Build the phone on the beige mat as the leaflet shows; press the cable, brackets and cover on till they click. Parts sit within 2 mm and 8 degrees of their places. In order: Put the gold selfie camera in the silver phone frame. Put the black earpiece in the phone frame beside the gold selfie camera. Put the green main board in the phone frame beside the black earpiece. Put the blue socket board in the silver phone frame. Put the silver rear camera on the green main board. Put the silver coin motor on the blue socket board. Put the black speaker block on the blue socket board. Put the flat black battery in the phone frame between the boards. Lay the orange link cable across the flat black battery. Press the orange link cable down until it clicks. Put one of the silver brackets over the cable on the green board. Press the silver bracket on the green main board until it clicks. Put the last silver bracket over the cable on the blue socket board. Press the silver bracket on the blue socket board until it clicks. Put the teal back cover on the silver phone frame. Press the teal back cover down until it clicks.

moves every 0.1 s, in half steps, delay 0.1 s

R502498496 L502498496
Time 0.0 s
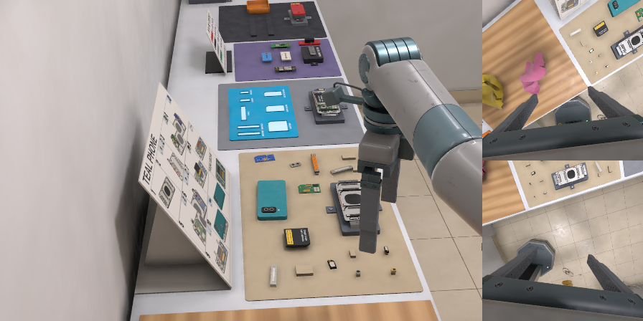C531 R632642529500600500540500592128e709589563 L546659462500600500540500592128e571604381

B501498502
B505492506
R500498498 B510484511
B515475516
B520468522
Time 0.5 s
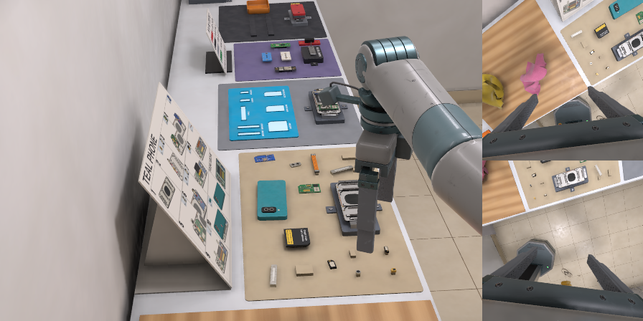C531 R629642532500600500538500593128e706589566 L544659462500600500538500593128e571604382

B525461527
B528456531
B531451534
B534447538
B537444540
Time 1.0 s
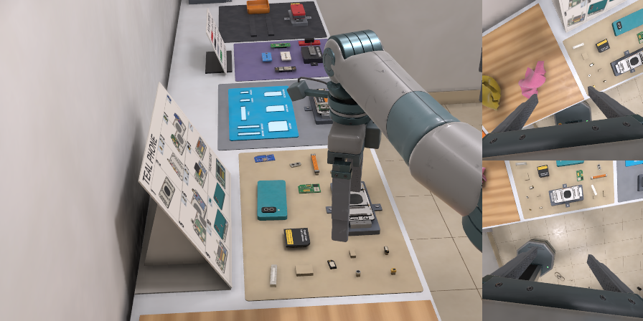C531 R610642549500600500527500596128e684589590 L533659471500600500527500596128e569604393

B538442541
B538442541
B538442542
B537443541
B535445539
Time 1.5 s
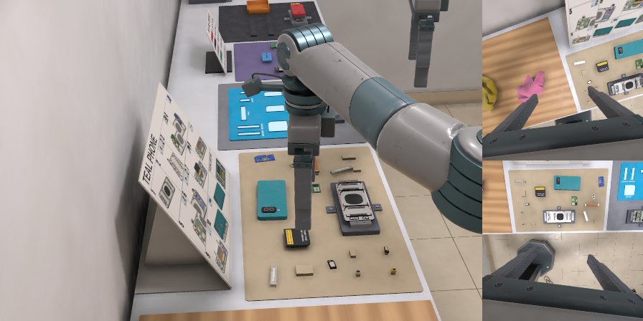C531 R577642570500600500511500599128e640589625 L515660479500600500511500599128e563604409

B533449536
B530454532
L502498496 B526460528
B521466524
B517473520
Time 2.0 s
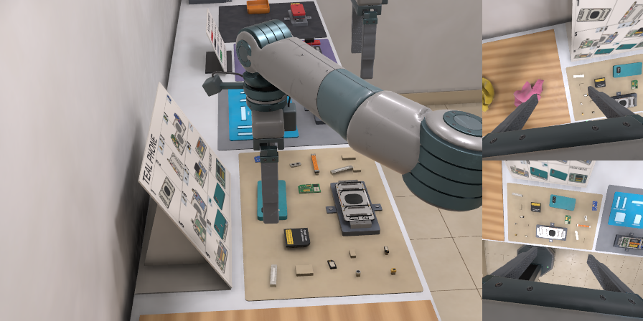C531 R553643581501600500499500600128e610589642 L502660484500600500499500600128e558604419

B512480514
B507488508
hold
hold
hold
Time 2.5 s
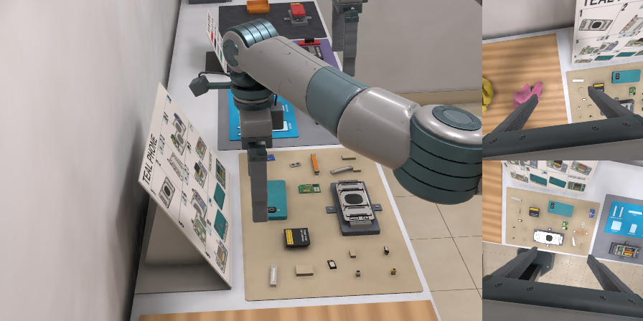C531 R547642583500600500496500600128e602589646 L499660485500600500496500600128e557604422

hold
hold
hold
hold
hold
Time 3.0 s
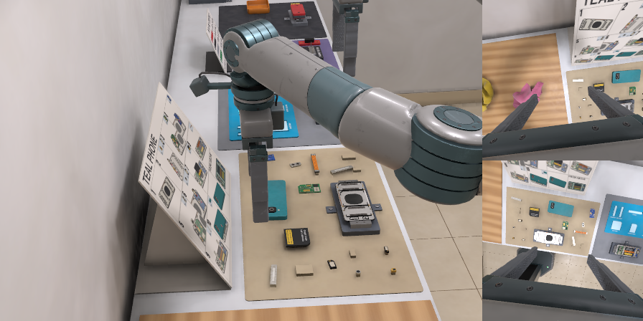C531 R547643583500600500496500600128e602589646 L499660485500600500496500600128e557604422

hold
hold
hold
hold
hold
hold
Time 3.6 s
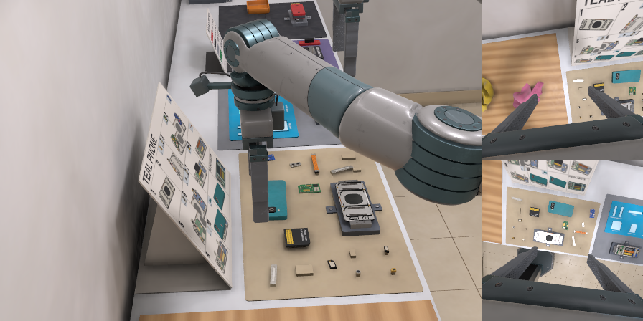C531 R548642583500600500496500600128e602589646 L499660484500600500496500600128e557604422

hold
hold
hold
R504496496
hold
hold
R504496496
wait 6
R507506480500506500500 L513498489
R511514457500512500460 L523498477
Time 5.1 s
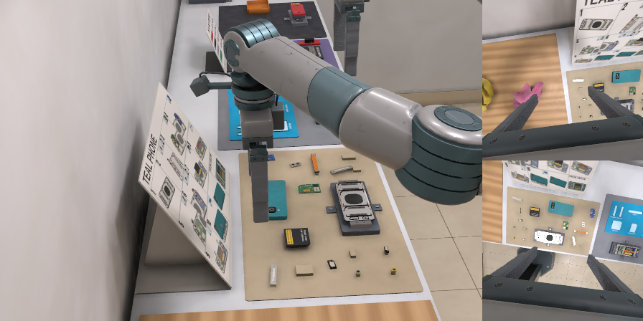C531 R548642582500600500496500600128e602589646 L499660484500600500496500600128e557604422

R519528421500526500460 L536498464
R525540389500538500460e449472449 L545498453
R530552368500554500460e436464432 L553498443
R532560356500566500460e427460418 L562498436
R535568354500574500465e420462403 L570498428
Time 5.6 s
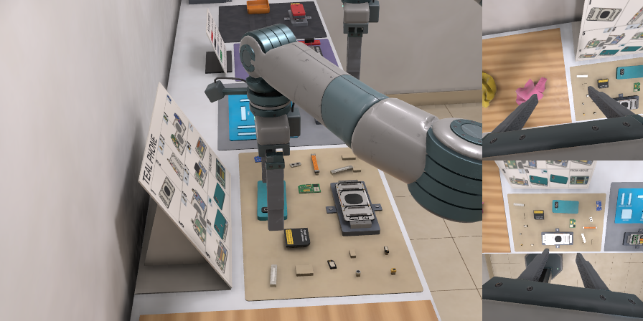C531 R552650563500600500522499598043e592583635 L507660476500600500496500600128e561604408

R535574352498580500500e416466391 L577498424
R534582356498584502500e417472381 L581498421
R532588360498586502500e417480371 L583498417
R532598366498586502500e418490363 L583498417
R530608372498586500500e420502357 L583498417
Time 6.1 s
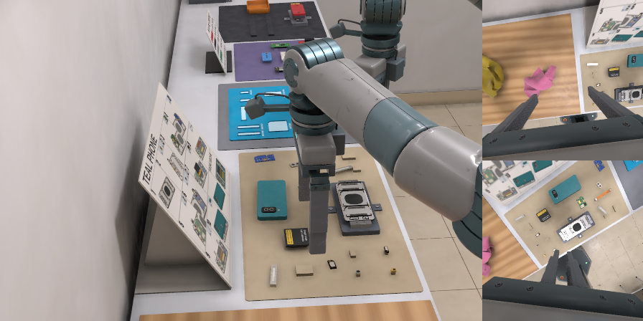C531 R558665536500600501568499573019e578577615 L521660462499600500496500600128e568604391

R527618383498582500500e422520357 L583498419
R524628397498578500500e428536362 L581498421
R519636415498570502500e433556374 L576498426
R516642433498560502500e438574390 L570498432
R511634455498544502500e449578415 L564498440
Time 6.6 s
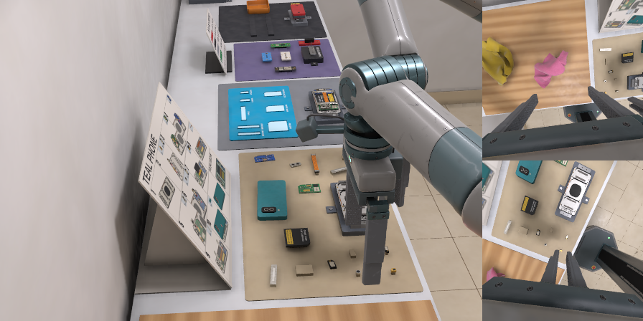C531 R563694510500600501598500518019e559584580 L540660443499600500496500600128e584606369

R508618472498528502500e459576440 L555498447
R505592488498516502500e472562462 L546498459
R504568496 L536496470
R502544500 L525496481
R502528500
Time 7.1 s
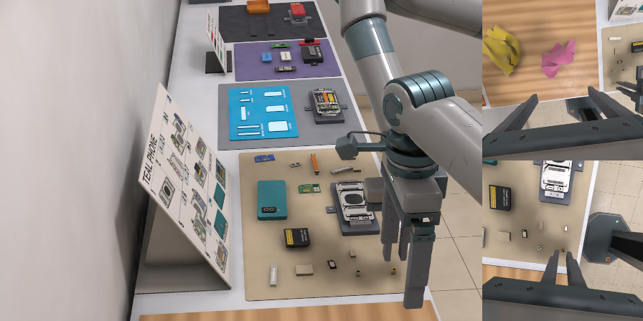C531 R565715505500600501600500500019e553596570 L550660432500600500496500600128e592607360

R500514500
hold
hold
hold
hold
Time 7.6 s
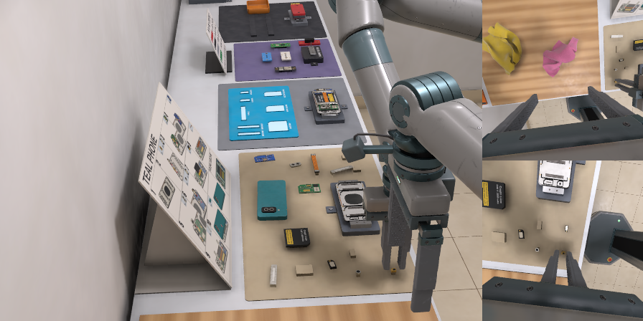C531 R564718505500600500600500500019e553598570 L551660432500600500496500600128e593607360

hold
R502500504 L502498504
R502500508 L504496506
hold
L504496504
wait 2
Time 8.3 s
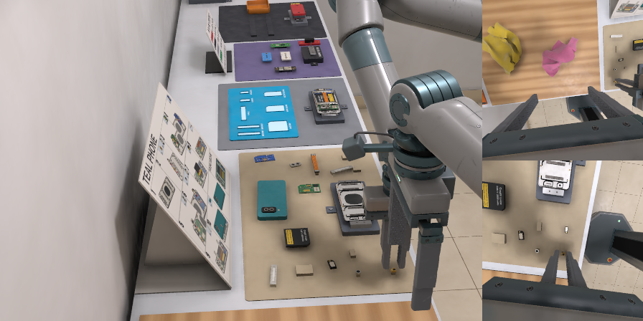C531 R564718505500600500600500500019e553598571 L551659432500600500496500600128e593607360

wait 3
R504506500498498500500
R504512500498496500500
R504516500
R502512500
R502508502500498500500
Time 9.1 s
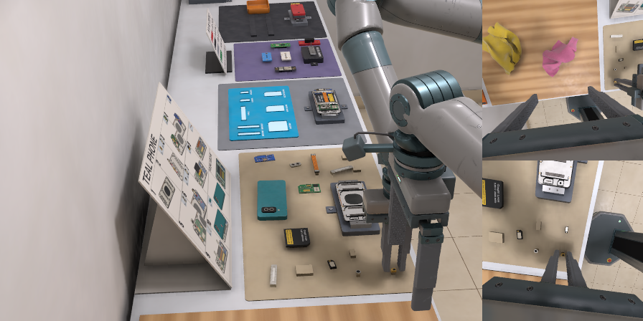C531 R565721505500600500600500502019e552600570 L551659432500600500496500600128e593607360

hold
R504500502
hold
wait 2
R502498502500500500489
hold
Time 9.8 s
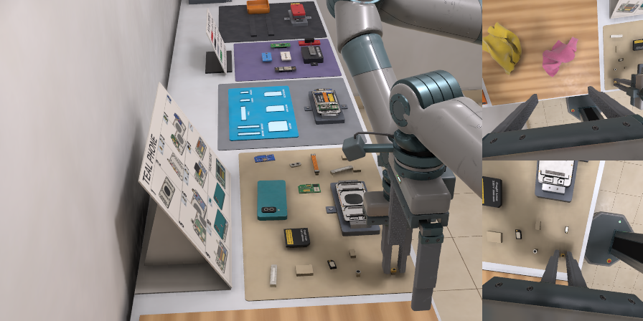C531 R565721505500600500600500503019e552600570 L551659432500600500496500600128e593607360

hold
hold
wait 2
R502490502
R502480504
R499462514
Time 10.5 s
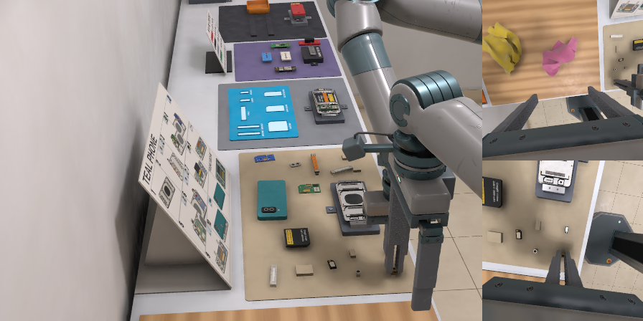C531 R565720505500600500600500503009e552599571 L551659432500600500496500600128e593607360

R496450534
R488444571
R480450609e534482636
R474464637e542512671
R473480647500502500500e550540681
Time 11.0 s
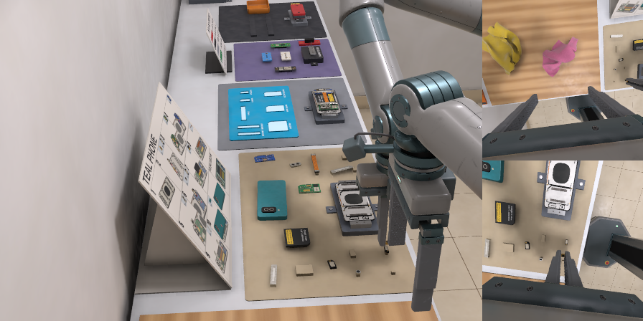C531 R562711518500600500600500503009e556593583 L551659432500600500496500600128e593607360

R476496637e553550661
R481508615e550558635
R487518581e535552588
R493524552
R494526526
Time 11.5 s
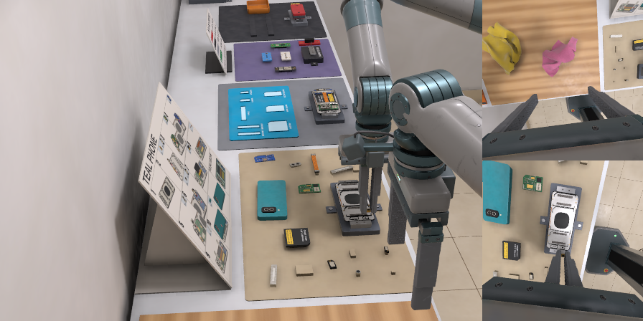C531 R557711543500600499600500502009e567603616 L551659432500600500496500600128e593607360

R499524510
hold
hold
R502500500
hold
hold
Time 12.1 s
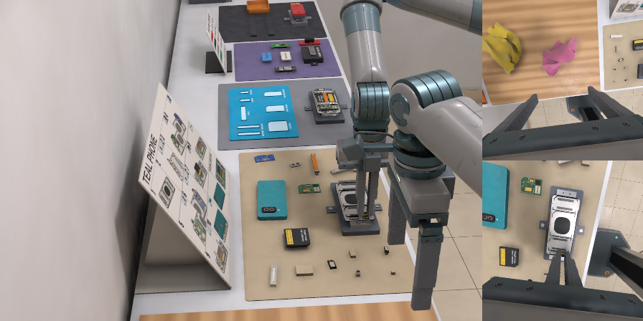C531 R557715545500600500600500502009e567607619 L551659432500600500496500600128e593607360

hold
hold
R502500498
hold
hold
R502498500
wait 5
R504502500
R506504500
R506508500
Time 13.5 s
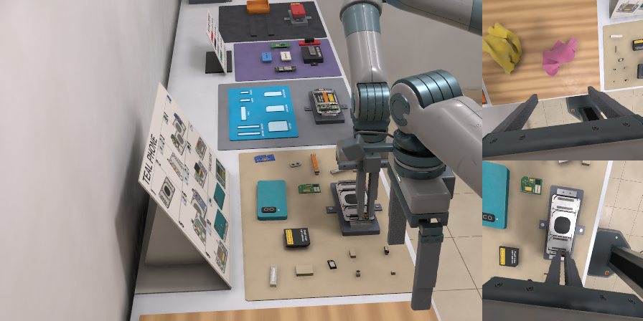C531 R557715544500600500600500502009e567607618 L551659432500600500496500600128e593607360

R504510502
hold
hold
hold
R502500500500500500508
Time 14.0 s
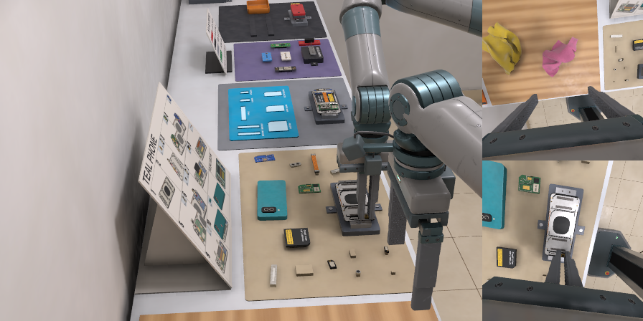C531 R557717544500600500600500502009e567608619 L551659432500600500496500600128e593607360

hold
hold
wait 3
R502492500
R502484498
R507474482
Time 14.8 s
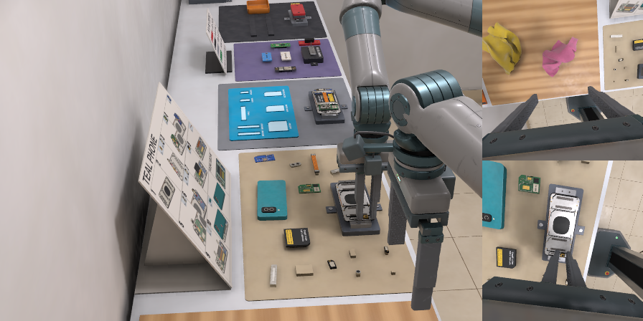C531 R557717544500600500600500502017e567608618 L551659432500600500496500600128e593607360

R514470463
R524476429e466484434
R530488406e451490405
R532504400
R529516410
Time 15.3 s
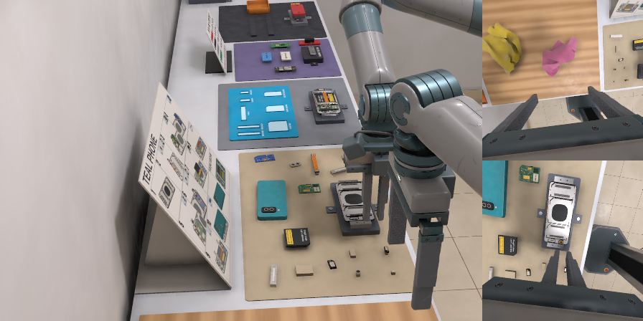C531 R561712532500600500600500502017e560605605 L551659432500600500496500600128e593607360

R522526439
R512528465
R507528486
R504522496
hold
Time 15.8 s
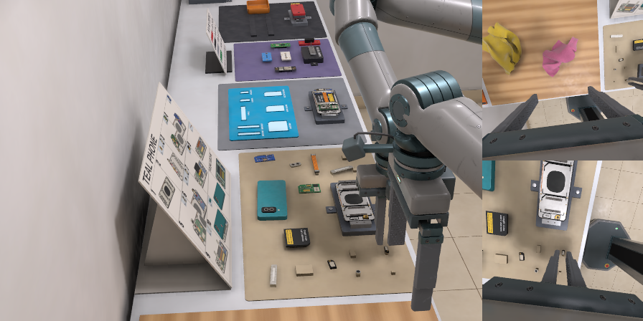C531 R564717522500600500600500502017e555609596 L551659432500600500496500600128e593607360

R504506500500498500500
R502500500
hold
hold
hold
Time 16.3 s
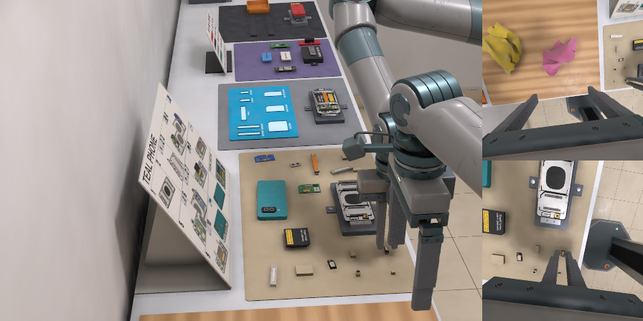C531 R564719521500600500600500503017e555611595 L551659432500600500496500600128e593607360

hold
R502498502
R502498504
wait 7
R504506500
R504512500498502500500
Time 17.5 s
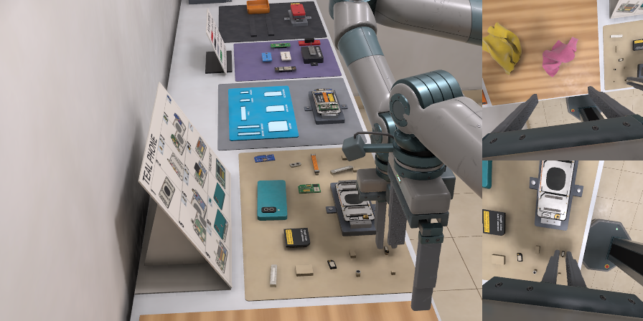C531 R564719522500600500600500503017e555611595 L551659432500600500496500600128e593607360

R504514500
R502512500
hold
hold
hold
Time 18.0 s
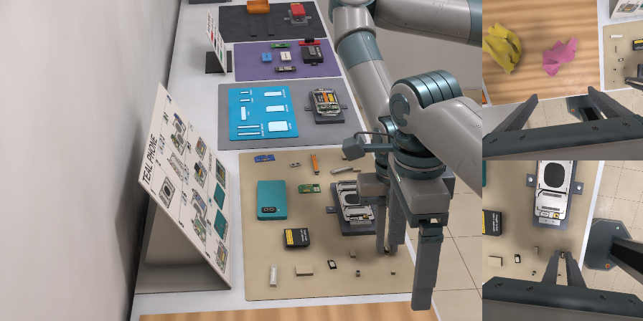C531 R564721521500600500600500502017e555613596 L551659432500600500496500600128e593607360

hold
R502498502500500502490
hold
hold
hold
R502500502500500500497
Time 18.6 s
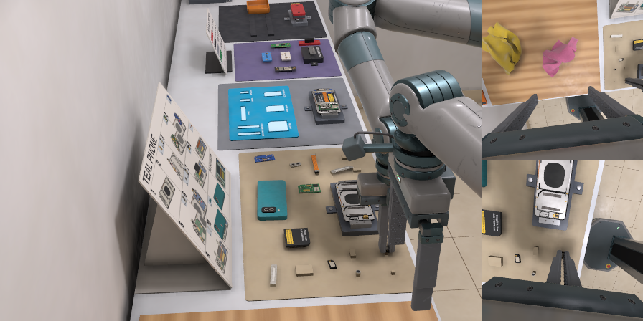C531 R564721521499600500600501502007e555613596 L551659432500600500496500600128e593607360

Re500498498
hold
R502498500500500500508
hold
hold
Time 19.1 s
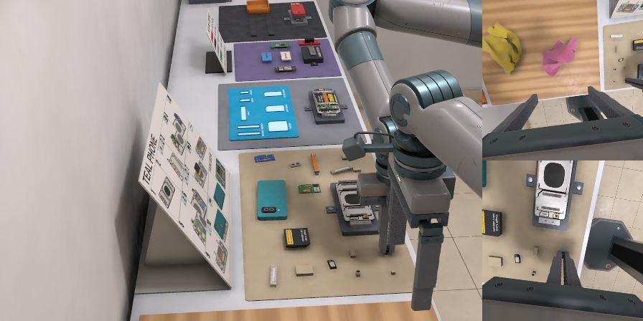C531 R564721521500600500600500502006e555612595 L551659432500600500496500600128e593607360

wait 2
R502490502
R502480504500504500500
R497464510500524500500
R493454518500548500500e515470525
R484452529500574500500e520470539
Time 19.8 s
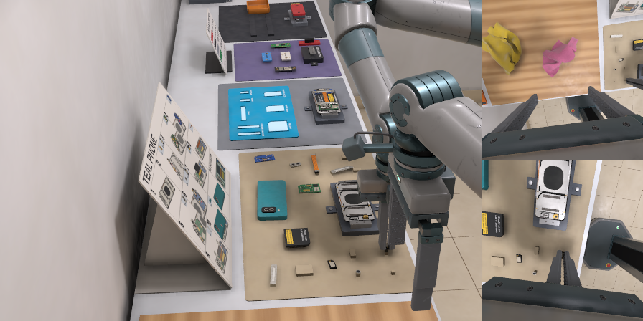C531 R564719522500600500600500498007e555611596 L551659432500600500496500600128e593607360

R477458543500590500500e525476550
R471468552500600500500e529484560
R469478558500602500500e530492562
R466484560500602500500e529500556
R466490560500602500500e529502554
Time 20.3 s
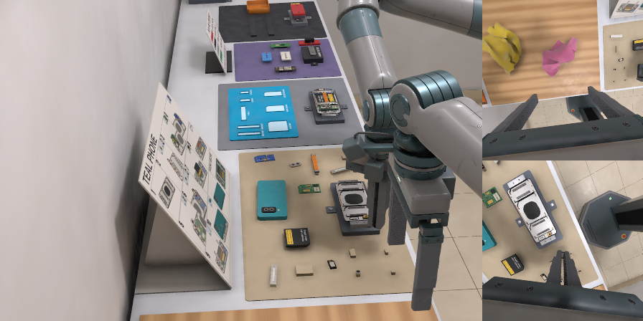C531 R558710532500600500575500433007e562605609 L551659432500600500496500600128e593607360

R467496558500602500500e527506550
R469504556502600500500e523512545
R475514547502582500500e516514533
R482522533500560500500e509518521
R491524519500534500500
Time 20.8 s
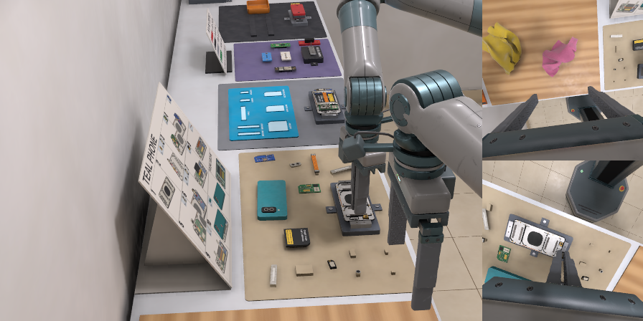C531 R551711543500600500514500401007e567607618 L551659432500600500496500600128e593607360

R498520508
R500512504
R502506500500502502500
hold
hold
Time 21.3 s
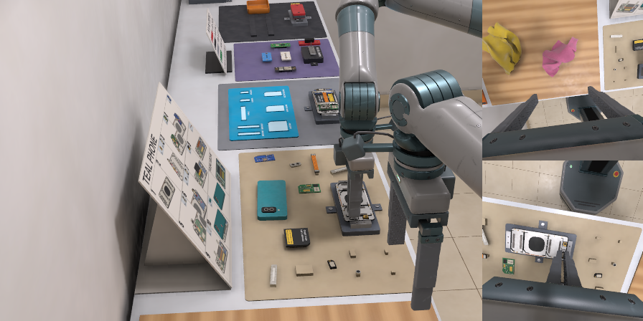C531 R550715544500600500503500400007e567609619 L551659432500600500496500600128e593607360

R502498500
hold
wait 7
R504504498
R504508498
R504512498500500498500
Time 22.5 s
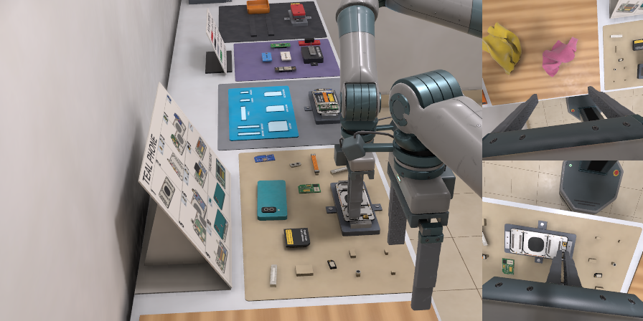C531 R551715544500600500503500400007e567610619 L551659432500600500496500600128e593607360

R504510500
R502506500
R502502500
hold
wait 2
R502500500500498500510
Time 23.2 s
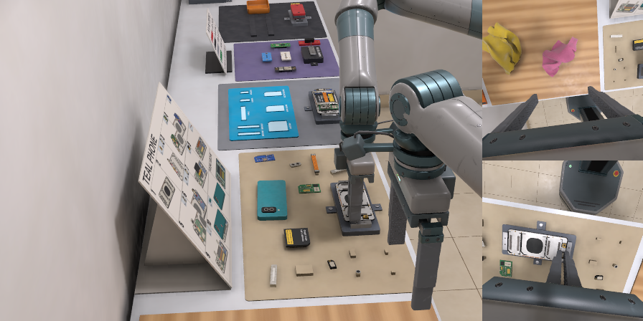C531 R551717544500600500503500400007e566611618 L551659432500600500496500600128e593607360

R502500500500498500508
hold
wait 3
R502490500
R500480504500496502540
R493466518500470502540
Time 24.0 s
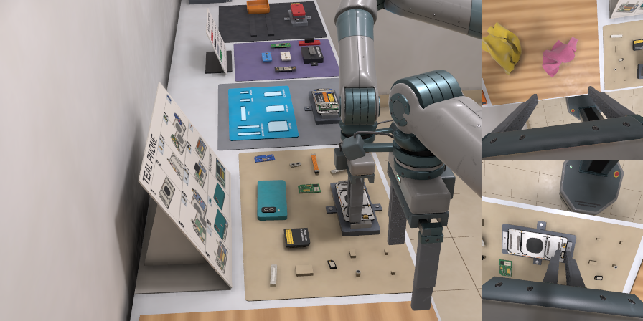C531 R551716544500600500505500400016e566610618 L551659432500600500496500600128e593607360

R484460537500440500540e526476532
R470464562500414500514e537480546
R459472580500404500500e545488557
R454484594500398500500e547510561
R450492597500398500500e546534563
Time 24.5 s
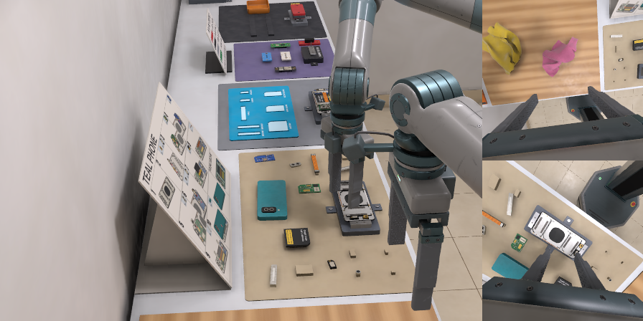C531 R544709557500600500557500418061e574607628 L551659432500600500496500600128e593607360

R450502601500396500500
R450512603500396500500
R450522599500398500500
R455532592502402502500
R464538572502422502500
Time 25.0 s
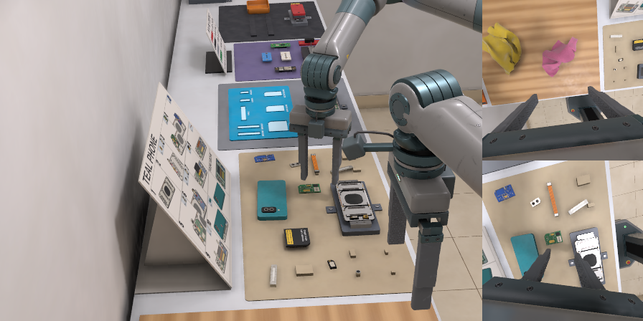C531 R534712576501600500596499472061e582613638 L551659432500600500496500600128e593607360

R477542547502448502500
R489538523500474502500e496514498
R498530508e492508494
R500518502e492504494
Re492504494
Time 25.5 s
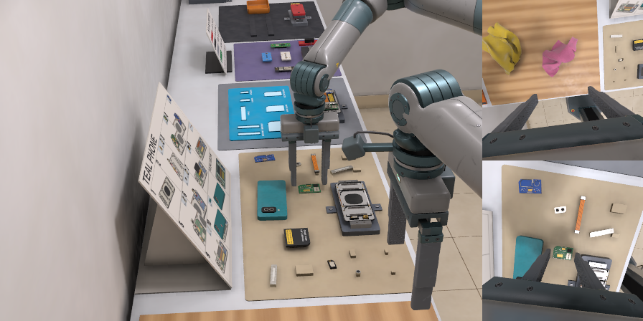C531 R530720584500600500600500502061e584618641 L551659432500600500496500600128e593607360

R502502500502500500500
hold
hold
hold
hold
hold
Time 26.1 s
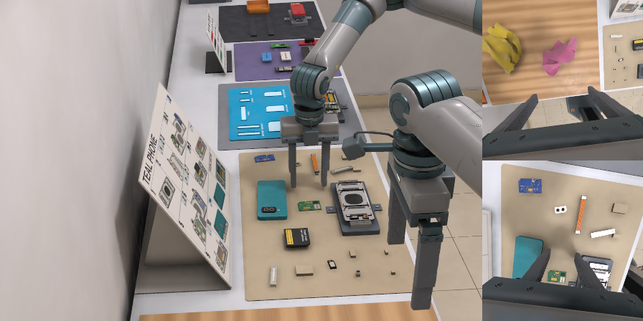C531 R530720584500600501600500502061e583618640 L551659432500600500496500600128e593607360

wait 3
R502490496
R503480490
R500472468500498500500
R497472442
R494482424500496500500
R493494419
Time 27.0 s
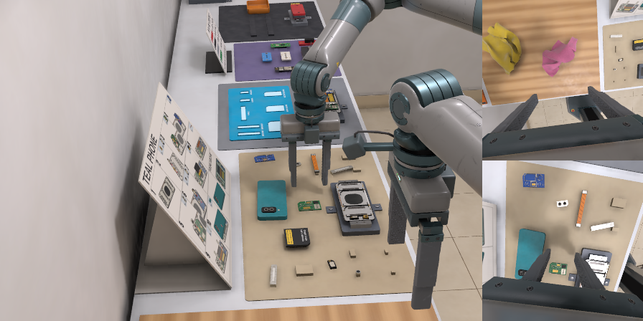C531 R529716576500600501600500504061e580616636 L551659432500600500496500600128e593607360

R496510438
R498520460
R499522482
R500520492
hold
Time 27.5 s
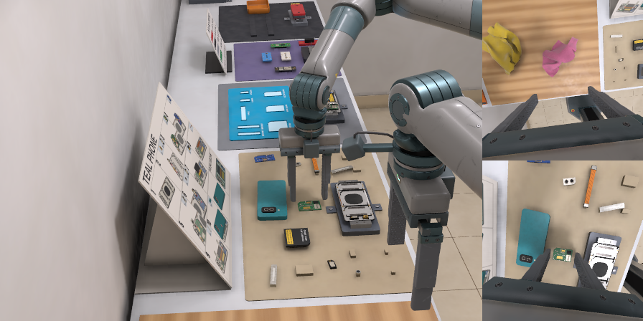C531 R528719567500600501600500504061e574617631 L551659432500600500496500600128e593607360

R502504500
hold
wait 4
R504504500500498500500
R504512500498498500500
R504516500
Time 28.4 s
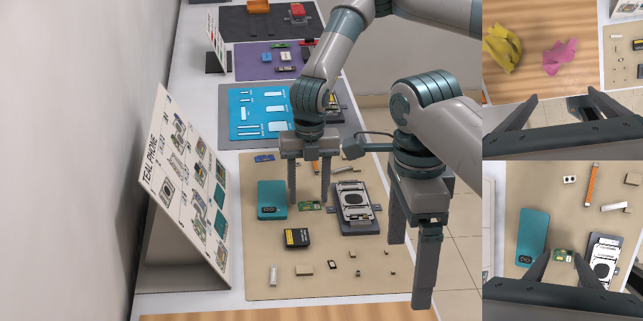C531 R528721567500600500600500505061e574618630 L551659432500600500496500600128e593607360

R504514500
R502508500
hold
hold
hold
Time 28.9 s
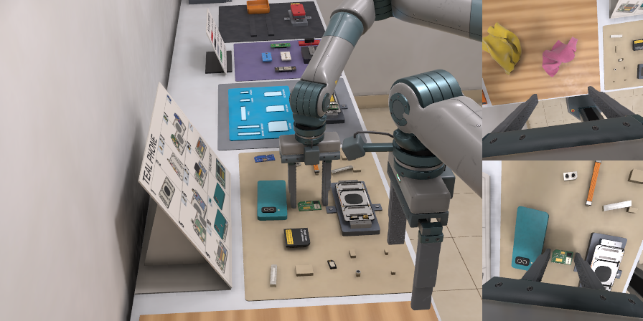C531 R528723567500600500600500505061e574620631 L551659432500600500496500600128e593607360

R502498500500500500488
hold
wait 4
R502490500
R504480500
R506464496e502480500
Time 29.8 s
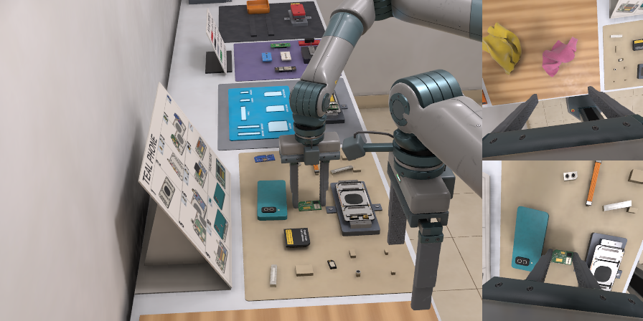C531 R528723567500600500600500505052e574620631 L551659432500600500496500600128e593607360

R515450491e504470500
R539438476500502500500e506462500
R566434462
R591444447502502500500
R602464440502502500500
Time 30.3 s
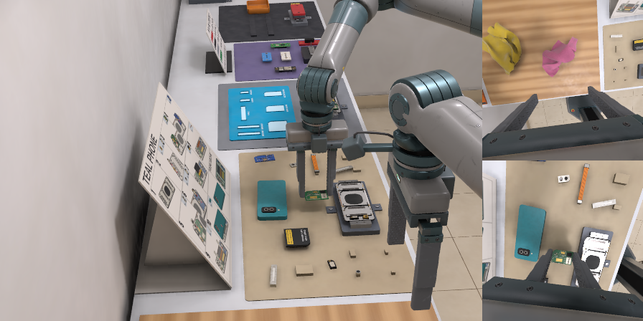C531 R536712563500600500600500504052e576612632 L551659432500600500496500600128e593607360

R595488443
R581506451500502498500
R556520467e481508479
R533528482e485512485
R516528493
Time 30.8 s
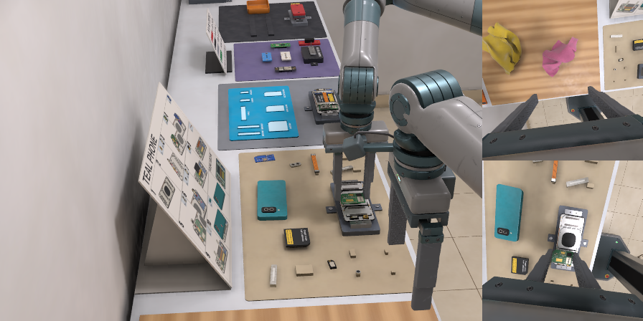C531 R552710553500600501600500503052e574612629 L551659432500600500496500600128e593607360

R508522498
hold
R502504500
hold
hold
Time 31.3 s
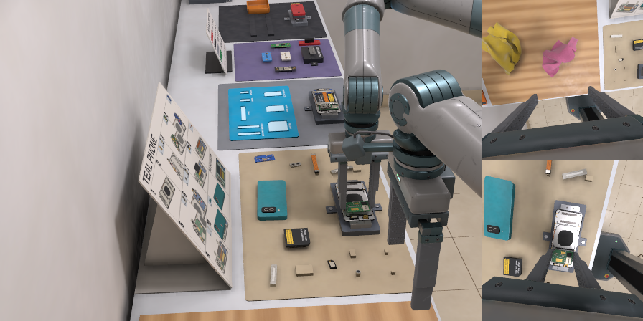C531 R553715552500600500600500503052e572614628 L551659432500600500496500600128e593607360

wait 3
R502504500
R504508500498502502500
R504510500
R504508500
R502504500
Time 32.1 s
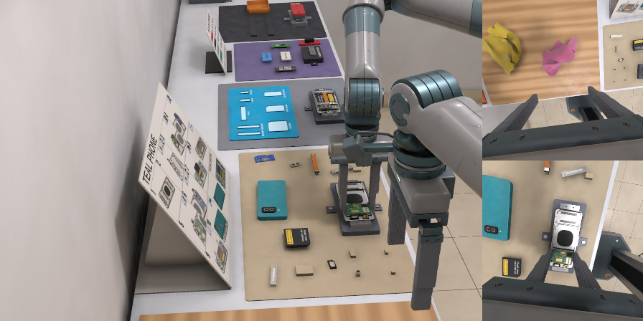C531 R554716552500600499600500502052e573615628 L551659432500600500496500600128e593607360

hold
hold
R502500500500500500508
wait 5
R502490500
R500480504
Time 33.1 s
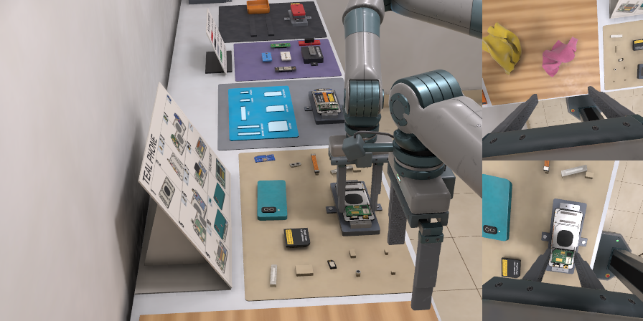C531 R554717552500600499600500502060e572615628 L551659432500600500496500600128e593607360

R489468517500498500500
R474460539500496500500
R450462573500494500500
R428466602e551486551
R415476623502494500500e553496553
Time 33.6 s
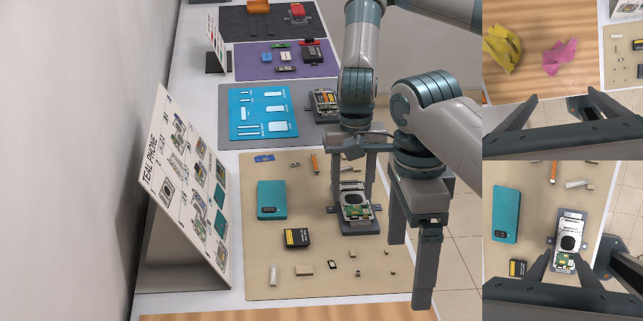C531 R548710560500600499600500505060e579612635 L551659432500600500496500600128e593607360

R408484633502494500500e547498545
R406492637502494500500
R406498637502494500500
R404502637502494502500
R406508637502494502500
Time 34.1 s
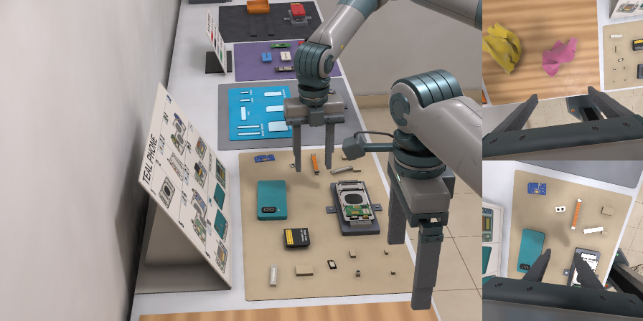C531 R528708588501600500600499509060e588614643 L551659432500600500496500600128e593607360

R408516633502494502500e490520495
R410522629502494502500
R421530612502494502500
R435536592
R456540562502496502500
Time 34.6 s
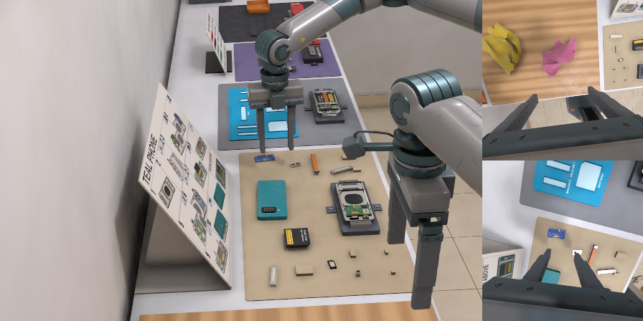C531 R509712615501600499599499513060e585619642 L551659432500600500496500600128e593607360

R474540537
R487534513
R496526504
hold
hold
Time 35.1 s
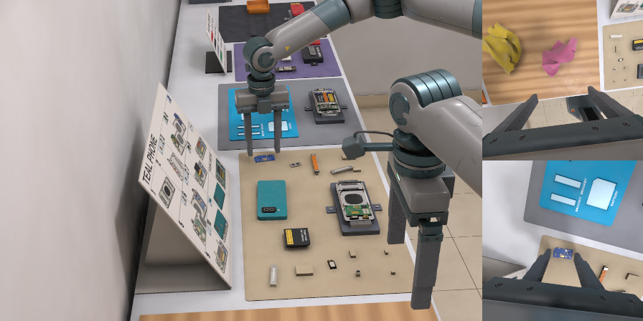C531 R504720621500600500599500514060e583623640 L551659432500600500496500600128e593607360

hold
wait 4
R504498498
hold
hold
hold
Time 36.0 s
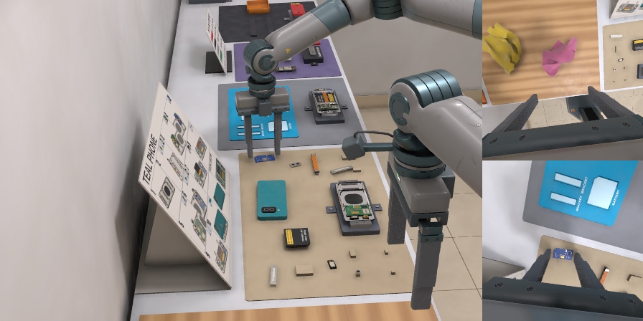C531 R504721621500600500599500514060e583623640 L551659432500600500496500600128e593607360

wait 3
R502504498
R504510498
R504514498
R502512498
hold
R502502498
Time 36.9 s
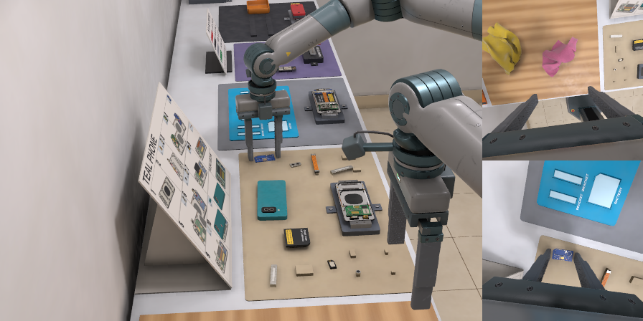C531 R504723621500600500599500514060e582625640 L551659432500600500496500600128e593607360

hold
hold
R502498500500500500489
hold
hold
hold
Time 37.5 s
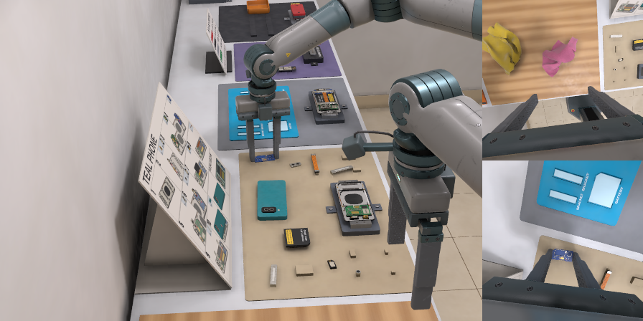C531 R504723621500600500599500514051e582625640 L551659432500600500496500600128e593607360

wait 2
R502488498
R504478498
R513460491500502500500
R525446479500504500500e515468511
R551436453500506500500e527458520
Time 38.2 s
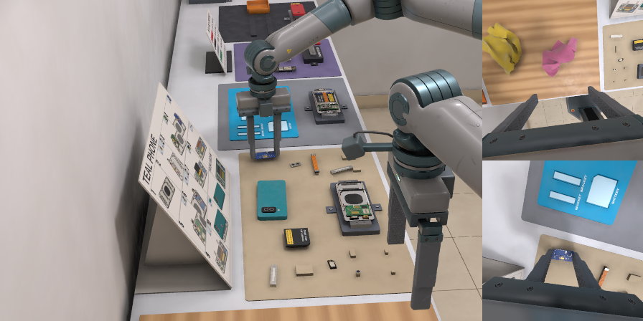C531 R506718620500600500599500513051e584622641 L551659432500600500496500600128e593607360

R578438426500506500500e537456526
R602448406500506500500
R614460392500506498500
R621474389500508498500
R623484387498508498500
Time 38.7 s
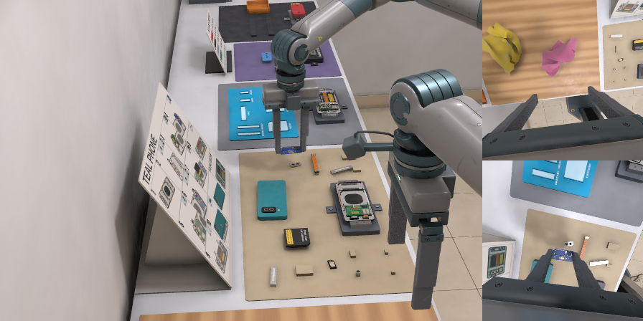C531 R525708601499600501600501509051e593615647 L551659432500600500496500600128e593607360

R621494389498508498500e506490502
R616502393498506498500e494488494
R604510404498506498500e485494489
R589518419498506498500
R564526442
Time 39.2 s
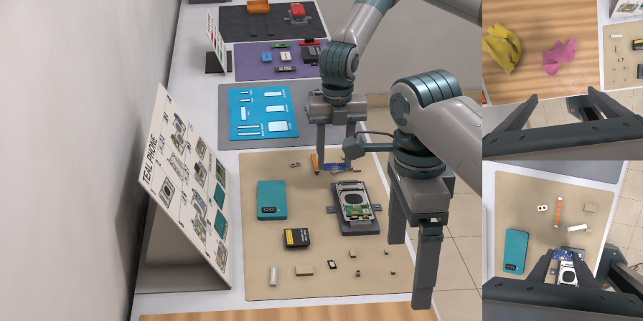C531 R548709580499600500600501504051e593613647 L551659432500600500496500600128e593607360

R540532464
R519530483
R510524493500500500500
R504514498
hold
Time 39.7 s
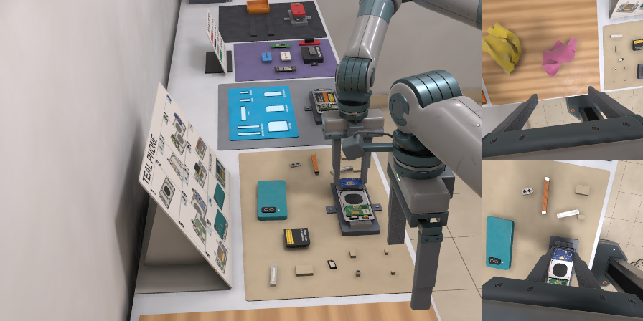C531 R553715575500600500600500503051e590616645 L551659432500600500496500600128e593607360

hold
hold
hold
hold
hold
R502500500
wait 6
R502500500500502500500
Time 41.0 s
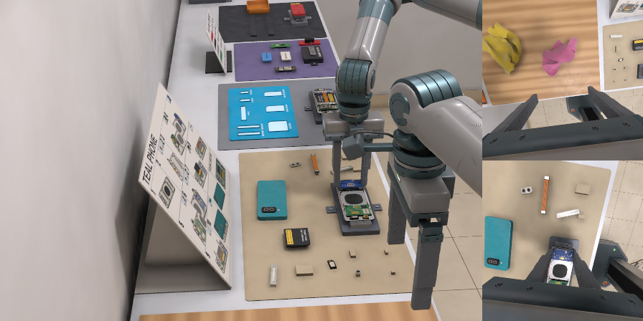C531 R553715575500600500600500503051e590616645 L551659432500600500496500600128e593607360

R502504500
R500506500
R500506498
hold
R502502500
hold
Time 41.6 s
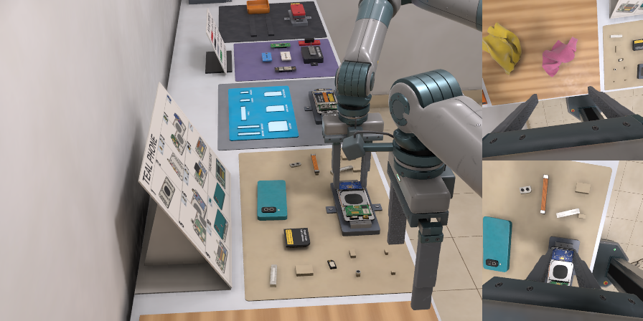C531 R553717575500600500600500502051e589617645 L551659432500600500496500600128e593607360

hold
R504496500
R504494500
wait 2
R502500500
R502502500
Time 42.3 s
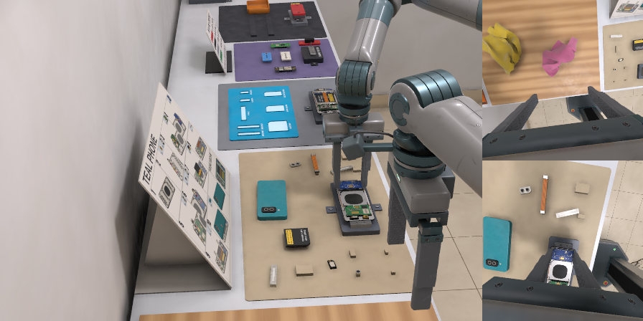C531 R553716575500600500600500502051e590617645 L551659432500600500496500600128e593607360

hold
hold
R502500500
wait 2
R502500500500500500508
hold
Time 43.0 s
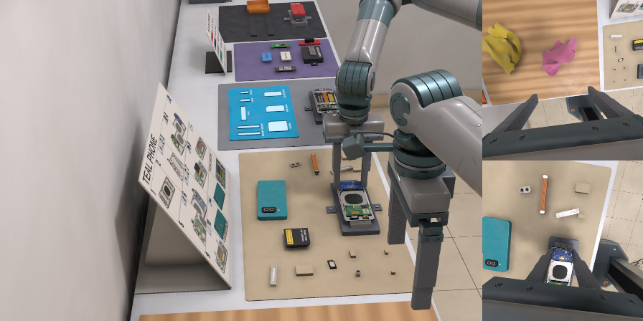C531 R553717575500600500600500502056e590617645 L551659432500600500496500600128e593607360

hold
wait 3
R502490500
R500482502500504500464
R491470514500524500500
R476466529500546500500e516486509
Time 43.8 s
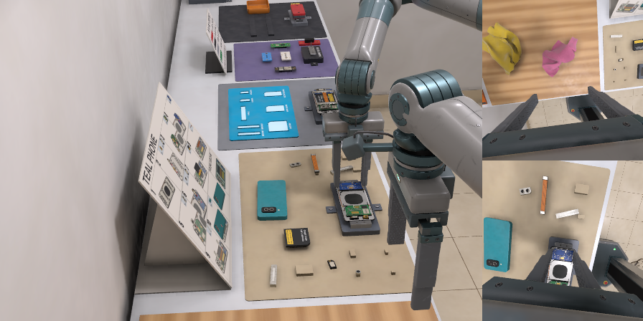C531 R553715576500600500600500500036e590617645 L551659432500600500496500600128e593607360

R457470554500570500500e523488515
R437476576500586500500e525496517
R424486596500596500500e525498517
R418496603500598500500
R416506605500598502500
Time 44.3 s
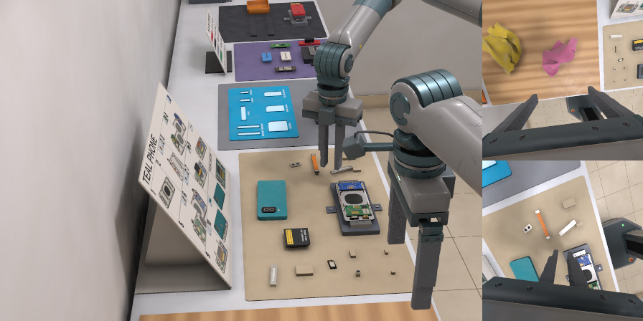C531 R541710589501600500585499447023e595615649 L551659432500600500496500600128e593607360

R418514601502594502500
R429522590502586502500
R442530573502572500500
R461534548502550502500
R478534527502528502500e483508489
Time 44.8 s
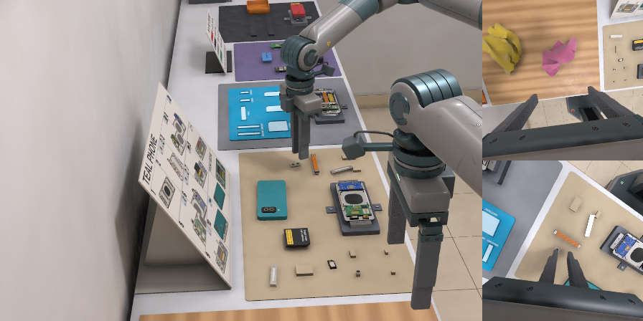C531 R525716610501600499534499406023e595619649 L551659432500600500496500600128e593607360

R491528512e486504491
R498522504e488508493
Re492510496
hold
hold
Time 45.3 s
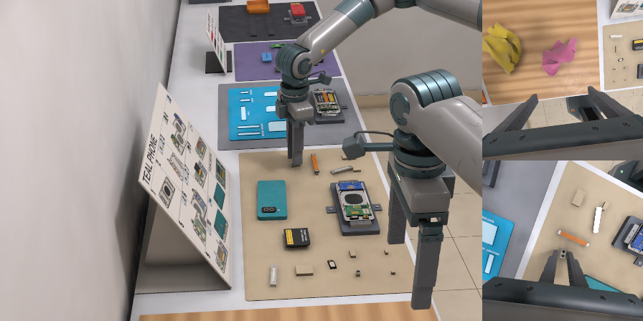C531 R523720611500600500529500404023e593620648 L551659432500600500496500600128e593607360

hold
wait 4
R504502498
R506506498
R506508496
R506506496
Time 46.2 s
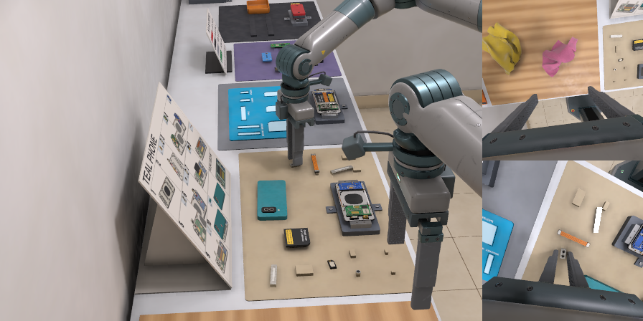C531 R524721611500600500530500404023e594620649 L551659432500600500496500600128e593607360

R504508498
R504508498
hold
R502502498
hold
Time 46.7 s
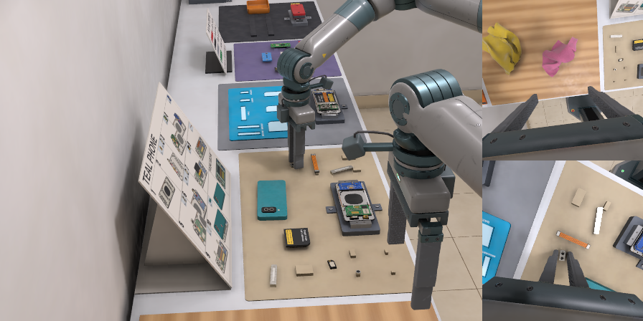C531 R524723611500600500529500404023e593621648 L551659432500600500496500600128e593607360

hold
hold
R502498500500500500487
hold
hold
hold
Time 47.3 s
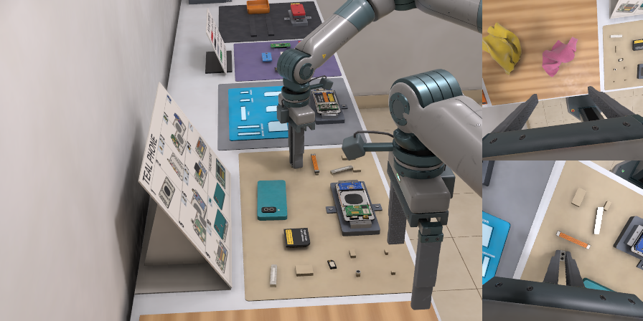C531 R524723611500600500530500404013e593621648 L551659432500600500496500600128e593607360

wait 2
R502488498
R502478498500496500500
R507460488500472500500
R511450479500444500500e500478498
R518446459500418500500
R527450443500404500500
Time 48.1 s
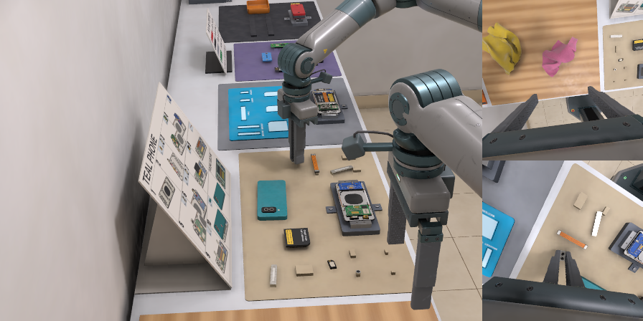C531 R525717609500600500548500412013e595618649 L551659432500600500496500600128e593607360

R532458430500396500500
R536466424500394500500e485484487
R537472418500394498500e479482483
R539478414500394498500e473482478
R541482410500394498500e467490474
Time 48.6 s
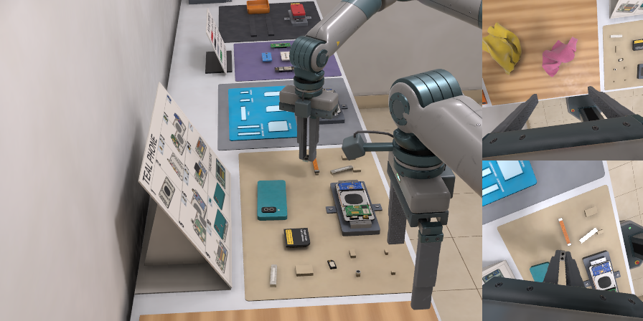C531 R532709594500600500595500469013e592614647 L551659432500600500496500600128e593607360

R541484410500392500500e466490472
R543488410500392500500e464492470
R543492408500394500500e460490466
R543496408500394500500e454490457
R541498408500394498500e451492453
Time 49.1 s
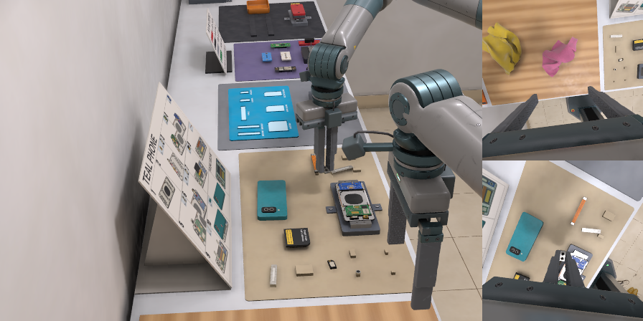C531 R540707575499600501589500546013e585612640 L551659432500600500496500600128e593607360

R541502408500394498500e447494447
R541506410498394498500e449498447
R541512414498394500500e449504445
R537516420498398500500e451506445
R530524438500418500500
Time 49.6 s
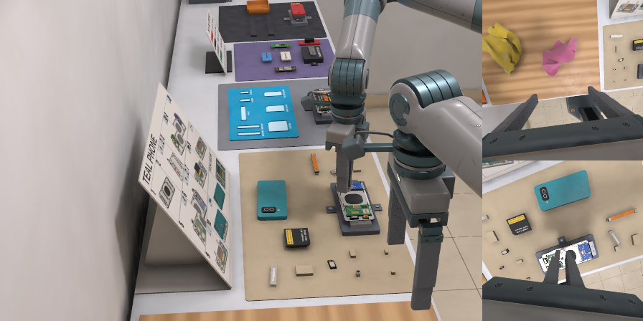C531 R549708556500600500530500595013e574611629 L551659432500600500496500600128e593607360

R521530457500444500500
R513530479
R506522492
R504514500
hold
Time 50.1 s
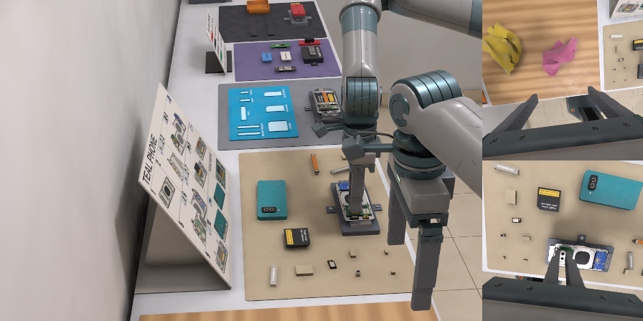C531 R552714548500600500498500600013e570614625 L551659432500600500496500600128e593607360

R502500502500500500500
R502498500
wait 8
R500502500500498500500
R498506502
R498508502
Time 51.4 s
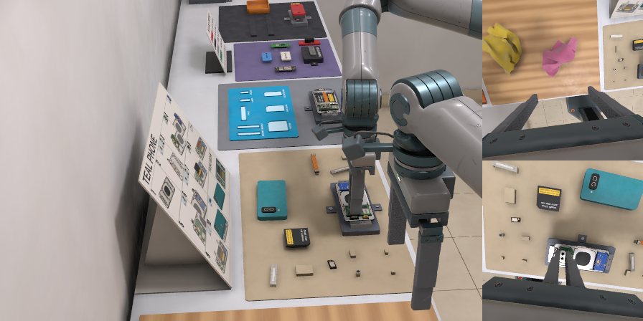C531 R552715548500600500497500600013e570614625 L551659432500600500496500600128e593607360

R500508500
R502506500
hold
hold
R502500500498500500510
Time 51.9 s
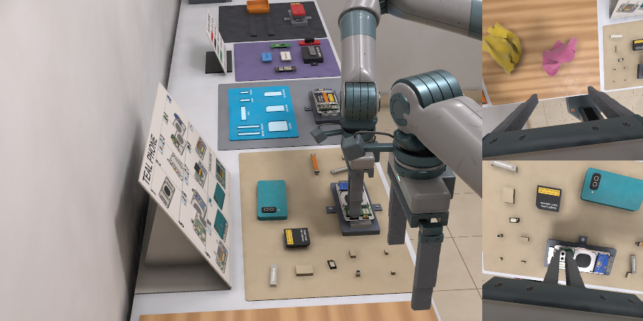C531 R551716548500600500497500600013e570615624 L551659432500600500496500600128e593607360

R502500500498500500508
hold
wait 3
R502490500
R502482496500500500497
R499470478
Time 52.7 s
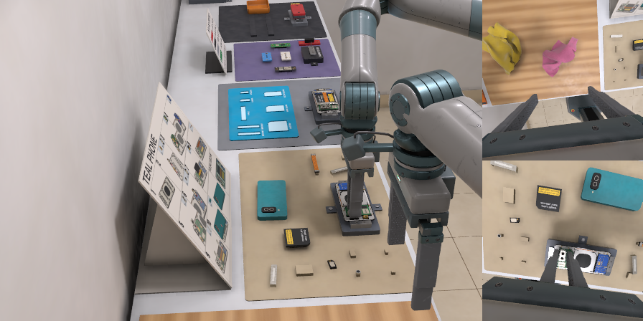C531 R551716548500600500497500600021e570616625 L551659432500600500496500600128e593607360

R497464450
R491468407e449478417
R490478371e431482378
R485492349e425496351
R487504343e431510346
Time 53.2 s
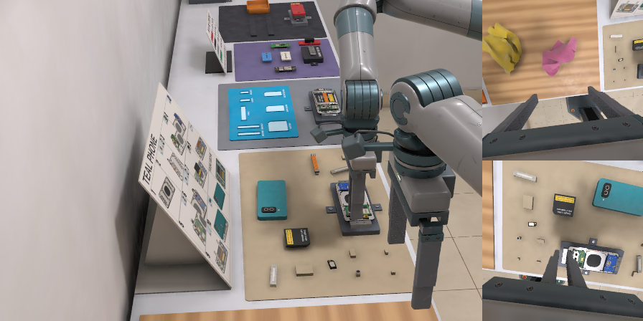C531 R550710536500600500497500600018e563612614 L551659432500600500496500600128e593607360

R488516359e446520365
R491524383e459528381
R495532420
R497534452
R499532478
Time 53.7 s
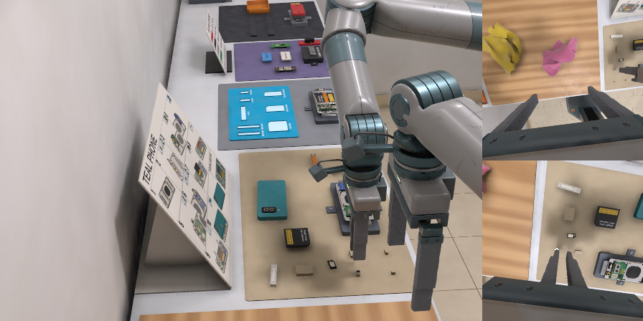C531 R547715506501600500497500600018e551616584 L551659432500600500496500600128e593607360

R500526494500502502500
hold
hold
R502500502
hold
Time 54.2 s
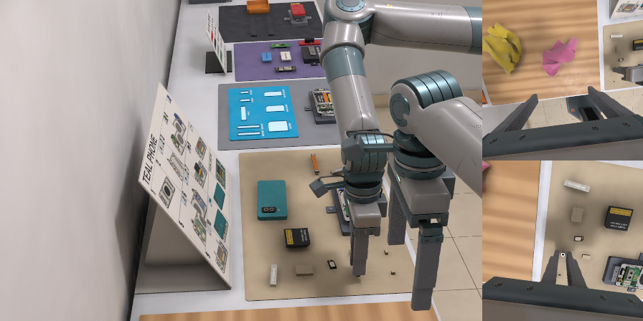C531 R547719504500600500498500600018e551618582 L551659432500600500496500600128e593607360

hold
hold
hold
R502498504
hold
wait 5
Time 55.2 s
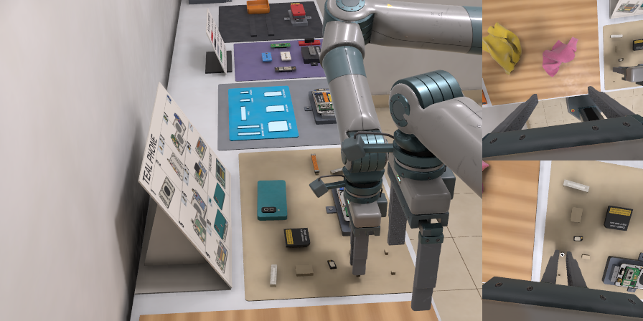C531 R547719505500600500498500600018e551618583 L551659432500600500496500600128e593607360

hold
R504504502498498500500
R504510502498498498500
R504514502
R502510502
R502506500
hold
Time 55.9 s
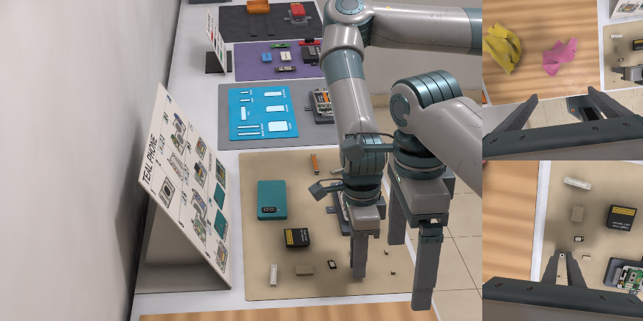C531 R547721505501600500497500600018e551620583 L551659432500600500496500600128e593607360

hold
hold
R502498502500500500490
hold
hold
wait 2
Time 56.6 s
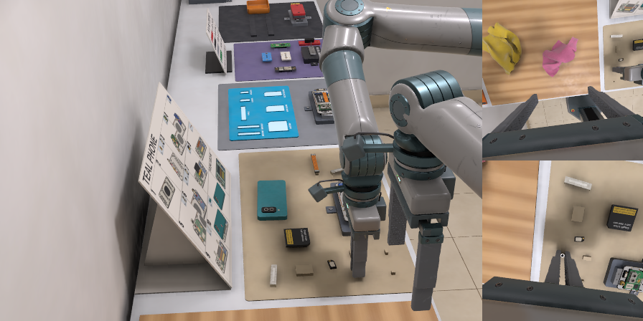C531 R547721505501600500497500600009e550620583 L551659432500600500496500600128e593607360

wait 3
R502492502
R504482504
R503466512
R506452526
R509444559
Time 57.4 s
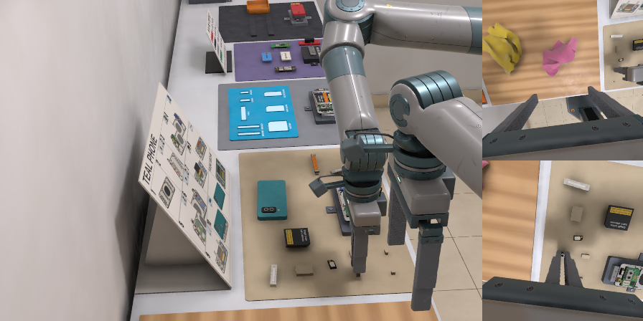C531 R547718505501600500497500600009e551619584 L551659432500600500496500600128e593607360

R514444595e533458590
R519452625e547462619
R522462644e560470634
R521474651e570482638
R521482653
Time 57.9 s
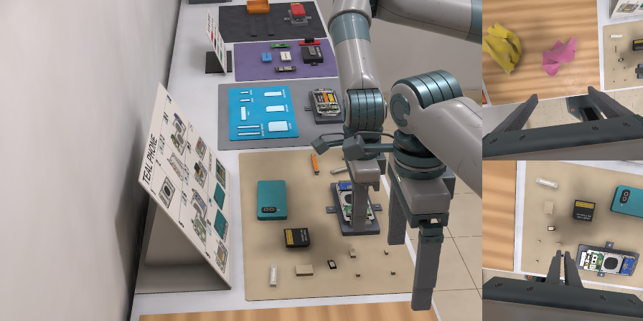C531 R550708531500600499497501600009e562610610 L551659432500600500496500600128e593607360

R523490654502500500500
R523496654
R523502648e599514618
R522508640e600516606
R519516621e589518585
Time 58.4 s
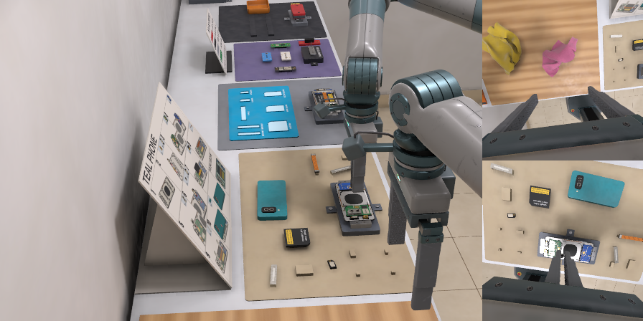C531 R554707563500600499497501600009e583611638 L551659432500600500496500600128e593607360

R516522599
R510528567
R506530538
R503528516
R502522504
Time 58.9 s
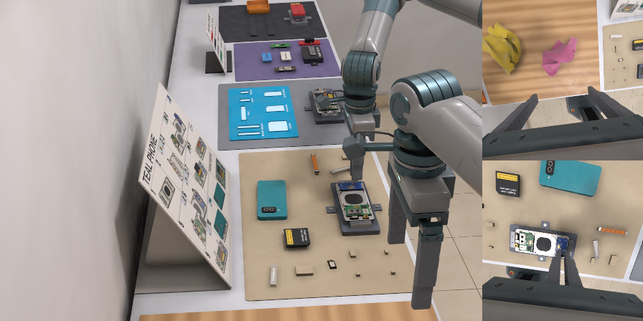C531 R556712577501600500497500600009e593615648 L551659432500600500496500600128e593607360

hold
hold
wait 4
R502498498
hold
hold
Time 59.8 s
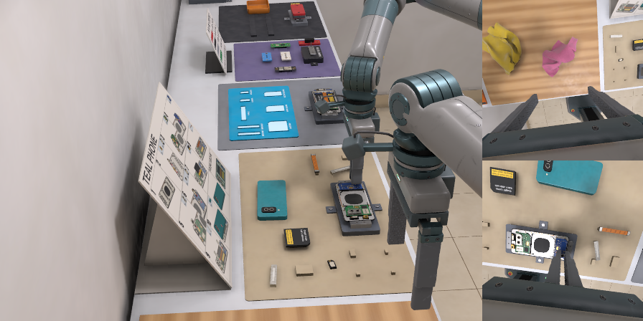C531 R556715577501600500497500600009e593617648 L551659432500600500496500600128e593607360

R502498498
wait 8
R504502500
R504506500500500502500
R504510500
R504508500
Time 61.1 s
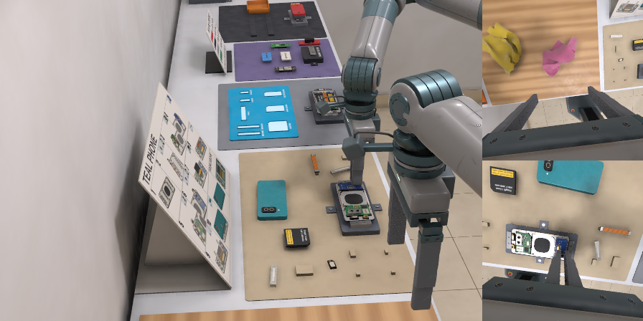C531 R557715577500600500497500600009e593617648 L551659432500600500496500600128e593607360

R504506500
hold
hold
R502500500500500500508
hold
hold
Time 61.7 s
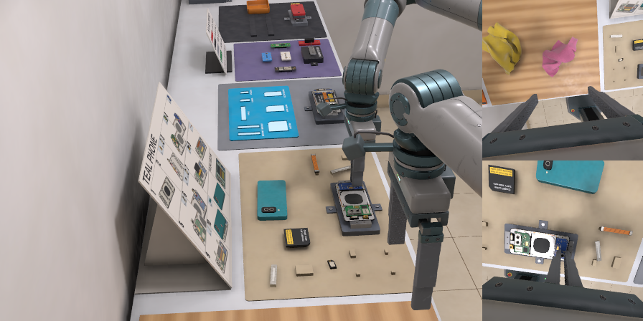C531 R557716577500600500497500600017e593618648 L551659432500600500496500600128e593607360

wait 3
R502492500
R500482496500502500505
R495470480500522500500
R486462457500544500500e464476470
R475462418500568500500e428472436
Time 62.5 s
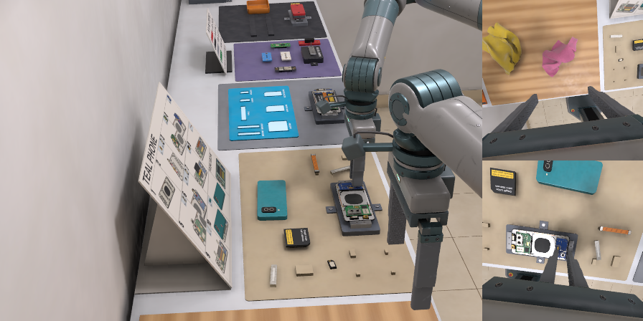C531 R557714576500600500500500600022e593617647 L551659432500600500496500600128e593607360

R463470386500584500500e403470410
R454480361500590500500
R451488351500592500500
R451498347500592500500
R451504347498592500500e404506358
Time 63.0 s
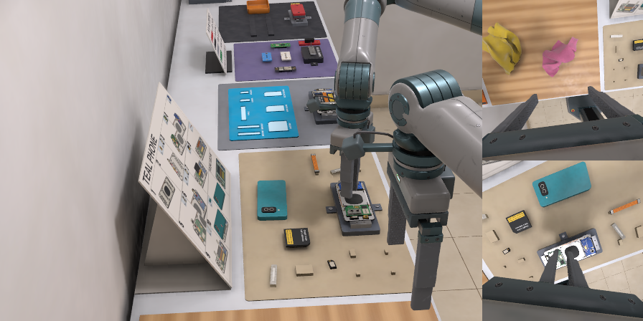C531 R548709553500600501555499584022e573612629 L551659432500600500496500600128e593607360

R453514349498590502500e416512359
R454522357498586502500e430514364
R459530375498576502500
R468536400498564502500
R478538435498544502500
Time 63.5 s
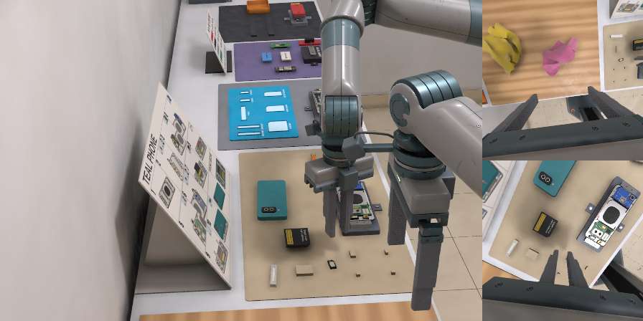C531 R537713520501600501595499530022e554615595 L551659432500600500496500600128e593607360

R488540465498526502500
R495534488
R500526498
hold
hold
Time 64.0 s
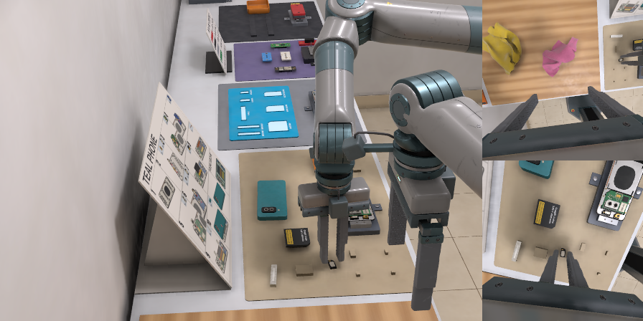C531 R535720513500600500599500514022e552620590 L551659432500600500496500600128e593607360

hold
hold
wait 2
R502498504
hold
hold
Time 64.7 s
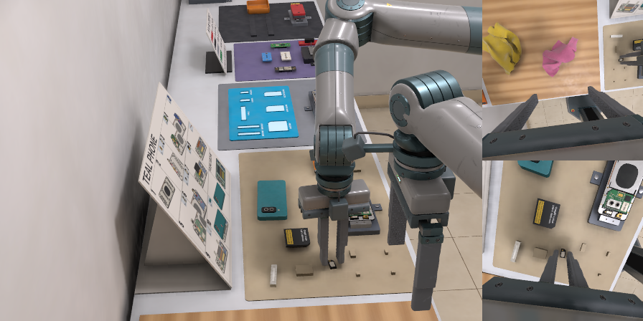C531 R535721513500600500599500514022e552620590 L551659432500600500496500600128e593607360

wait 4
R502504502
R502510504
R502514504
R502512502
R502508502
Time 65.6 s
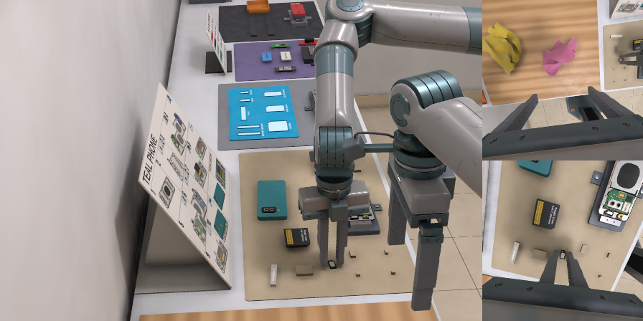C531 R535722513500600500599500514022e552621590 L551659432500600500496500600128e593607360

hold
hold
hold
R502498502500500502488
hold
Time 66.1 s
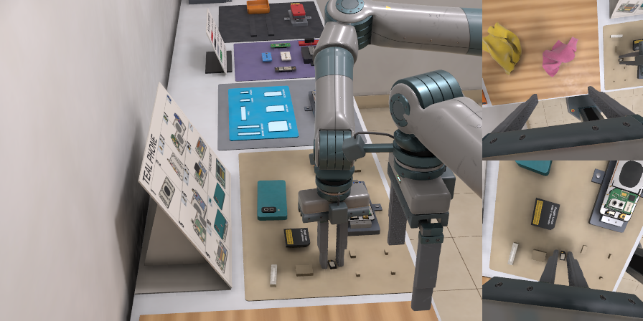C531 R535723513500600500599500514012e552622590 L551659432500600500496500600128e593607360

hold
hold
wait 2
R502490500
R504478502500498500500
R505460512500486500500
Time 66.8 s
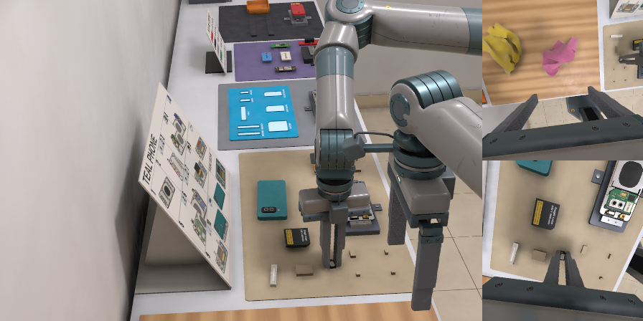C531 R535722513499600500599501515013e552621590 L551659432500600500496500600128e593607360

R508446529500468500500
R516438565500444500500
R526438602500422498500e541454593
R534446632502410498500e557462622
R537458648500406500500e572474634
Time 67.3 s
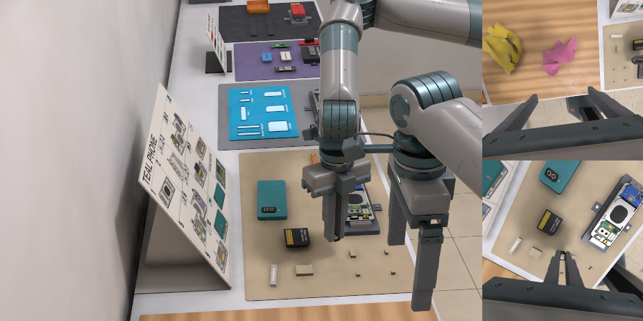C531 R538710528500600500585500553013e559612605 L551659432500600500496500600128e593607360

R541472655500406500500e584492641
R541482659500406500500e596498640
R541492657502408498500e599506628
R539500651502412498500e603512618
R534510630502420498500e591518593
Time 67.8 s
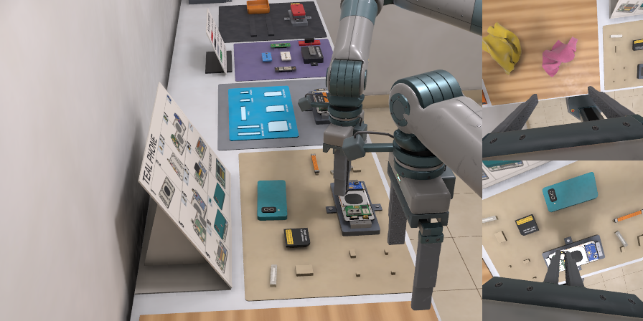C531 R546707561500600499532501595013e579612635 L551659432500600500496500600128e593607360

R530518608502430500500e576520571
R520526575502450500500
R513530547502468500500
R507528522
R504522508
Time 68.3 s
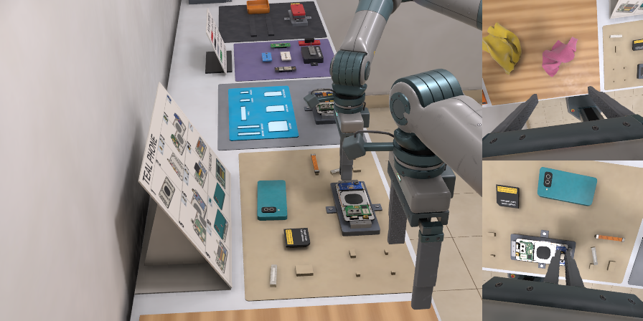C531 R550712577500600500497500600013e591616646 L551659432500600500496500600128e593607360

R502514502
hold
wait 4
R502498498
hold
hold
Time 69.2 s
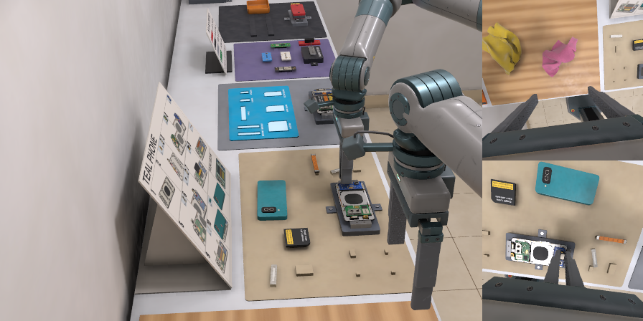C531 R550714577500600500497500600013e591617646 L551659432500600500496500600128e593607360

R502498498
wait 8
R502502498
R504508498
R504512498
R502510498
R502506498
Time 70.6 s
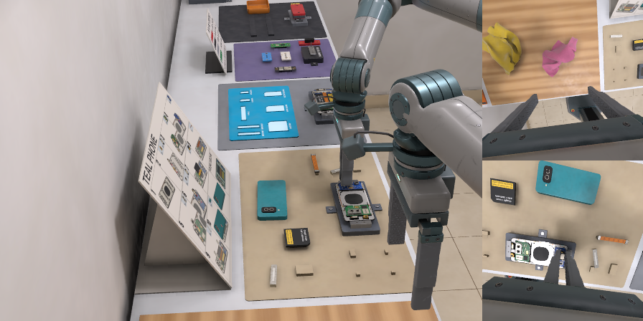C531 R551716577500600500497500600013e590618646 L551659432500600500496500600128e593607360

hold
hold
hold
R502498500500498500508
hold
hold
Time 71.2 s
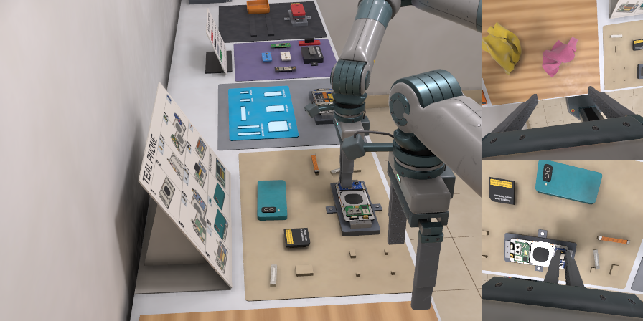C531 R551716576500600500497500600020e590618646 L551659432500600500496500600128e593607360

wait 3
R502492500
R500482498500504500540
R493472488500524500500
R482466471500548500500
R463466448500572502500e451476455
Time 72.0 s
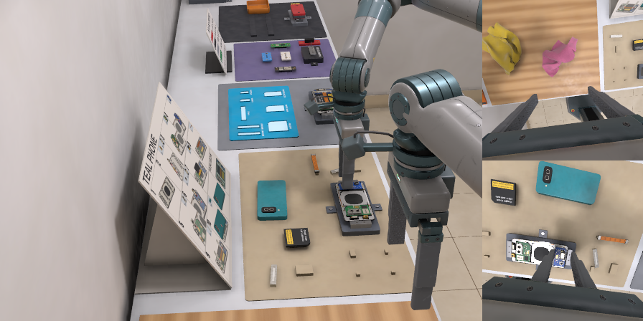C531 R550713576500600500503500600061e589617645 L551659432500600500496500600128e593607360

R448472427500586500500
R437482412500594500500
R431490404500596500500
R428496400500596502500
R426500397500596502500e420498397
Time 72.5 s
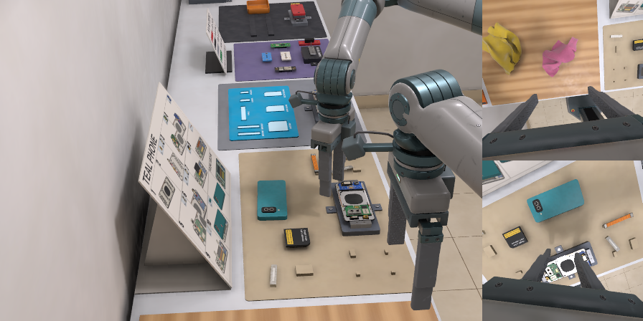C531 R538709559501600501563499578061e573614628 L551659432500600500496500600128e593607360

R426506397500596502500e424500391
R430512400498596502500
R437522412498588502500
R450528429498576502500
R465532454500552502500
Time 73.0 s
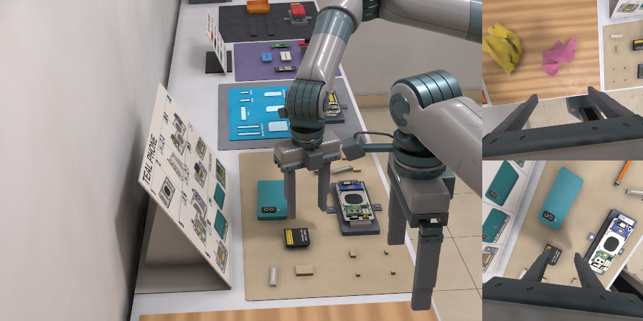C531 R524711540501600501597499526061e561614611 L551659432500600500496500600128e593607360

R482530473500528502500
R493528490
R498520498
R502512500
hold
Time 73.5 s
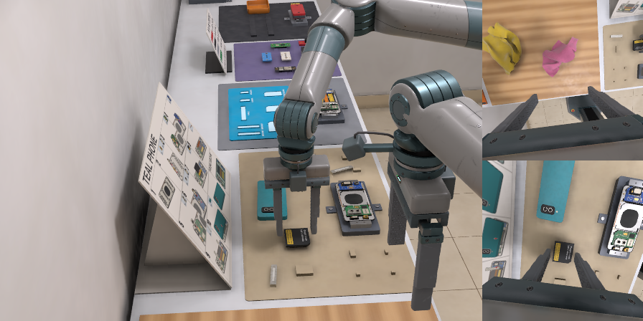C531 R519718534500600501600500503061e557619603 L551659432500600500496500600128e593607360

hold
R502500502
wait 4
R502498502
hold
hold
hold
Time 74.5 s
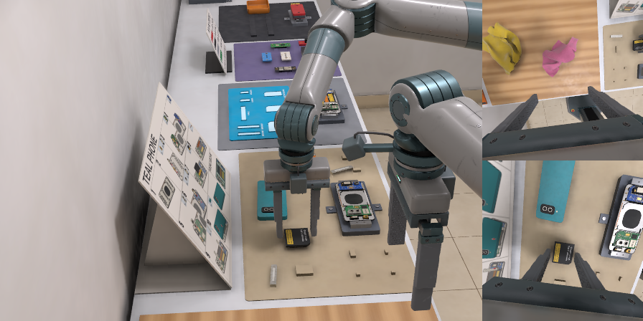C531 R519719534500600500600500503061e557619603 L551659432500600500496500600128e593607360

R502498502
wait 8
R504502502498502500500
R504508502
R504512502
R504512502
hold
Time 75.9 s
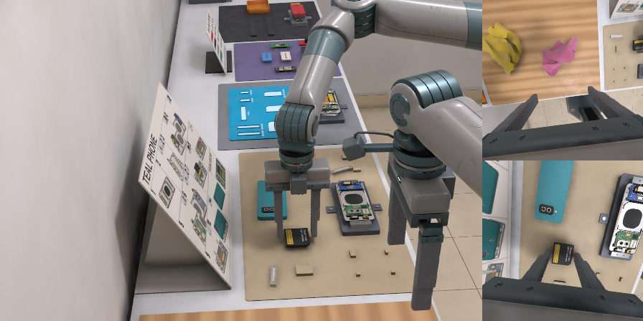C531 R519720534500600500600500502061e557621604 L551659432500600500496500600128e593607360

hold
hold
hold
R502498500500500500488
hold
hold
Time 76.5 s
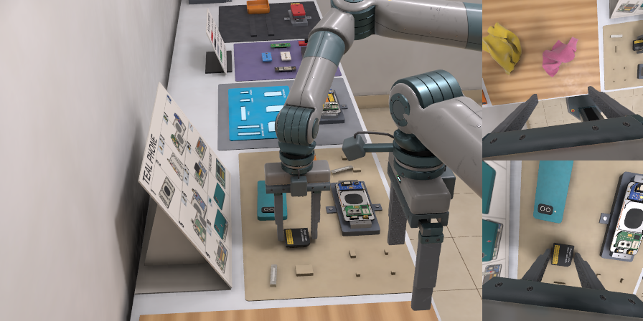C531 R519721534500600500600500502056e557621604 L551659432500600500496500600128e593607360

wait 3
R502490502
R502480502500506500500
R506468506500530500500e504478504
R513460511500558500500e506470506
R521458517500582500500
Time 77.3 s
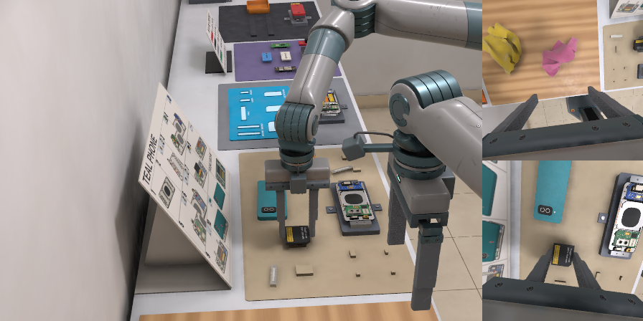C531 R519718535500600500600500493051e558618605 L551659432500600500496500600128e593607360

R529464524500596500500
R534470528500602500500
R538476532500604500500
R540480534500604500500e522480535
R544484537500604500500e522480533
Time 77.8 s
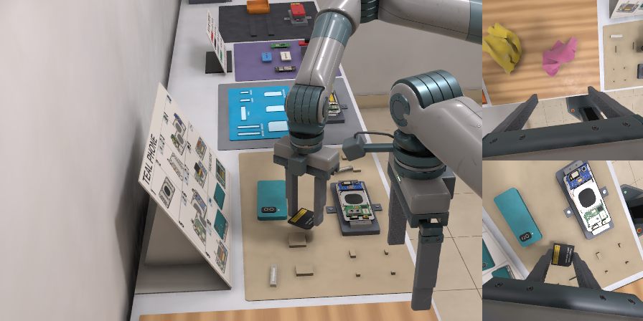C531 R526711540499600500571500430051e562612612 L551659432500600500496500600128e593607360

R544486537500604500500e522480531
R546488539500604498500
R546490537500604498500
R546492539500604498500
R546494539500604500500e526490534
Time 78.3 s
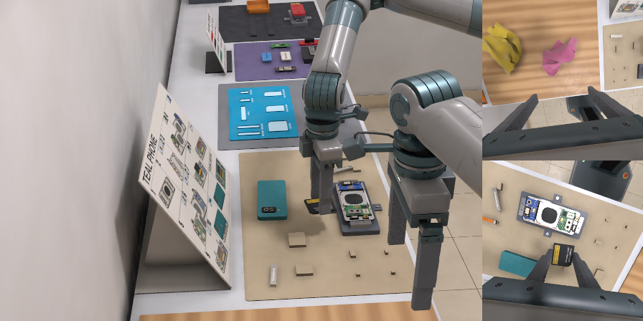C531 R535709547500600500503500400051e568609621 L551659432500600500496500600128e593607360

R546496539500604500500
R546496539500604500500
R546498539500604498500
R546500539500604498500
R544504537500604500500e530502536
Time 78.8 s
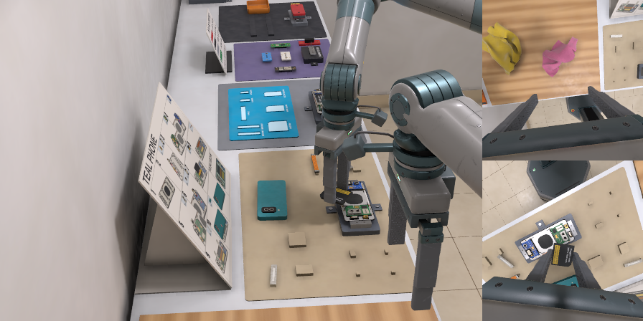C531 R543708555500600500439500421051e574608628 L551659432500600500496500600128e593607360

R544508535500604500500e528504532
R540510532500602500500e526506530
R532518528500582498500
R525524519500560498500
R515526511502534498500
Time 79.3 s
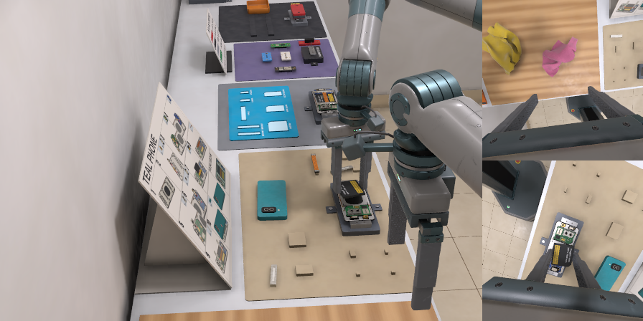C531 R551710562500600500402500483051e580609635 L551659432500600500496500600128e593607360

R508520504e498526506
R504512500e496520502
R502506500500500500500
hold
hold
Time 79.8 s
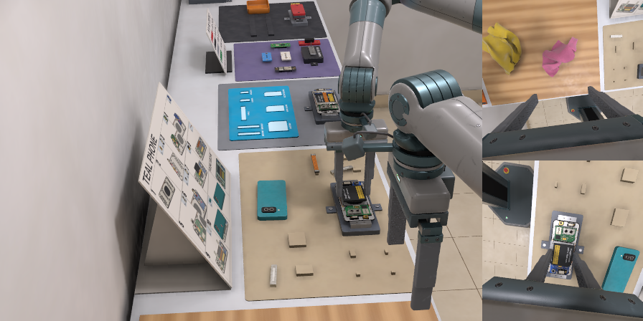C531 R553715564501600501400501498051e580614637 L551659432500600500496500600128e593607360

hold
hold
hold
R502498498
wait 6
R504502498498500502500
R506504498
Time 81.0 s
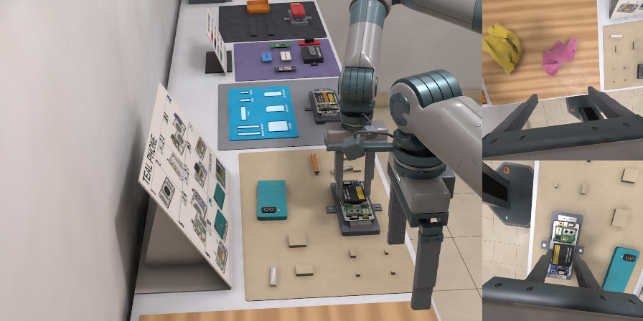C531 R553715563501600501400501497051e580614636 L551659432500600500496500600128e593607360

R506508498
R504510498
hold
hold
R502500500
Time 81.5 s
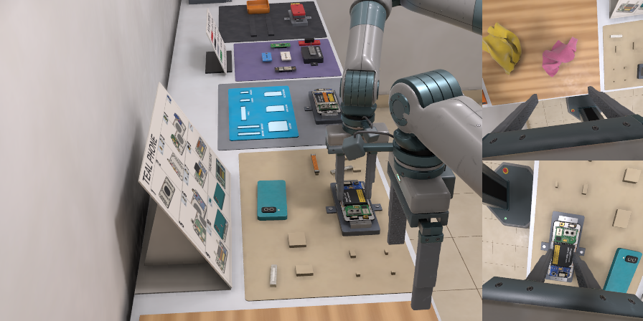C531 R553716563500600500400500497052e580615637 L551659432500600500496500600128e593607360

hold
hold
R502500500500500500508
hold
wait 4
R502490500
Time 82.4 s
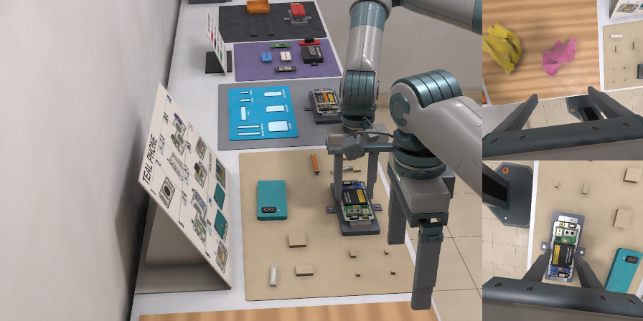C531 R553717563500600500400500497059e580615637 L551659432500600500496500600128e593607360

R502482502500496502460
R500474508500468502500
R495472518500436500500e515482513
R490474529500410500500e521482517
R488478539500400500500e525486519
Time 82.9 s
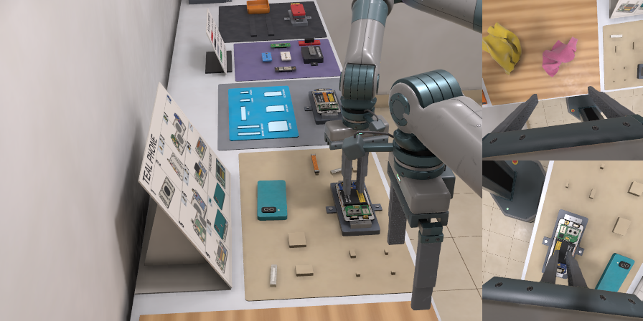C531 R552712565500600499405500468019e583612639 L551659432500600500496500600128e593607360

R485484545500396500500e527492522
R483488549502396500500e527498524
R481490553502396500500e529502526
R481492555500396500500e529502524
R481494557500396500500e529506524
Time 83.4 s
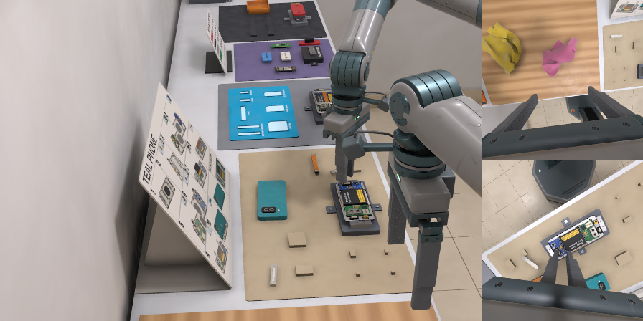C531 R549710576500600500453500412019e589612644 L551659432500600500496500600128e593607360

R481496557500396502500e529504522
R479498559500396502500e527504520
R479500559500396502500
R479500559502396500500
R481502559502394500500e525528521
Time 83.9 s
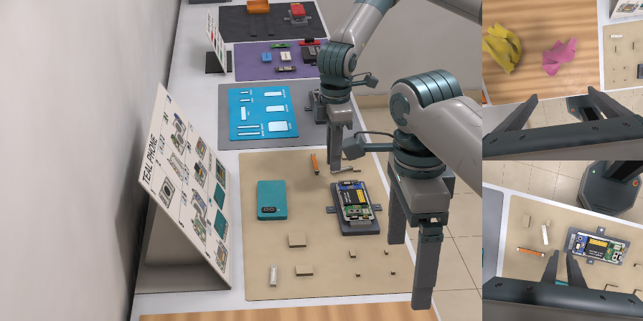C531 R544710587500600499520499402019e595612648 L551659432500600500496500600128e593607360

R481504559502394500500
R480506561500396502500
R481508559500396502500
R479510557500396502500
R481514555502396500500e506508504
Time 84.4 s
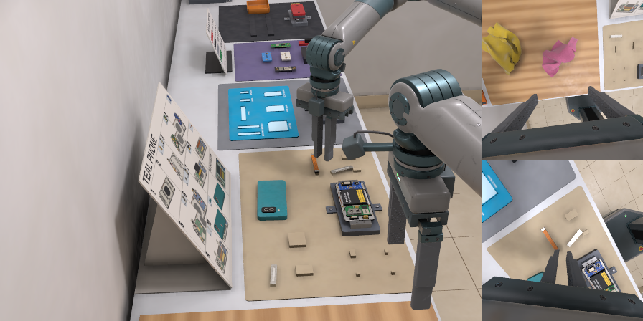C531 R539711600500600500582500443019e601617653 L551659432500600500496500600128e593607360

R481518551502400500500e502508502
R486524539502420500500e498508500
R492530528500444500500e494514498
R497530514e494510498
R500524506500488502500
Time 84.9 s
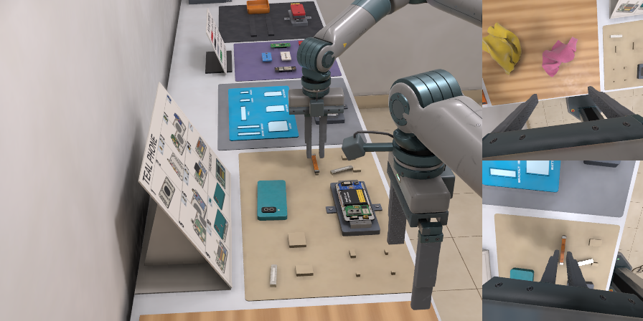C531 R536717609501600500600499501019e602620654 L551659432500600500496500600128e593607360

hold
hold
hold
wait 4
R504504500
R504510500
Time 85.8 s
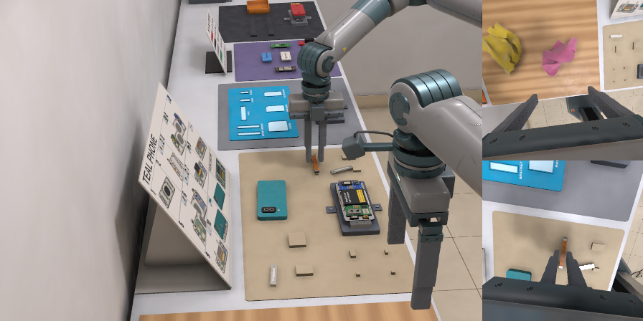C531 R536719609500600500600500502019e602621654 L551659432500600500496500600128e593607360

R504514500
R502512500
R502506500
hold
hold
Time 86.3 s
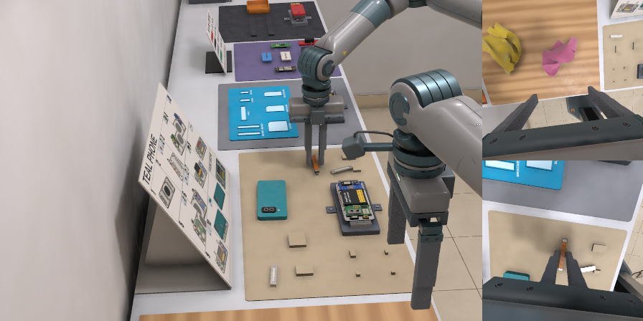C531 R536722610500600500600500502019e602622654 L551659432500600500496500600128e593607360

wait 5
R502496498500500500489
hold
hold
hold
hold
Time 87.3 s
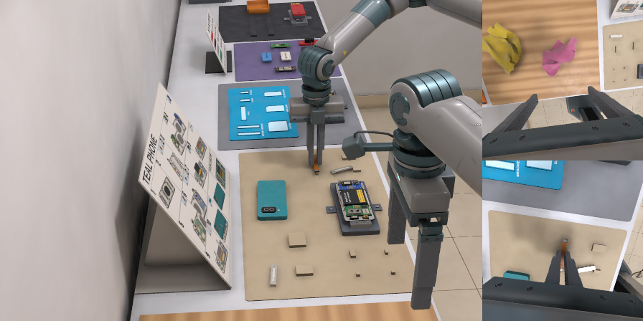C531 R536721609500600500600500502009e602622654 L551659432500600500496500600128e593607360

hold
R502490500
R502480498
R505464488
R512452473
R524444439
R536446406e475472483
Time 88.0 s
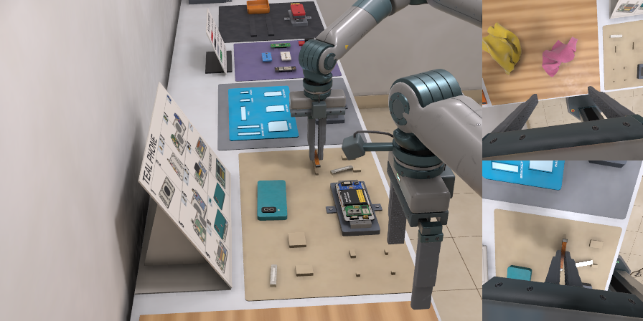C531 R537714606500600500600500502010e603619654 L551659432500600500496500600128e593607360

R547456377e456470469
R552468363e440474458
R554482359500498498500e429476448
R554494363
R549506381
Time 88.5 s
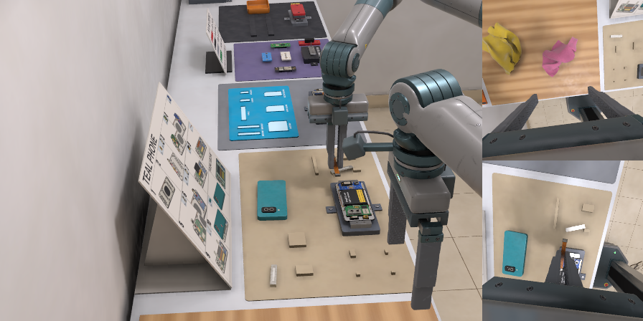C531 R547708578500600501600500503010e591614646 L551659432500600500496500600128e593607360

R540514400
R528522432
R519526457
R511526481
R506522492
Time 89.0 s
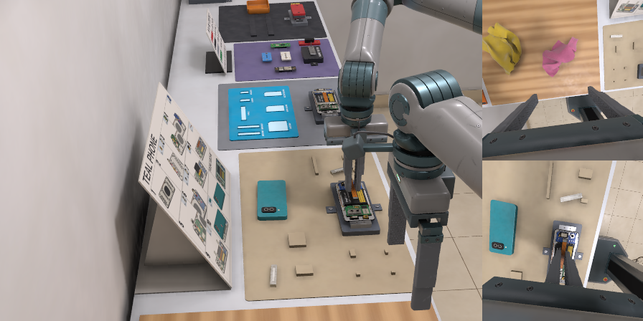C531 R553713563500600501600500503010e581615638 L551659432500600500496500600128e593607360

hold
hold
hold
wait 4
R502502500500502500500
R502506500
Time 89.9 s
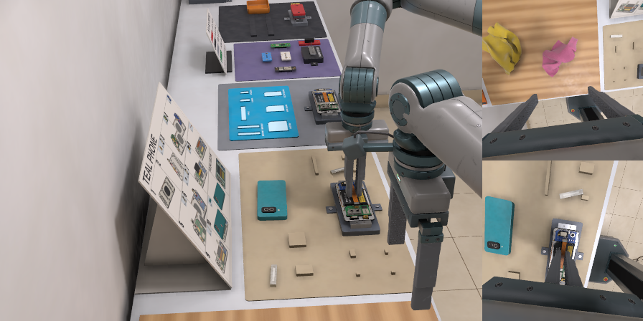C531 R553715563500600500600500503010e581617638 L551659432500600500496500600128e593607360

R502508500
R502506500500502502500
R502504500
hold
R502500500500500500500
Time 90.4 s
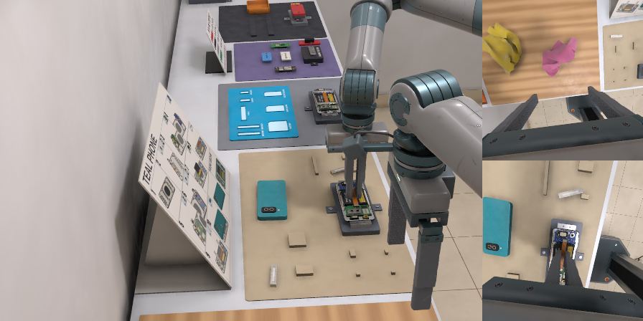C531 R553716563500600500600500501009e581617638 L551659432500600500496500600128e593607360

hold
hold
R502500500500500500508
hold
hold
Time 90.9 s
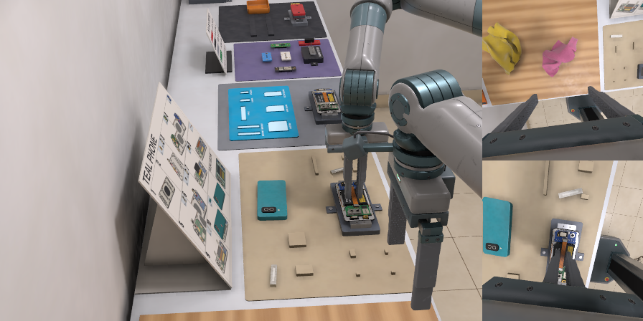C531 R553716563500600500600500501018e581617638 L551659432500600500496500600128e593607360

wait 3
R502494500
R502488498500496500500
R502486498500488500500
R502488500500474500540e496488494
R502494500500450500540e496488496
R502496500500424500540
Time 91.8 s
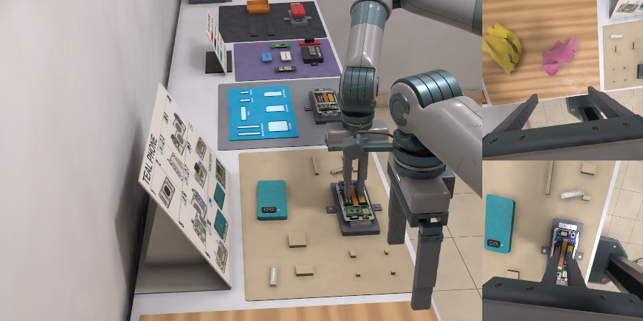C531 R553714563500600500600500508025e581616638 L551659432500600500496500600128e593607360

R502498500500398500500
R502498500500380500500e498494498
R502498500500372500500
R502498500500372500500e494490492
R502498500500380500500
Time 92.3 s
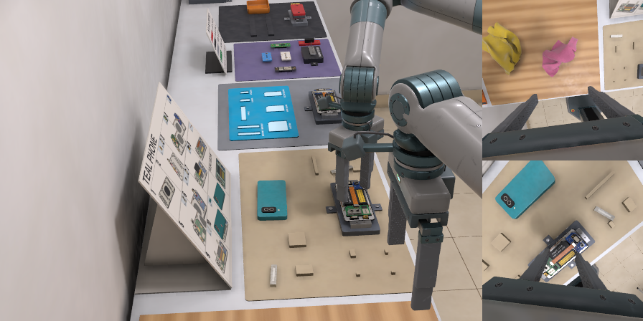C531 R553714563500600500570500572065e581615637 L551659432500600500496500600128e593607360

R502498500500392500500
R502502500500416500500
R502504500500442502500
R502506500500468502500
R502506500
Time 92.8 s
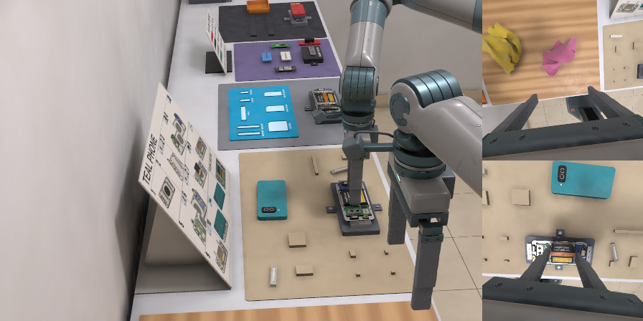C531 R553715563500600500504500600065e581614637 L551659432500600500496500600128e593607360

R502508500500496500500
R500510500e492500492
R500512500
R500516500
R502518500
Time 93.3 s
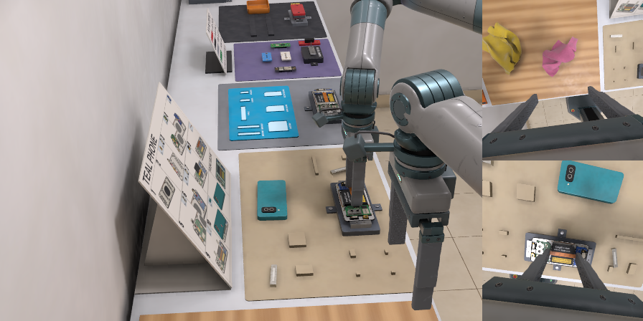C531 R553716563500600500498500600065e580614636 L551659432500600500496500600128e593607360

hold
hold
hold
R500506500
R500498498500500500503
R496482494
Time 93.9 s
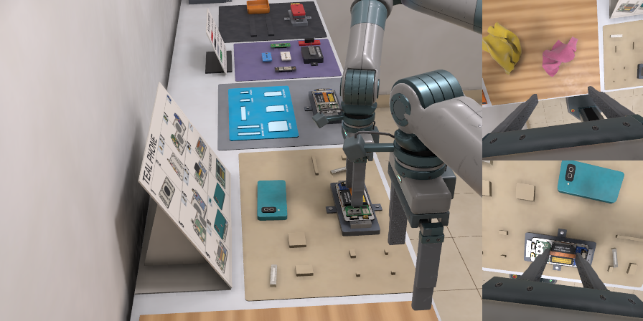C531 R553716563500600500498500600067e580614636 L551659432500600500496500600128e593607360

R487466483500502500500
R467456456500504500500
R442458428500506500500
R420468401500506500500e424478403
R406480386500506500500e417484385
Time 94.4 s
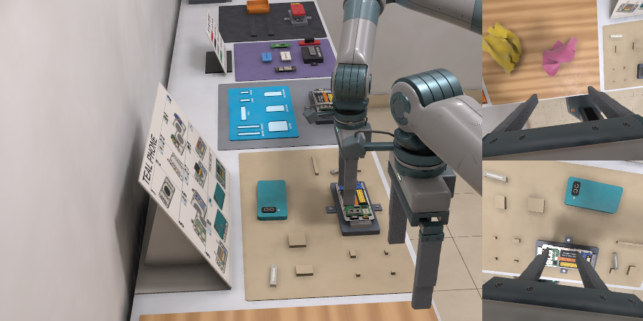C531 R545709553500600500500500600068e572610627 L551659432500600500496500600128e593607360

R401488378500506502500
R399496376500506502500
R401502376498506502500
R401508378498506502500
R403514382
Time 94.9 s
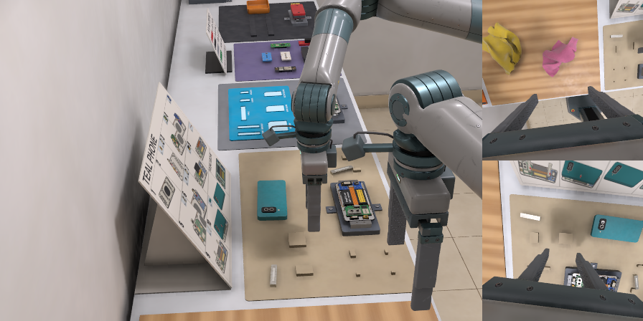C531 R523708527501600501505499600068e556611599 L551659432500600500496500600128e593607360

R406522388500504502500e456534365
R420530403500504502500
R434536422500504502500
R457538449
R475538475
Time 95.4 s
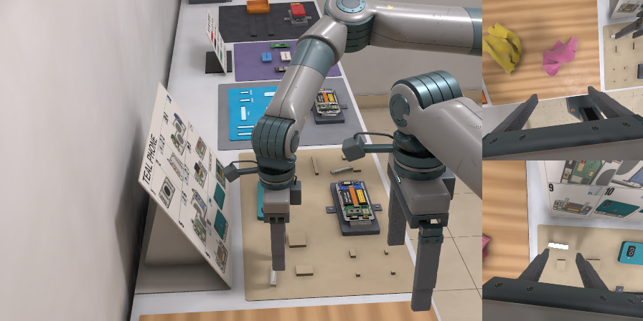C531 R507714508501600501507499600068e550617578 L551659432500600500496500600128e593607360

R490532491
R498524500
R500514502
hold
hold
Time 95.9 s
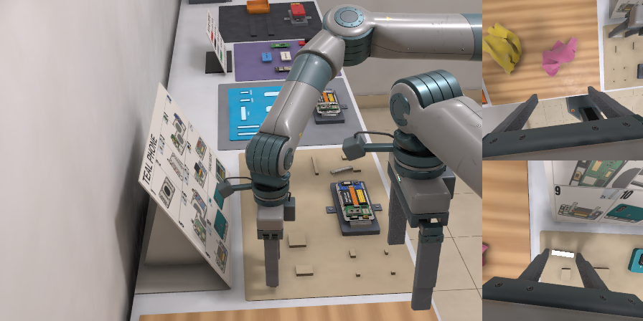C531 R505719505500600501508499600068e549623573 L551659432500600500496500600128e593607360

hold
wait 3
R504498504
R504498506
hold
hold
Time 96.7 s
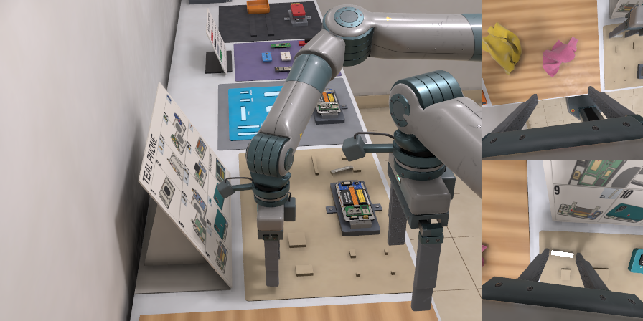C531 R505720506500600501508499600068e549623573 L551659432500600500496500600128e593607360

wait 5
R502504500498502502500
R502510498
R502514498
R502514500
hold
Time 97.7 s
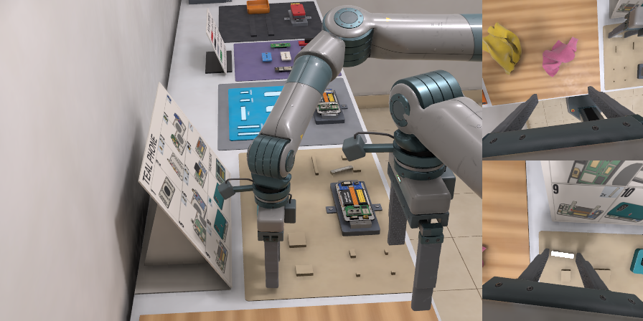C531 R505721506499600500508500600068e549624573 L551659432500600500496500600128e593607360

hold
R504500502
hold
hold
hold
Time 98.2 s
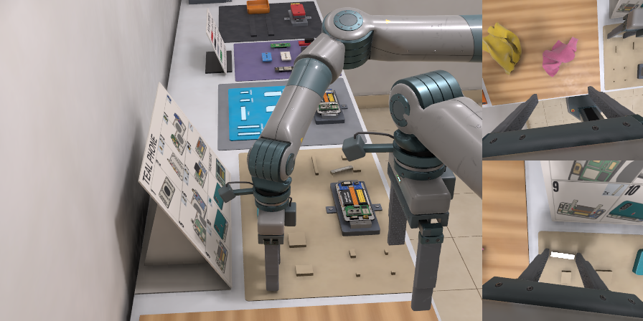C531 R505723506499600500508500600068e549624573 L551659432500600500496500600128e593607360

R502498502500500500487
hold
hold
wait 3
R502490502
R504478502500502500500
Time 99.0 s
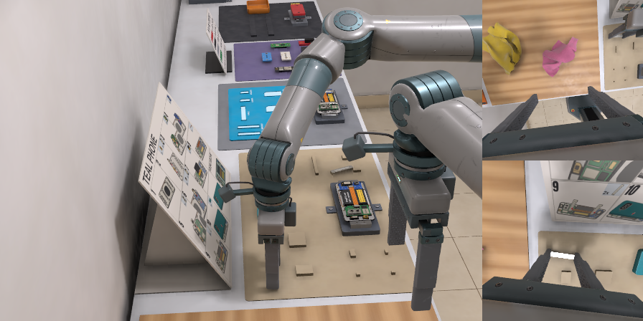C531 R505722506500600500508500600059e549624573 L551659432500600500496500600128e593607360

R509458511500516500500
R523444523500534500500
R549434551500558500500
R578434577500576500500e527432594
R600444600498588498500e537430614
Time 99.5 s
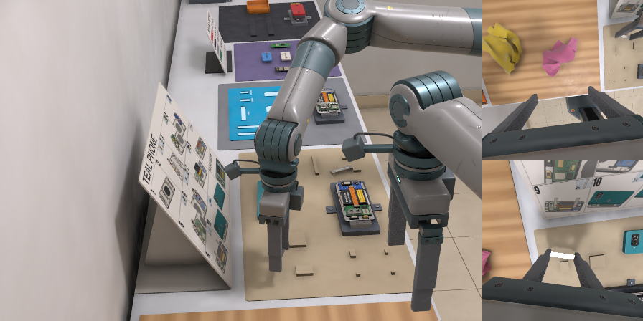C531 R510713510499600500530500595059e550618579 L551659432500600500496500600128e593607360

R614458613498594498500
R619472617500594496500
R621482617500594496500
R619492617500592496500
R615500615500588498500
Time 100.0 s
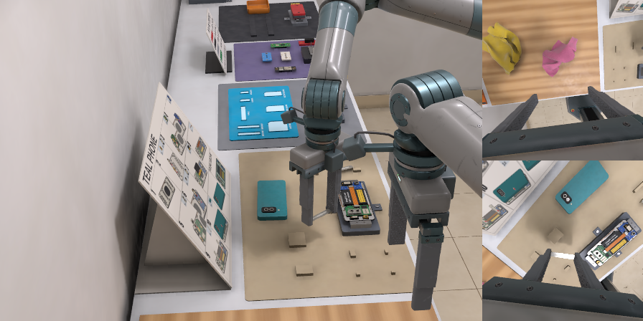C531 R535706536499600500587501549059e563604610 L551659432500600500496500600128e593607360

R604510602500580498500e562496598
R589520585500570498500e553504579
R563528560500552498500
R540532536500532498500
R521530517
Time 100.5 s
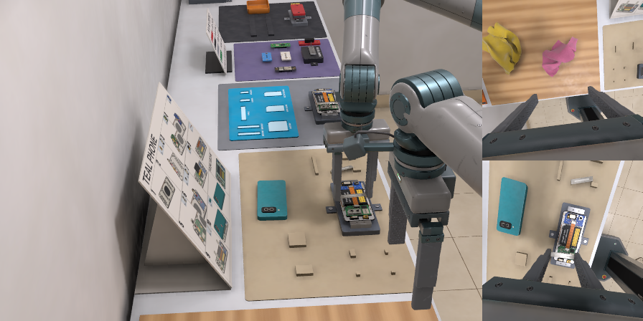C531 R552710553500600500600500505059e573605626 L551659432500600500496500600128e593607360

R510524507e498530506
R504514502e498524506
hold
hold
hold
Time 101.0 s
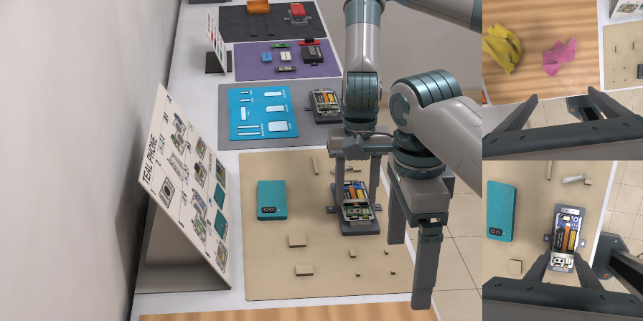C531 R553713554500600500600500503059e573609628 L551659432500600500496500600128e593607360

hold
hold
hold
R502498498
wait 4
R502500500
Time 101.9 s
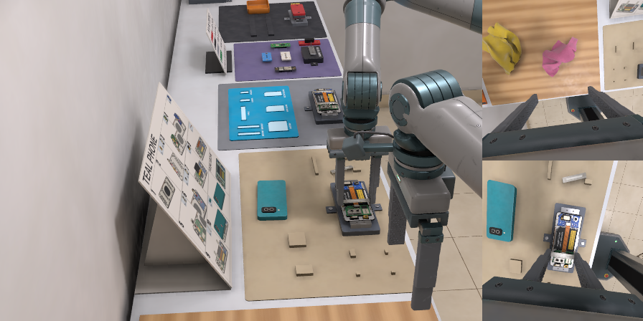C531 R553713553500600500600500503059e573609628 L551659432500600500496500600128e593607360

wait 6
R504506500502502500500
R506514502
R506516502
R504512502500502502500
R504506500
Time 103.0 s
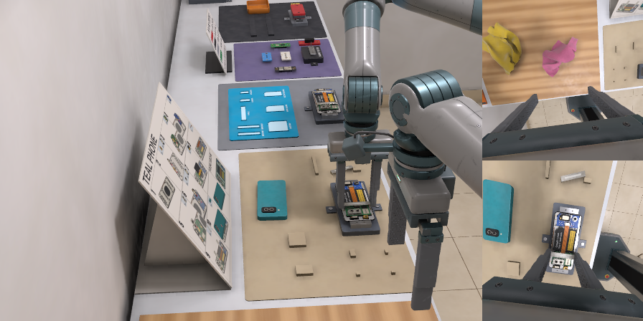C531 R553716554500600501600500502059e572610627 L551659432500600500496500600128e593607360

hold
hold
hold
R502500500500500500510
R502500500500500500507
hold
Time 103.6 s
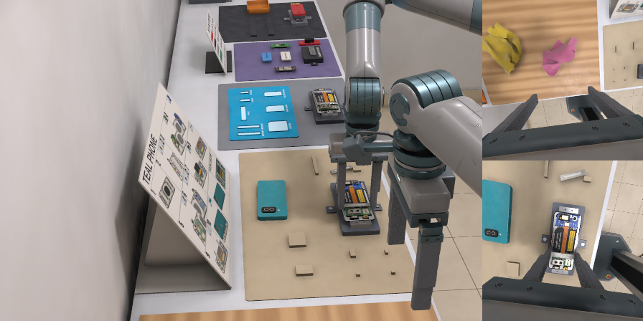C531 R554716554499600501600501501069e572611627 L551659432500600500496500600128e593607360

hold
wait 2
R502492504
R502486506500498500500
R502484506
R502486504
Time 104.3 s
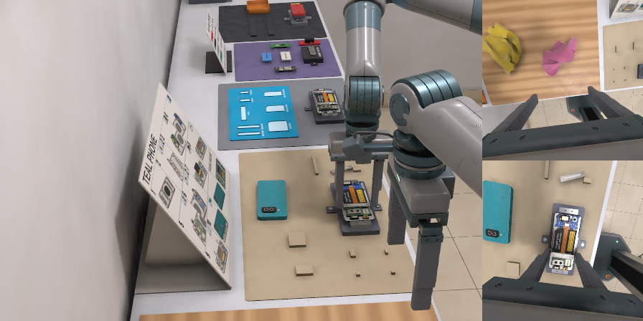C531 R554715554499600500600501502066e573610628 L551659432500600500496500600128e593607360

hold
R502496502
hold
R502498502500500500468
R502498500
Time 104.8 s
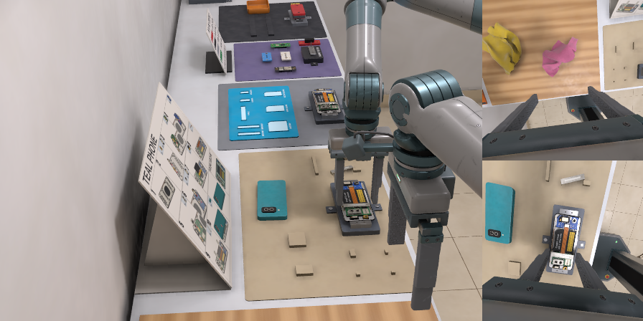C531 R554714555500600501600500502045e574609628 L551659432500600500496500600128e593607360

hold
hold
R502500500
R502504500
R502508500
R502512500
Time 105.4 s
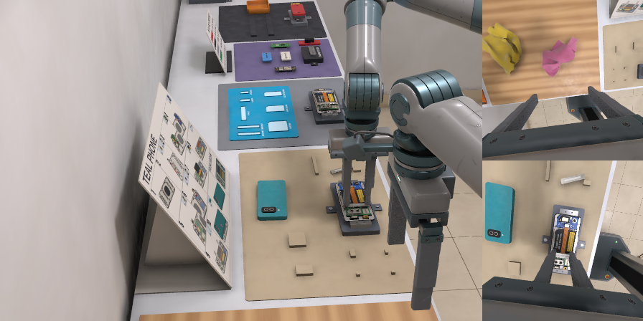C531 R554714555500600501600500502034e574609628 L551659432500600500496500600128e593607360

R502514500
R502516500
R502522502
hold
R502522502
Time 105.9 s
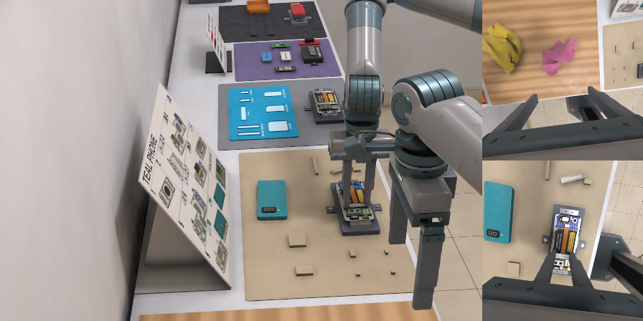C531 R554715554499600500600501502034e573611628 L551659432500600500496500600128e593607360

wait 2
R502512502
R502502502500500500534
R502486508500498500500
R501472520500494500500e517482515
R501462554500486500500
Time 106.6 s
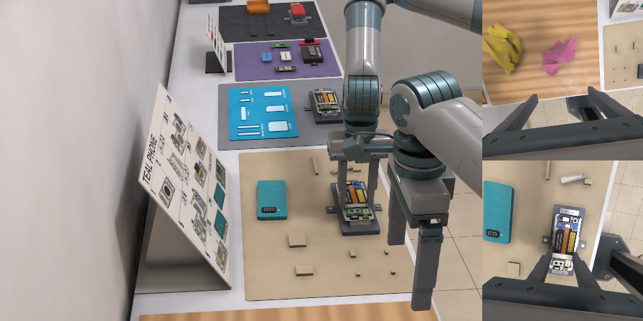C531 R553715555500600500600500503068e574610629 L550660432500600500496500600128e593607360

R501462592500478502500e576504579
R498476630500472500500e602524602
R495490650500470500500
R493504656500470500500
R493514650500472500500e608550578
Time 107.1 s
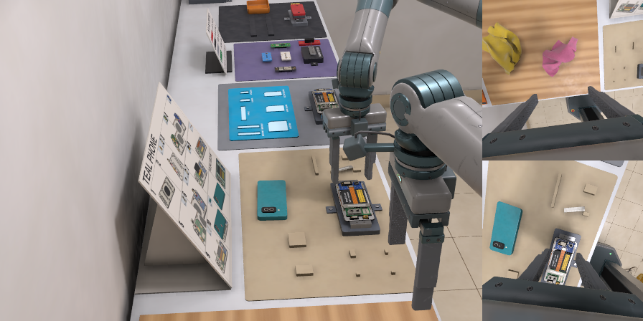C531 R553709574500600500598500518068e590612645 L551659432500600500496500600128e593607360

R494522632502474500500
R496530610502478500500
R498536574
R500538542502492500500
R501532518
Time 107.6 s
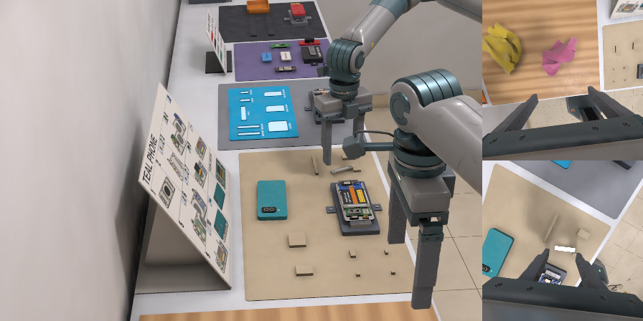C531 R551715602500600499594500535068e610621658 L551659432500600500496500600128e593607360

R502524506
R502512500
hold
R502500498
hold
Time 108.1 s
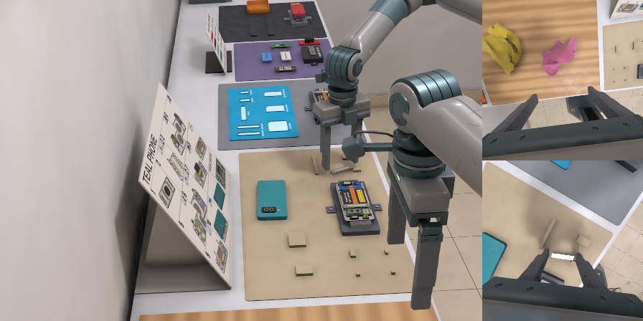C531 R551720603500600500593500536068e609622658 L551659432500600500496500600128e593607360

hold
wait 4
R504504498
R504510498
R504514498
R502514500
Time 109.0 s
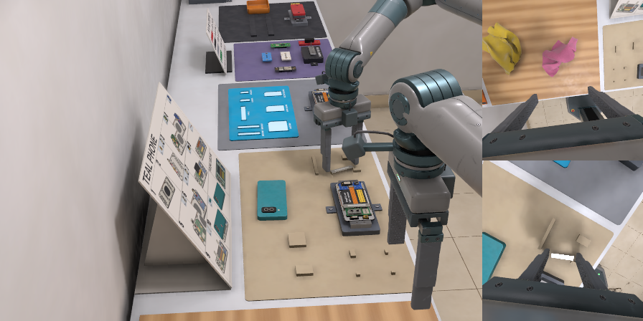C531 R551721603500600500593500536068e609623658 L551659432500600500496500600128e593607360

hold
hold
hold
hold
R502498498500498500488
hold
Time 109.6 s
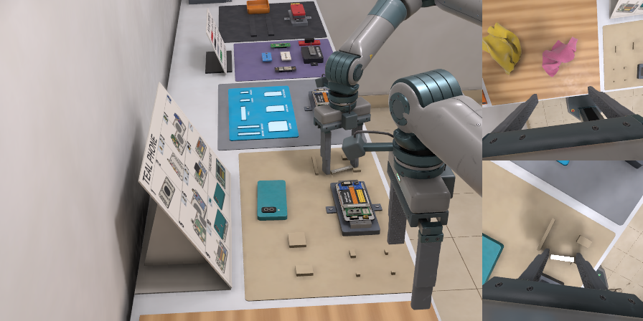C531 R551723603500600500593500536068e609623658 L551659432500600500496500600128e593607360

hold
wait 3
R502490500
R502482498
R502466494500504502500
R503454484500510500500
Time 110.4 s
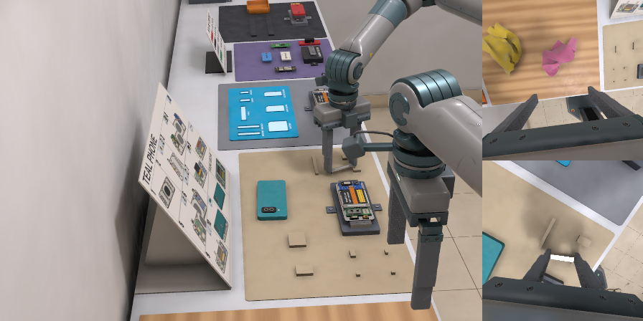C531 R551721603500600500593500537059e609623658 L551659432500600500496500600128e593607360

R505440456500520500500e481474489
R506438426500528500500e455468473
R508448398500534500500e436466462
R507464388500536500500
R508482394500534498500
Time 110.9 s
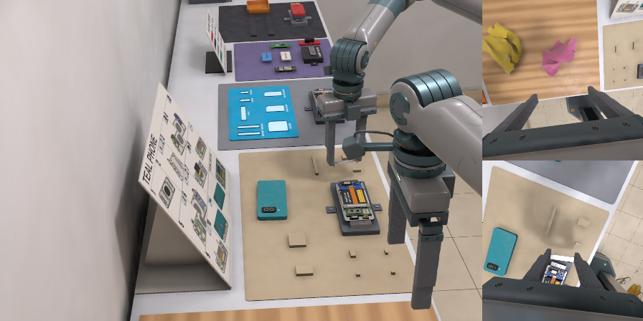C531 R552710590499600500598500520059e604618655 L551659432500600500496500600128e593607360

R507498410500530498500
R506512438498520500500
R504522462498512500500
R503522484
R502520494
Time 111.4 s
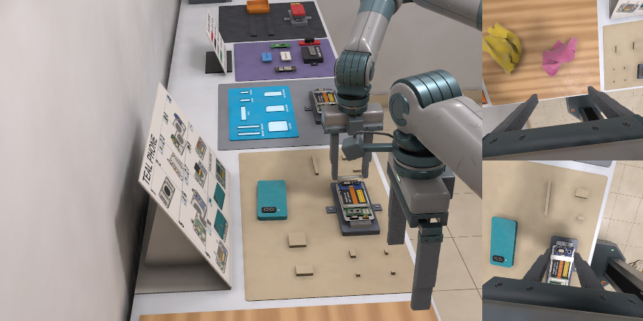C531 R553711575500600501600500503059e591616646 L551659432500600500496500600128e593607360

hold
hold
R502500500500500502500
hold
hold
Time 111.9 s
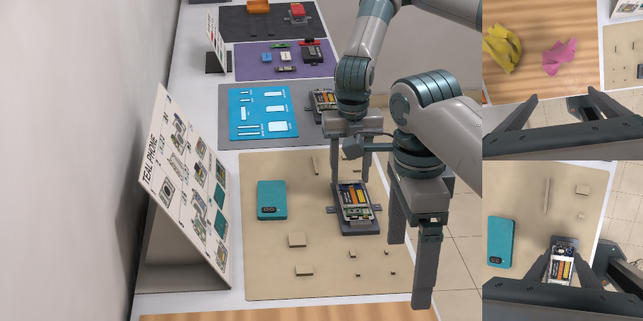C531 R553713575500600500600500503059e590618646 L551659432500600500496500600128e593607360

hold
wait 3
R504504500
R504512500500502500500
R504514500
R502512498
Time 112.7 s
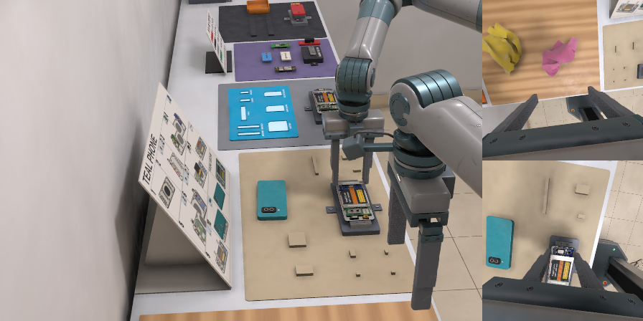C531 R553715575500600500600500502059e590619646 L551659432500600500496500600128e593607360

R502506498
hold
hold
hold
R502498500500500500510
R502498500500500500507
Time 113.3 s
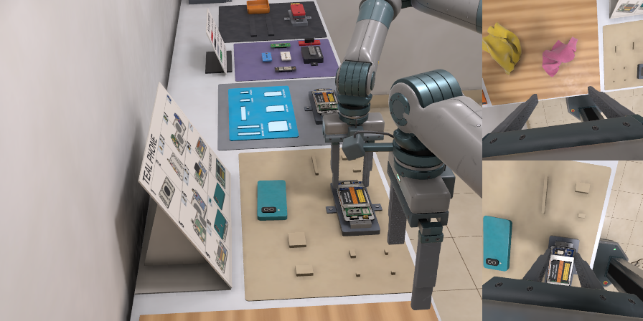C531 R553716575500600500600500502059e590619646 L551659432500600500496500600128e593607360

hold
hold
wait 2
R502494492e489490489
R501488486
R501486484
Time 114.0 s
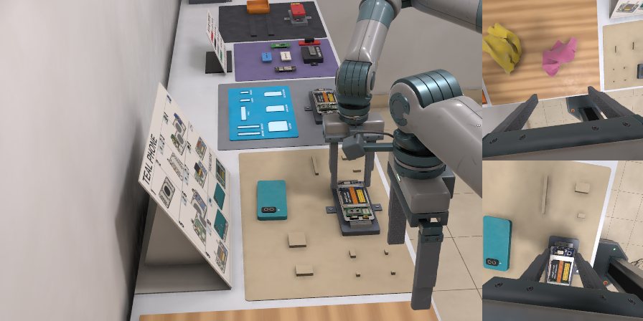C531 R553716574500600500600500502066e589618645 L551659432500600500496500600128e593607360

R503488486
hold
hold
hold
R502498500500500500468
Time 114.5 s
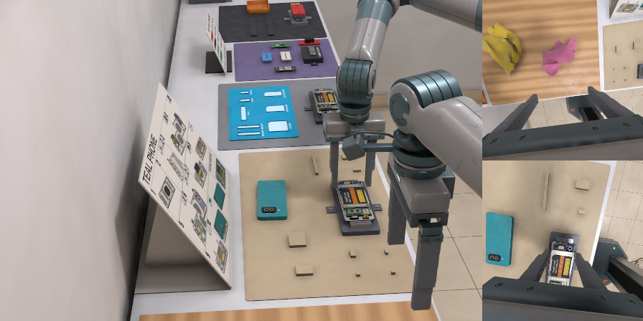C531 R553714572500600500600500502066e588617644 L551659432500600500496500600128e593607360

hold
hold
hold
hold
R502502500
R502506500
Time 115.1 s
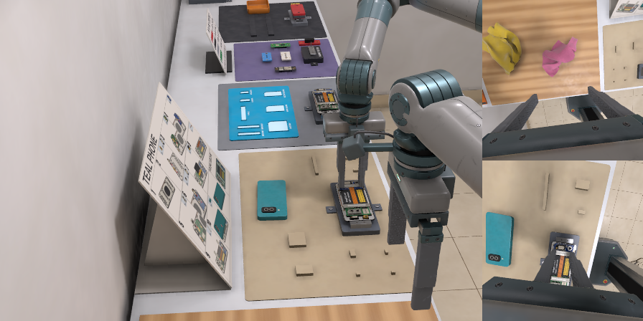C531 R553714572500600500600500502034e588617644 L551659432500600500496500600128e593607360

R502512500
R502514500
R502516500
R502522500
R502524500
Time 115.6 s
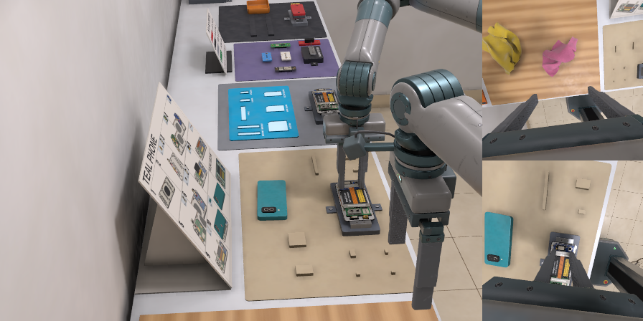C531 R553715572500600500600500502034e588618644 L551659432500600500496500600128e593607360

hold
hold
hold
R502512500
R502504500498500500540
R498488500498500500540
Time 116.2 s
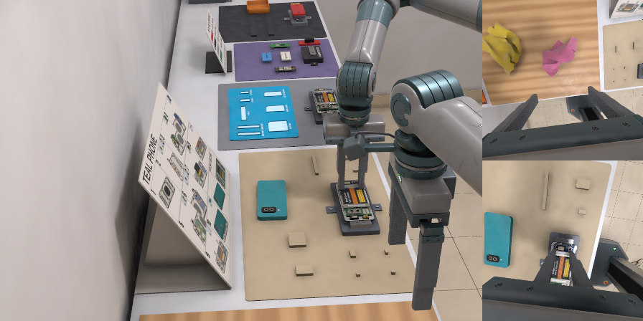C531 R553715572500600501600500502034e587618644 L551659432500600500496500600128e592607360

R486472499498500500540
R452462499500502500511
R418462499e470480472
R382474499500504500500e451482453
R358486500500504502500e441488442
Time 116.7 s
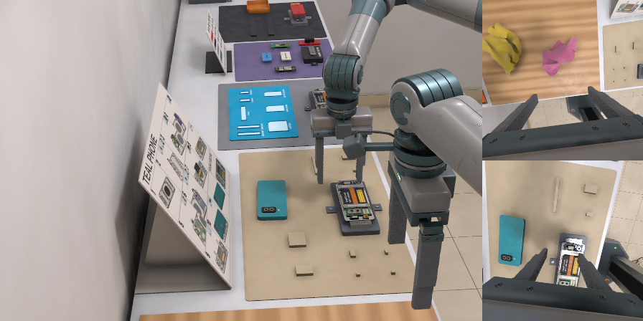C531 R541710572501600500600499501077e584615640 L551659432500600500496500600128e593607360

R350500499500504502500
R356508500500504502500
R376518501
R400526500
R432530500500502504500
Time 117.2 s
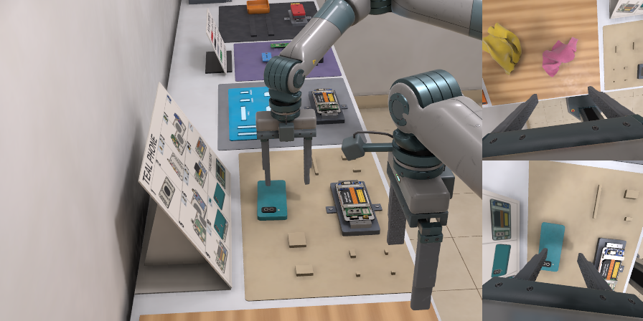C531 R514711572501600500600499498077e573616629 L551659432500600500496500600128e593607360

R460534502
R484530501
R496522502
R502512500
R502506500
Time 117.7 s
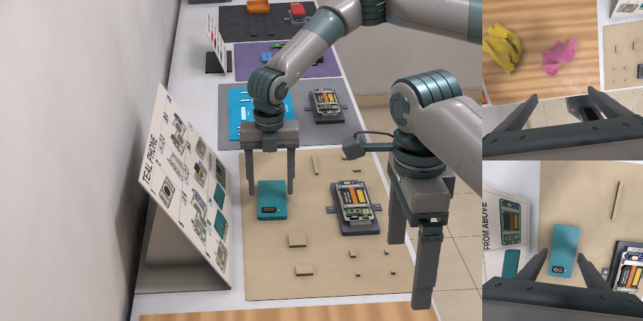C531 R507718572500600500600500498077e569621624 L551659432500600500496500600128e593607360

hold
hold
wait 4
R504504500
R504510500
R506520502
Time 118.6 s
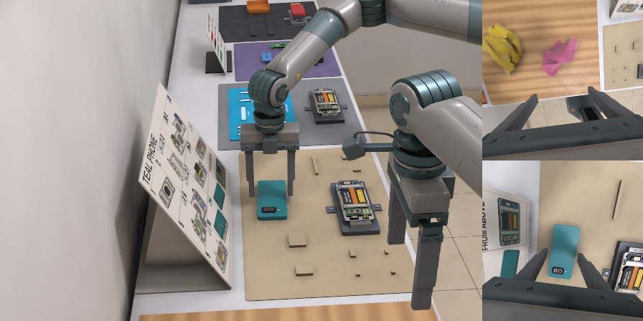C531 R507719572500600500600500498077e569622624 L551659432500600500496500600128e593607360

R504524502
R504518500
R502510500
hold
hold
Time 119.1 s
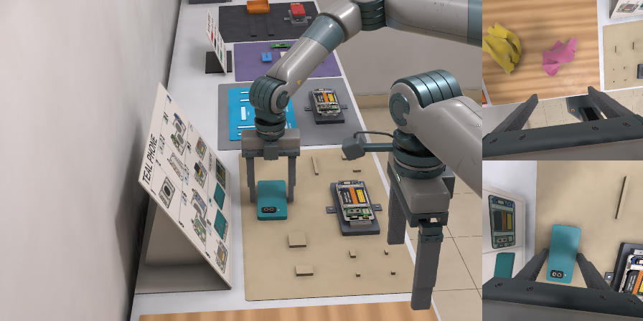C531 R507723572500600500600500498077e568624624 L551659432500600500496500600128e593607360

hold
R502498500502500500487
hold
hold
hold
hold
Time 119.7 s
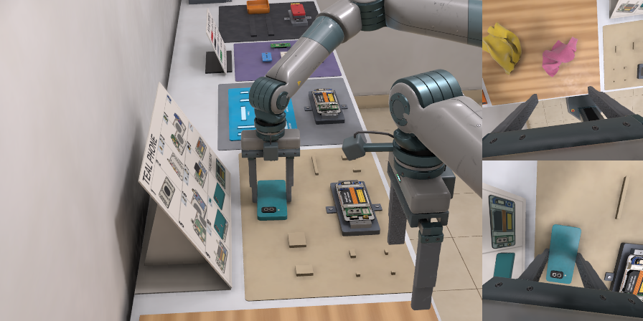C531 R507723572500600501600500498068e568624624 L551659432500600500496500600128e593607360

hold
R502490500
R504480500e498486496
R510462499
R524448495
R555438485498498500500
R589436477
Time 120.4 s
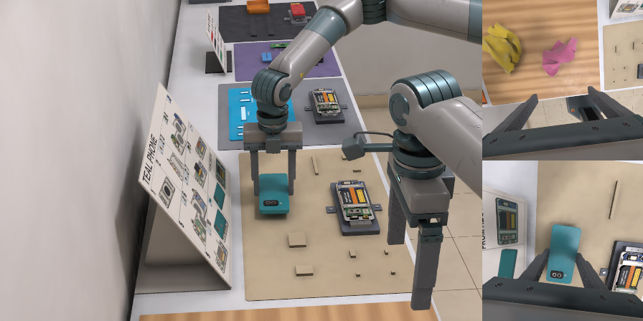C531 R509717572500600501600500498068e569620625 L551659432500600500496500600128e593607360

R622446471500496498500
R640458468500496498500e536470536
R646476466500494498500e534478534
R642488466e527486526
R626502469500496498500
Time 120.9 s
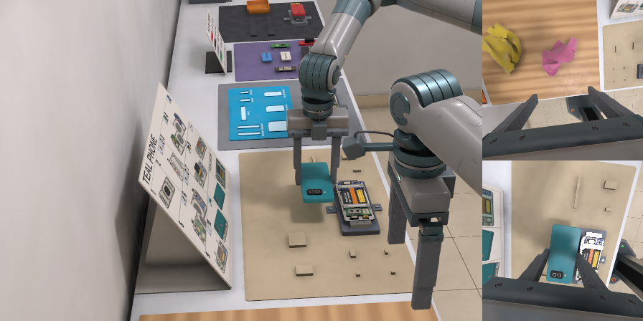C531 R535707566499600501600501501068e578613634 L551659432500600500496500600128e593607360

R606512474
R573522482
R547528489498498498500
R522526495
R510520499
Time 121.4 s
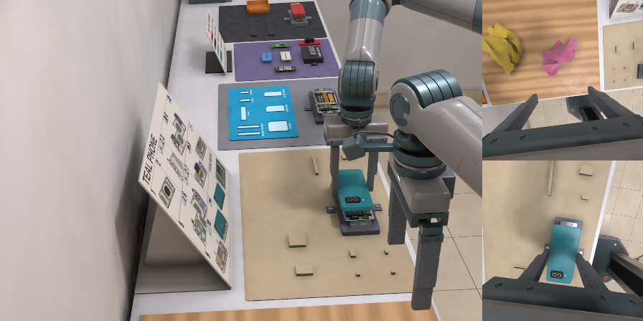C531 R553711561500600500600500502068e580614636 L551659432500600500496500600128e593607360

R504512500
hold
hold
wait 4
R502506498
R504514498
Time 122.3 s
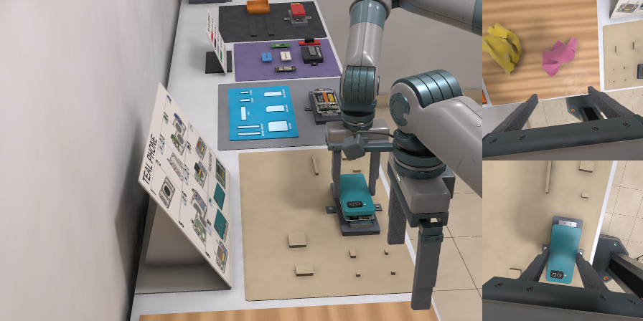C531 R553714561500600500600500503068e580616637 L551659432500600500496500600128e593607360

R504518498
R502516500
hold
hold
hold
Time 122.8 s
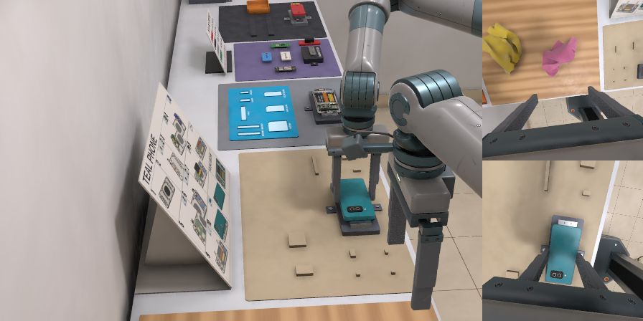C531 R553716561500600500600500503068e579618636 L551659432500600500496500600128e593607360

R502500500500500500510
R502500500500500500508
hold
hold
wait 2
R502490500
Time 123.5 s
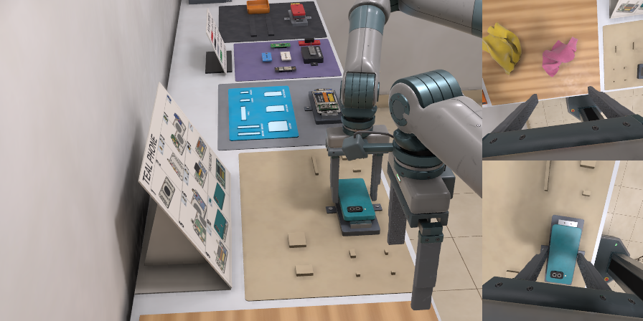C531 R553717561500600500600500503076e579618636 L551659432500600500496500600128e593607360

R502482500
R502480498e498484496
R502482498
hold
R502494500
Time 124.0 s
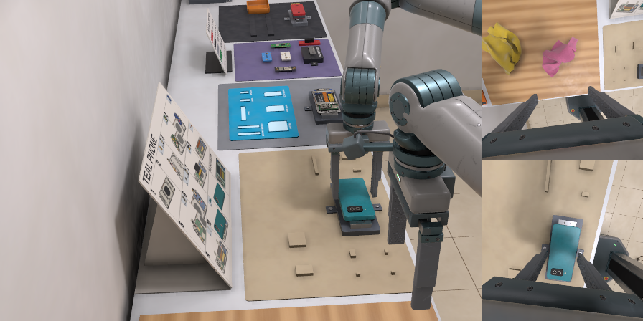C531 R553714561500600500600500503076e580616636 L551659432500600500496500600128e593607360

hold
R502498502500502500464
hold
R502498500
hold
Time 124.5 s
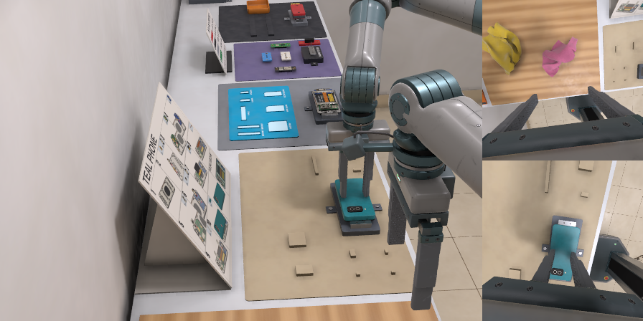C531 R553714561500600500600500502040e580615636 L551659432500600500496500600128e593607360

hold
R502504500
R502508500
R502512500
R502514500
R502516500
R502522500
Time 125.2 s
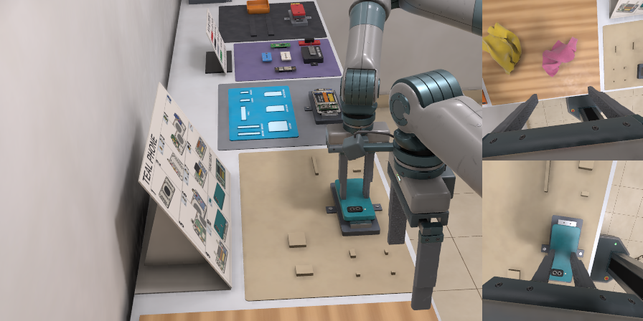C531 R553715561500600500600500502040e579616636 L551659432500600500496500600128e593607360

R502522500
hold
hold
R502508500
R502490500500500500540
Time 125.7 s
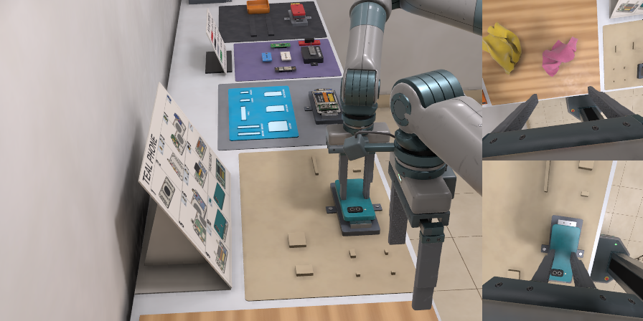C531 R553715561500600500600500502040e579617636 L551659432500600500496500600128e592607360

R502462500500500500540
R500430500500500500540
R502398500500500500518e518446507
R504382500e522436507
R504380500e522436505
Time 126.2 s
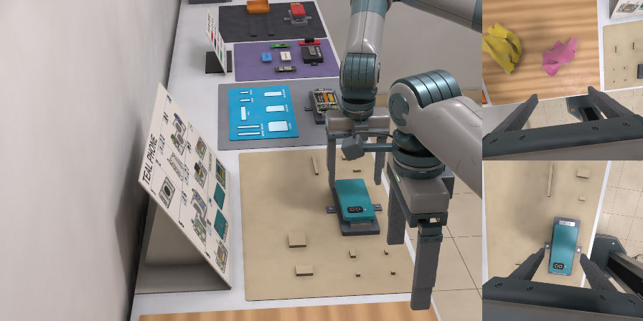C531 R553701561500600500600500502090e582609637 L551659432500600500496500600128e593607360

R502388500e520446503
R500412500500498500500e516456501
R500436500
R502464500
R502482500
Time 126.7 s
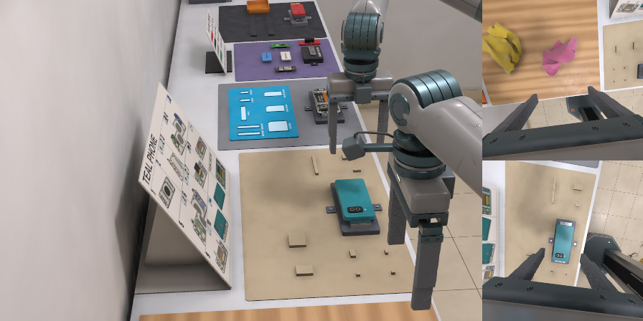C531 R553683561500600500600500503090e586600638 L551659432500600500496500600128e593607360

hold
hold
hold
hold
hold
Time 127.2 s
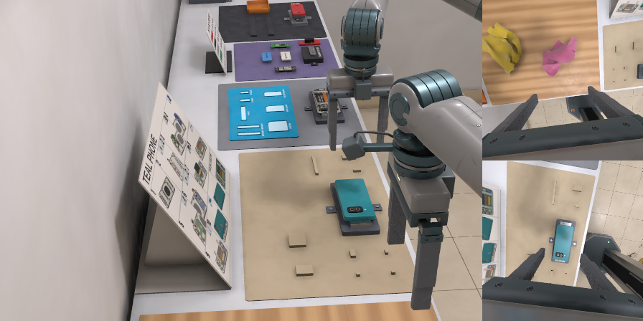C531 R553683561500600500600500503090e586600638 L551659432500600500496500600128e593607360

hold
hold
hold
hold
hold
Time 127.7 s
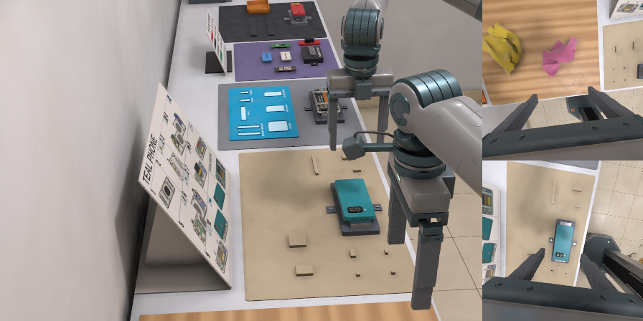C531 R553683561500600500600500503090e586600638 L551659432500600500496500600128e593607360

done
